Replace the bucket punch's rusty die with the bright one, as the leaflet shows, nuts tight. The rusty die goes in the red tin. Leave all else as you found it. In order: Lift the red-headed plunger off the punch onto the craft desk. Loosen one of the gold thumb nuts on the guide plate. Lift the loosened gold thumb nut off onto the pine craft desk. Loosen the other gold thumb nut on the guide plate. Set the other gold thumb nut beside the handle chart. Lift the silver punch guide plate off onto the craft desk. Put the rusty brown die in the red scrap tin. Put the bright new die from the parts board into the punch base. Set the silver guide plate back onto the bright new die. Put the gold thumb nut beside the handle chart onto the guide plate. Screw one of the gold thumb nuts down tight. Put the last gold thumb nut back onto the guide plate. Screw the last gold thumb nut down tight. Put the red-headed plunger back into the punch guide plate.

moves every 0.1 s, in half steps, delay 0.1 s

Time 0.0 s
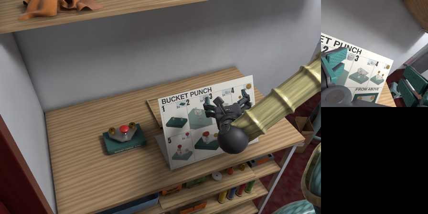C544 R557670432513522597595468495112e644589404

hold
R491492502495498494500
R479482506489494483500
R457480513478488471500
R431484522465480461500
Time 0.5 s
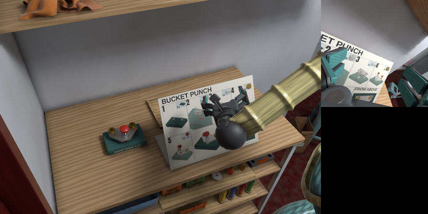C544 R555668432512525596593463498112e645588403

R406492532456472458500
R390498537450466461500
R381504539446460466500e467542566
R379504540446456469500e459550572
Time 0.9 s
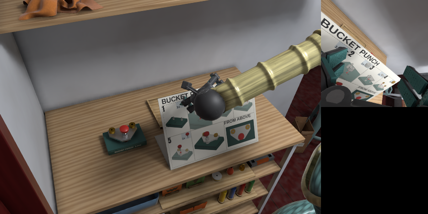C544 R533666440505555583572440535112e642592409

R388504538452452471500e457552568
R400504531461448475500
R424502523470454480500
R451500515482464486500
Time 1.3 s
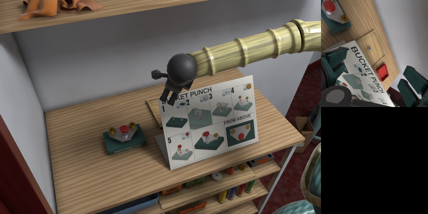C544 R510666447495580560539446575112e632602423

R473500508491478492500
R491500502498490497500
hold
hold
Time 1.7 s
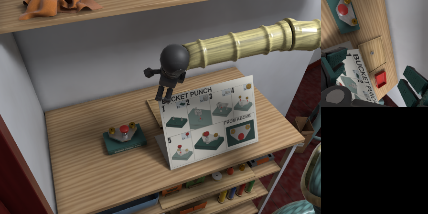C544 R505666449492584554525449583112e628606428

hold
R500500500
R501500502 B500500502
R504500502500502500500 B500500503
R504500502 B500500505
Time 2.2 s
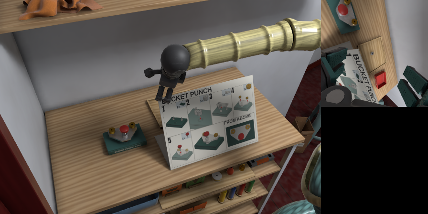C544 R505666449492584554525449582112e629606428

R507498502 B500500507
R508500504500502500500 B500500508
R513500508 B500500509
R517500510500504500500 B500500511
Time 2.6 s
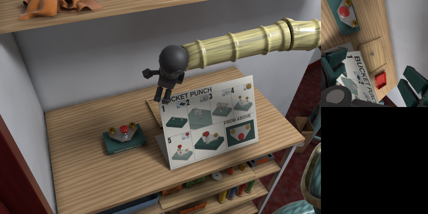C544 R503667448492584554525450583112e627607429

R520498510500504500500 B500500513
R520498511500504500500 B500500514
R524500513500504500500 B500500515
R530500516500506500500 B500500516
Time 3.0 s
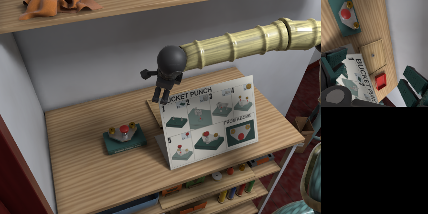C544 R502666447491584554524450583112e626607430

R532500520500506500500 B500500518
R534500519500506500500 B500500519
R536500520499506498500 B500500520
R538498521499508498500 B500500521
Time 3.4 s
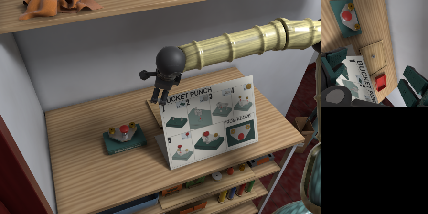C544 R500667446490584553523450583112e624608433

R542498524502508499500 B500500521
R544500526502508499500 B500500522
R546500525500510500500 B500500523
R545500526500510500500 B500500523
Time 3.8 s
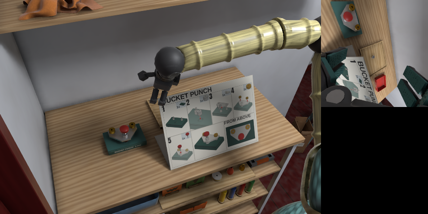C544 R499666445490584554522449583112e623609436

R547500528500508500500e539514512 B500500524
R549498528500508500500e542516513 B500500524
R549500531500510500500 B500500524
R549500529499510498500 B500500525
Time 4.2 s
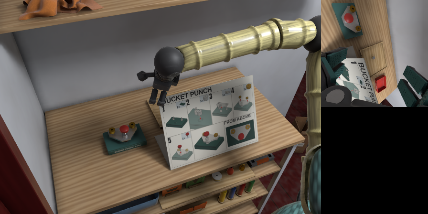C544 R499666445489584553522450584112e622612441

R551498529499510498500 B500500525
R550498530502510499500 B500500524
R551500530502510499500 B500500524
R552500529500510500500 B500500524
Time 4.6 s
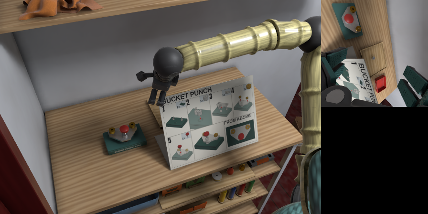C544 R498667445489584554522449583112e620615444

R550498530499510498500 B500500524
R549498531499510498500 B500500523
R549500528500510500500 B500500522
R548500526500510500500e541524514 B500500522
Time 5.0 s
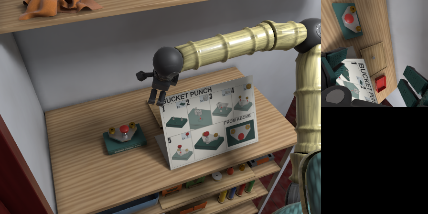C544 R498666445490584553522450584112e619618448

R546498528502510500500 B500500521
R543500527502508498500 B500500520
R544500525500508498500 B500500519
R543498524500508500500 B500500518
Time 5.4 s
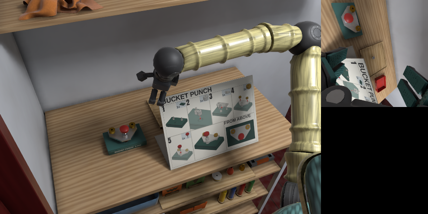C544 R499667445490584553522449584112e618623453

R541498523500508500500 B500500517
R538500522500508500500 B500500515
R536500521500508500500 B500500514
R533500519502508498500 B500500513
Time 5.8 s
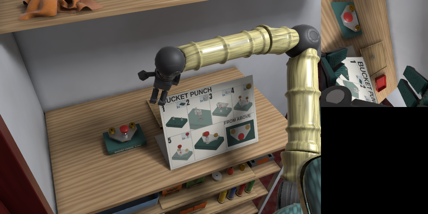C544 R500667445490584553523450584112e618628456

R528498516502506498500 B500500512
R526498513500504500500 B500500510
R526498513500504500500 B500500508
R524500514500506500500 B500500507
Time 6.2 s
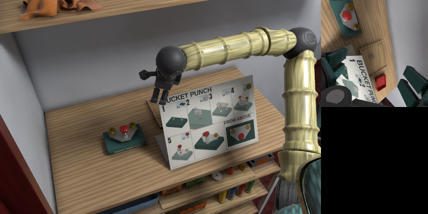C544 R501666446490584554523450583112e617632459

R517500510 B500500505
R513498507 B500500504
R513498505500502498500
R511500505
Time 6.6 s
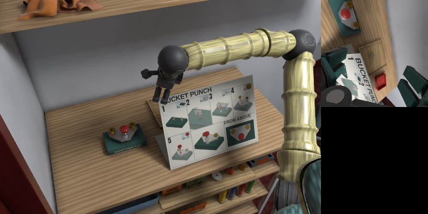C544 R502666447491584554524450583112e618634460

R506500503500502500500
R506500501
hold
hold
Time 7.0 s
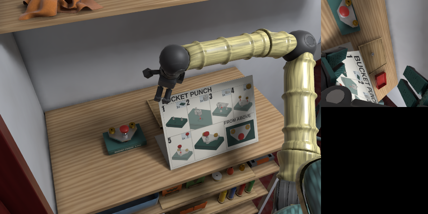C544 R504667448492584553525450583112e619636461

hold
E495500
E476499
E445498
E412496
E384495
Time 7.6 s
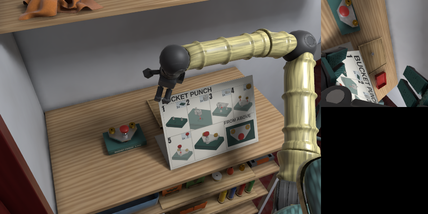C544 R504667448492584553525450583112e619636461

E368495
E366495
E379495
E406496
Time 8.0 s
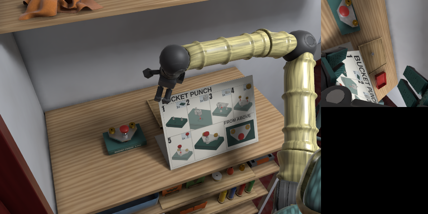C544 R504667448492584553525450583112e619636461

E442498
hold
hold
hold
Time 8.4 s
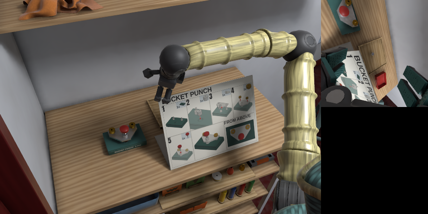C544 R504667448492584553525450583112e619636461

hold
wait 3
R498500499
R494502499
R488502497501498503500
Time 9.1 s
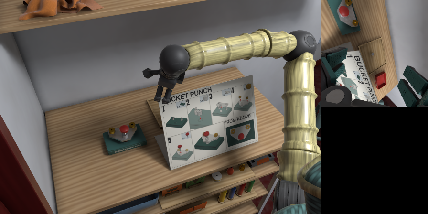C544 R504667448492584553525450583112e619636461

R479504497502496504500e494488494
R474506497502496504500e490478490
R466508494504496505500e486476487
R459510495503494506500e483474485
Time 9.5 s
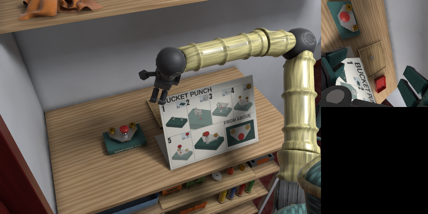C544 R499668448488583555524449583112e617633459

R455514494503494506500e481472484
R450514494505492507500e479466481
R445516496506490510500e478464478
R441516494506490510500e475462476
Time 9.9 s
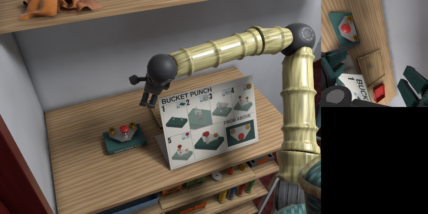C544 R488671447482580557522447582112e613626456

R439518494506488510500e471460474
R434522494506486510500e470458469
R435522492507484511500e467456465
R435524492507482511500e467456462
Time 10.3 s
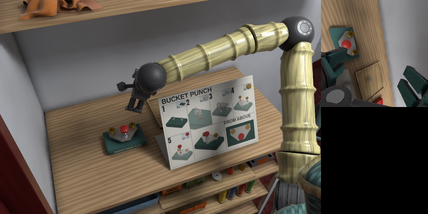C544 R475676446471576558519445581112e606617449

R433524491506482510500e463454460
R435526492506482510500e461456456
R436526491506480510500e461456452
R441524491506478510500e460456449
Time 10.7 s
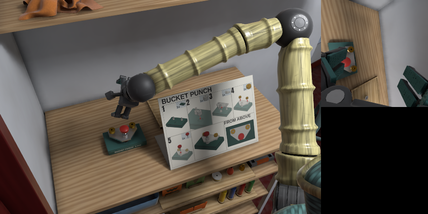C544 R460681444459571557512442581112e597606440

R442524492505476507500e459456446
R448526490506476506500e459458444
R450524490504476505500e458460441
R456524488504476505500e457462438
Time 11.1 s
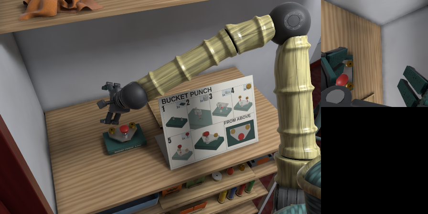C544 R448687443446566552501439579112e587597428

R462522490502474504500e458464436
R468522488502474501500e459468435
R474520489503476499500e459470435
R479520488501476498500e459474435
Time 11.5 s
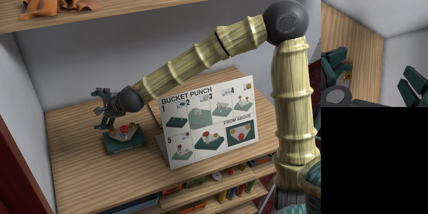C544 R440692440437565543488437577112e577589414

R484516488500476496500e461476436
R489514487500478496500e462480434
R494514487500480496500e462482434
R498514487500480493500
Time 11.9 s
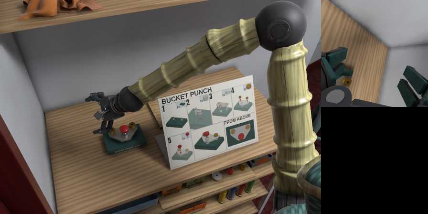C544 R436696438432566532473437573112e568584400

R502510489500480493500
R504508489498482492500
R508506491498484492500
R507504488499486490500
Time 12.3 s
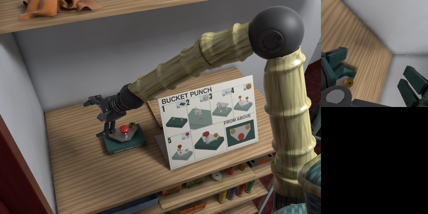C544 R437699436433571521459440569112e561581387

R511504493498488492500
R511502493498490492500
R511500493500490493500
R509500492500492493500
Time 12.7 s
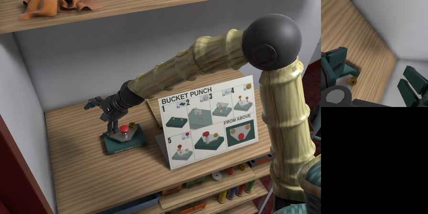C544 R439699434435575515449444565112e555580375

R508500493499494495500
R507500495499494495500
R507498495e488500477
R505498496499498497500e490500481
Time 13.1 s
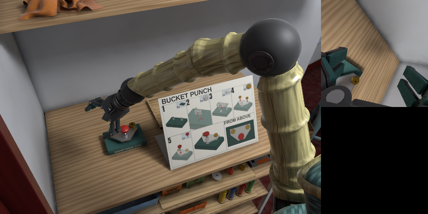C544 R441699432438578511444446563112e553580370

R504500498499498497500e495502493
Re498502496
R500500500
hold
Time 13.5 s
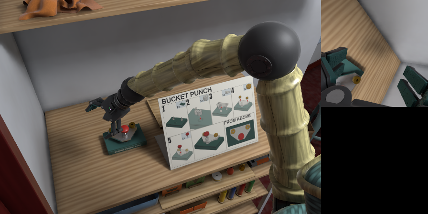C544 R442699432439578510443447563112e552580368

hold
R508500502510490494500
R517500507521476487460
R531500511536462474460
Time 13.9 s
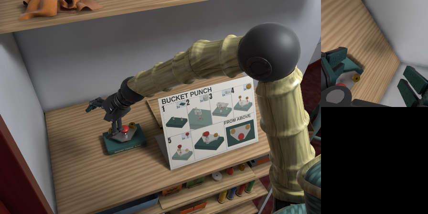C544 R443699433440580511438446556112e551580367

R546502517546448460461
R559506523549440448500
R569514529547440439500
R566528529541438441500
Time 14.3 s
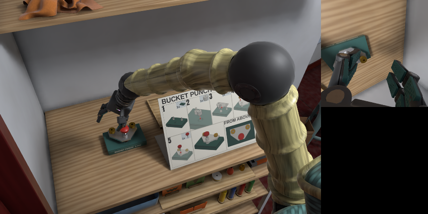C544 R454700437462590520409460508070e544582353

R554538522534438446500e462520478
R539536516524450458500e476512498
R524524510513466473500
R510512503506482485500
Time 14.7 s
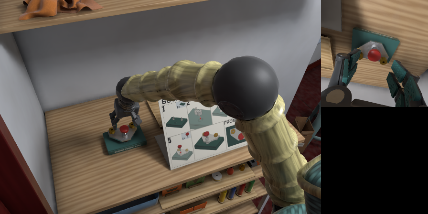C544 R464707441484594529407495464070e536586346

hold
hold
hold
hold
hold
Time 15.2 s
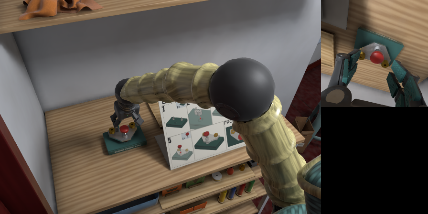C544 R465708442487594530409500459070e535587346

R498514496500500500490
R494530494
R493540496
R495542497
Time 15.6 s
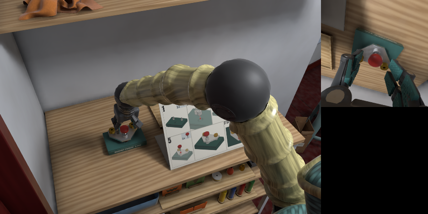C544 R464713441487594530409500459060e533588347

R499538497
R501530498
R501520498
R501512498
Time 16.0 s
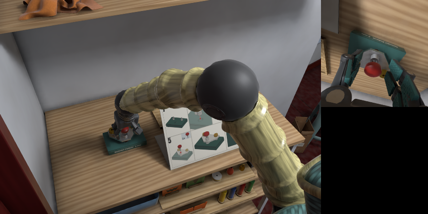C544 R464720441487594530409500459060e529590350

R500506500
hold
hold
R501498498500500500460
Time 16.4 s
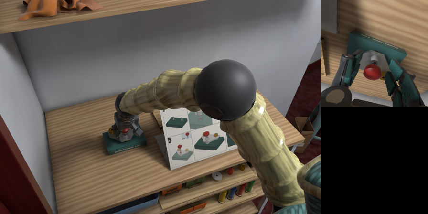C544 R464722441487594530409500459060e528590350

R501498498500500500460
R500498500500500500460
R500500500500500500463
hold
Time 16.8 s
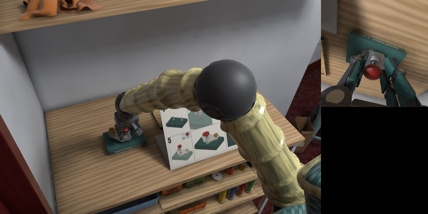C544 R464721441487594530409500459036e529590350

hold
R500490500
R500478500
R498458496498500499500
R495448493495500497500
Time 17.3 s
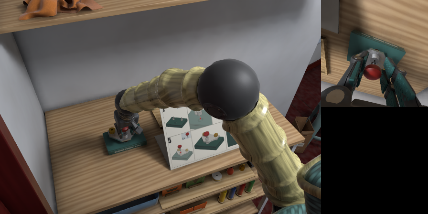C544 R464719441486594530409500459036e530590350

R487454483484498491500
R476466474476498486500
R463484465464498479500
R455496453454496476500
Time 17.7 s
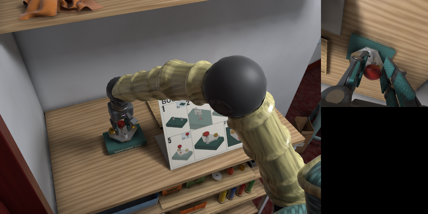C544 R460709436494598517409502458036e532588350

R453508450449496473500
R451520449446496473500
R450540448444498472500
R450558448444498472500
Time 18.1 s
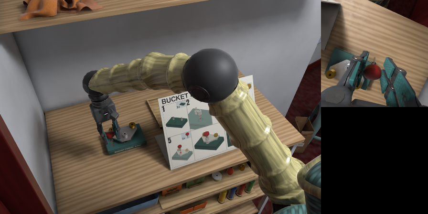C544 R450711425514597480411504455036e524595367

R450576448443498474500
R451584449445498475500e423618596
R457582454450498478500e429618579
R465570461459498483500
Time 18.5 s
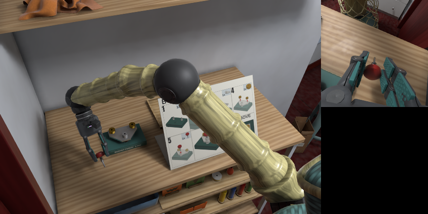C544 R439727414533577446413503451036e508616389

R477550473472500488500
R487532483481500493500
R494518490
R498510496
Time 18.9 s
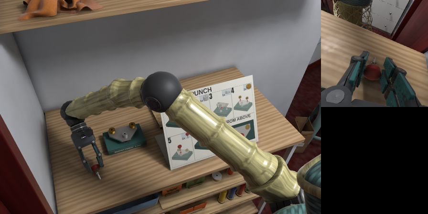C544 R434737409539563433413500450036e499633399

R501504498
R500502500500500500520
hold
hold
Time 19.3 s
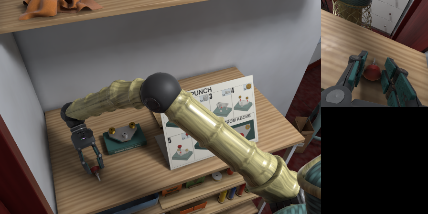C544 R434738409539563432413500450050e499635399

hold
hold
hold
hold
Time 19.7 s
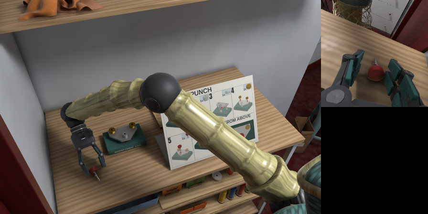C544 R434738409539563432413500450056e499635399

hold
R501488498
R501474498
R500452500502502497500
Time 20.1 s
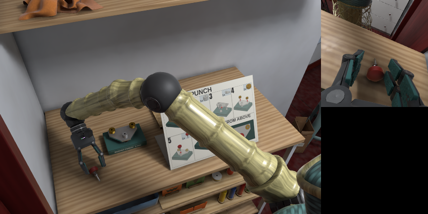C544 R434736409539563432413500450056e499634399

R501434503507508492500
R505430512523528476500
R509436521539548460490
R512456535552562454500
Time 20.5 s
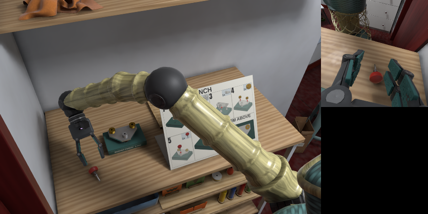C544 R435723411537566434408516465056e502627395

R514478547561570455500e490472413
R519492555563576460500e485482410
R518498557562582464500e484490412
R519500559560586468500e482496416
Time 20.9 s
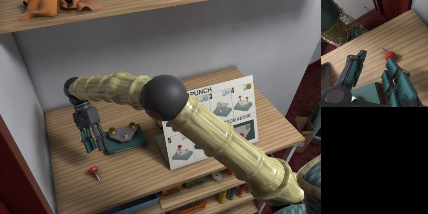C544 R439718422528581449417547531046e501620378

R519502559557588473500e480504419
R520502558553590480500e481508422
R519502555549592487500e491504437
R518502557546594492500e514480469
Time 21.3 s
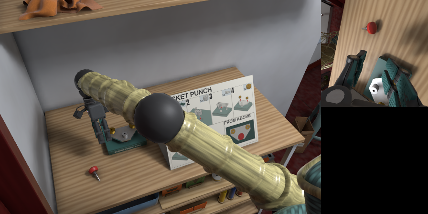C544 R443718435516594470469534589046e497620361

R520502558544594496500e528464488
R518502552537594501500e532462497
R513506542530592504500e526470499
R510512531523580504500e517482498
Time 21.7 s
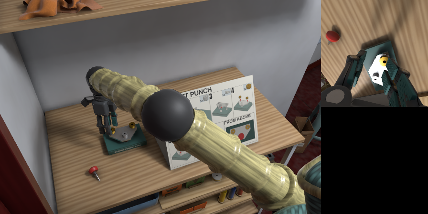C544 R447719446504600491538507592046e502615357

R506518522516564505500e507490500
R503516511508540502500e498500499
R502508504
R500504500502502501500
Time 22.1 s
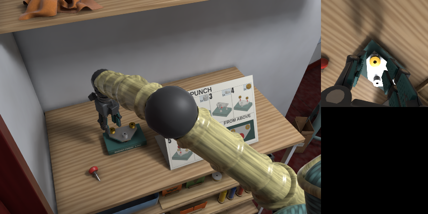C544 R448722450500600500572500570046e503612357

hold
R501500498500500500496
R501506498
R500518500
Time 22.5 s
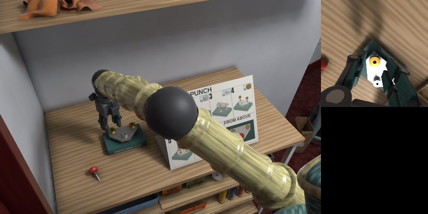C544 R448722450500600500572500569042e503612357

R500526500
R500526500
R500520500
R500514500
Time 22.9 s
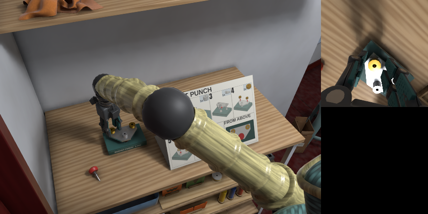C544 R448727451500600500572500570042e502614358

R501508498
hold
hold
R500498500500500500460
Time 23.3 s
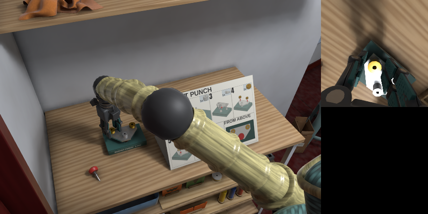C544 R448729450500600500572500570042e501615359

R500500500500500500460
R500500500500500500462
hold
hold
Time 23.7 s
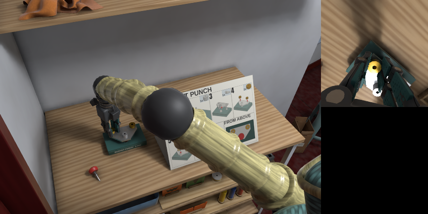C544 R448729450500600500572500570025e501615359

hold
R500500500500452500500
R500500500500402500500
R500500500500384500500
R500500500498384499500
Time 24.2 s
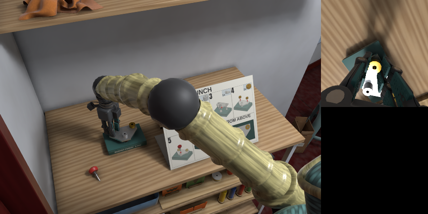C544 R448729450500600501532499595024e505611363

R500500500498384499500
R500500500497382501500
R500500500497382501500e558474583
R500500500497384501500
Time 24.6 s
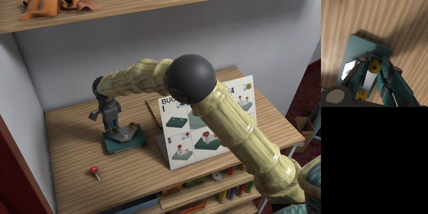C544 R448729450500600501447499585024e515604376

R500500500496384500500
R500500500496384500500
R500500500497384501500
R500500500498384499500e555504585
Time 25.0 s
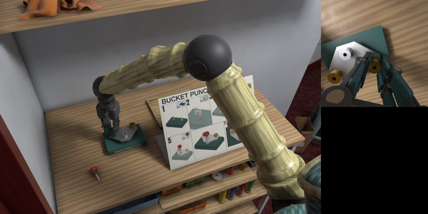C544 R448729450500600501401500513023e527601393

R500502500498384499500
R500502500497384498500
R501502498497384498500
R501502498497384501500
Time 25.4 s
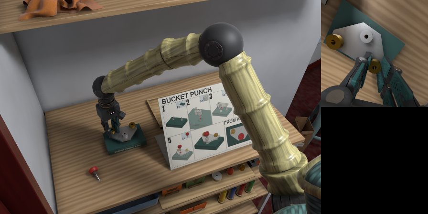C544 R448728450500600501427501431023e538603410

R501502498497384501500e546532580
R501502498498384499500
R501502498498384499500
R501502498498384499500e538546573
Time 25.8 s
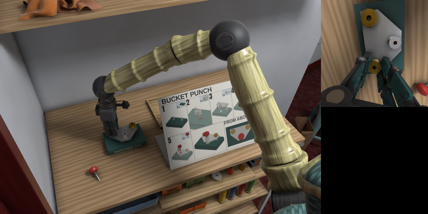C544 R448728450500600501507501400023e548608426

R501502498497384498500
R501502498497384498500
R501502498496386500500
R501502498496388500500
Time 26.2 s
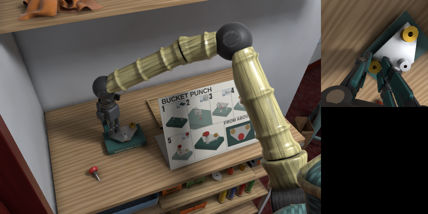C544 R448728451500600501581501442023e555617440

R501502498498390499500e521550547
R501502498498390499500
R501502498498390499500
R499502497498392499500
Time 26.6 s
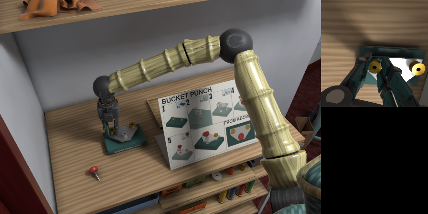C544 R448728451499600501598500522023e560627450

R499502497498394499500e510542531
R499502497498394499500
R501502498499414497500
R501502498499456497500
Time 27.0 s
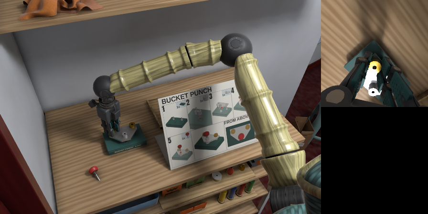C544 R448728451499600501553500585023e563635456

hold
hold
R501502498498500499514
hold
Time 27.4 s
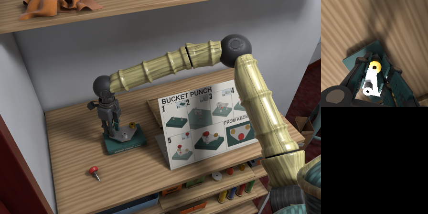C544 R448728451499600500543500590023e563637457

hold
hold
R498498499501506498500
R498498499501540498500e495490493
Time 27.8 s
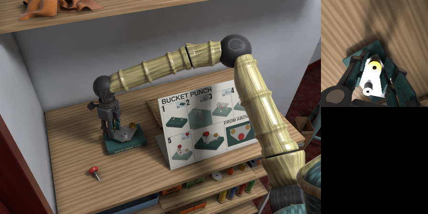C544 R448729451500600500544500590037e563637457

R499498497502580501500
R501498498502602501500
R501496498500608500500e490464473
R500498500500610500500
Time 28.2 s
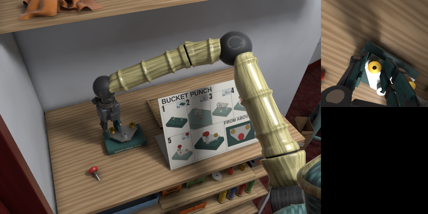C544 R448728450500600500587500549037e562632454

R499500502502610501500e486462469
R498498499503610499500
R501498498501614498500
R501498498500616500500e479456456
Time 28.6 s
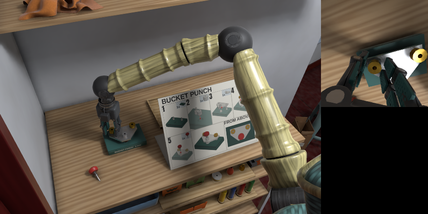C544 R448728451500600500595500468037e558624447

R500498500502614501500
R500498500502614501500
R499498497501614498500e469460442
R501496498500614500500
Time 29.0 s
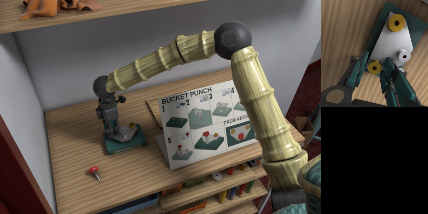C544 R448728451500600500536500407037e553614435

R502500501500616500500
R500500500501616498500
R498498499501614498500e458470429
R498498499503614499500
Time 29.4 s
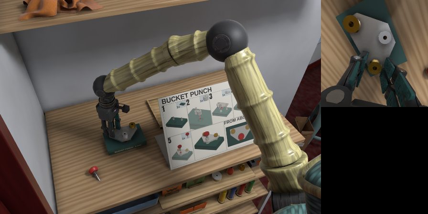C544 R448729451500600500452500413037e545606421

R500498500502614501500
R501498498502614501500e457484427
R501498498500616500500
R500500500500614500500
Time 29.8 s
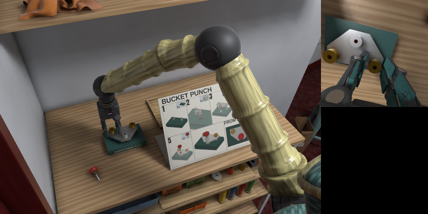C544 R448728451499600500402500481037e535601405

R500500500501614498500
R501500498501614498500
R499498497500614500500e452510428
R500500500502614501500
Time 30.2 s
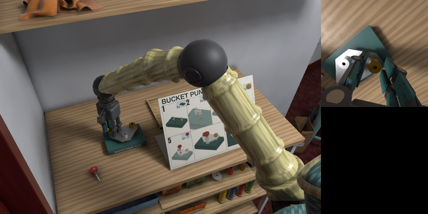C544 R448728450500600500422500563037e524601388

R500500500501614498500
R498498499501614498500e449524433
R500498500502614501500
R502500501502616501500
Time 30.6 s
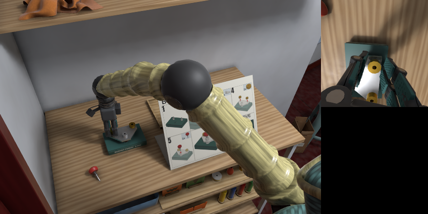C544 R448728451500600500498500600037e513606373

R500500500500614500500
R499500497501588498463
R500500500501542498500
R502500501500510500500
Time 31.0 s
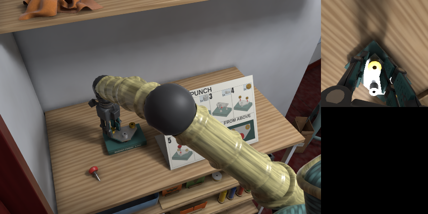C544 R448728450500600500565500576029e503613360

hold
R500500500
hold
hold
R500500500500452500500
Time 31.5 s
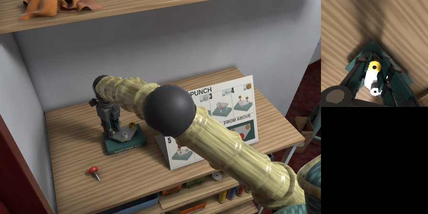C544 R448728450500600500566500575024e503613360

R500500500500402500500
R502500501500386500500
R502500501498386499500
R500500500497384501500e556468574
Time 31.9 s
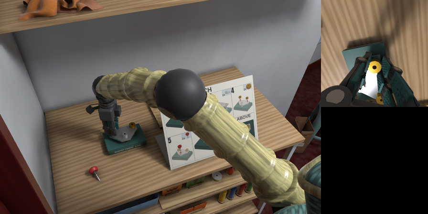C544 R448728450500600501503499600024e509608368

R500500500497384501500
R502500501497386501500
R500500500497386501500e557482582
R500500500498384499500
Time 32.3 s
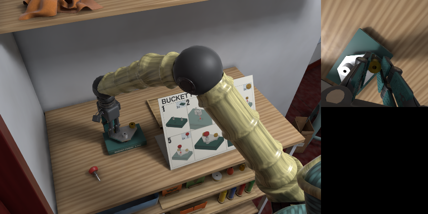C544 R448728450500600501425499567024e520602382

R500500500498384499500
R501500498497386498500
R501500498497386498500e555508588
R503500499497386501500
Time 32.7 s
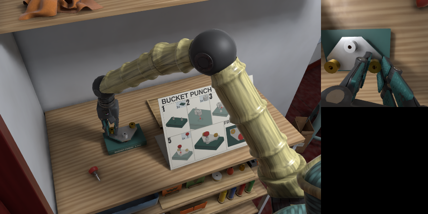C544 R448728450500600501401500486024e531601398

R503502499497386501500
R501502498498386499500
R501502498497384498500
R501502498497384498500
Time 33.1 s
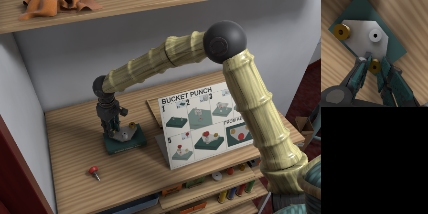C544 R448728450500600501447501415024e542604415

R501502498497386501500e543538578
R501502498497386501500
R501502498498386499500
R501502498498386499500e534548566
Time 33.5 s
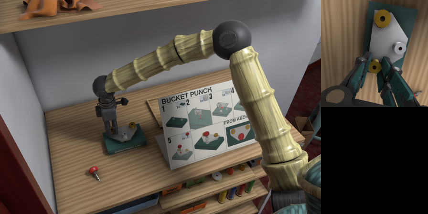C544 R448728450500600501531501405023e551611431

R501502498497384498500
R501502498497384498500
R501502498497386498500
R501502498498388499500e521550547
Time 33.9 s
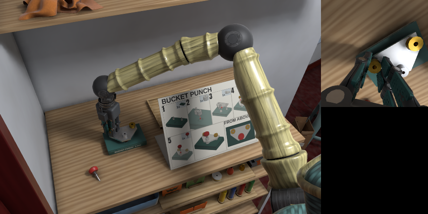C544 R448728451500600501588501453023e557621443

R501502498498390499500
R501502498497390498500
R501502498498390499500
R501502498498392499500e510542531
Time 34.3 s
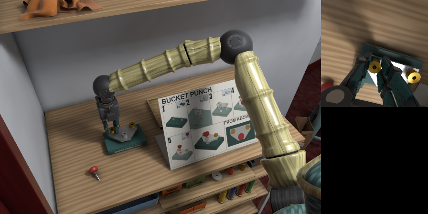C544 R448728451500600500590500545023e561630452

R501502498498396499500
R501502498498424499500
R501502498498464499500
hold
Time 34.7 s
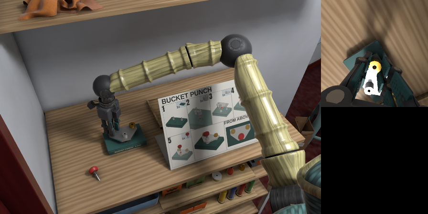C544 R448728451499600500545500589023e563637457

hold
R501502498500502500514
hold
hold
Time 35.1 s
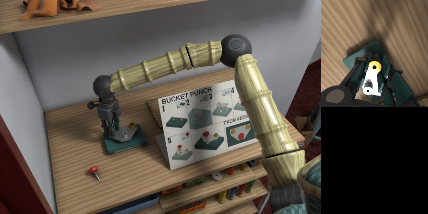C544 R448728451499600501544500590025e564637457

hold
hold
R499498497501526498500
R498498499501570498500e492482486
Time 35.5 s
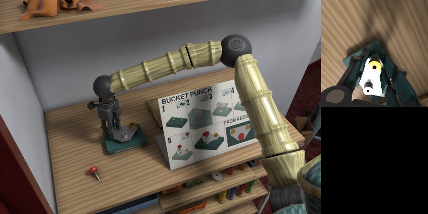C544 R448728451499600500546500589037e564637457

R499498497500598500500
R500498500500608500500
R500496500500608500500
R499498497502608501500e488462470
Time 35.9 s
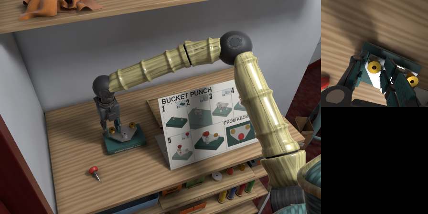C544 R448728451500600500594500535038e561631453

R501498498502610501500
R500498500500612500500
R498498499500614500500e478456455
R501498498501616498500
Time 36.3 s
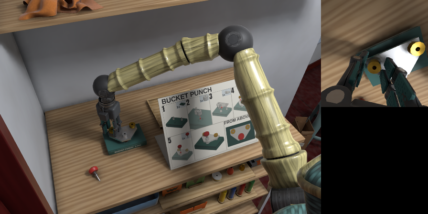C544 R448728451500600500589500454037e558623445

R501498498503616499500e475456448
R500498500503614499500
R500500500500614500500
R500500500500616500500
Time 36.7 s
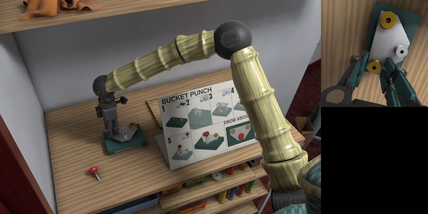C544 R448728451500600500522500402038e552613434

R501498498501614498500
R499496497503614499500e461468431
R498498499502614501500
R502500501500614500500
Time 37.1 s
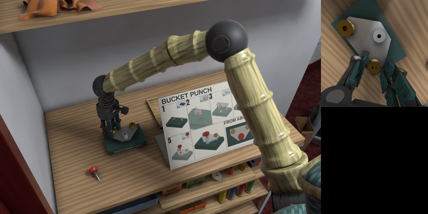C544 R448728450500600500439500421038e544605419

R500500500500616500500
R499500497501616498500
R501500498501614498500
R500500500503614499500e451496425
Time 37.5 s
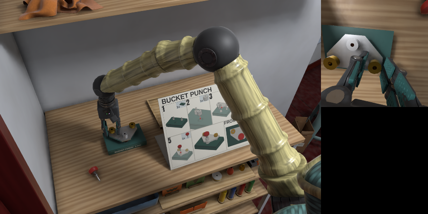C544 R448728450500600500400500496037e534601403

R500498500502614501500
R500498500500614500500
R500500500500614500500
R498500499501614498500
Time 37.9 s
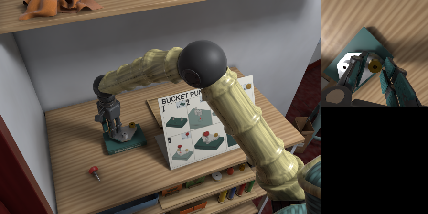C544 R448728451500600500433500574037e523601387

R501500498501614498500
R500498500503614499500
R500500500502614501500e454530436
R500500500502614501500
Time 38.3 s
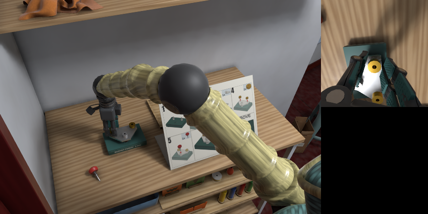C544 R448728451500600500513500599037e511607370

R501500498500600500463
R499500497500556500500
R500500500500518500500
hold
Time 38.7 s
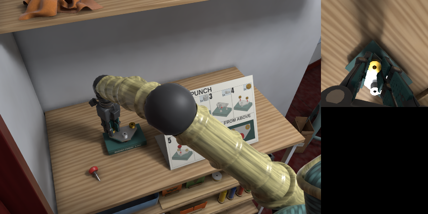C544 R448728450499600500566500575023e503613361

hold
hold
R500500500500450500500
R500500500501402498500
R502500501500386500500
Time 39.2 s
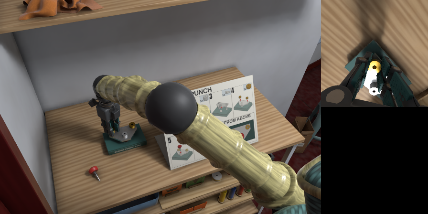C544 R448728450500600500554500584023e505611362

R502500501500384500500e554464571
R502502501498384499500
R500502500498384499500
R500502500498386499500
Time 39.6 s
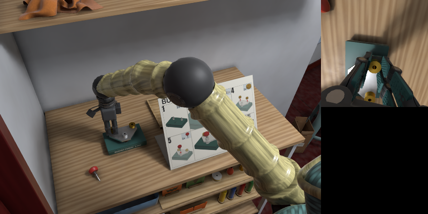C544 R448728450500600501481499598023e515604376

R500502500498386499500
R502502501497384501500e556490583
R502502501497384501500
R502502501498386499500e555502585
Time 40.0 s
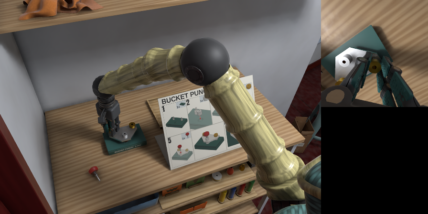C544 R448728450500600501408499539023e526601391

R500502500497386498500
R500502500497386498500
R501502498498386499500
R501502498498384499500
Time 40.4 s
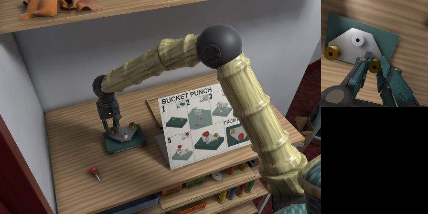C544 R448728450500600501411500455023e537602408

R501502498498384499500e548532581
R501502498498386499500
R503502499498386499500
R501502498498386499500
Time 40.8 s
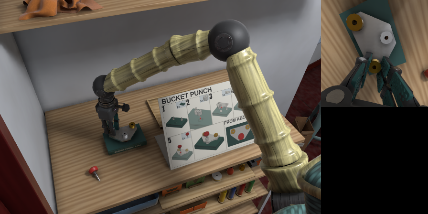C544 R448728450500600501467501406023e547608424

R501502498498384499500
R501502498498384499500e531548566
R501502498498386499500
R501502498498386499500
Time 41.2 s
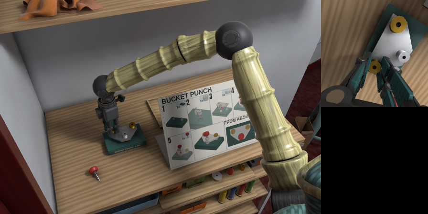C544 R448728450499600501551501414023e555616438

R501502498498384499500e522550550
R501502498498386499500
R501502498498390499500
R501502498499390497500e511546537
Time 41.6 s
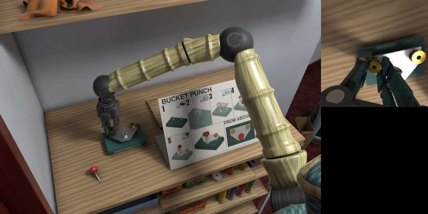C544 R448727451499600501599501484023e560626448

R501502498499390497500
R501502498499392497500
R501502498499396497500
R501502498499424497500e503530518
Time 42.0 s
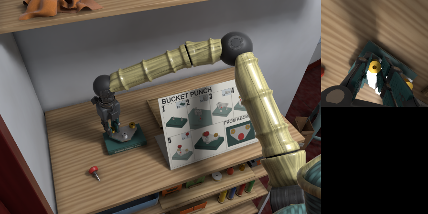C544 R448727451499600501572500570023e563634455

R501502498499464497500
hold
hold
R501502498500502500514
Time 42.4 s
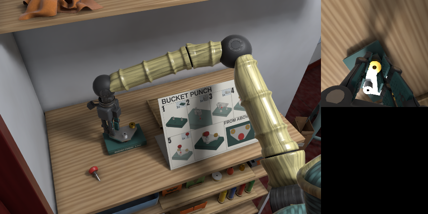C544 R448727451499600500543500590023e564638458

hold
hold
R498500499499500497500
hold
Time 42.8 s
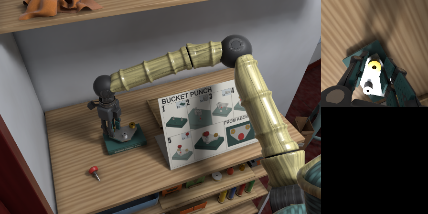C544 R448728451499600500544500590037e564638458

R498498499500528500500
R501498498502572501500
R499498497502600501500
R498498499500608500500e489466475
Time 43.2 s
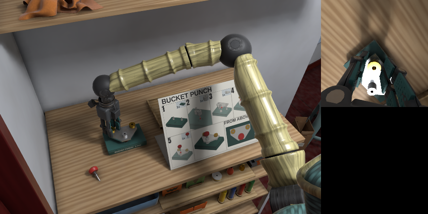C544 R448728451500600500565500576037e563635456

R500498500500608500500
R502500501500606500500e487464471
R501498498501608498500
R498498499501610498500e482462464
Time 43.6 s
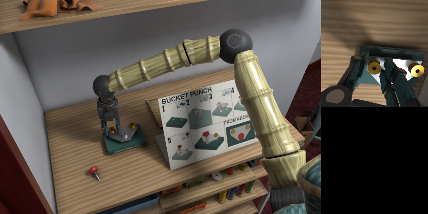C544 R448728451500600500600500505037e560628450

R498498499502612501500
R501500498502614501500
R501498498500616500500e475456448
R501498498501618498500
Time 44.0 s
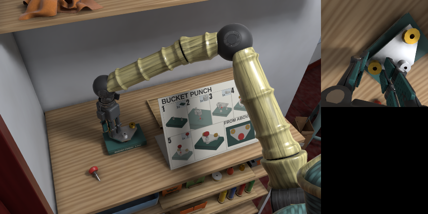C544 R448728451500600500570500428037e556618441

R500498500501618498500e466458439
R500498500503618499500
R500498500502618501500
R498498499502618501500e461468431
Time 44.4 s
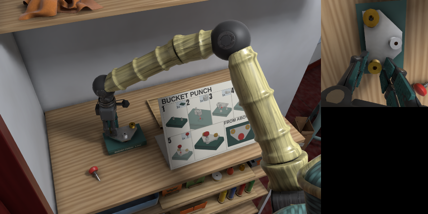C544 R448728451500600500488500401037e548609427

R500498500500618500500
R500500500500618500500
R501500498501618498500
R499500497501618498500
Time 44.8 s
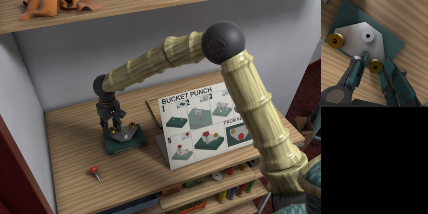C544 R448728451499600500415499448037e539603412

R498500499502618501500e451492425
R500500500502618501500
R503498499500618500500
R501498498501616498500
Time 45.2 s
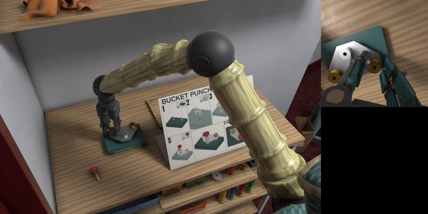C544 R448728451499600500406499535037e528601394

R500500500501616498500
R498500499500618500500e450520431
R500500500500618500500
R500498500503618499500
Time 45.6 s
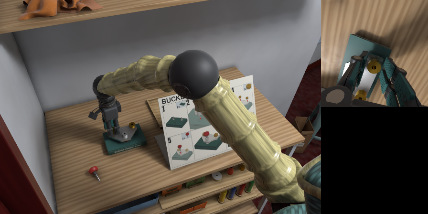C544 R448728451500600500468500595037e516604378

R498500499503612499463
R498500499500572500500
R503500499500526500500
R502500501
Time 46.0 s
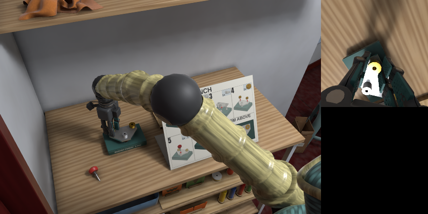C544 R448728451500600500542500591024e507610365

hold
hold
R500500500500450500500
R500500500500400500500
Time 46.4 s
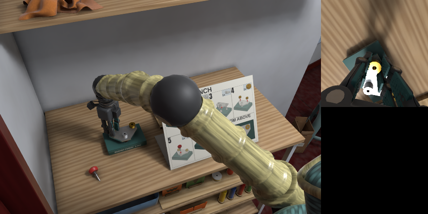C544 R448728450500600500544500590023e506610365

R502498501500382500500e556466572
R502498501500380500500
R502498501498382499500
R502498501497382501500
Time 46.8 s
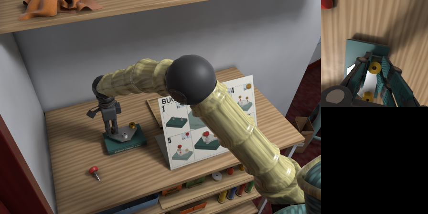C544 R448728450500600501464499593023e517604378

R502498501497382501500
R502498501498382499500e556492586
R500498500498382499500
R500498500497382501500
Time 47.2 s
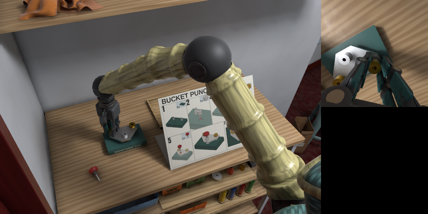C544 R448728450500600501405500531023e528601394

R501498503498382499500
R501498503498380499500
R500498500498382499500
R500496500498382499500e549530584
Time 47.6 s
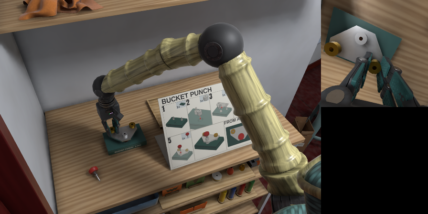C544 R448728450500600501417500444023e539602411

R500496500498382499500
R500496500498382499500
R500496500498382499500
R500496500498382499500e538546570
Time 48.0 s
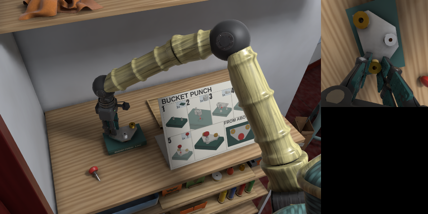C544 R448728450500600501491501400023e549609427

R500496500497382501500
R500496500497382501500
R500496500498384499500
R500494500498386499500e524548551
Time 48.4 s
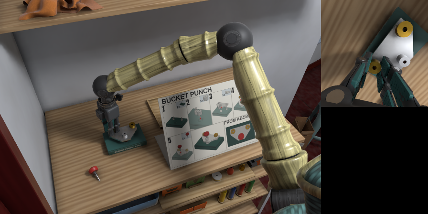C544 R448728451500600501564501423023e556618441

R500494500498388499500
R500494500498390499500
R500494500498394499500
R498494499498394499500e511542532
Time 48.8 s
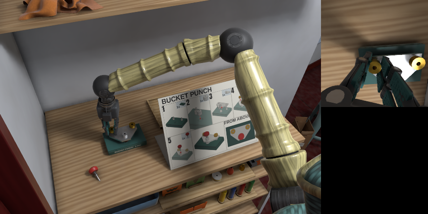C544 R448728451499600501600501509023e561628450

R498494499498392499500
R500496500498392499500
R499500497500410500500e507530520
R499500497500450500500
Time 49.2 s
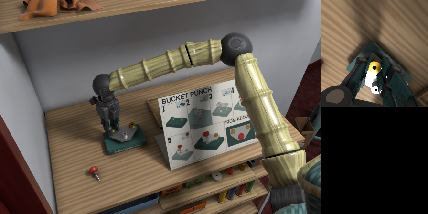C544 R448727451500600500562500578023e563636456

hold
R501498498
hold
R501498498
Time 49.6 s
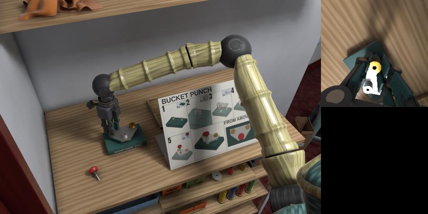C544 R448727451500600500543500590023e564638458

hold
R499498497
R499498497
R499498497
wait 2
R497490498500522500500
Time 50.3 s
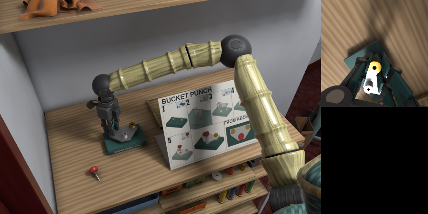C544 R448727450500600500544500590023e564638458

R490482497500550500500
R481482493500578500500e477472475
R473488491503598499500e466468467
R467494490503606499500
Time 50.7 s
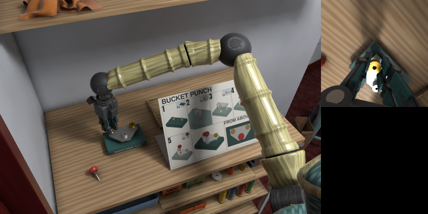C544 R445724450500600500572501570023e561634455

R463498488502610501500
R463498488502610501500
R462500490500610500500e451472453
R462512490500610500500e448480454
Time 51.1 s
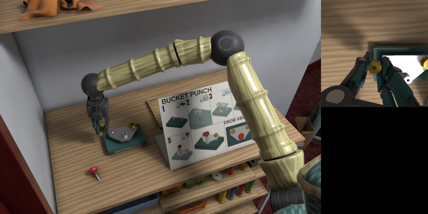C544 R438724448500600500600500495023e551626444

R461528491502610501500e443484451
R462550490502610501500e434490450
R465566489502610501500e430500450
R472564493502610501500
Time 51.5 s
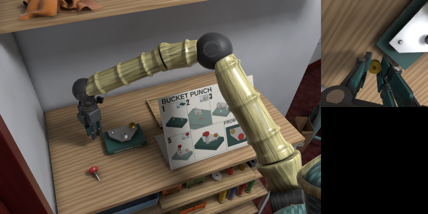C544 R429730446500600500563500422023e538623434

R480552495502610501500
R490528497502610501500
R497510498502606501500
R498500499502586501500e477484459
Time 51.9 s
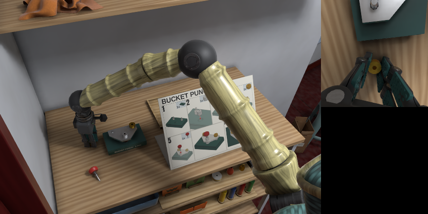C544 R425741445500600500495500400023e525622422

R500500500500560500500
R502504501500532500500
R501504498
hold
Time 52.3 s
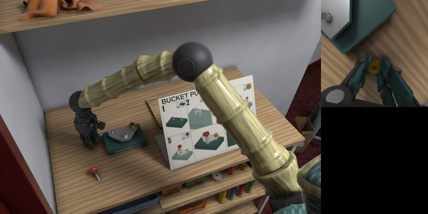C544 R424742445500600500441500420023e521620415

R501504498498500499521
hold
R500502500500500500500
hold
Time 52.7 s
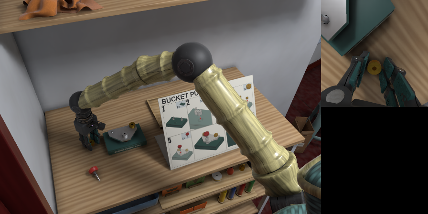C544 R424743445500600500440500420044e521620416

hold
hold
hold
hold
R500488500500522500500
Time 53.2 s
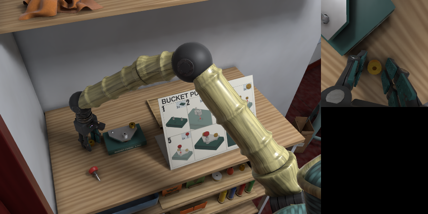C544 R424743445500600500440500420044e521620415

R500474500500546500500
R509452501500574500500
R523434504501596498503
R544426512501604498500
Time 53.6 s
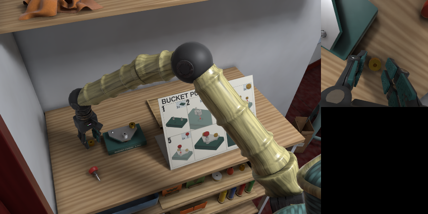C544 R425737445500600500417500444044e521616409

R563432518500606500500
R578450525500608500500e529446443
R588470528501608498500e523456444
R591488530501606498500
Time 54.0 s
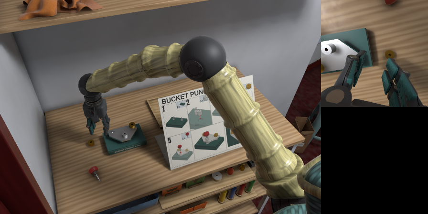C544 R436724448499600500401499510047e526603395

R591496530501606498500
R588500528501606498500
R581500524501606498500
R565500519501606498500
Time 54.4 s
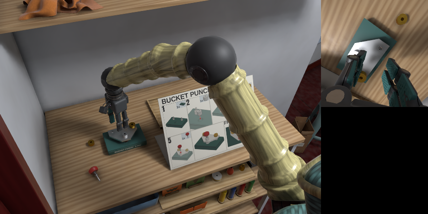C544 R458722455499600500448499585047e527597383

R548500514501606498500e466512448
R525500508501606498500
R510500503500602500500
R500500500500582500500
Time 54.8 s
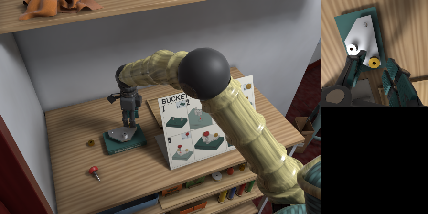C544 R469722459499600500526500597047e520599372

R498500499501558498500
R500500500501532498500
hold
hold
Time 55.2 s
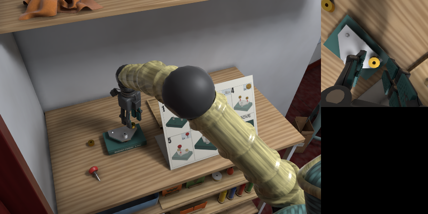C544 R469722459500600500567500575047e513604364

hold
hold
hold
R501510498500500500495
R502522497
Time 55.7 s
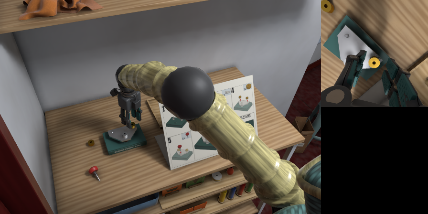C544 R469722459500600500567500574047e513604364

R502526497
R502522497
R501516498
R500512500
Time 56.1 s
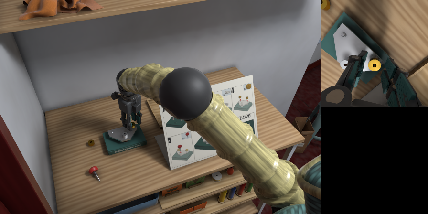C544 R469727458500600500567500574042e511605365

hold
hold
R501498498500500500460
R501498498500500500460
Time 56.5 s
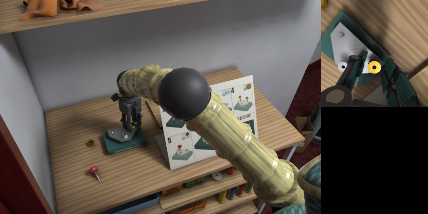C544 R469729458500600500567500574042e511606366

R498500499500500500460
hold
hold
R500500500
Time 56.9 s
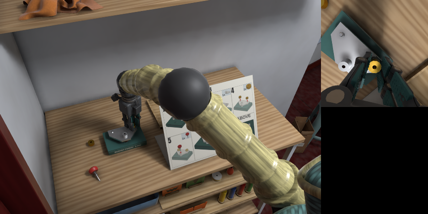C544 R469728458500600500567500574024e511606366

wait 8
R500500500500450500500
R500500500500400500500
R502500501497382501500e566460573
R502500501497380501500
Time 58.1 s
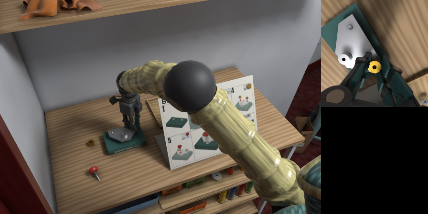C544 R469728458500600501536499593023e516603371

R502502501497382501500
R500502500497382501500e572478583
R500502500497382501500
R502502501496382500500
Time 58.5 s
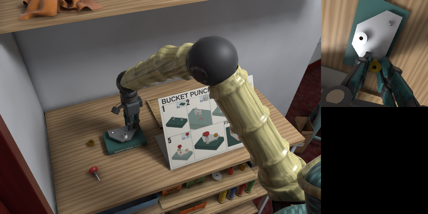C544 R469728458500600501449499586023e530596386

R502502501496382500500e570498587
R502502501498382499500
R500502500498382499500e567510588
R500502500498382499500
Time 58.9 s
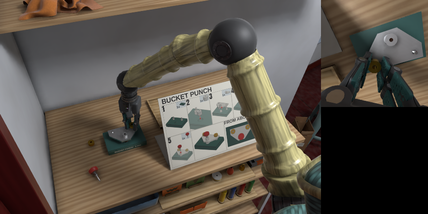C544 R469728458500600501401500514023e544595403

R502502501496382500500
R502502501496382500500
R502502501498382499500e560536584
R500502500498382499500
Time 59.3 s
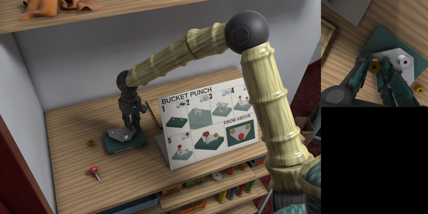C544 R469728458500600500428500431023e558599421

R500502500497382501500
R500502500497382501500
R500502500497382501500e550556573
R500502500497382501500
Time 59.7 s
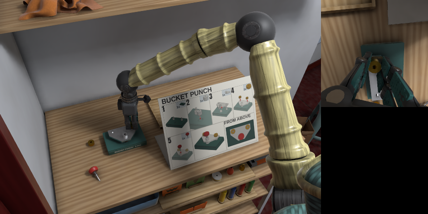C544 R469728458500600501498501400023e569608436

R500502500497384501500
R500502500498386499500e533558559
R500502500498388499500
R500502500497388498500
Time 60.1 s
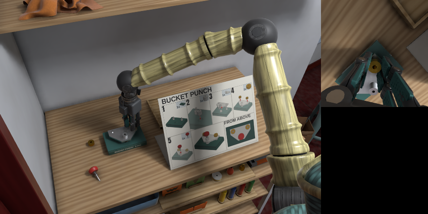C544 R469728458500600501582501443023e577619449

R500502500498388499500
R500502500498392499500e520550537
R500502500498392499500
R500502500498392499500
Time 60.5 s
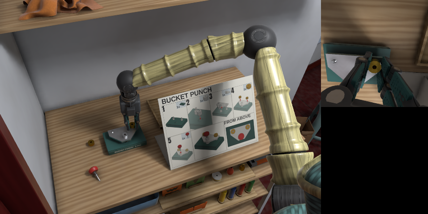C544 R469728458500600501597500523023e582630457

R500502500498392499500e511540525
R500502500498392499500
R500502500498406499500
R500502500498448499500
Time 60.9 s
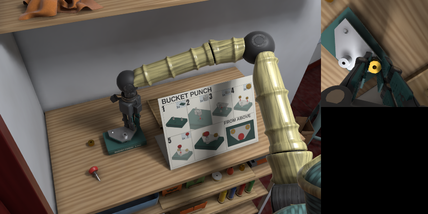C544 R469728458500600501549500587023e585638463

R500502500498484499500
hold
hold
R500502500500502500514
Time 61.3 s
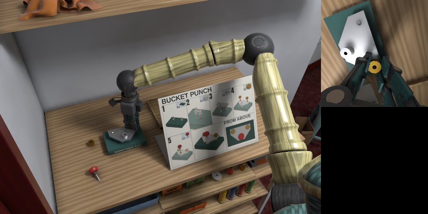C544 R469728458500600500527500596023e585640464

hold
hold
hold
R500500496500514500500
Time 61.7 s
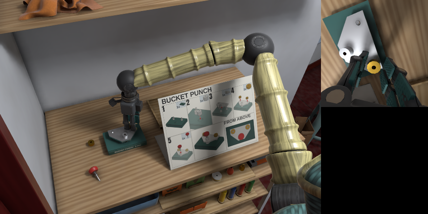C544 R469728459500600500527500596037e585640464

R499500497500554500500e497490494
R501498498500590500500
R501498498500606500500
R501496498500608500500e490464478
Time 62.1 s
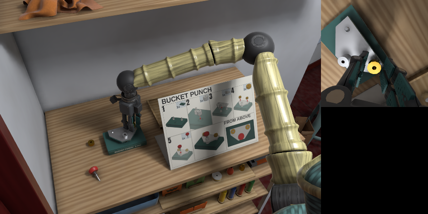C544 R469728458500600500552500585037e584637462

R499498497501608498500
R500500500501608498500e486462473
R498500499502608501500
R501498498502610501500
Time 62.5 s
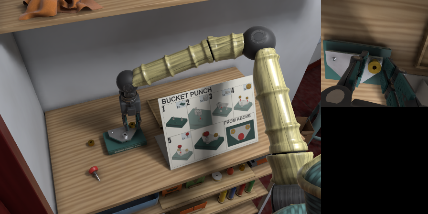C544 R469728458500600500599500510037e581629457

R501498498500612500500e478452462
R499498497500612500500
R500498500501614498500e471452455
R500498500501616498500
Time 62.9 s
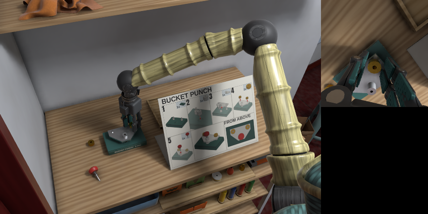C544 R469728458499600500580500441037e577618448

R500498500502618501500
R501498498502618501500e458450436
R501498498501618498500
R500500500501618498500
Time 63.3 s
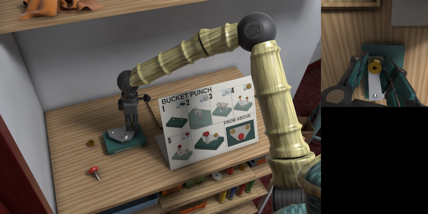C544 R469728458499600500494500400037e569607436

R498500499500618500500e449464429
R499498497500618500500
R500498500500616500500
R500498500503616499500e441476422
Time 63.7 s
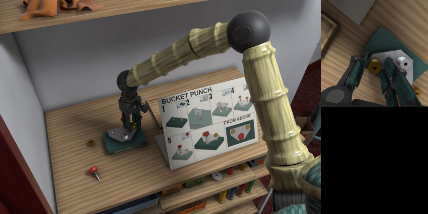C544 R469729458500600499418499443037e557599420

R501498498503618499500
R501500498500618500500
R500500500500618500500
R500500500501616498500e435502425
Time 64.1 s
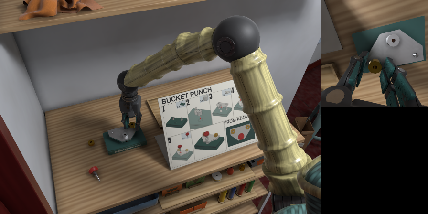C544 R469728458500600500404500528037e544595402

R499498497501616498500
R500500500500618500500
R500500500502618501500
R500500500501616498500e436524428
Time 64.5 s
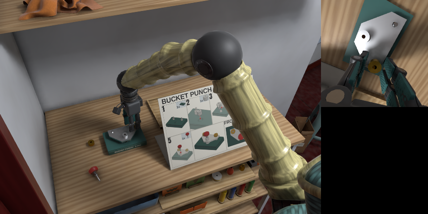C544 R469728458500600500462500592037e529596386

R499500497501616498500
R500500500500618500500
R500500500502596501463
R500500500501548498500
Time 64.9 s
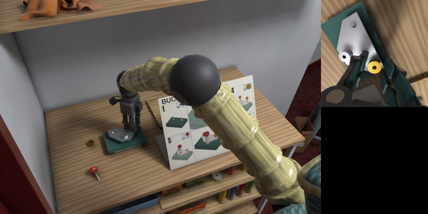C544 R469729458500600500548500588037e515603371

hold
R500500500500500500500
hold
hold
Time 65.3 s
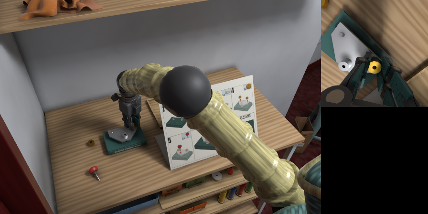C544 R469728458500600500566500575023e511605367

R500500500500448500500
R500500500500400500500e556464558
R502500501500382500500
R502500501499382502500
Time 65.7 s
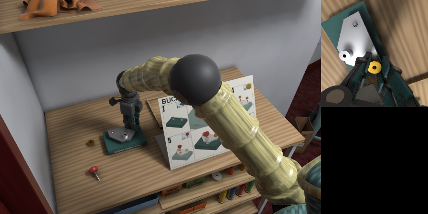C544 R469728458500600501524499597023e517602372

R502500501497382501500
R502500501497382501500e571480581
R500500500497382501500
R500500500497382501500
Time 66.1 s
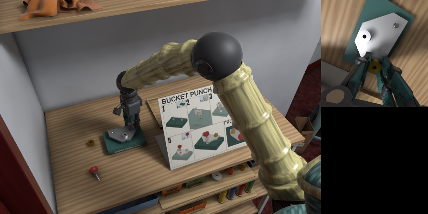C544 R469728458500600501439499579023e531596387

R500500500497382501500e572498588
R502500501497382498500
R502500501497382498500
R500500500498382499500e567518588
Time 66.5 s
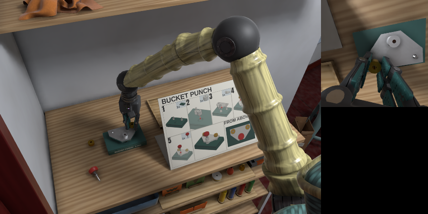C544 R469728458500600501400500502023e545595404

R500500500497382501500
R502500501497382501500
R502500501498382499500
R500500500498382499500e557542582
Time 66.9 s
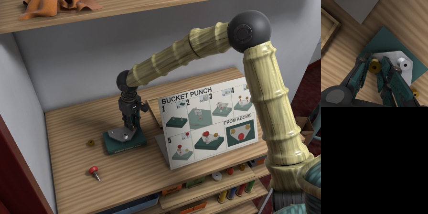C544 R469728458500600501428500430023e559600422

R500500500497382501500
R500500500497382501500
R500500500497382501500
R500500500498382499500e541558565
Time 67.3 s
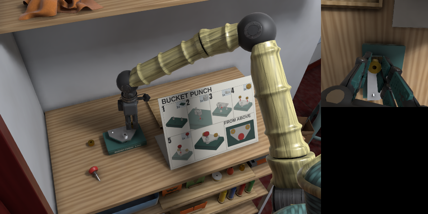C544 R469728458500600501521501402023e570609438

R500500500498386499500
R500500500497388501500
R500500500498388499500e527554548
R500500500498388499500
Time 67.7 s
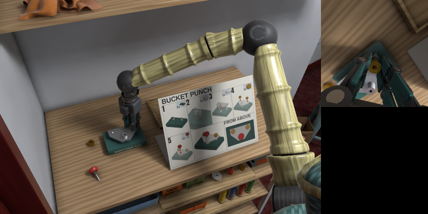C544 R469728458499600501582501443023e578620450

R500498500498390499500
R500498500498390499500
R500498500498392499500e514546531
R500498500498394499500
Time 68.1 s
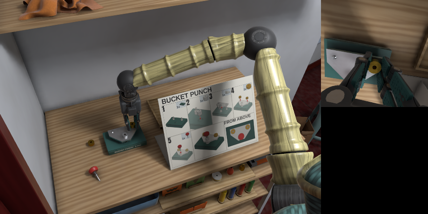C544 R469728458499600501594500534023e583630458

R500498500498392499500
R500498500498392499500e507536520
R500498500500406500500
R500498500500448500500
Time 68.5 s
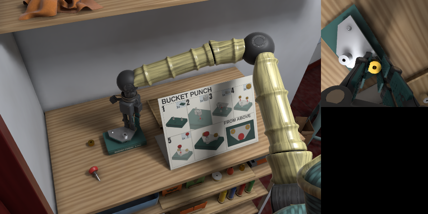C544 R469728458499600500541500591023e585639463

R500498500500484500500
hold
hold
R500498500500502500514
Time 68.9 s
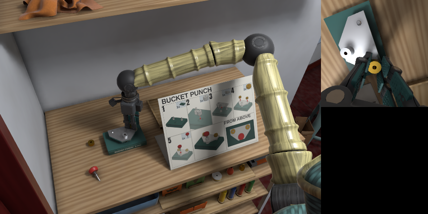C544 R469728458499600500527500596023e586641464

hold
hold
hold
R500500496501514498500
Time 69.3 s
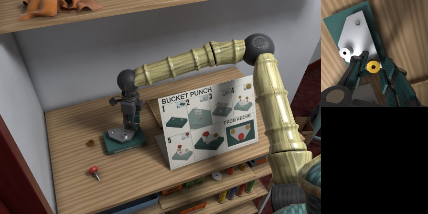C544 R469728459499600500528500596037e586640464

R500500496501554498500
R499500497500590500500e492476486
R499500497500606500500
R500500500500608500500e490468481
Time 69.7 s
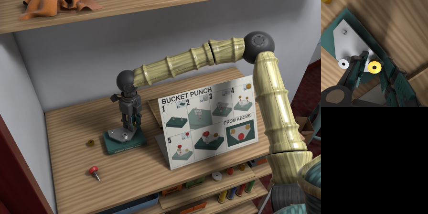C544 R469728458500600500568500573037e584637462

R501498498500608500500
R501498498502608501500
R499498497503608499500e483458469
R499498497501610498500
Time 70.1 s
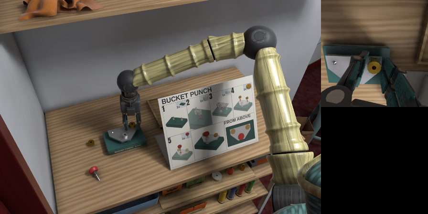C544 R469728458500600500600500500037e582629457

R500500500500612500500
R500500500502612501500e477452459
R501498498500614500500
R501498498500616500500
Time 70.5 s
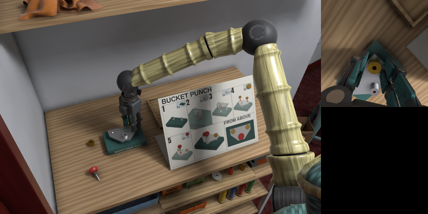C544 R469728458500600500566500425037e577619449

R500498500501618498500e462448441
R498498499501618498500
R498498499501616498500
R500498500503618499500e454456432
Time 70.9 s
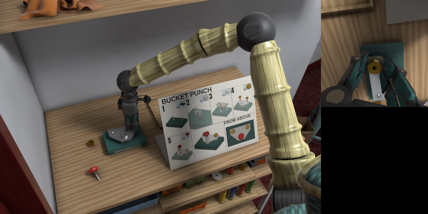C544 R469728458500600500494500400037e569608436

R501498498502618501500
R501498498502618501500
R500498500500618500500
R498498499500618500500
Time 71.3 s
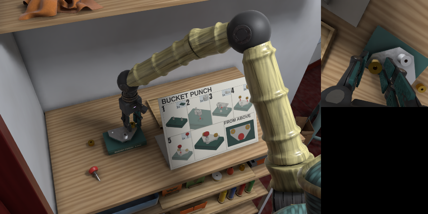C544 R469728458500600500412500452037e558599421

R500500500501618498500e440482424
R501500498501616498500
R501500498500616500500
R500500500502618501500
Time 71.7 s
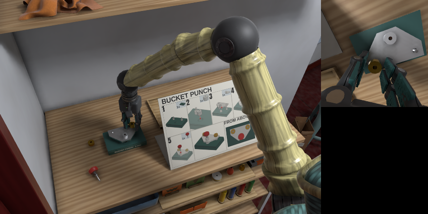C544 R469728458500600500408500538037e545595404

R500498500501618498500e434506422
R499500497501618498500
R500500500500618500500
R500500500500616500500e436522431
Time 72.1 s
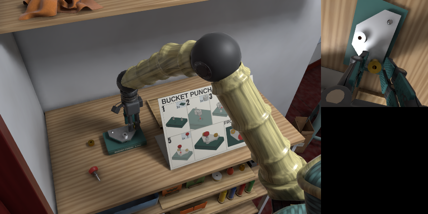C544 R469728458500600500473500596037e530596387

R500500500501616498500
R500500500501618498500
R499500497503596499463e452530447
R499500497502548501500
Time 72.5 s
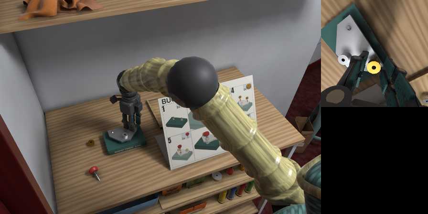C544 R469728458500600500556500583037e516603371

R502498501
hold
hold
hold
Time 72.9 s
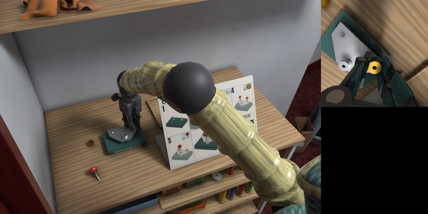C544 R469728458499600500566500575024e513604368

hold
hold
R500500500500450500500
R500500500500400500500
R502500501498382499500
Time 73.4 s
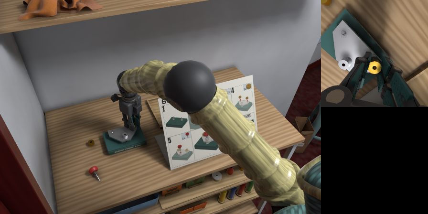C544 R469728458500600500554500584024e516603371

R502500501498382499500
R502500501498382499500
R502500501497382501500e571480581
R502500501497382501500
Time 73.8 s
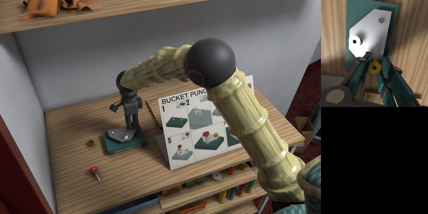C544 R469728458501600501468500595024e528597384

R502500501497382501500
R500500500497382501500e573498586
R500500500497382501500
R502500501497382501500
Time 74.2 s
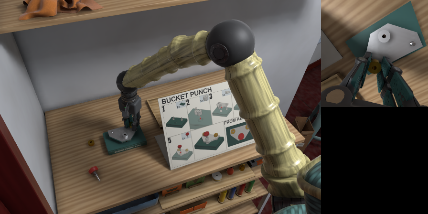C544 R469728458500600501406500534024e543595401

R502500501498382499500e565520587
R502498501498382499500
R502498501498382499500
R500498500498384499500e558540580
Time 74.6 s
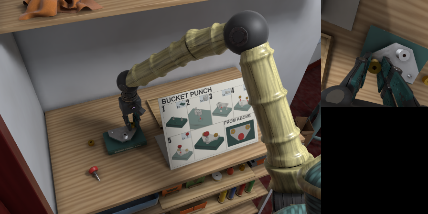C544 R469728458500600501415500448024e557598419

R501498498498384499500
R500498500498382499500
R501498498498382499500e546550573
R500498500498382499500
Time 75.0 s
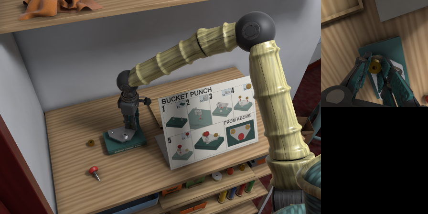C544 R469728458500600501487501401023e568607435

R500498500497382501500
R500498500497384501500e537556556
R500498500498386499500
R500498500498388499500e527554546
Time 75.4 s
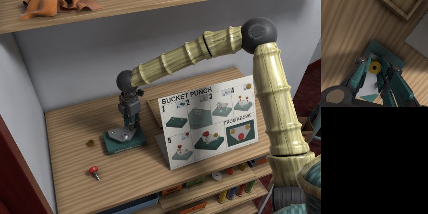C544 R469728458500600501569501428023e577618448

R500498500498388499500
R500498500498390499500
R500498500498392499500e516544532
R500498500498392499500
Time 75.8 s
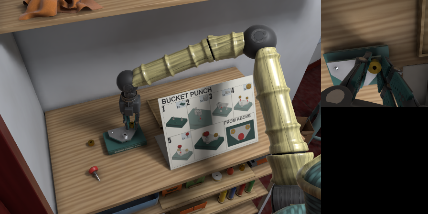C544 R469728458500600501600500493023e582628456

R500498500498392499500
R501498498498394499500e509538524
R501498498498394499500
R500498500498406499500
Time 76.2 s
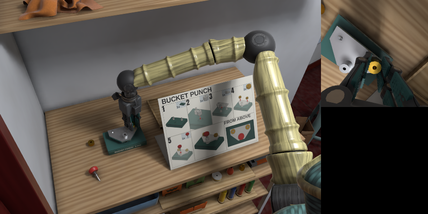C544 R469728458499600501566500575023e585637462

R500498500498446499500
hold
hold
R501498498500500500514
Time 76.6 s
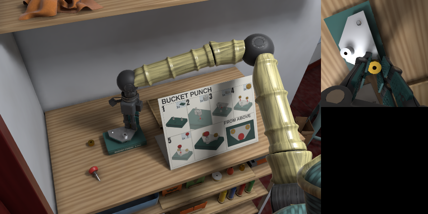C544 R469728458499600500527500596023e586641464

hold
hold
R499500497
R499500497501502498500
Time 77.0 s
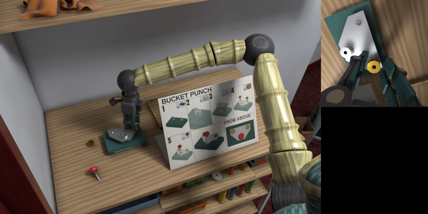C544 R469727459499600500527500596037e586641464

R499500497501534498500e496494495
R498500499500578500500
R498500499500600500500
R498500499500606500500e490466481
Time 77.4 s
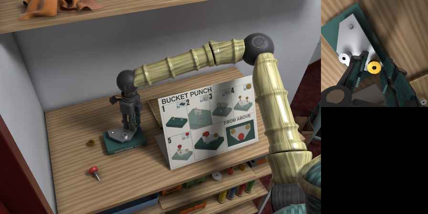C544 R469728459500600500553500585037e585639463

R498500499500608500500
R501500498500608500500e488464477
R501498498503608499500
R501498498503608499500e485458470
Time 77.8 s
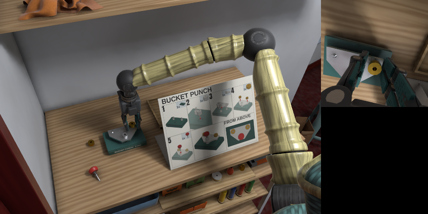C544 R469728459500600500598500520037e582631458

R499498497500608500500
R500498500500608500500
R500498500500610500500e476452458
R499498497502614501500
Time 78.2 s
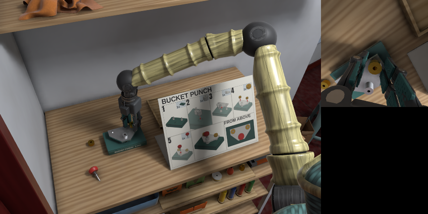C544 R469728458500600500587500451037e578621451

R501498498501618498500e467450446
R500498500501618498500
R500498500500618500500e459452439
R501498498502618501500
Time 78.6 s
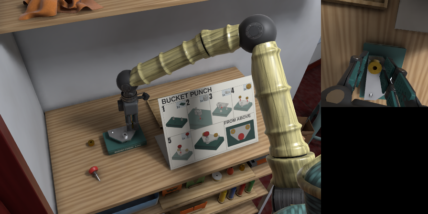C544 R469728459500600500507500400037e571610439

R501498498503618499500e451456430
R498498499501618498500
R498500499500618500500
R500500500500618500500
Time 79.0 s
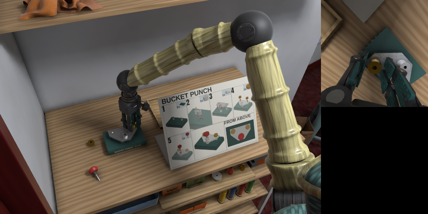C544 R469728458500600500435500424037e560601424

R501498498501618498500e442478425
R500498500501618498500
R500500500500618500500
R500500500502618501500
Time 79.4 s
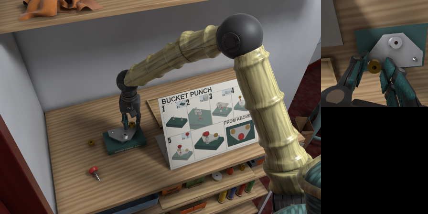C544 R469728459500600500401500515037e547596407

R501498498503616499500e437500422
R499498497501616498500
R500500500500614500463
R498500499500578500500
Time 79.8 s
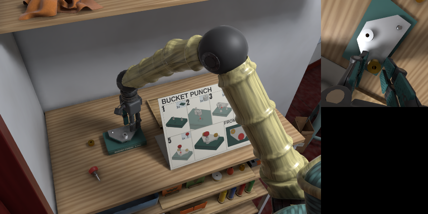C544 R469728458500600500450500587037e533596390

R501498498500530500500
R502500501
hold
hold
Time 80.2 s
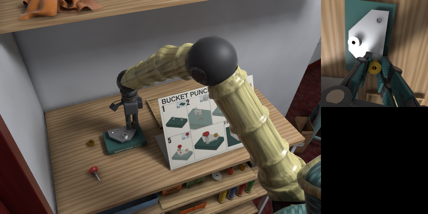C544 R469728458500600499483501599023e528597384

R499500502503450499500
R500500500502400501500e558486564
R502498501500380500500
R502498501499378502500
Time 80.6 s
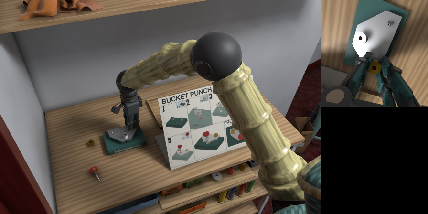C544 R469728458500600500450500587023e533596390

R500498500499380502500e572500588
R499498502497380501500
R499498502497380501500
R499498502497380501500e568522586
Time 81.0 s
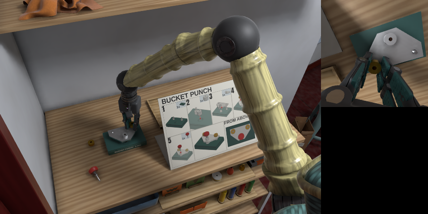C544 R469728458500600501401500514023e547595407

R499498502497382501500
R499498502498382499500e564534586
R500498500498380499500
R500496500497380501500
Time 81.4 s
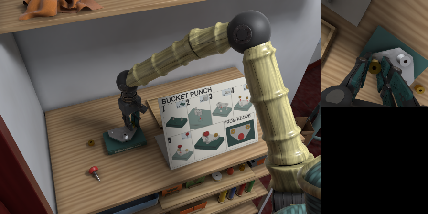C544 R469728458500600501427501431023e560601424

R500496500497382501500
R500496500497382501500e547554574
R500496500497382501500
R500496500498382499500e541560565
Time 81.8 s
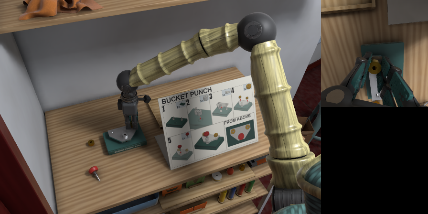C544 R469728458500600501509501400023e571610439

R500496500497384498500
R500496500497386498500
R500494500498388499500
R500494500498390499500e523552541
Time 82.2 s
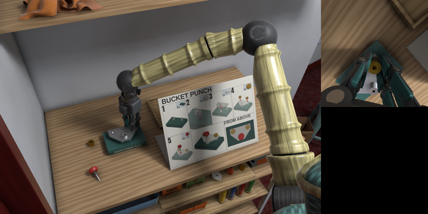C544 R469728458500600501576501435023e579621451

R500494500498392499500
R500494500498394499500
R498494499498394499500e512540528
R498494499498392499500
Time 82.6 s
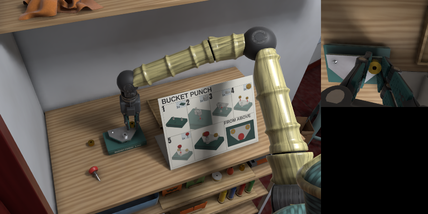C544 R469728458499600501598501522022e583631458

R500494500498392499500
R500496500499396497500e507536520
R498498499500404500500
R498500499500440500500
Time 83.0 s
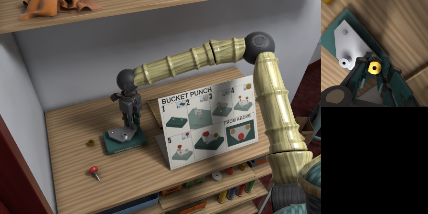C544 R469727459500600500552500585022e585639463

R501500498500478500500
R500498496
hold
hold
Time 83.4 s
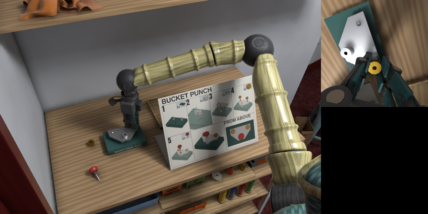C544 R469727459500600500527500596022e586641465

hold
hold
R499496497
hold
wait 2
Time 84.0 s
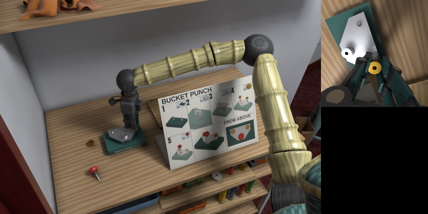C544 R469727458500600500527500596022e586641464

R498490503500518500500
R497480510500540500500
R488468525500566500500
R479468544501586498500e480474483
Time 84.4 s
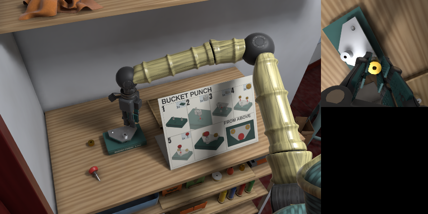C544 R468725459500600500541500591022e585639464

R469490561501594498500e465482484
R467522569503596499500e454492487
R471552562502590501500
R478570545502578501500
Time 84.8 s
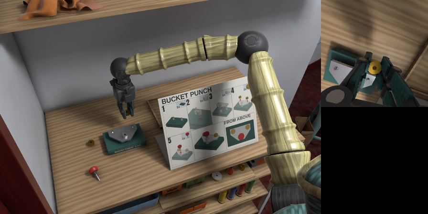C544 R462725473501600500593500536022e578636460

R488572525502552501500
R494562510502524501500
R499546502502508501500
R501526498
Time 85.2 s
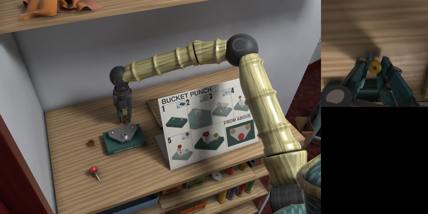C544 R459739479500600500600500504022e570638460

R502514497
R501508498
hold
R500502500500500500521
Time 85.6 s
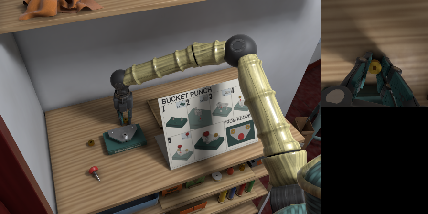C544 R459742479500600500600500504022e569639460

hold
hold
R499498497
hold
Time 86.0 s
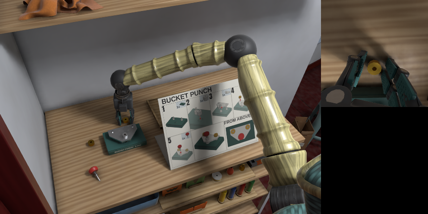C544 R459743479500600500600500504044e569640460

hold
hold
R500488500e507504504
R501476498e509496501
R501454494500510500500e511480493
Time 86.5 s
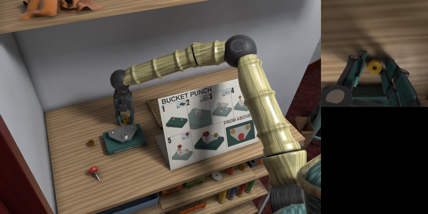C544 R459742479500600500600500504044e569640461

R498434483500524500540e510466483
R500424461500552500540e508448470
R501426438501578498540e505430456
R501442419501590498531e495424449
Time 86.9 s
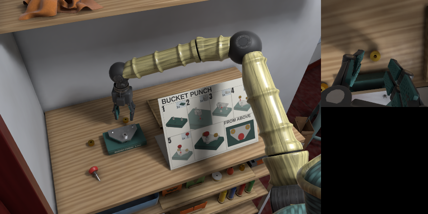C544 R459730475500600500599500483067e572633457

R500464408501592498500e489426443
R502484413500590500500
R503498428500588500500
R502508453500568500500
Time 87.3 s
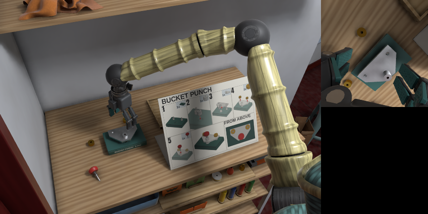C544 R460721458500600500572501430098e570616445

R499516474498540499500
R501514491498516499500
R501508498
R501500498500500500500
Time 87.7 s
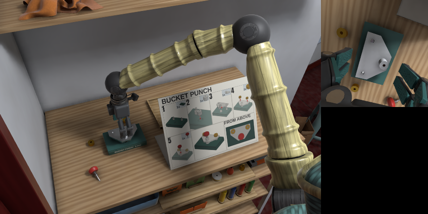C544 R460724450500600500536500407098e566610438

hold
R500498500500500500494
R501500498503500502500
R500500496508502502500
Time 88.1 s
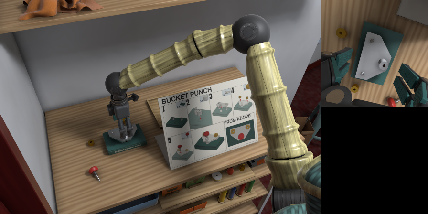C544 R460724450500600500535500406098e566610438

R500510496508502502500
R500524496507502504500e492496493
R502534497505500503500e492502498
R501532498e488506500
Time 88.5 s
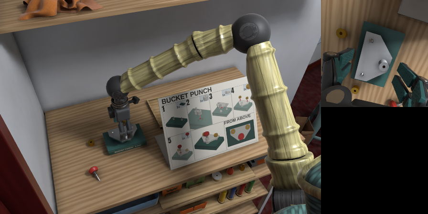C544 R460726449498600505534506406092e565608435

R501524498e489506503
R500516500e494504503
Re497504501
hold
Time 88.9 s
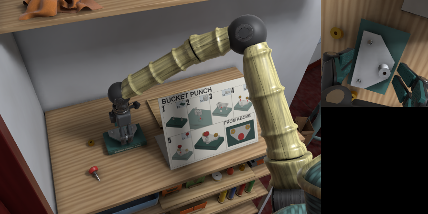C544 R460732449497600506534507406092e563610436

R501498498
R501498498502500501460
R500500500500500500460
R498500499500500500460
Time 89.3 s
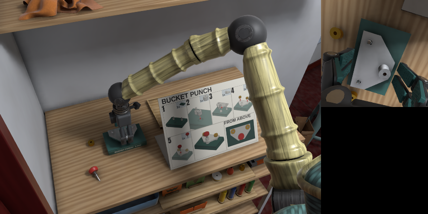C544 R460732449497600507534508406088e563610435

R499500497500500500490
R501500498500500500490
R501500498500500500490
hold
hold
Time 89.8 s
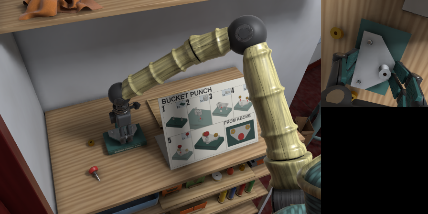C544 R460732449497600507534508406076e563610435

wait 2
R501488498
R500476496
R505460484
R511456465498500499500e523478488
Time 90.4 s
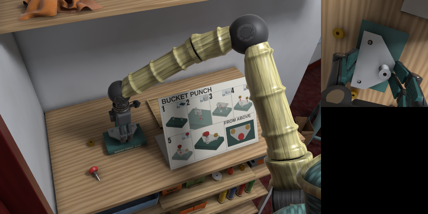C544 R460729449497600507534508406076e564609435

R522468434497500498500e521476484
R530492413495500497500e513476478
R534526397495500497500e498480476
R536550391495500497500e485486478
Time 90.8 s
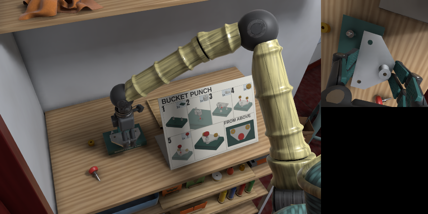C544 R465725433498600504534505406076e568603431

R533566403495500497500
R526572423494500499500
R516556452494500499500
R510536476
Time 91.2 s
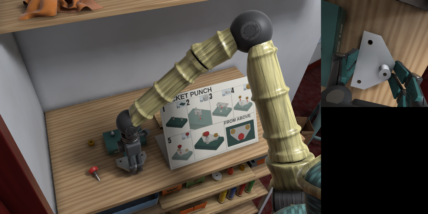C544 R472740414500600501535501406076e562601426

R503518490
R502510497
hold
R500504500500500500516
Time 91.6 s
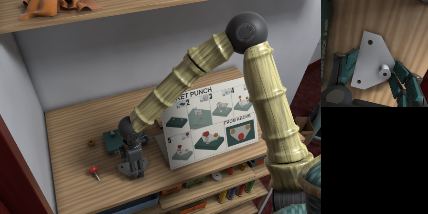C544 R473743412499600500534501406076e559602425

hold
hold
hold
hold
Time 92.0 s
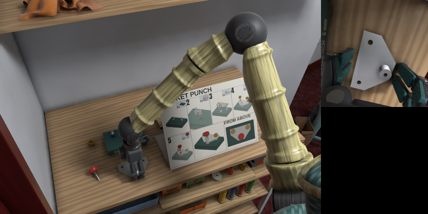C544 R473744413499600500534500406092e558603425

hold
hold
hold
R502500501
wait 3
R498490499
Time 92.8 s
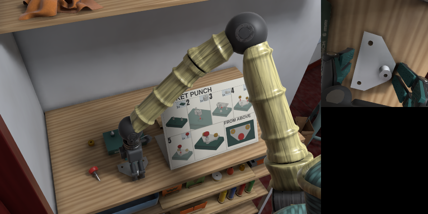C544 R473744413499600500534500406092e558603425

R500478500500502500500
R498458508500508500500
R492444521500516500460e532488500
R485438542501526498460
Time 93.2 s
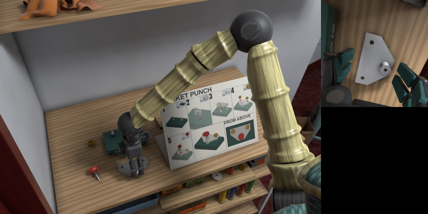C544 R472737414499600500530500405092e561601425

R477442563499536497460
R471456582500542500467
R466474594500542500500
R469490589500542500500e481514510
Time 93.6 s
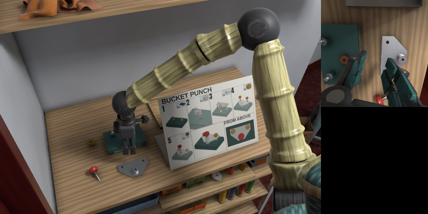C544 R468727427500600500507500400044e566599425

R474500573503540499500e476512505
R483500550503530499500e479508500
R488498528502520501500
R495498513502512501500
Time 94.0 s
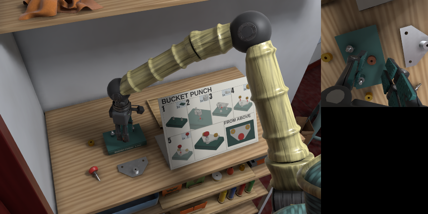C544 R463726443500600500479500402044e562602427

hold
hold
hold
R500516500500498500496
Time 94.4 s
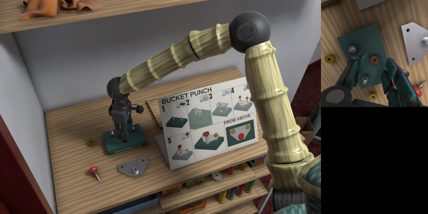C544 R462726445500600500474500403044e561602426

R498532499
R498540499500500500500
R501534498
R501522498
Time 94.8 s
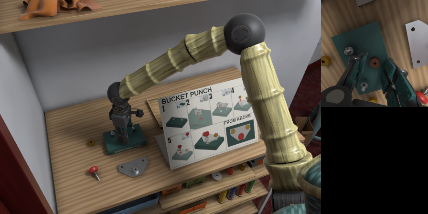C544 R462732445500600500474500403040e558604427

R500514500
hold
hold
R501498498500500500460
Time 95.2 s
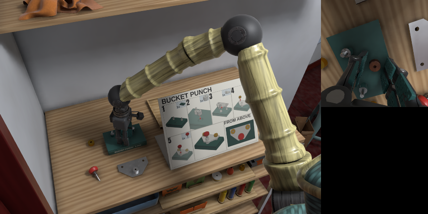C544 R462735445500600500474500403040e556605427

hold
hold
hold
hold
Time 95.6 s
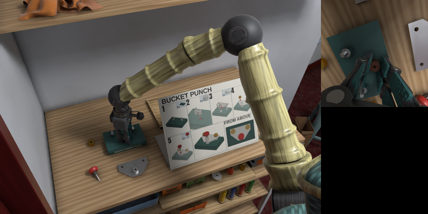C544 R462735445500600500474500403020e556605427

hold
R498488499
R498474499
R501452498
R501432498e533480491
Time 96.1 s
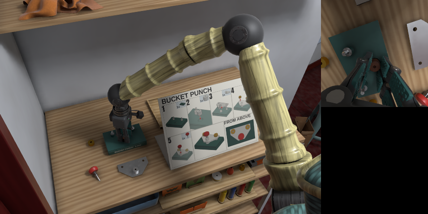C544 R462732445500600500474500403020e557604427

R500416500e538476490
R502410501502502501500e540472484
R513406510507508508500
R530406520512514519500
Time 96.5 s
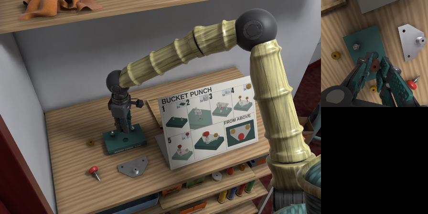C544 R462716445499600501474500403020e565599424

R552408535519520527500
R566416545521524528500
R553442536514518520500
R532472521507510508500
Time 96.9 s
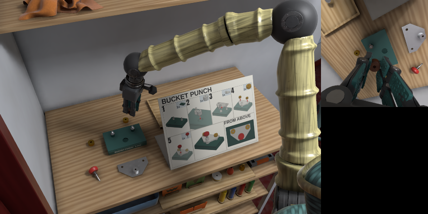C544 R470698451485598512462505408020e586588414

R518492513503506502500e510486476
R516492512503504499500e493478457
R521490508502504501500e467464421
R518488508502506501500e442456385
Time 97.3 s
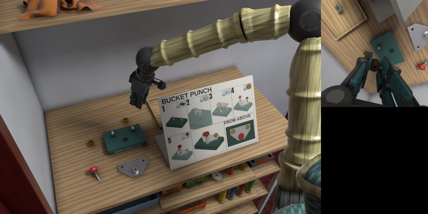C544 R478692456479596518455507411020e591583407

R518486513503506502500e445466392
R518486513503506502500e469480429
R521488515502506504500e483488453
R520490514e481490457
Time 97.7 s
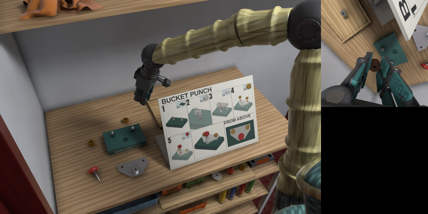C544 R482690458478595520451507413020e582576387

R534490522502510501500e476490449
R568490542500518500500e475490444
R595492560500524500500e482494455
R602496566500526500500e491496472
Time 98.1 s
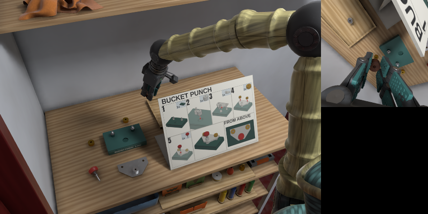C544 R488688463478595522446507416020e578574377

R601500565500528500500e494498487
R602500564500528500500e499500497
R603498565500528500500e503502506
R602498566500528500500e495504509
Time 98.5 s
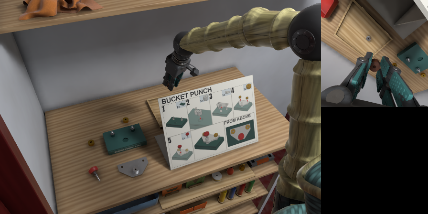C544 R513687479482595526429505430020e578573374

R602504566500528500500e463508504
R601510565501526498500e432514502
R599522564501526498500e422522515
R601542565502528501500e450524543
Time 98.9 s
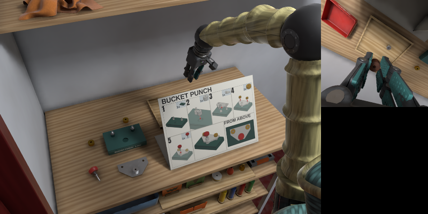C544 R536688493487595528416504446020e572575376

R603566565497528501500e484524576
R605584566490526497500e496532602
R598594562478526494500e491548620
R587596553467528493500e482562631
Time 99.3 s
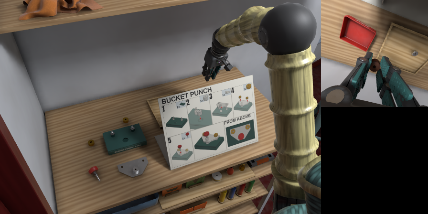C544 R558701508492596527407503464020e567580391

R571592541465526493500e480568622
R550584529471520495500e484564604
R529568514481514496500
R511542504492506498500
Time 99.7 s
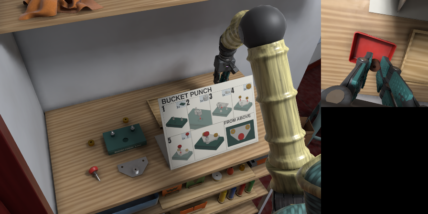C544 R574721517499600504402500481020e564594416

R502522497
hold
hold
hold
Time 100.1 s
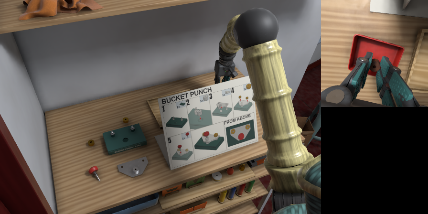C544 R575727518500600500401500483020e563598422

R497514498
R496528495
R498538496
R498540499
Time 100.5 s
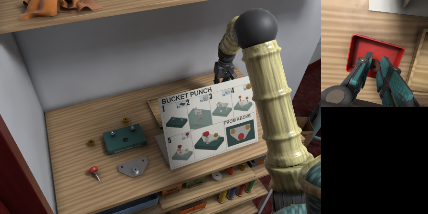C544 R575730518500600500401500483020e563599423

R500534500
R499526497
R499516497
R501510498
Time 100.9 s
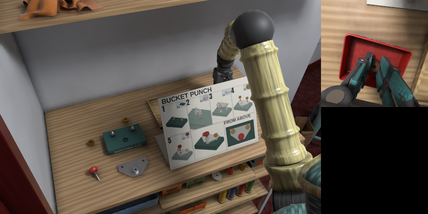C544 R574738518500600500401500483020e563602427

hold
R498500499500500500513
R498498499
hold
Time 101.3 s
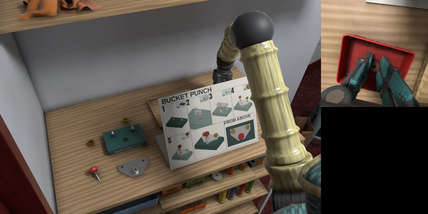C544 R575740518500600500401500483021e563602428

hold
hold
hold
R501488498
R501476498
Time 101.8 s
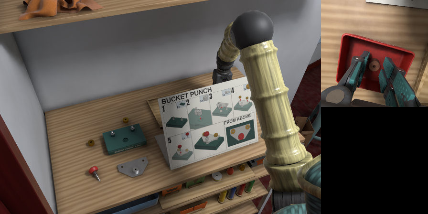C544 R574740518500600500401500483033e563602428

R498456499
R493438496504496500500
R479426492513486501500e502458441
R462426485524478502523e509448424
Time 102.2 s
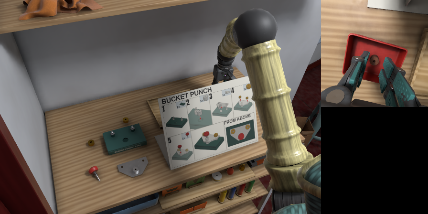C544 R574732518500600502402500482033e564598423

R439440474532470505500e516444417
R418458466535464504500
R404478463529464503500
R396492460521464500500
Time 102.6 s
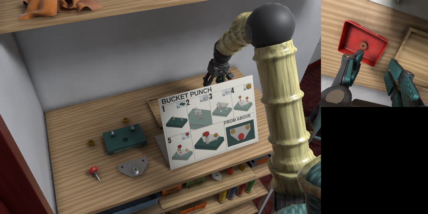C544 R561719513495597523408504462056e566587406

R395500458510464499500
R393502454502464497500
R393514454491464492500
R396528456479464488500
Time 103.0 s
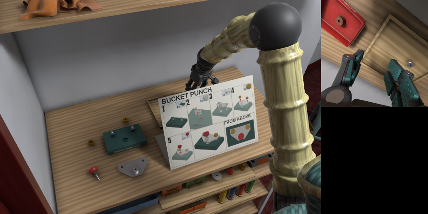C544 R538718503489595530421510439056e564584398

R409544461471464483500
R427554467467464481500
R449546477472472484500e454542543
R470530487481480489500e470530531
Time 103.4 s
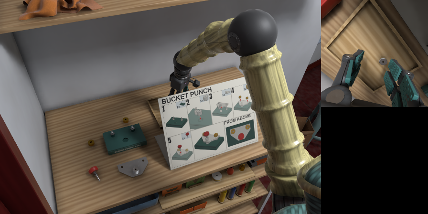C544 R520725495494599512439506421056e552591403

R488512493e489516519
R498502496496498500500e500504507
hold
hold
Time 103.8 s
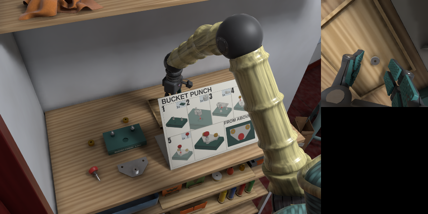C544 R515730493500600500450500414056e548595407

R498514499500500500486
R497528498
R497534498
R498530499
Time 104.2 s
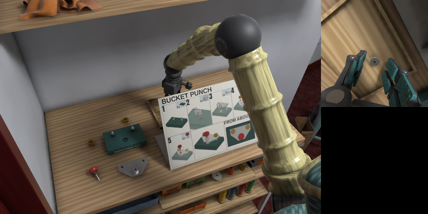C544 R514732493500600500450500414046e547596409

R499522497
R499514497
hold
hold
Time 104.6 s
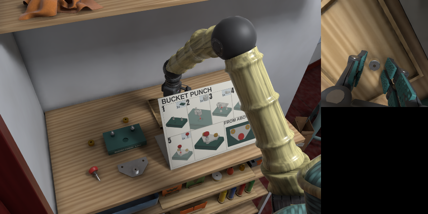C544 R514739493500600500450500414042e546599411

R500498500500500500460
R500500500500500500460
R500500500500500500460
hold
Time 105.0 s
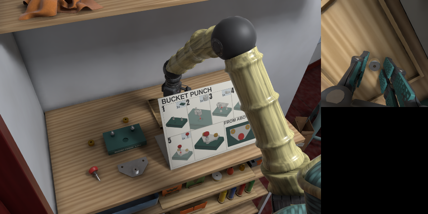C544 R514739493500600500450500414024e546599411

hold
hold
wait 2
R499488497
R499474497502498501500
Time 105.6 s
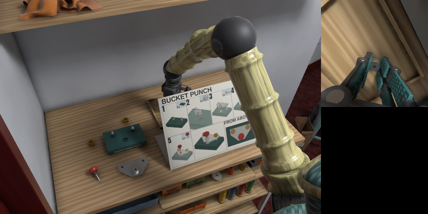C544 R514739493500600500450500414020e546599411

R493450496505496503500
R482432494510492506500
R459426488521480512500
R433434480529470517500
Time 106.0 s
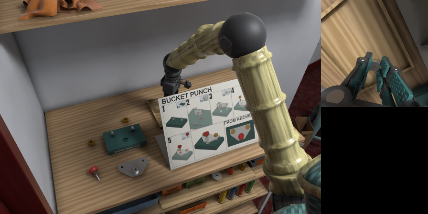C544 R512729492497600504452502412020e550594406

R410456471531468518500
R396476460529468517500
R393490449520466509500e487492467
R400496437510466503500e477500475
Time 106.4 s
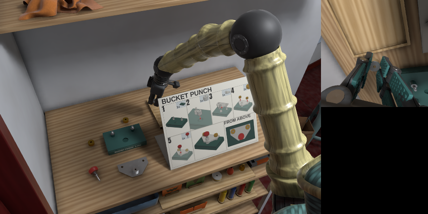C544 R494719486482596523472518406020e554587395

R410500424504466500500
R422502415502466497500
R432500405494466490500
R442502397488466481500
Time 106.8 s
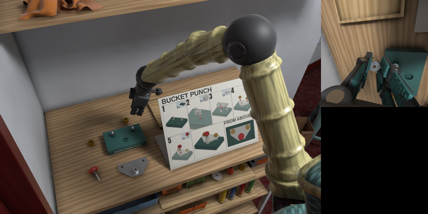C544 R472719468477595522501523403020e549587389

R453512401481466473500
R465524413477466468500e453524501
R476528438479472472500e456528512
R487526462484482479500
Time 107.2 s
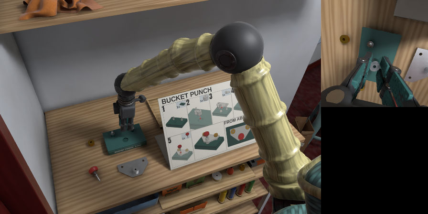C544 R463722448493600506528507404020e541589385

R497514482490492490500
hold
R501500498500498500500
hold
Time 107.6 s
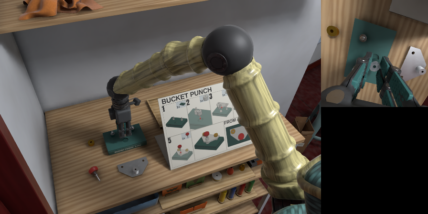C544 R462725444500600500534500406020e537592388

R500502500
R500512500502502501500
R500522500506500501500
R501528498508500502500
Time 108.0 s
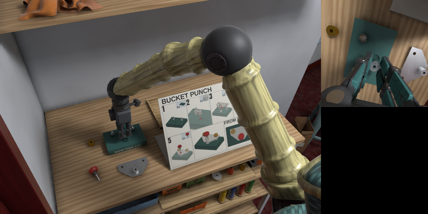C544 R462727445499600501534501406020e536593388

R501526498508500502500
R501518498508500502500
R501514498508500502500
R501512498
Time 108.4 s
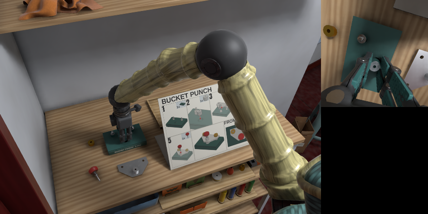C544 R462732444498600507534507406020e533594385

R500510500502500501500
R501506498
R500502496
R500504496
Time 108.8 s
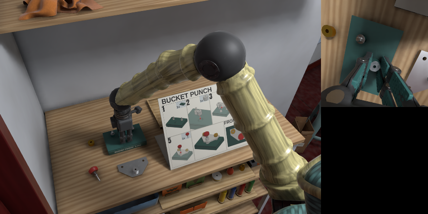C544 R462734444497600508534509406020e532594384

hold
R501502498496500500500
R500502500490500497500
R499504502489500496500
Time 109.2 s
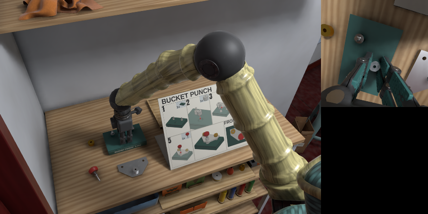C544 R462734444498600506534507406020e532595385

R499504502490500497500
R499502502494500499500
hold
R500502500
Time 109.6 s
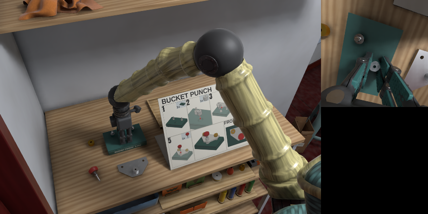C544 R462735444500600500534500406020e533596391

hold
R500502500500500500522
hold
hold
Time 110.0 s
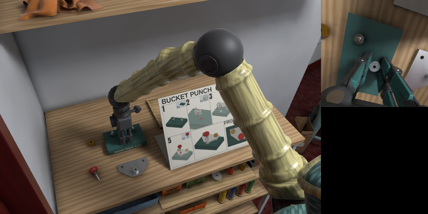C544 R462735444500600500534500406032e533596391

hold
hold
hold
R500490500
R501480498
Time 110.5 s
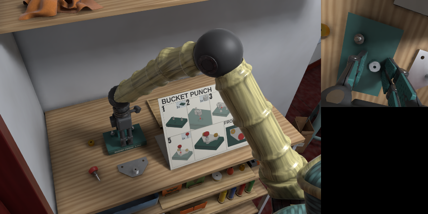C544 R462735444500600500534500406042e532596391

R504470489
R507468476500500500540
R514478455500500500540
R521492436500500500540e514476452
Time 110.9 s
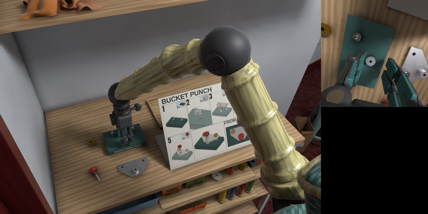C544 R463730442500600500534500406046e536593388

R529498415500500500532
R533502403
R533512411
R526524427
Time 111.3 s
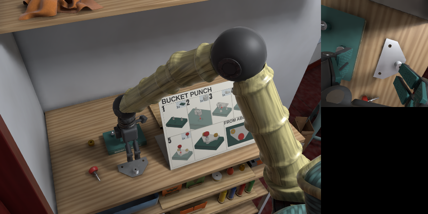C544 R468729425499600501535501406098e540587376

R516528449
R509522468
R506512485
hold
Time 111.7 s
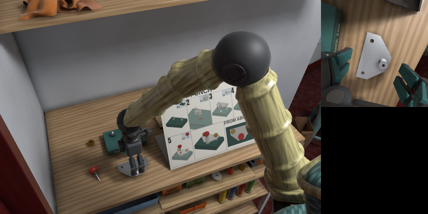C544 R473734413499600501535501406098e540586370

hold
hold
R500516500500500500494
R500530500
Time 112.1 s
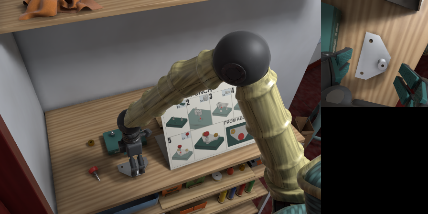C544 R473735412499600500535500406098e540586371

R498536499
R500532500
R500524500
R500514500
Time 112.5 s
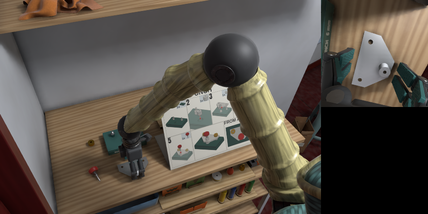C544 R473742413500600500535500406092e535589373

R501506498
R501502498
hold
R500500500500500500460
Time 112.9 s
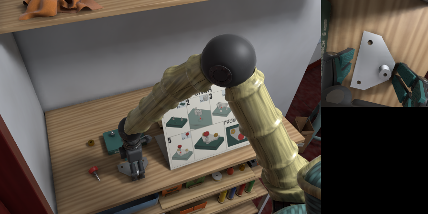C544 R473744412500600500535500406092e534590374

R500498500500500500460
R500498500500500500460
R500500500500500500460
R500500500501500498490
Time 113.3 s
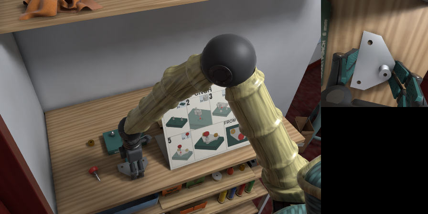C544 R473744413500600500535500406076e534590375

R500500500501500498490
R498500499500500500490
hold
hold
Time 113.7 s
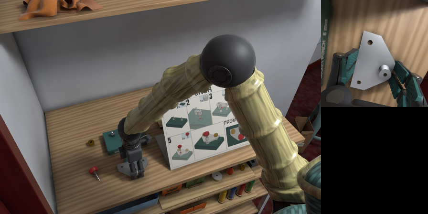C544 R472744413500600500535500406076e534590374

R501500498
hold
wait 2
R499488506
R494472518e508492493
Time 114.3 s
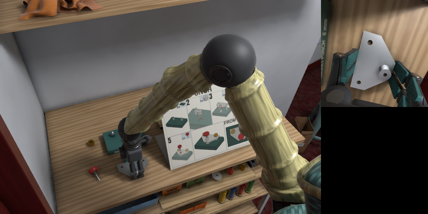C544 R473744412500600500534500406076e534590374

R486446540
R476430565
R467432592
R461448611
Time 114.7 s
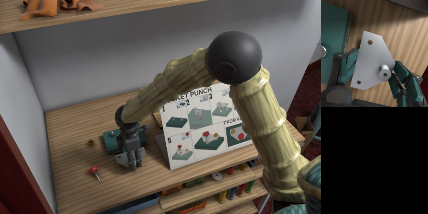C544 R470734421500600500535500406076e538588375

R461472607
R466490594
R476498565
R486498540e487516518
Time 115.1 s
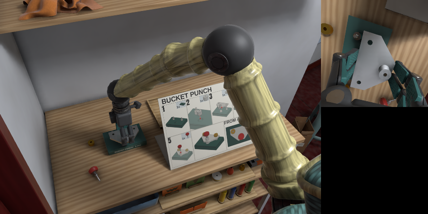C544 R462726444500600499535499406076e536593388

R494498518e491506504
hold
hold
hold
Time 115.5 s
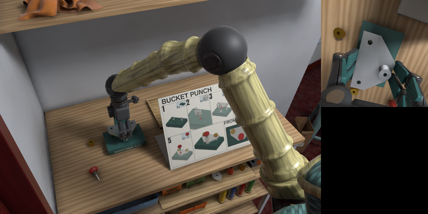C544 R460726449500600500535500406076e535595391

R501502498
R501508498
R500510500
R500508500
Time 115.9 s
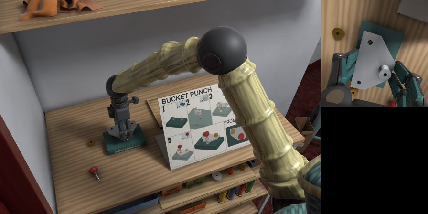C544 R460727449500600500534500406076e534595391

R500504500
R501504498
R501504498
R500504500
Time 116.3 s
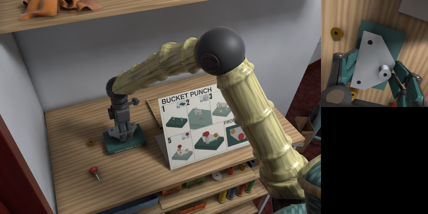C544 R460729449500600500534500406076e534596392

R500502500
hold
hold
hold
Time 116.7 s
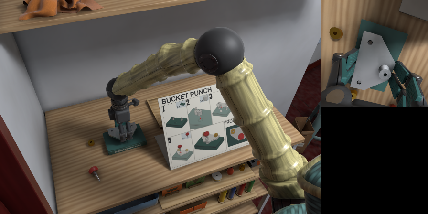C544 R460730449500600500534500406076e533596392

R500500496508500502500
R502502492513500505500
R502504492511500504500
R503504495
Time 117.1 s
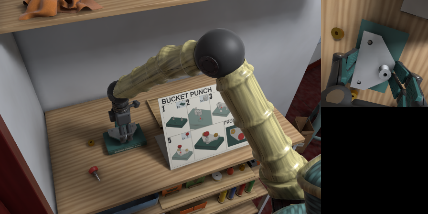C544 R460731449497600507534507406076e533595388

R502508497
R502510497
R501508498
R500506500
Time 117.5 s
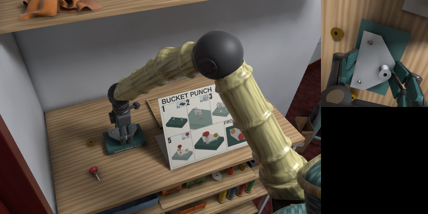C544 R460732449497600508534508406076e532595387

hold
R500504500500500500516
hold
hold
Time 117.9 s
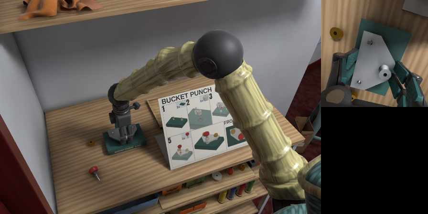C544 R460733449497600507534508406080e532596388

hold
hold
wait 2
R500490500
R500478500500496500500
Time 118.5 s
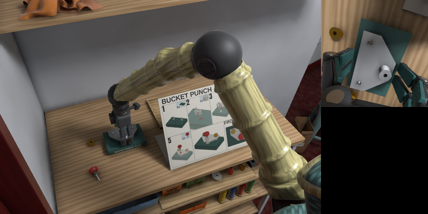C544 R460733449497600507534508406092e531596388

R499460509498482499500
R499448522499464497460
R499456546499438495460
R499472566497418494460e549518595
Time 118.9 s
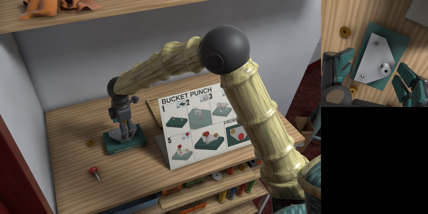C544 R460725451497600507547507412092e537593391

R498504587494410494471e543542622
R497532593494408494500e534562633
R496552583495410497500e525570623
R498558563497418498500
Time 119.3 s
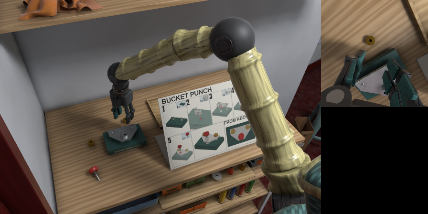C544 R460725468500600502592501460050e546601416

R499544537498444499500
R500526516500470500500
R501510503
R499502497
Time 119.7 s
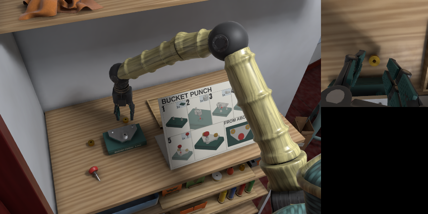C544 R459735478501600500600499503050e549612431

R499500497500500500500
hold
R500500500500500500494
R498510499
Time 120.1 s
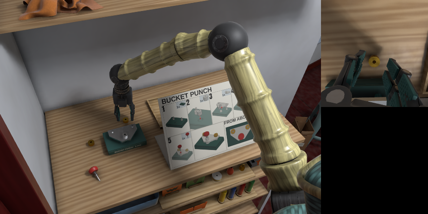C544 R459735478500600500600500504050e549613431

R498520499
R498526499
R501522498
R501516498
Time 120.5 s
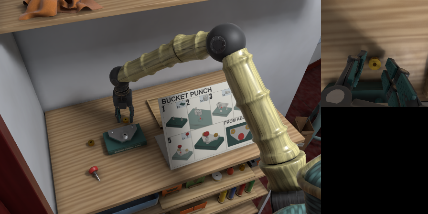C544 R459739478500600500600500504044e547614432

R501510498
hold
hold
R498498499500500500460
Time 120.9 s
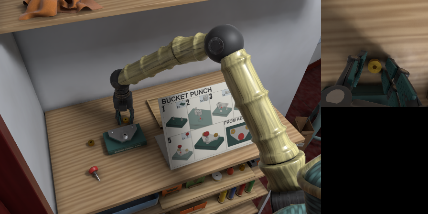C544 R459742478500600500600500504044e546615433

R498498499500500500460
R500500500500500500460
R501500498500500500472
hold
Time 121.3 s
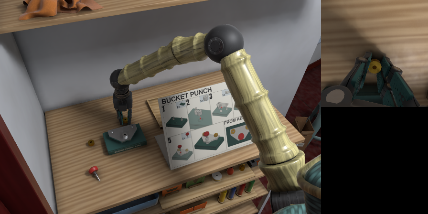C544 R459742478500600500600500504023e546615433

hold
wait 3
R501488498500482500500
R504474493499460502500
R510450478499438502500
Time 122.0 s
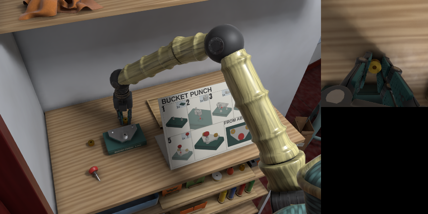C544 R459741478501600500600499509023e547615433

R520432458500420500500
R530422436500412500500
R535428423498412499500
R533450431498420499500
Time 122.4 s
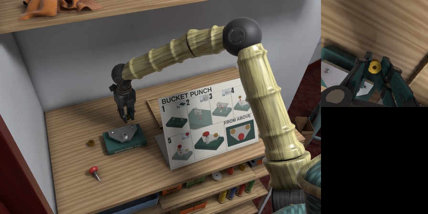C544 R462730472500600501584500554023e562610436

R526476448498430499500e557508526
R513500470498456499500e535524534
R504514489498482499500e514528531
R499514497e503518518
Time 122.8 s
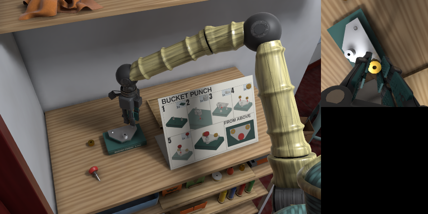C544 R469721458499600501540500591023e575610440

hold
R501498498500500500500
hold
hold
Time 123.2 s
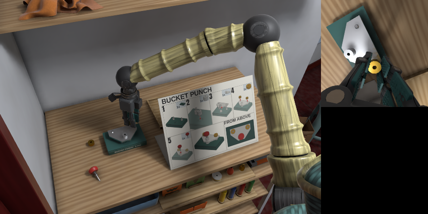C544 R469723458500600500538500592023e576613443

R502506501
R503512499
R501514498
R500510500
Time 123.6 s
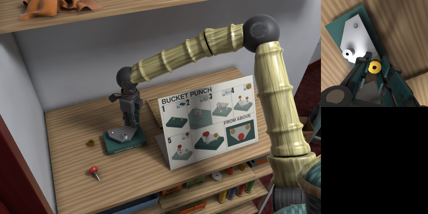C544 R469724458500600500538500592023e575613443

R500510500
R500510500
R501508498
hold
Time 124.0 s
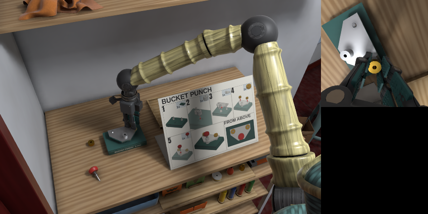C544 R469727458500600500538500592023e574614444

hold
R501504498500550500500
R501504498500600500500
R501504498501618498500
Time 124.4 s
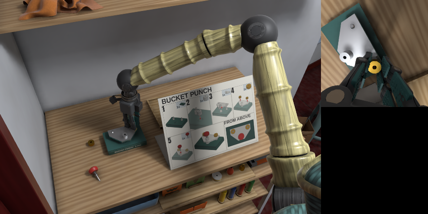C544 R469727458499600500551500586023e573612442

R501504498501620498500
R501502498501620498500
R501502498501620498500
R503504499501620498500
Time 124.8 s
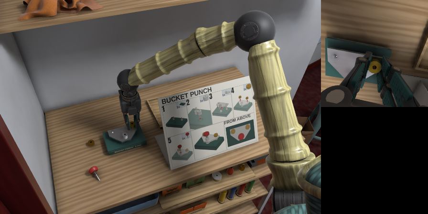C544 R469727458499600500599501514023e564602428

R503504499501620498500
R501504498501620498500e428476412
R501504498500620496500
R501504498500620496500
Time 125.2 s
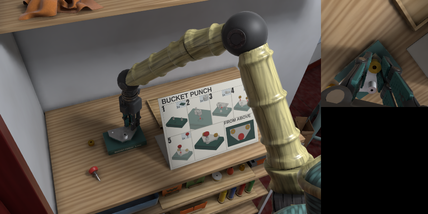C544 R469727458499600500573501431023e551596411

R501504498501620498500
R503502499501620498500
R503502499499620497500e424512416
R501502498499620497500
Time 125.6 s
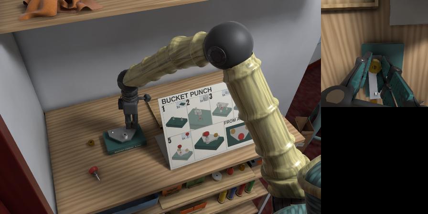C544 R469728458499600500503500400023e537594394

R501502498500620496500
R501502498500620496500
R501502498501620498500
R501502498501620498500
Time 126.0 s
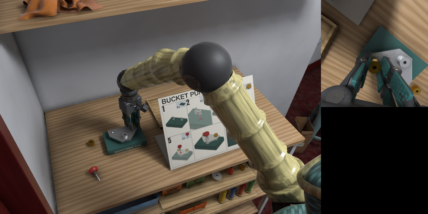C544 R469728458499600500417499444023e522599377

R501502498501618498500e429548431
R501502498501620498500
R500502500499618497500
R500502500499606497500
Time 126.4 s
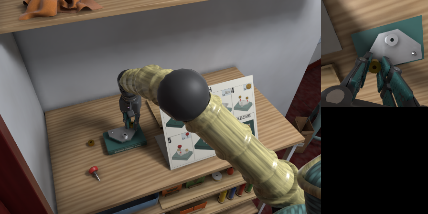C544 R469728458499600500402499519023e509607363

R500502500501596498500e471530474
R500502500501590498500e489512491
R500502500499588497500e493508496
R500502500499588497500e497502498
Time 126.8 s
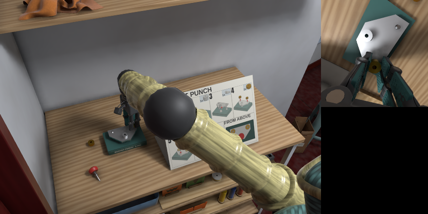C544 R469728458499600500451500587023e503613358

R500500500501588498500e498502499
R500498500500588500500e503496502
R500494500500588500500e505496503
R500494500501588498500e505494503
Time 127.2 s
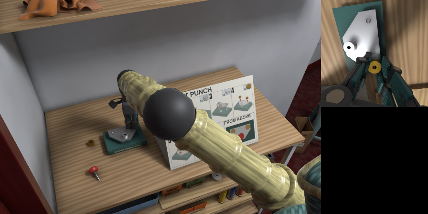C544 R469728458500600500515500599023e503613358

R500494500500588500500e500500500
R500494500500576500500e503496502
R500494500500544500500
R500494500500514500500e505494503
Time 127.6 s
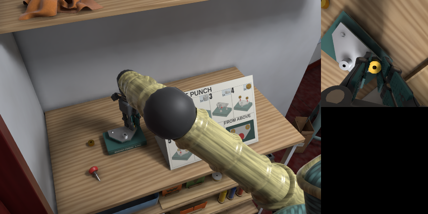C544 R469728458500600500566500575023e503613358

hold
hold
R500494500500500500514
hold
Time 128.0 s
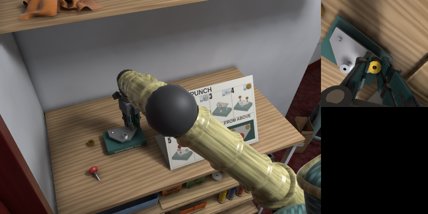C544 R469728458500600500575500566023e504612359

hold
R501500498
R501502498500484500500
R501502498500440500500
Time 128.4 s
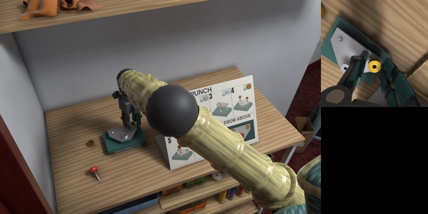C544 R469727458500600500575500566037e504612359

R502502501500400500500
R502502501500384500500
R500502500500382500500
R499498497500382500500
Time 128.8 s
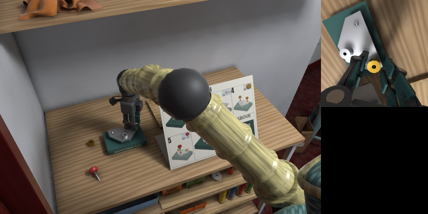C544 R469728458500600500532500595037e512605367

R501498498498382499500
R500500500497382501500
R500500500497382501500
R500498500499384502500
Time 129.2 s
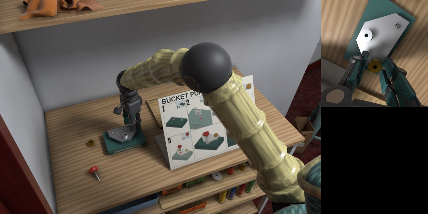C544 R469728458500600500436500577037e526597381

R501498498500384500500e570486578
R501498498500382500500
R500500500497382501500
R500500500497384501500
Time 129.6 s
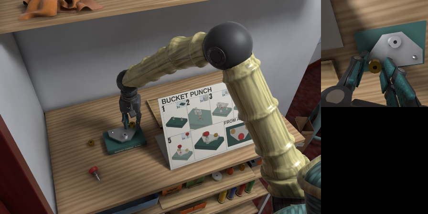C544 R469728458500600500400500498037e541594398

R500500500500384500500
R501500498500382500500
R499498497500382500500
R500500500497382501500e563532583
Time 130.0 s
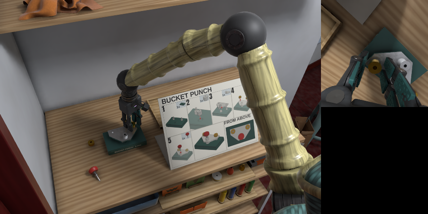C544 R469728458500600500439500421037e554597415

R500500500497382501500
R500500500500384500500
R499500497500384500500e550546573
R499498497498382499500
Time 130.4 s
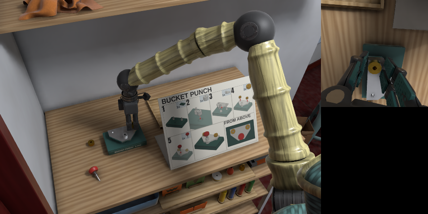C544 R469728459500600500512500401037e566604431

R500500500497382501500
R500502500497382501500
R499500497500384500500
R499498497500386500500e529552549
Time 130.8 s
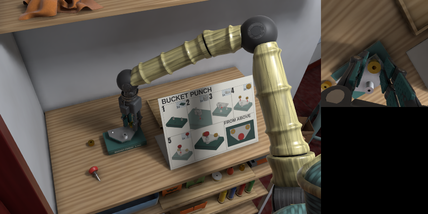C544 R469728458500600500591500457037e575616446

R499500497499386502500
R500502500497390501500
R500500500498392499500
R499498497500392500500e515544530
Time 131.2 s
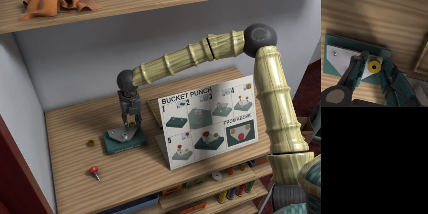C544 R469728458500600500591500540037e581626455

R501498498499394502463
R502500501500426500500
R498500499500470500500
R498500499500494500500
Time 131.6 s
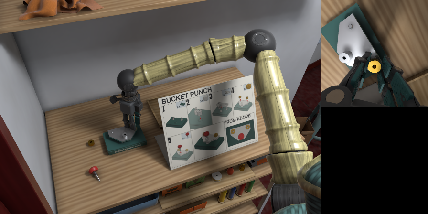C544 R469727458500600500542500591025e584634460

hold
hold
R500500500500546500500
R500500500500592500500e490470481
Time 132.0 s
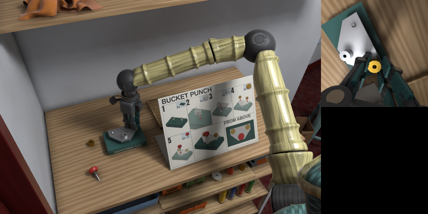C544 R469727458500600500543500590025e584634461

R500500500503608499500
R500500500503608499500e485460470
R500500500501610498500
R500500500501612498500
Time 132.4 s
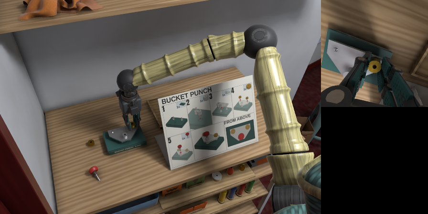C544 R469727458500600500591500541025e581627456

R500500500503612499500
R500500500504612498500e470448452
R502500501502614497500
R502500501501616498500
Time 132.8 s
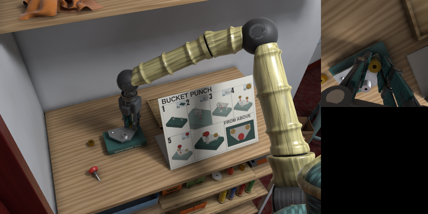C544 R469727458499600500586500449025e576617447

R502500501501618498500
R503500499502618497500
R503500499502618497500e449456429
R503502499501618498500
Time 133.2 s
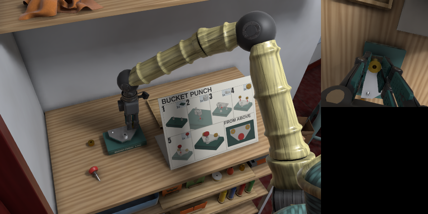C544 R469728458499600500526500403025e567605433

R503500499501618498500
R503502499500620496500
R503502499499620497500
R504502498501618498500
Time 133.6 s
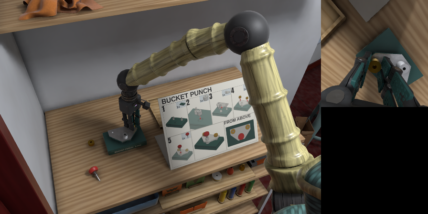C544 R469728458499600500432499427025e556598417

R504500498502618497500e433486420
R504500498502618497500
R504500498501618498500
R504500498499618497500
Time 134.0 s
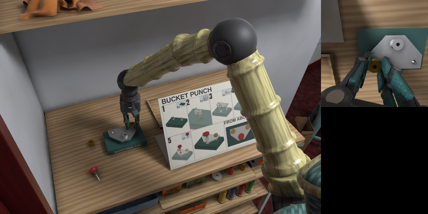C544 R469728458499600500400499507025e543594400

R501500498499618497500
R501500498500618496500
R501500498502618497500
R501500498502618497500
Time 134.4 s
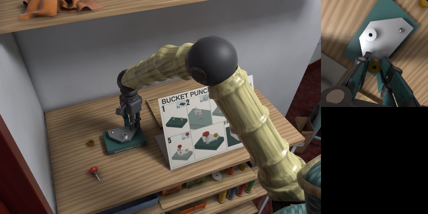C544 R469728458499600499443500582024e528597383

R503500499501618498500e435536430
R503500499502618497500
R503500499502618497500
R501500498501618498500
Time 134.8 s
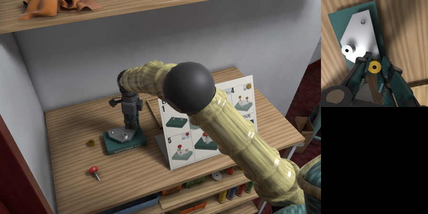C544 R469728458499600499529501596024e514604368

R501500498501596498500
R500500500501548498500
R500500500501514498500
hold
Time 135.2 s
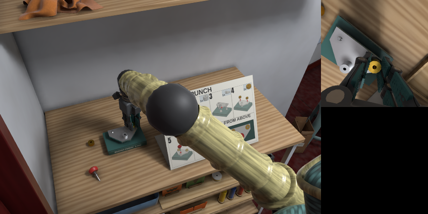C544 R469728458499600500575501566024e504612359

hold
R501500498501498498513
hold
hold
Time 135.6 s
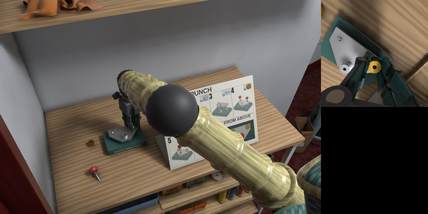C544 R469728458500600500575500566029e504612359

R500500500
R502500501500478500500
R502500501500432500500
R500498500500396500500
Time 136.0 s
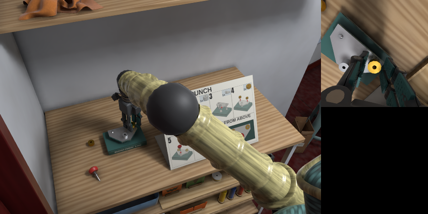C544 R469728458500600500565500576037e505612359

R500498500500384500500
R501500498498382499500
R501500498497382501500e567458571
R500498500497382501500
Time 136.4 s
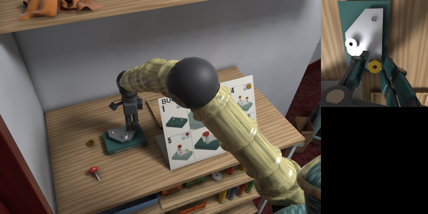C544 R469728458501600500494500600037e516603371

R500498500499382502500
R498500499500382500500
R500498500500382500500e570484578
R500498500498382499500
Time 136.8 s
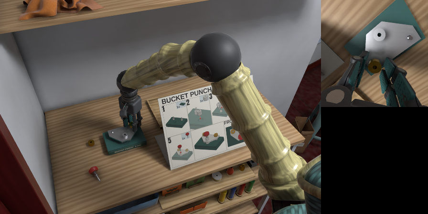C544 R469728458500600500412500548037e530596386

R500498500497382501500
R501500498499382502500
R501500498499384502500
R501500498498384499500
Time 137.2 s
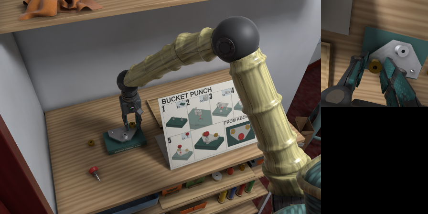C544 R469728458500600500408500461037e545595404

R498500499498382499500e561522582
R498500499499382502500
R500498500499382502500
R501500498500384500500
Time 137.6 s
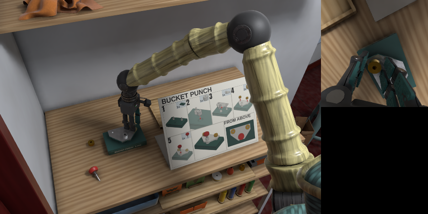C544 R469728458500600500473500404037e559599421

R498500499500384500500e553544577
R500500500498382499500
R502500501497382501500
R501500498497384501500
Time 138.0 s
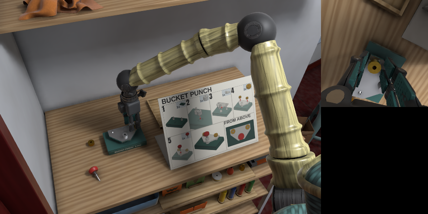C544 R469728459500600500558500418037e570608437

R499500497500386500500
R499500497500388500500e531552550
R499500497500388500500
R500500500497388501500
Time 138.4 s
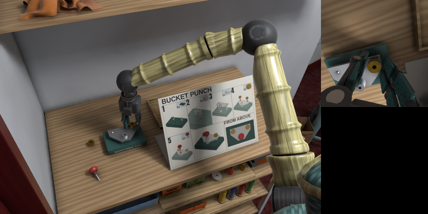C544 R469728458500600500600500491037e577619449

R500500500497390501500
R499500497500392500500e519546534
R499500497500392500500
R500498500500396500463
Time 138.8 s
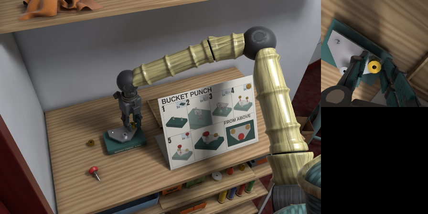C544 R469728458500600500574500568037e582630457

R501498498500430500500
R499498497500472500500
hold
hold
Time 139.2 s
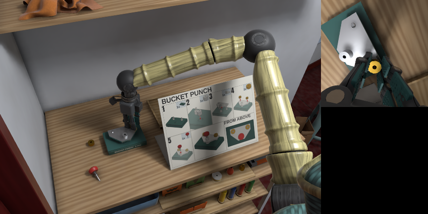C544 R469728458500600500539500592023e584635461

hold
R501500498500546500500e497490494
R501500498500590500500
R501500498500606500500
R501500498500608500500e485460470
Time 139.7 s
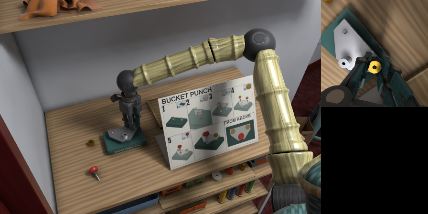C544 R469728458500600500560500580023e583632459

R500500500500610500500
R500500500501612498500e479454465
R501500498501612498500
R501500498501612498500
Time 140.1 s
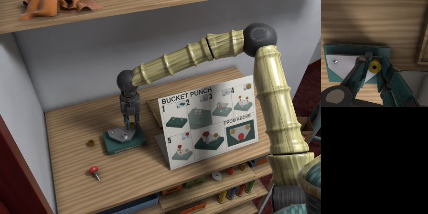C544 R469728458500600500599500511023e579623452

R501500498501614498500e466450448
R501500498502616497500
R501500498502618497500
R501500498502618497500e453452433
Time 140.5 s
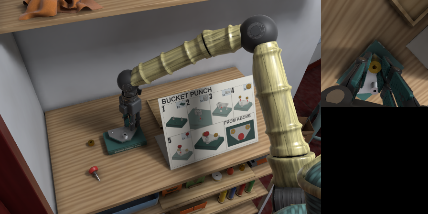C544 R469728458499600499573500432023e573612441

R501500498502618497500
R503500499501618498500
R501500498501618498500
R501500498502618497500
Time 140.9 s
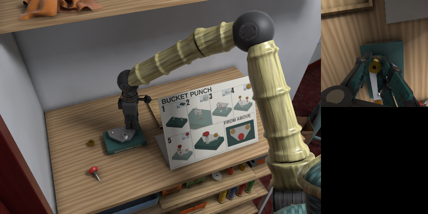C544 R469728458499600499481499402023e563602426

R501500498502618497500e435474421
R501500498502618497500
R503500499501618498500
R501500498501618498500
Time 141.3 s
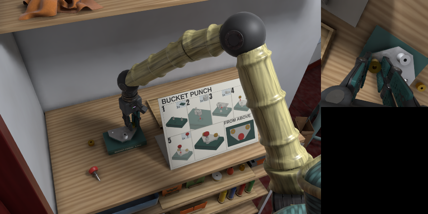C544 R469728458499600500412499453023e550596410

R501500498502618497500
R501500498500618496500
R501500498500618496500
R501500498502618497500e429518424
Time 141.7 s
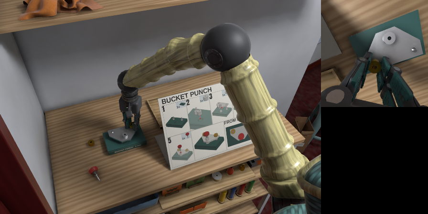C544 R469728458499600500408499540023e535595392

R500500500502618497500
R502500501499618497500
R500500500499618497500
R500500500502616497500
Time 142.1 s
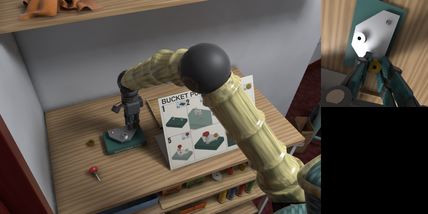C544 R469728458499600499474500597023e521599377

R500500500502616497500
R500500500502618497500
R500500500501596498500
R500500500501548498500
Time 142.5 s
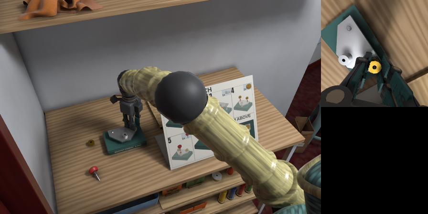C544 R469728458499600499559501581023e507609363

hold
hold
R500500500501500498514
hold
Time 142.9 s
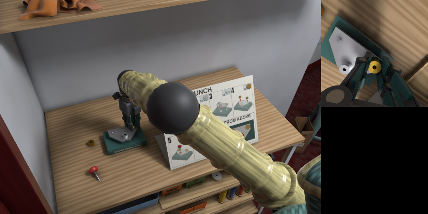C544 R469728458499600500575501566023e504611360

hold
hold
R501500498500494500500
R503500499500454500500
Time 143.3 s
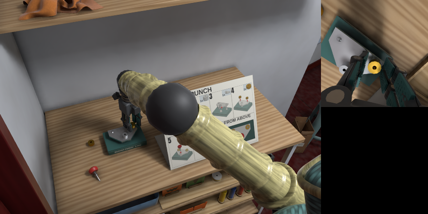C544 R469728458500600500575500566037e504612360

R503500499500408500500
R502500501500388500500
R500498500500384500500
R498498499500382500500
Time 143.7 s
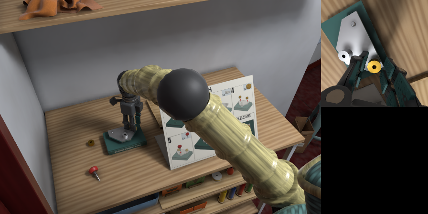C544 R469729458500600500528500596037e512605367

R501498498498382499500
R500500500497382501500e571470576
R500500500499382502500
R500498500499382502500
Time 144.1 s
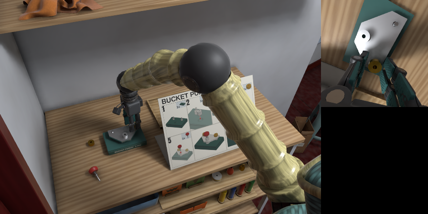C544 R469729458500600500442500582037e525598381

R501498498500382500500
R500500500500384500500e567494580
R500500500498384499500
R500498500498382499500
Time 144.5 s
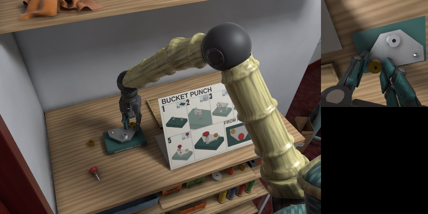C544 R469729458500600500400500506037e540595398

R501498498500382500500
R499500497499384502500
R501500498497384501500e564526586
R500500500498382499500
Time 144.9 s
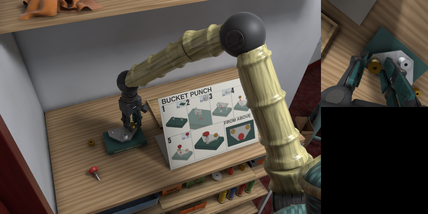C544 R469728458500600501425500434037e554597415

R500500500500382500500
R499500497500384500500
R499498497497382501500e554548575
R500500500497382501500
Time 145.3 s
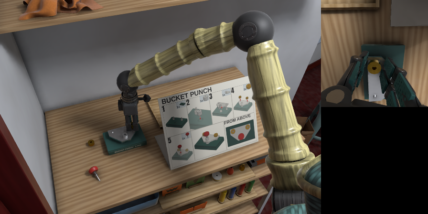C544 R469728458500600501516500401037e565604431

R499502502500384500500e544554567
R499500497500386500500
R499500497498388499500
R500498500497388501500
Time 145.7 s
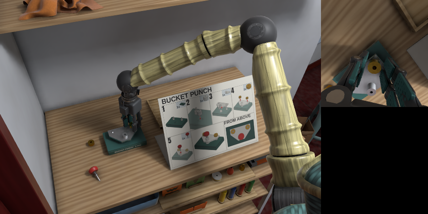C544 R469728458500600500586500450037e575616446

R500500500499388502500
R501500498499390502500e524550539
R499498497500390500500
R498500499500392500500
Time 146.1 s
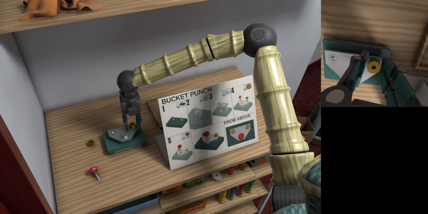C544 R469728458500600500595500531037e581626455

R499500497500394500500e513542529
R501500498498410499463
R500500500498452499500
R498498499500486500500
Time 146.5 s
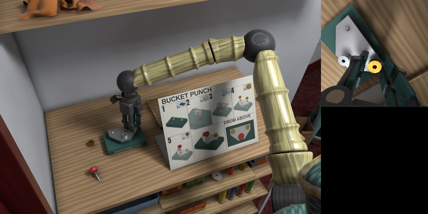C544 R469728458500600500553500585037e584635461

hold
hold
hold
hold
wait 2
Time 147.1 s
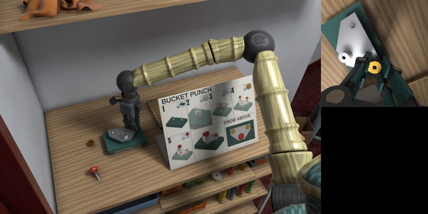C544 R469728458500600500541500591024e584635461

hold
hold
R501496498
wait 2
R501496498500546500500
R501496498500590500500e492470482
R501498498502606501500
R501498498502608501500
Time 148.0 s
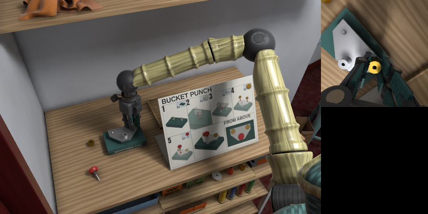C544 R469728458500600500568500573023e583632459

R501498498501610498500e484456468
R501498498501612498500
R501498498501612498500
R501498498501612498500e473450454
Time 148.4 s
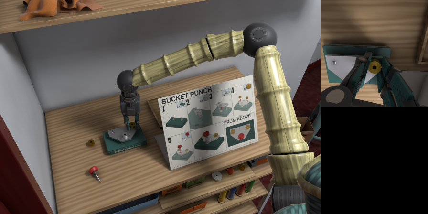C544 R469728458499600499600501499023e579623452

R501498498501614498500
R503498499502616497500e464448442
R501498498502618497500
R501498498501618498500
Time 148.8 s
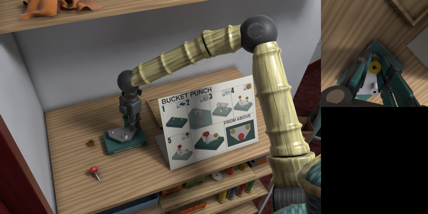C544 R469728458499600500564500424023e573612442

R501496498501618498500
R503496499502618497500e447456428
R503496499502618497500
R503496499501618498500
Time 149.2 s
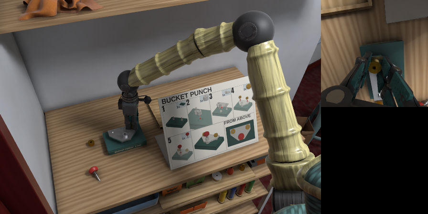C544 R469729458499600500481500402023e563602427

R501496498501618498500
R501496498502618497500
R503496499502618497500
R503496499502618497500e434492418
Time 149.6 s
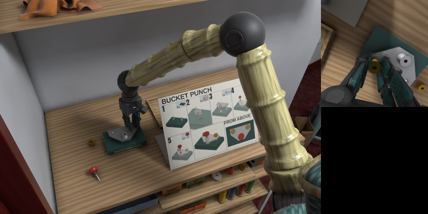C544 R469729458499600500411499454023e550596410

R503496499502618497500
R503496499501618498500
R501496498500618496500
R503496499500618496500
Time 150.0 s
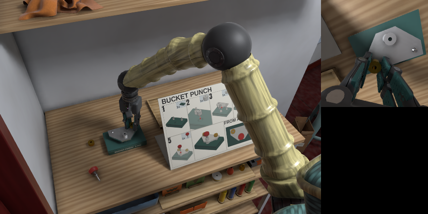C544 R469729458499600500408499540023e537595393

R501496498502618497500
R503496499502618497500e430528425
R503496499501618498500
R503496499501620498500
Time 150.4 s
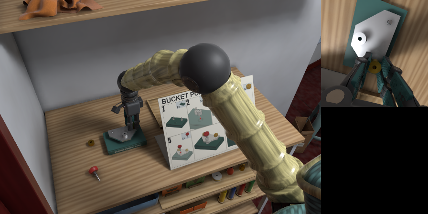C544 R469729458499600500473500596023e522599377

R501496498500622496500
R501496498500626496500
R501496498501604498500
R501498498503554499500
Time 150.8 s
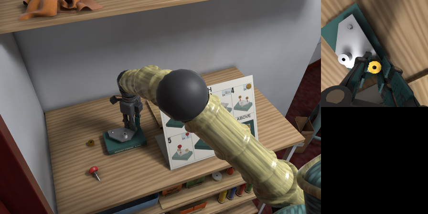C544 R469729458500600499547501589025e508608364

hold
R502498501501504498500
hold
hold
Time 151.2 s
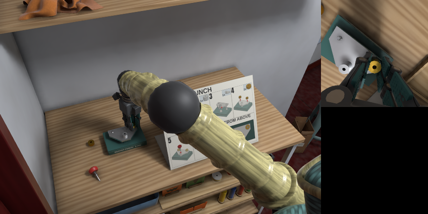C544 R469729458499600500574500567023e505611360

R500498500500502500514
hold
hold
hold
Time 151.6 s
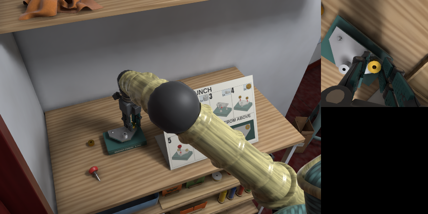C544 R469728458499600500575500567037e505611360

R501500498501480498500
R501500498500440500500
R503498499500408500500
R502498501500398500500
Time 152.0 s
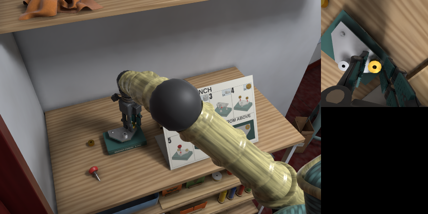C544 R469729458500600500560500580037e507609362

R498498499500416500463
R498498499500458500500
hold
hold
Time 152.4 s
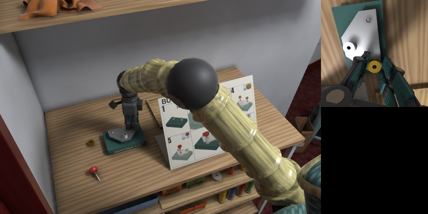C544 R469728458500600500507500600030e515603370

R501498498497500501500
hold
R501498498500500500500
hold
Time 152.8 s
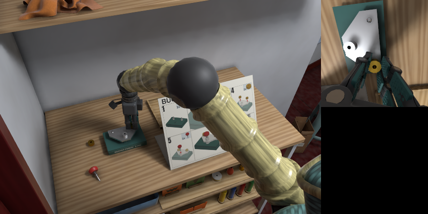C544 R469728458500600500506500600023e516602370

hold
R503498499500550500500
R503498499500600500500
R501500498501620498500
R501500498501614498500
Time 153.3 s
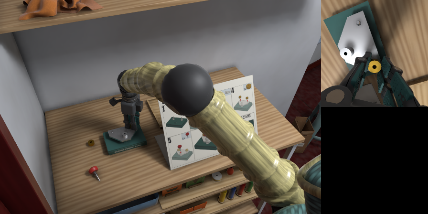C544 R469728458499600500539501592026e511606366

R500500500501574498500
R500500500501528498500
hold
hold
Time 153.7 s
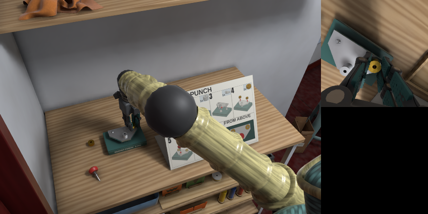C544 R469728458500600500580500559023e503613358

R502500501500504500519
hold
hold
hold
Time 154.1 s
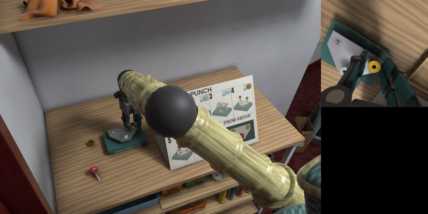C544 R469728458500600500581501558043e503613359

R499498497
hold
hold
R500500500
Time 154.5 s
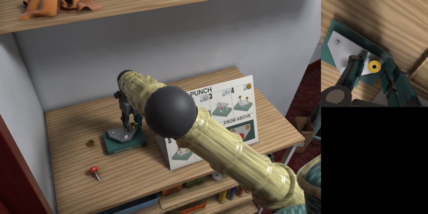C544 R469728458500600500582500558042e503613358

hold
hold
hold
R500500500
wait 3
R500488500500476500500
R498478499500448500500
R490470497500422500500
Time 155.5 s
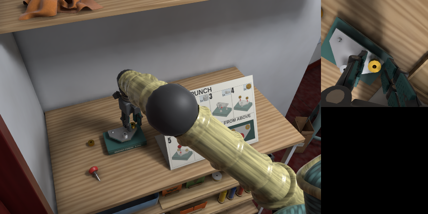C544 R469727458500600500574500568042e504612359

R476474490500400500508
R455484486500390500500
R437494482500388500500
R421500477500388500500
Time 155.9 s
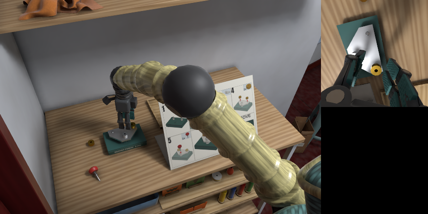C544 R462722456500600500507500600050e513604365

R414500473497388501500
R412502472497390501500e514502559
R411508474499390502500
R411524474499388502500
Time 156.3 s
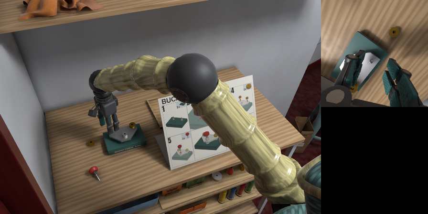C544 R446723451501600500438501578050e516604376

R418542473499388502500
R433552480499390502500
R453552485499390502500
R473534491499388502500
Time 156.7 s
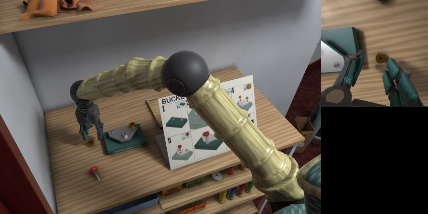C544 R427732446501600500400501495050e514610389

R489516496499392502500
R498504499499414502500
R501502498499438502500
R499500497500466500500
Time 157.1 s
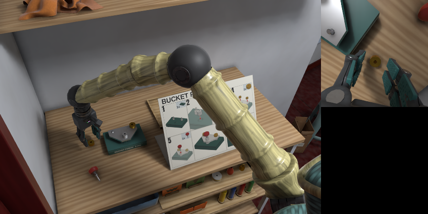C544 R424735445500600500429500430050e517614403

hold
hold
hold
R500512500498500499494
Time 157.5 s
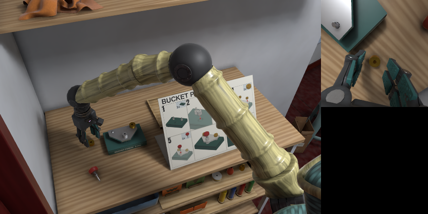C544 R424735445500600500436500423050e519614405

R501524498
R499528497
R498524499
R500516500
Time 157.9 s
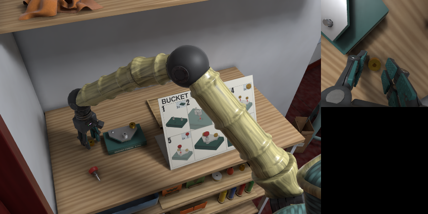C544 R424740445500600500436500423044e517616406

R500510500
R501504498
R501502498
hold
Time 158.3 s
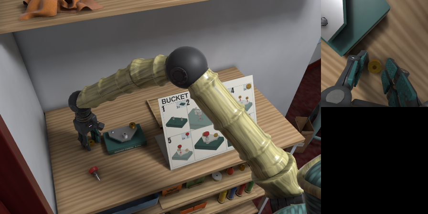C544 R424742445500600500436500423044e516618406

R500500500500500500460
R500498500500500500460
R500498500502500501460
R500498500502500501477
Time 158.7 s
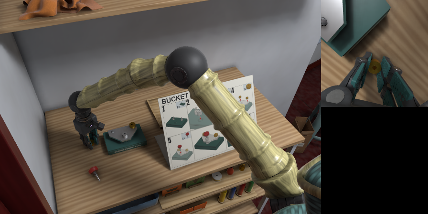C544 R424742445500600500436500423023e516618406

hold
hold
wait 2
R504488500500478500500e517498522
R511474502498450499500e534492536
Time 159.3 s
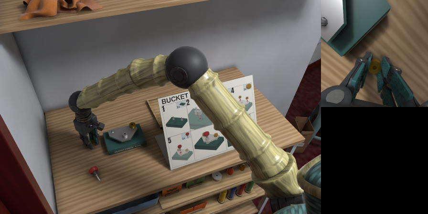C544 R424742445500600500437500422023e516617406

R520448505497422501500e556482547
R528430504497400501500e572478556
R534426506500390500500e579482562
R536438509500388500500e578490564
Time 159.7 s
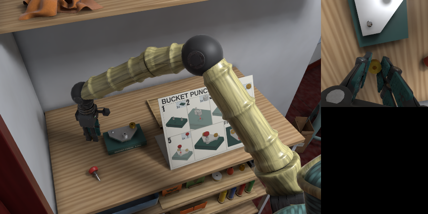C544 R429730446500600500496500400023e528614416

R538462510498388499500e570504566
R539484509498390499500e563518567
R539494509498388499500e561524566
R540498507498388499500e560528565
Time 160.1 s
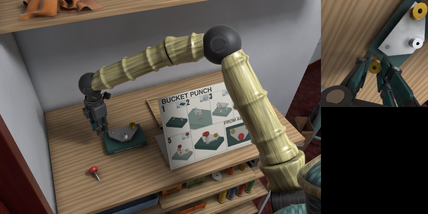C544 R438723448500600500572500431023e544614430

R537498508500388500500e556532563
R535500507500388500500
R529500505498390499500
R521500503498390499500
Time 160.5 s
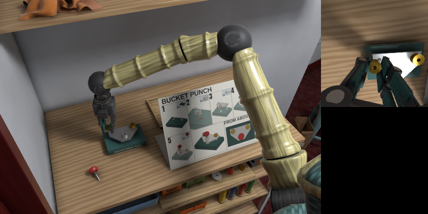C544 R446723450500600500600500509023e556621443

R513500501498390499500
R504500500498394499500e520544537
R500498500497414501500
R500500500499436502500
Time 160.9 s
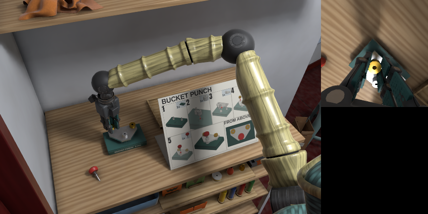C544 R448723450500600500563500578023e562629452

R501498498500464500500
hold
R499498497500498500500
hold
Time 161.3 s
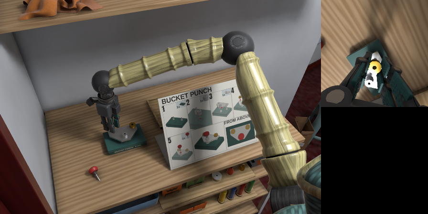C544 R448723450500600500544500590023e564632454

R500500500
R499504502
R499510502
R499512502
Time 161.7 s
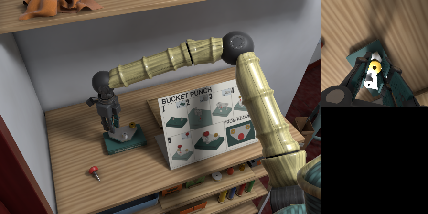C544 R448723451500600500544500590023e564633454

R500512500
R501510498
R501506498
R498508499
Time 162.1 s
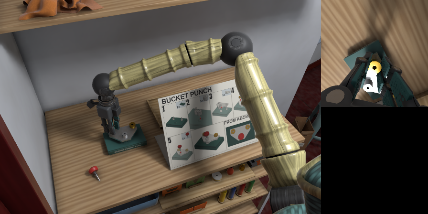C544 R448726451500600500544500590023e563634455

R498510499
R501508498
hold
hold
R500504500500546500500
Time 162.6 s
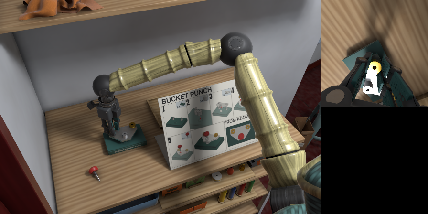C544 R448728451500600500544500590023e562634455

R500504500500590500500e490474481
R500504500503606499500
R500504500503608499500
R500504500501612498500e483462465
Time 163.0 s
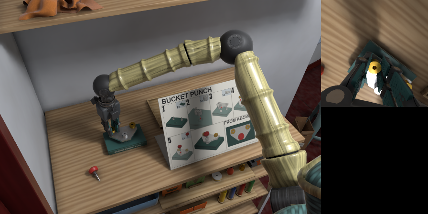C544 R448728451500600500583500556023e561629451

R500504500501612498500
R500504500503614499500
R500504500501618498500
R500504500501620498500e469456445
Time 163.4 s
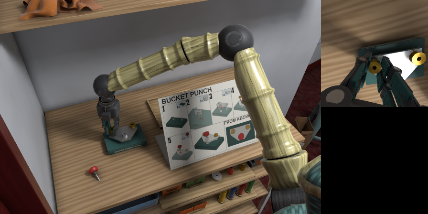C544 R448728451499600499597501475023e557620443

R500504500502620497500
R500504500502618497500
R500504500502618497500
R500502500501620498500e458466429
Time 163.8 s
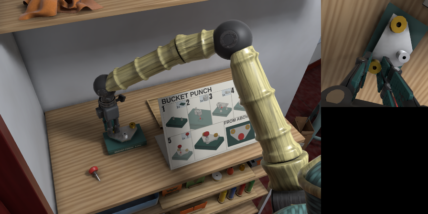C544 R448728451499600500541500409023e550610430

R500502500501620498500
R500502500501620498500
R500502500501618498500
R500502500499618497500
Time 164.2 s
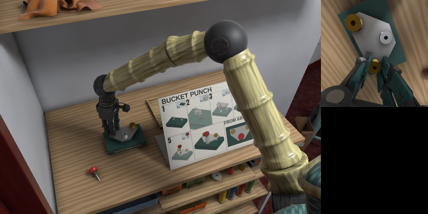C544 R448728451499600500454499411023e541603414

R500502500499618497500e446490422
R500502500501618498500
R500502500502618497500
R500502500502618497500e444508421
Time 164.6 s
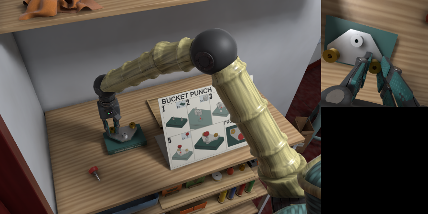C544 R448728451499600499402499481023e530600397

R500502500501618498500
R502502501501618498500
R500502500502618497500
R500500500502618497500
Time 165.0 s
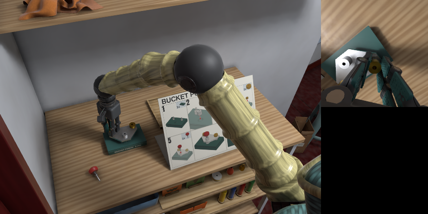C544 R448728451499600499424499565023e519603381

R500494500501620498500
R500492500501618498500
R500492500499618497500
R500492500501592498500
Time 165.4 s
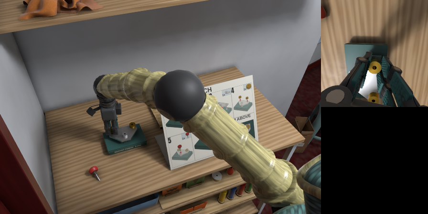C544 R448728451499600500503500600023e507609365

R500492500501544498500
hold
hold
R500492500501500498514
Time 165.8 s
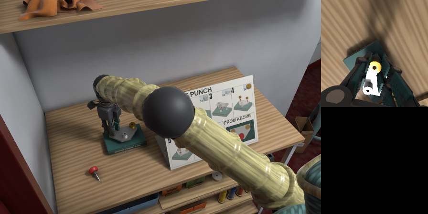C544 R448728451500600500544501590023e502614359

hold
hold
R501500498500498500500
R500502500500490500500
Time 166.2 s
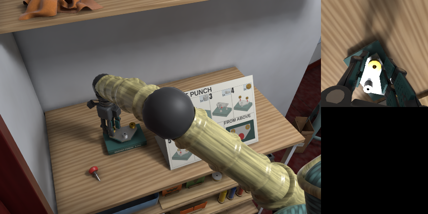C544 R448727451500600500544500590037e502614359

R502502501500450500500
R503502499500406500500
R502502501500386500500
R500502500498382499500
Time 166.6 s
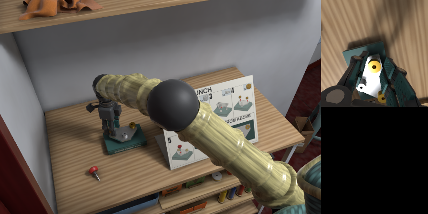C544 R448727451500600500509500600037e506610364

R500500500498382499500
R501498498499382502500
R501498498499382502500e560474579
R500498500500382500500
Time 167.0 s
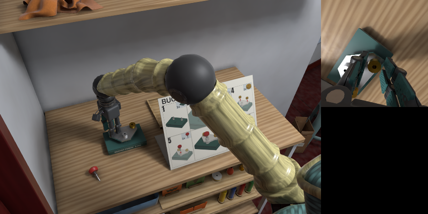C544 R448728451501600500436500577037e517603378

R500500500498382499500
R499500497498382499500
R500498500497382501500
R500498500497382501500
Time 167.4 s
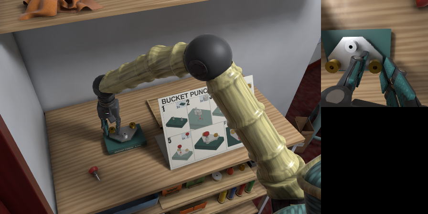C544 R448728451501600500401501486037e529601395

R500500500499382502500
R499500497499384502500
R501500498500384500500e550522582
R500500500500382500500
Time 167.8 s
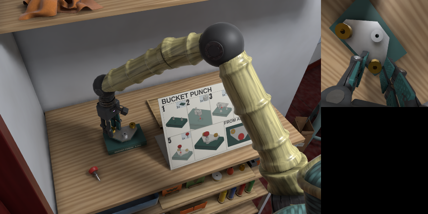C544 R448727451500600500449500414037e540603412

R500500500498382499500
R501500498498382499500
R499500497499382502500
R500500500499384502500
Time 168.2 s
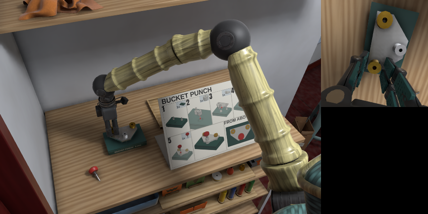C544 R448728451500600500535500406037e549609428

R500500500498384499500e533548563
R499500497498382499500
R500500500500384500500
R501498498499392502463
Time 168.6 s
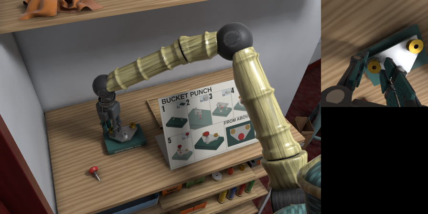C544 R448728451500600500595500469037e556619442

R499498497499430502500
R500500500500474500500
hold
hold
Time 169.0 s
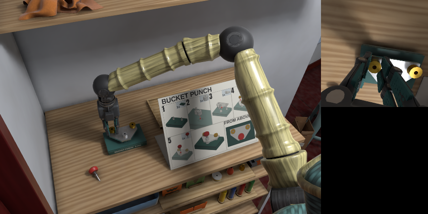C544 R448727451500600500598500521023e559624447

hold
R501500498500548500500e492486486
R501500498500596500500
R501500498501616498500
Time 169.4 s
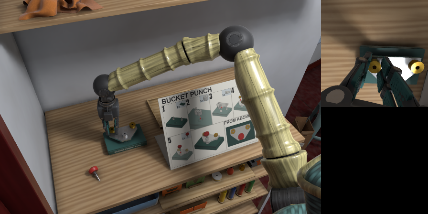C544 R448727451499600500600501498023e559623446

R501500498501618498500e473456447
R501500498501620498500
R503500499501620498500
R503500499501620498500
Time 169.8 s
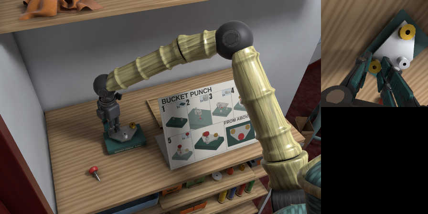C544 R448727451499600499561500421023e554614436

R503500499502618497500e459462432
R500500500502618497500
R500500500501620498500
R500500500501620498500
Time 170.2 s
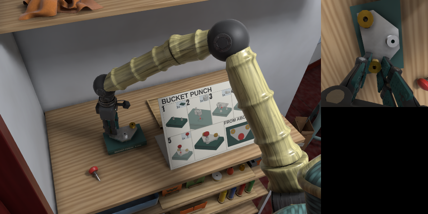C544 R448727451499600500476499403023e545606421

R502500501501618498500
R502500501501618498500
R502500501502618497500
R502500501502618497500e445498419
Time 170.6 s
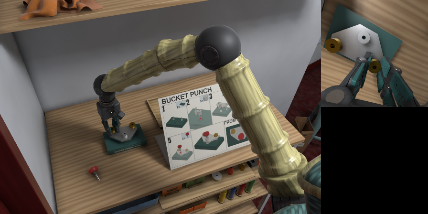C544 R448728451499600499409499458023e535601404

R502500501501618498500
R502500501502618497500
R502500501502618497500
R500500500502618497500
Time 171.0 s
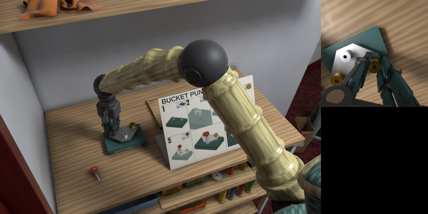C544 R448728451499600499411499545023e524601387

R502500501502618497500
R502500501502618497500
R502500501501618498500
R502500501501618498500
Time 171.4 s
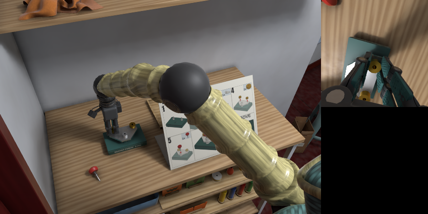C544 R448728451499600500479500598023e512606371

R502500501501612498500
R500498500501574498500
hold
R502498501501504498500
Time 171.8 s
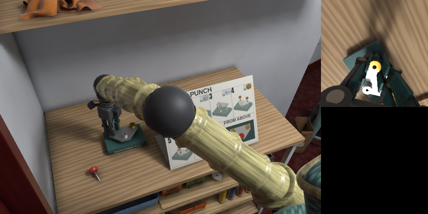C544 R448728451499600500544501590023e503614359

hold
R502498501501500498514
hold
hold
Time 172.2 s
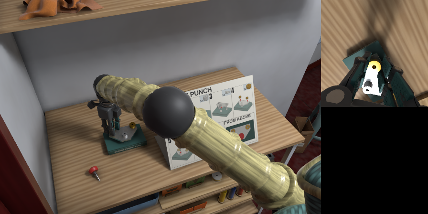C544 R448728451499600500544500590026e502614359

hold
R499502497500494500500
R501500498500454500500
R502498501498408499500
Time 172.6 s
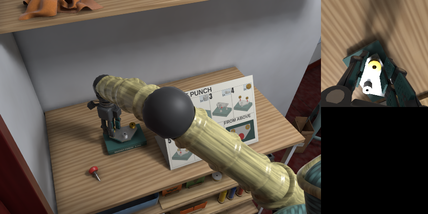C544 R448728451500600500539500592037e502614359

R501496503498386499500e551458564
R500498500500382500500
R498498499499382502500
R499498497499382502500
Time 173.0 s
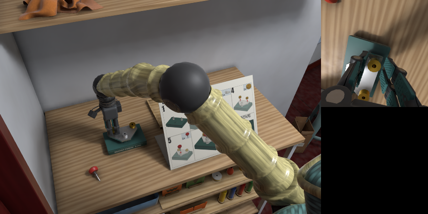C544 R448728451500600500456500590037e512606371

R500500500500382500500
R500500500498384499500
R501498498498384499500
R500500500499382502500
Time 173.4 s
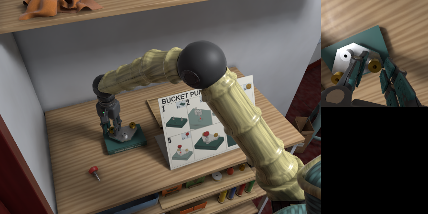C544 R448727451501600500403500522037e523601386

R500498500499382502500e559500585
R500498500498382499500
R500500500498382499500
R499500497499382502500
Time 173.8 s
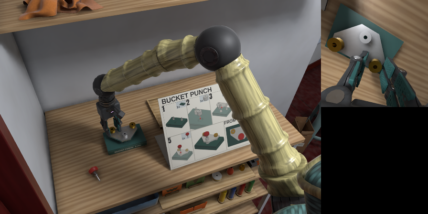C544 R448727451500600500415500447037e535601404

R501500498499384502500
R501500498498384499500
R500500500498382499500
R500500500500382500500e545538577
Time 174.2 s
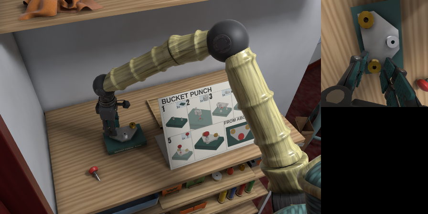C544 R448727451500600500488500401037e545605420

R500500500499382502500
R500500500497382501500
R499500497498382499500
R499500497500382500500
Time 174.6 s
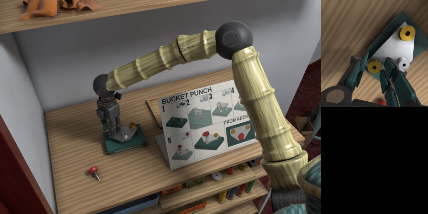C544 R448727451500600500571500429037e554614436

R501498498499384502500
R500500500499390502463e525546549
R500500500500426500500
hold
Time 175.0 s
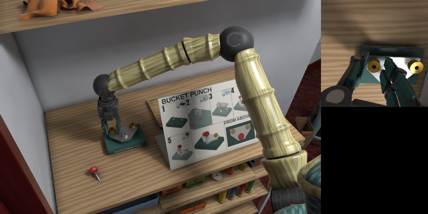C544 R448727451500600500599500515037e559624447

R500498496500496500500
hold
hold
hold
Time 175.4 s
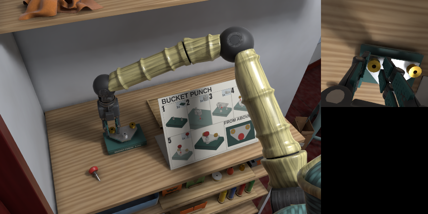C544 R448727451500600500598500521024e560625448

hold
hold
hold
R500500500500548500500
R501502498500596500500
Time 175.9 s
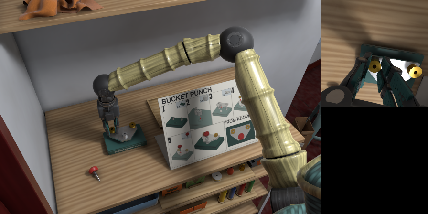C544 R448727451500600500598500521024e560625448

R501502498501614498500e477458456
R501502498501618498500
R503502499501620498500
R503502499501620498500
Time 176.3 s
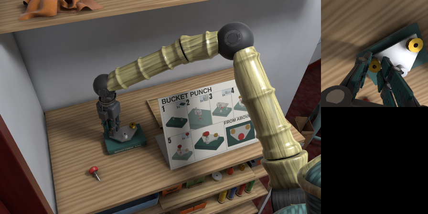C544 R448727451499600500584501446023e556617439

R503502499502620497500
R503502499502620497500e458464429
R501502498501620498500
R503502499501618498500
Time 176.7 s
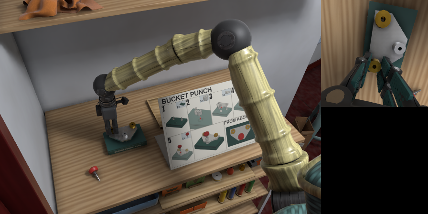C544 R448727451499600500510500400023e548607425

R503502499501620498500
R503502499501620498500
R503502499500620496500
R503502499500620496500
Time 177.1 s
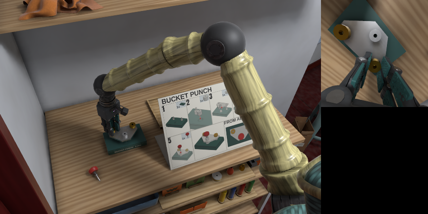C544 R448727451499600500437499423023e538602409

R503502499502620497500e445496419
R503502499502620497500
R503502499502618497500
R503502499502618497500
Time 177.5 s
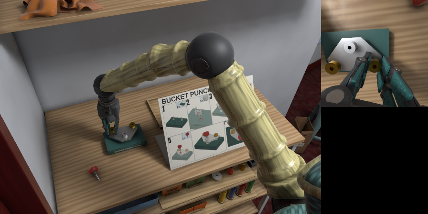C544 R448727451499600499401499513023e527601392

R502502501502620497500
R502502501502620497500
R502502501502620497500
R502502501501620498500
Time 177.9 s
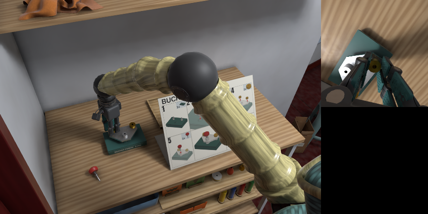C544 R448727451499600499447500585023e515604375

R502502501501620498500
R502502501502614497500
R500502500502574497500
R500502500501528498500
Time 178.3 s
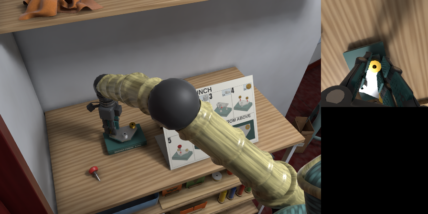C544 R448728451499600499532501595023e504612361

hold
hold
R502502501501500498514
hold
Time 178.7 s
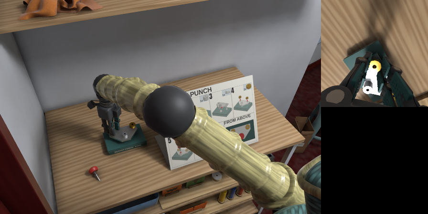C544 R448728451500600499544501590023e502614360

hold
hold
R501498498500478500500
R501498498500430500500
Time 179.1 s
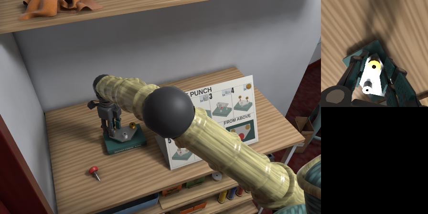C544 R448728451500600500544500590037e502614359

R500496500500396500500e548458556
R500496500499384502500
R500496500499382502500
R500498500500382500500
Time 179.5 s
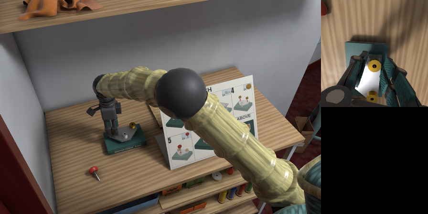C544 R448728451500600500489500599037e511607370

R498498499500382500500
R500500500497382501500
R500500500497382501500
R500500500500382500500
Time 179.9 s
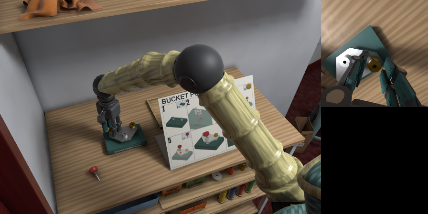C544 R448727451500600500410500543037e522601385

R501498498500382500500
R501498498498382499500
R500500500497384501500
R500502500497384501500e553516584
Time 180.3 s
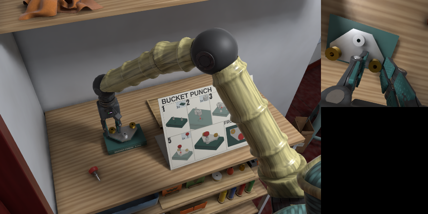C544 R448727451500600500410500456037e533601401

R501500498500382500500
R501498498500382500500
R498498499499382502500
R500500500497382501500e544538579
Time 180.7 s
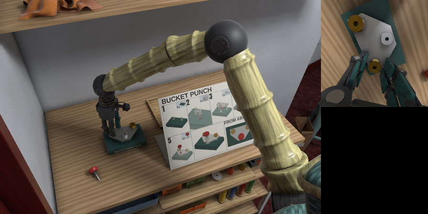C544 R448727451500600500478500402037e544605418

R500502500498382499500
R500500500500384500500
R499498497499384502500e535544564
R501498498499382502500
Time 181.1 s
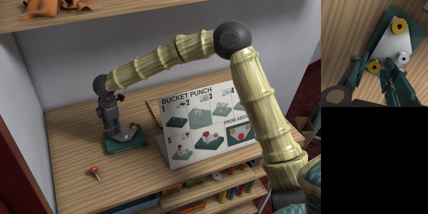C544 R448727451500600500562500422037e552613433

R500502500498382499500
R498500499498386499500e522548550
R499500497500406500463
R501500498499450502500
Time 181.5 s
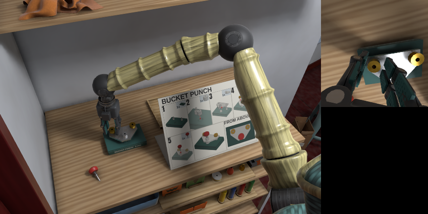C544 R448727451500600500600500498037e558623446

R499500497500484500500
hold
R501500498500502500500
hold
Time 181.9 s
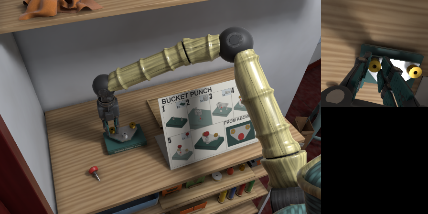C544 R448727451500600500598500522024e560625448

hold
R503500499500548500500
R503500499500596500500e484466468
R501500498501612498500
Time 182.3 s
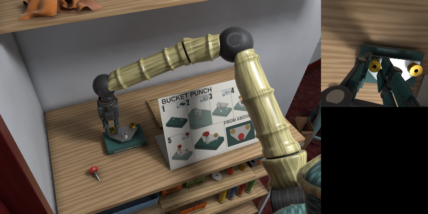C544 R448727451500600500600500507024e559624446

R501500498501614498500
R501500498501616498500
R503500499502618497500e466458439
R503500499502620497500
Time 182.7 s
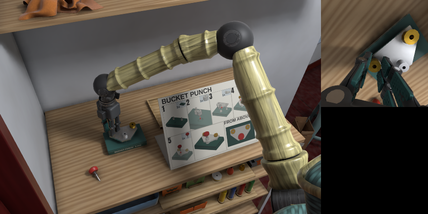C544 R448727451499600499571500430023e554614436

R503500499501620498500
R503500499501620498500
R503500499502620497500e452468423
R503500499502620497500
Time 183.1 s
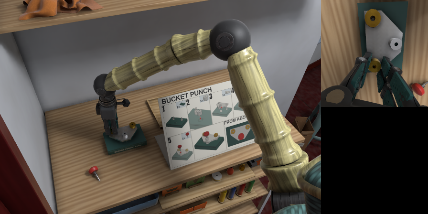C544 R448727451499600499490499401023e546606422

R503500499502620497500
R503500499502620497500
R503500499502620497500
R503500499502620497500e443494416
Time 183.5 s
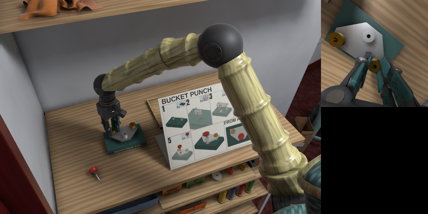C544 R448727451499600499416499446023e536601406

R503500499502620497500
R502500501502620497500
R502500501502620497500
R502500501502620497500
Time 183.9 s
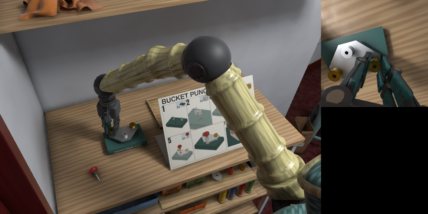C544 R448727451499600499405499532023e525601389

R502500501502620497500e443526423
R502500501502620497500
R502500501502620497500
R502500501502618497500
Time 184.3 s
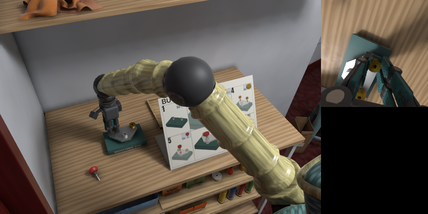C544 R448728451499600499466500594023e513606373

R502500501501616498500
R502500501503580499500
R502500501503532499500
hold
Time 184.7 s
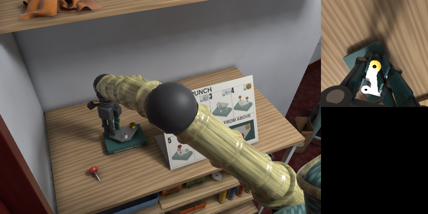C544 R448728451499600499541501591023e504613361

hold
R502500501501500498514
hold
hold
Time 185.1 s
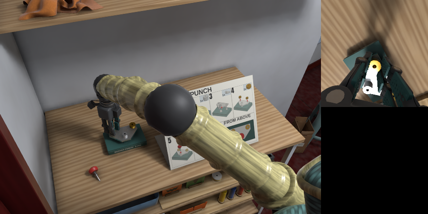C544 R448728451499600499544501590025e503613360

hold
R499498497500482500500
R500498500500436500500
R500498500500398500500
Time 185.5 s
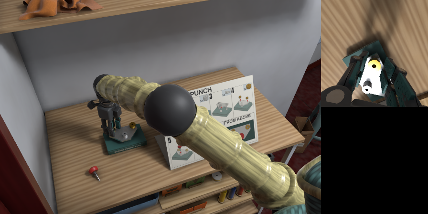C544 R448728451500600500539500592037e503613361

R502498501500384500500
R500498500500382500500
R501498498499382502500
R500498500497384501500
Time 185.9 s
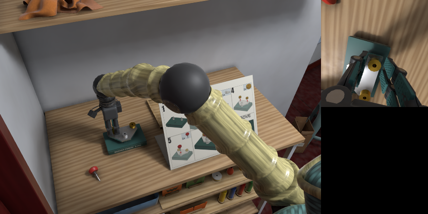C544 R448728451500600500458500591037e513606372

R500500500498382499500e556480579
R498500499500382500500
R501498498499384502500
R501498498499384502500
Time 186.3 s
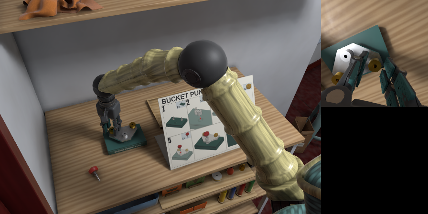C544 R448727451500600500403500525037e525601389

R500500500498382499500
R500500500498382499500
R500500500499382502500
R501500498499384502500e551520583
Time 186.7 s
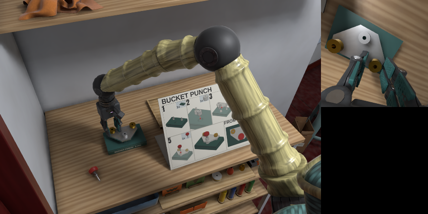C544 R448727451500600500420500440037e536601406

R501500498500384500500
R500500500500382500500
R498500499498382499500
R498500499498384499500
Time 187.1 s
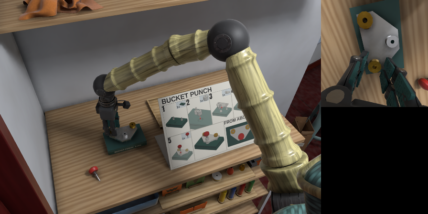C544 R448727451500600500497500400037e546606422

R500500500498384499500e538542570
R501498498499402502463
R500498500499446502500
R499500497
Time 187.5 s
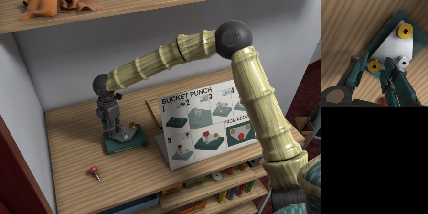C544 R448727451500600500572500431035e554614436

hold
hold
hold
R499500497500550500500
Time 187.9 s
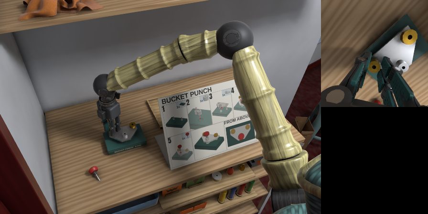C544 R448727451500600500577500436025e555615438

R501500498500600500500
R499500497501618498500e465462436
R500500500501620498500
R500500500501618498500
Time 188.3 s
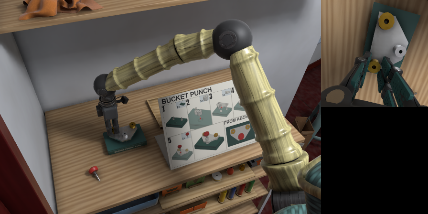C544 R448727451500600499517499402025e550609429

R499500502501618498500
R499500502502618497500
R499500502504620498500e448478419
R501500503504620498500
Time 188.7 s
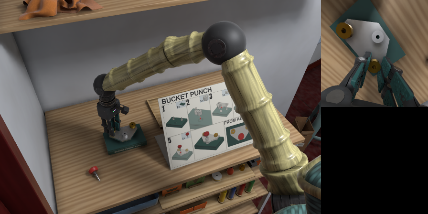C544 R448727450500600499443499418025e541603413

R500500504504618498500
R501500505504618498500
R501500505504618498500
R502500504503618495500
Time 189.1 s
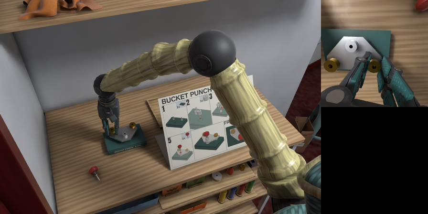C544 R448727450499600499400499504025e530600397

R504500505503620495500
R504500505502620497500
R505500503502620497500e445526424
R503500502502620497500
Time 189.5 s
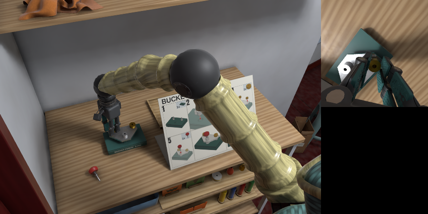C544 R448727451499600499440500580024e518603379

R503500502502620497500
R503500502502620497500
R502500501501614498500
R502500501503576499500
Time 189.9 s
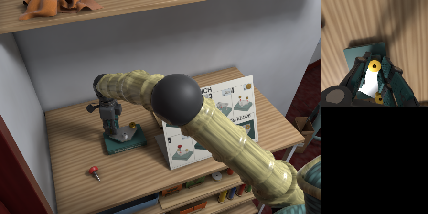C544 R448727451499600499521501598025e507610365

hold
R503502502501506498500
hold
R503500502501500498514
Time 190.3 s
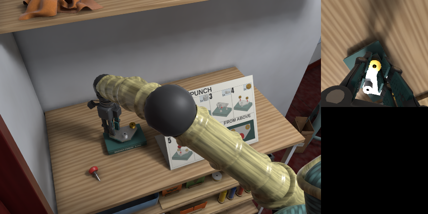C544 R448727451499600500544501590023e503613360

hold
hold
hold
R498500499500492500500
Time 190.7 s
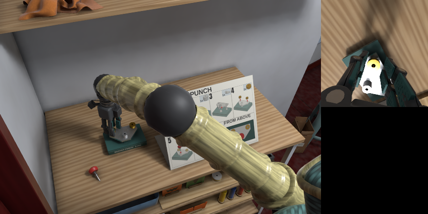C544 R448728451500600500544500590038e503613360

R500500500500456500500
R500498500500418500500
R501496498500400500500
R499498497498404499463
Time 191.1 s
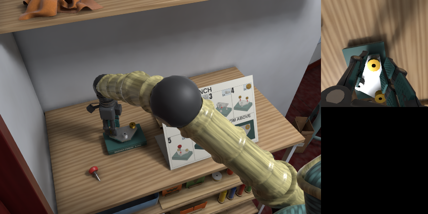C544 R448727451500600500503500600037e506610364

R498498499500440500500
R500500500
R502500501500498500500
hold
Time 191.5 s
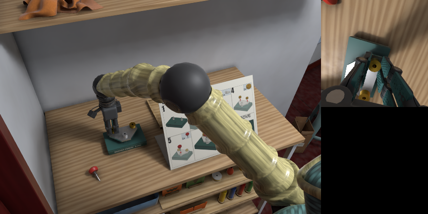C544 R448727451500600500468500595023e512606371

hold
R502500501500548500500
R502500501500598500500
R502500501501618498500
R502500501501614498500
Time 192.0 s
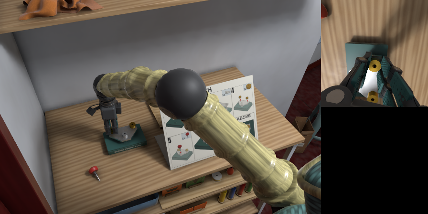C544 R448727451499600499491501600024e508609366

R502500501501576498500
R502500501
R502500501503510499500
hold
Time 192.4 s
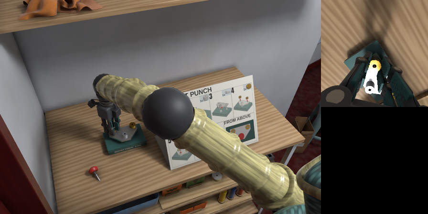C544 R448727451500600499551501586023e502614359

hold
R502500501501502498514
hold
hold
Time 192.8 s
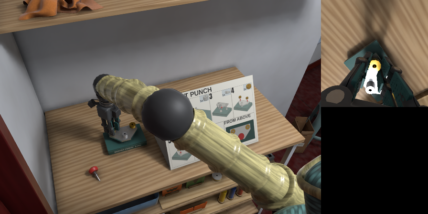C544 R448727451500600500552500585024e502615358

hold
R501500498500494500500
R501498498500458500500
R500498500500418500500
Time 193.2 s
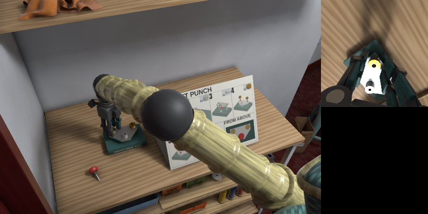C544 R448727451500600500551500586037e502615358

R500498500499400502500
R500498500499396502500
R500498500500396500500e547466562
R501498498498396499500
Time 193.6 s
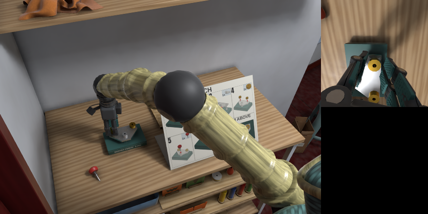C544 R448727451500600500484500599037e510608368

R500498500498398499500
R500500500500404500463
R500498500499440502500
hold
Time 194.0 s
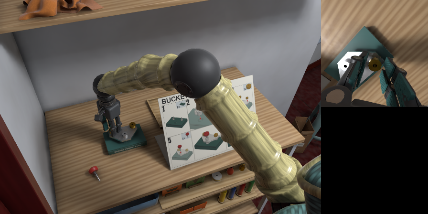C544 R448727451500600500420500560032e519602381

R503498499500498500500
hold
hold
R503498499500544500500
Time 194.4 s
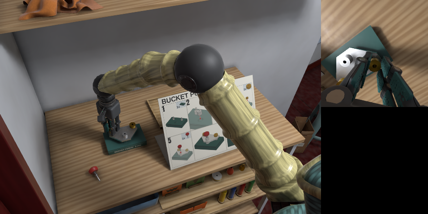C544 R448727451500600500415500553023e521602383

R503498499500588500500
R502498501501606498500
R502498501502608497500
R502500501501612498500
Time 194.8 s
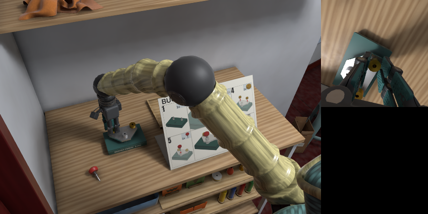C544 R448727451499600499458500591026e515604375

R502500501503612499500
R502500501501610498500
R502500501501602498500
R502500501501566498500
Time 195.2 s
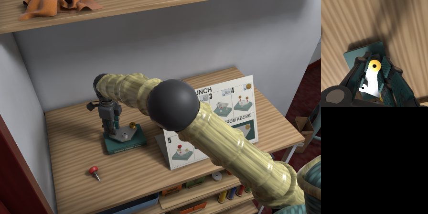C544 R448727451499600499534501594026e505611362

R502500501503528499500
R502500501
R502500501501504498500
hold
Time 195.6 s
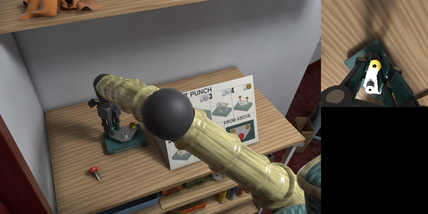C544 R448727451499600500552501586023e502614358

hold
R502500501500502500519
hold
hold
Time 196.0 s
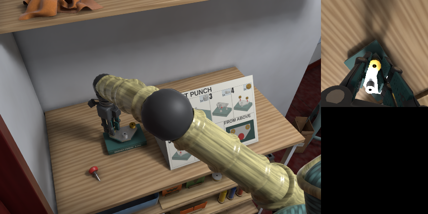C544 R448727451500600499552501585030e501615358

hold
hold
hold
R501502498500452500495
R501504498500402500500
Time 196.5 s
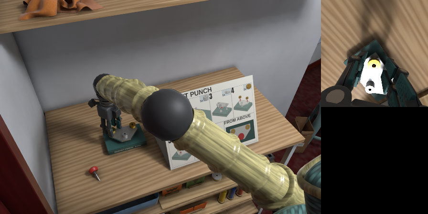C544 R448727451500600500553501585042e501615358

R502504501500384500500
R500504500500390500463e547464562
R499502497500432500500
R500500500499476502500
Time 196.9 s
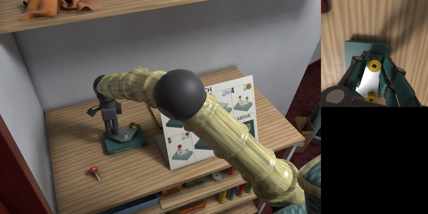C544 R448728451500600500487500599034e510608369

hold
hold
hold
R503500499500548500500
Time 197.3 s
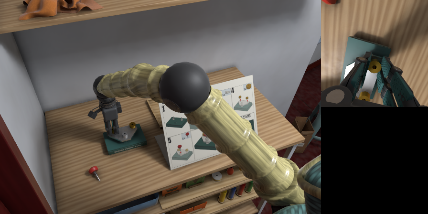C544 R448728451500600500468500595024e512606371

R503500499501598498500
R501500498501618498500
R500500500501612498500
R502500501501574498500
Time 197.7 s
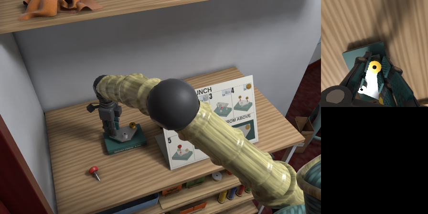C544 R448728451499600500532501595025e505611363

R502500501501534498500
hold
hold
R503500499501504498518
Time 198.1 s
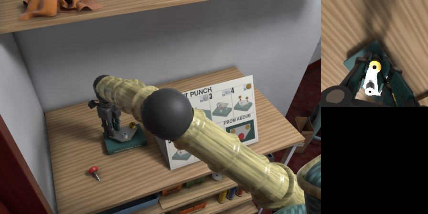C544 R448728451500600500552500585023e501615359

hold
hold
R500500500500500500500
hold
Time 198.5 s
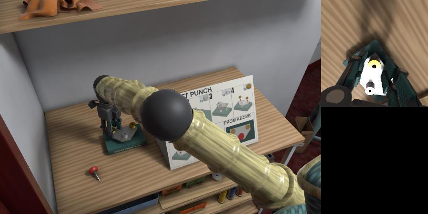C544 R448729451500600500553500585042e501615358

hold
hold
R498488499
R498476499500496500500
R497462494497478498500
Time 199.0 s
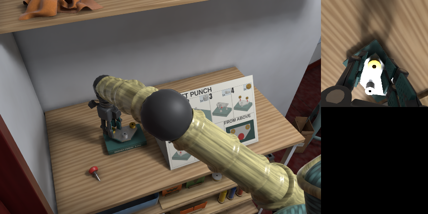C544 R448728451500600500553500585042e501615358

R493456484490454497524
R488468472482426494500
R483486462472406493500
R474496453462400494500
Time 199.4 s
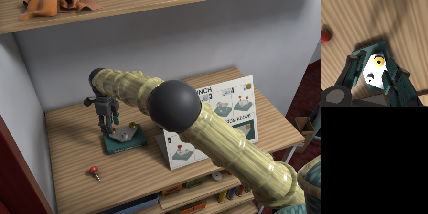C544 R447720447504600494522505598056e506610362

R471498446455400497500
R471498442452402502500
R470500441447406508500
R471502442441408514500
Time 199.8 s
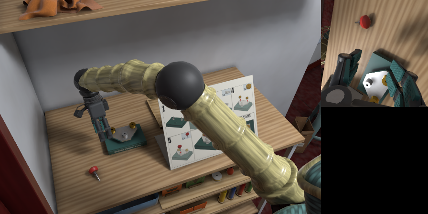C544 R441719436519594472450533580066e510611380

R470502443436410518500
R471510442433416524500
R471522442430420529500
R475540448430424538500
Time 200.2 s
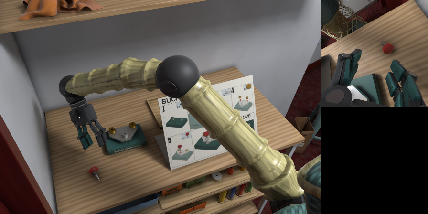C544 R435720424534580451411545512066e510621400

R478554457434432542500
R486548469447448536500
R491532479463464527500
R497514489481482517500
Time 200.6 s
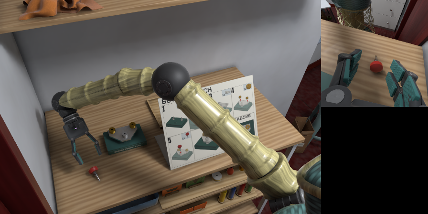C544 R430729415543565437414511451066e506638415

hold
hold
hold
R498500499
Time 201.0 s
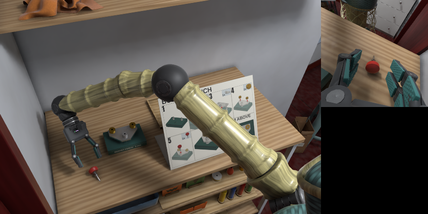C544 R430731413544563436417500444066e506641418

hold
R504508493500498500494
R509520484500494500500
R512526479500494500500
R512526479500496500500
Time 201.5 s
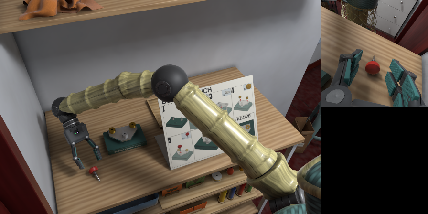C544 R430733412545563436419500442059e506641417

R512522484
R507516488
R504508493
hold
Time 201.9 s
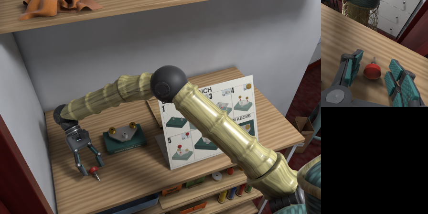C544 R432738408546563437420500440060e506641417

R500500500
R500500500500500500460
R500500500500500500460
R500500500500500500460
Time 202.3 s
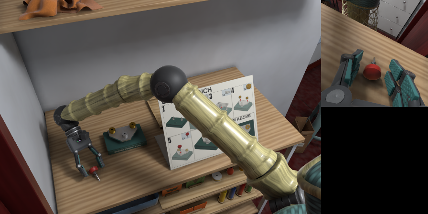C544 R433739408546563437420500440060e506641417

R500500500500500500460
hold
hold
R500488500
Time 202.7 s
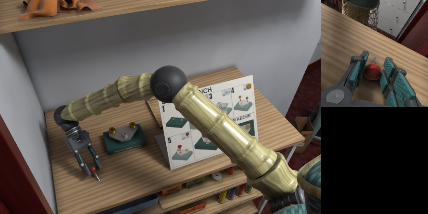C544 R433739408546562437420500440036e505641417

R503474502504500500500
R511452509511502504500
R519434518522504510500
R532420532535504516500e571396486
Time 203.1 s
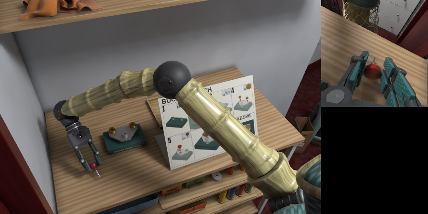C544 R434732410544567440419501442036e508636416

R542416543544504521500
R548422549548504525500
R550434552553506528500
R553454556556506530500
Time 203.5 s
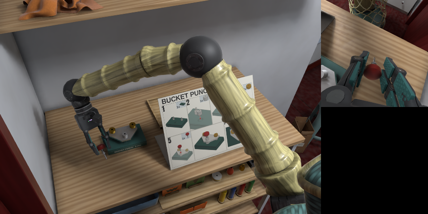C544 R443715419529589464416506446036e526611410

R555474557555506532500
R555490557554506531500
R553498556554508531500
R547500550549508531500
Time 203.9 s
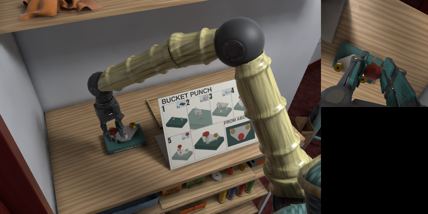C544 R455710432505600502412505453036e544590393

R540502542542508527500
R529510530528506519500
R518518517518504513500
R508514509
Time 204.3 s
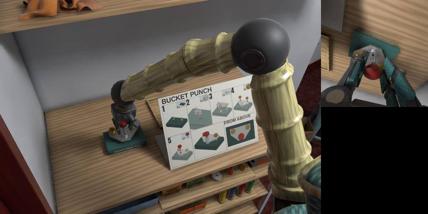C544 R463712440488595527409500459036e549582375

R503506502503502502500
hold
hold
hold
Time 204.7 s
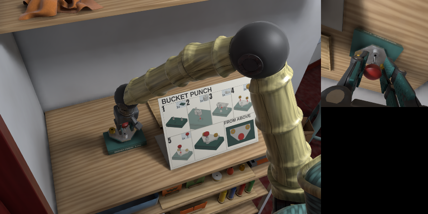C544 R464713441486594530408500460036e548582372

hold
R498502499
R498508499
R498510499501500498500
R501506498
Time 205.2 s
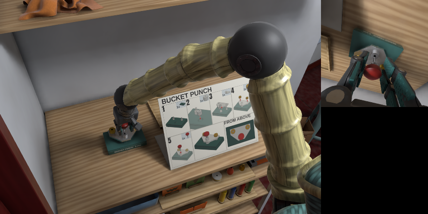C544 R463715441487594530408500460036e547582372

R501504498
R500506500
R500508500
R500506500
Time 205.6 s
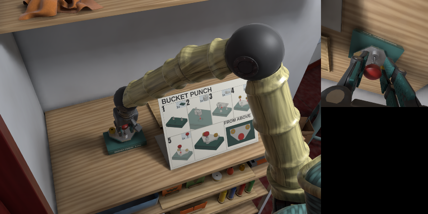C544 R463716441487594531408500460036e546583371

R501502498
hold
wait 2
R500508500
R500516500
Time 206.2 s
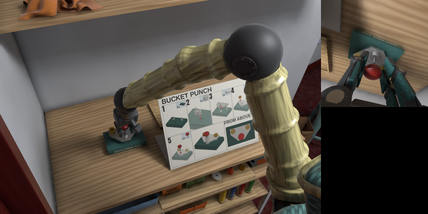C544 R463717440487594531408500460036e545583371

R500518500
R500516500
R501512498
R501508498
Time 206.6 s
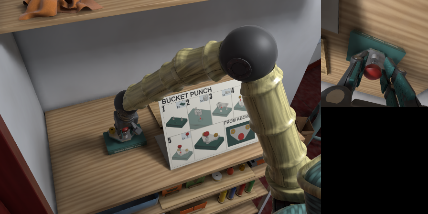C544 R463720441487594530408501460036e543585372

Re504500509
hold
hold
hold
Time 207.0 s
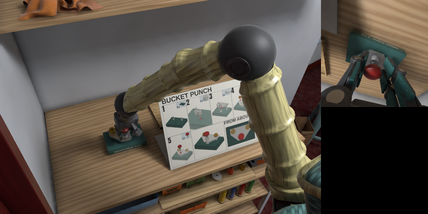C544 R463721441487594531408501460036e543585373

R498500499500500500526
R500500500
hold
hold
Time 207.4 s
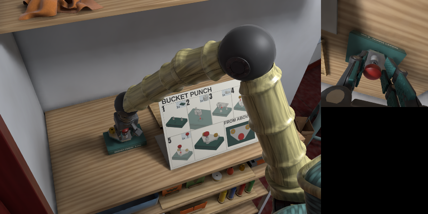C544 R463722441487594530408500460048e543585373

R501496498
R501486498
R499474497
R500454496
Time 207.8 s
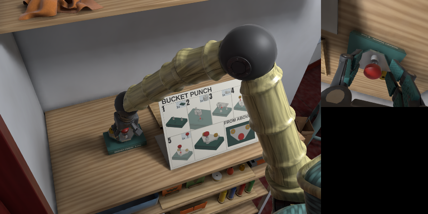C544 R463720441487594530408500460062e544584373

R501440494500500500518
R506428490
R505422487500500500540
R505428487500500500539
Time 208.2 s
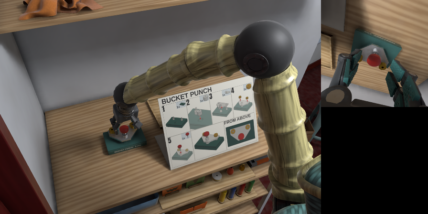C544 R464708439487594530408500460074e551580370

R504442489
R502464492
R500482496
R499494497
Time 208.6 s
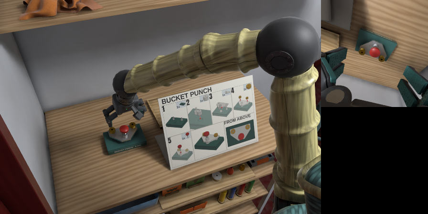C544 R465695437487594531408500460112e559577366

R501498498
hold
hold
hold
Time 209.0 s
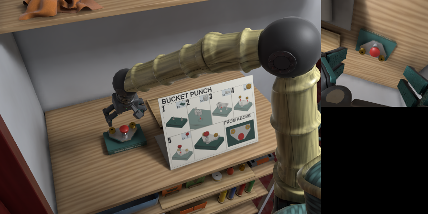C544 R465695436487594530408500460112e560577366

hold
hold
hold
hold
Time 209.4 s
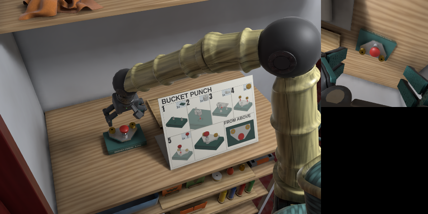C544 R465695436487594530408500460112e560577366

hold
hold
hold
hold
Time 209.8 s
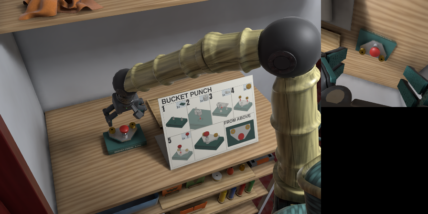C544 R465695436487594530408500460112e560577366

done
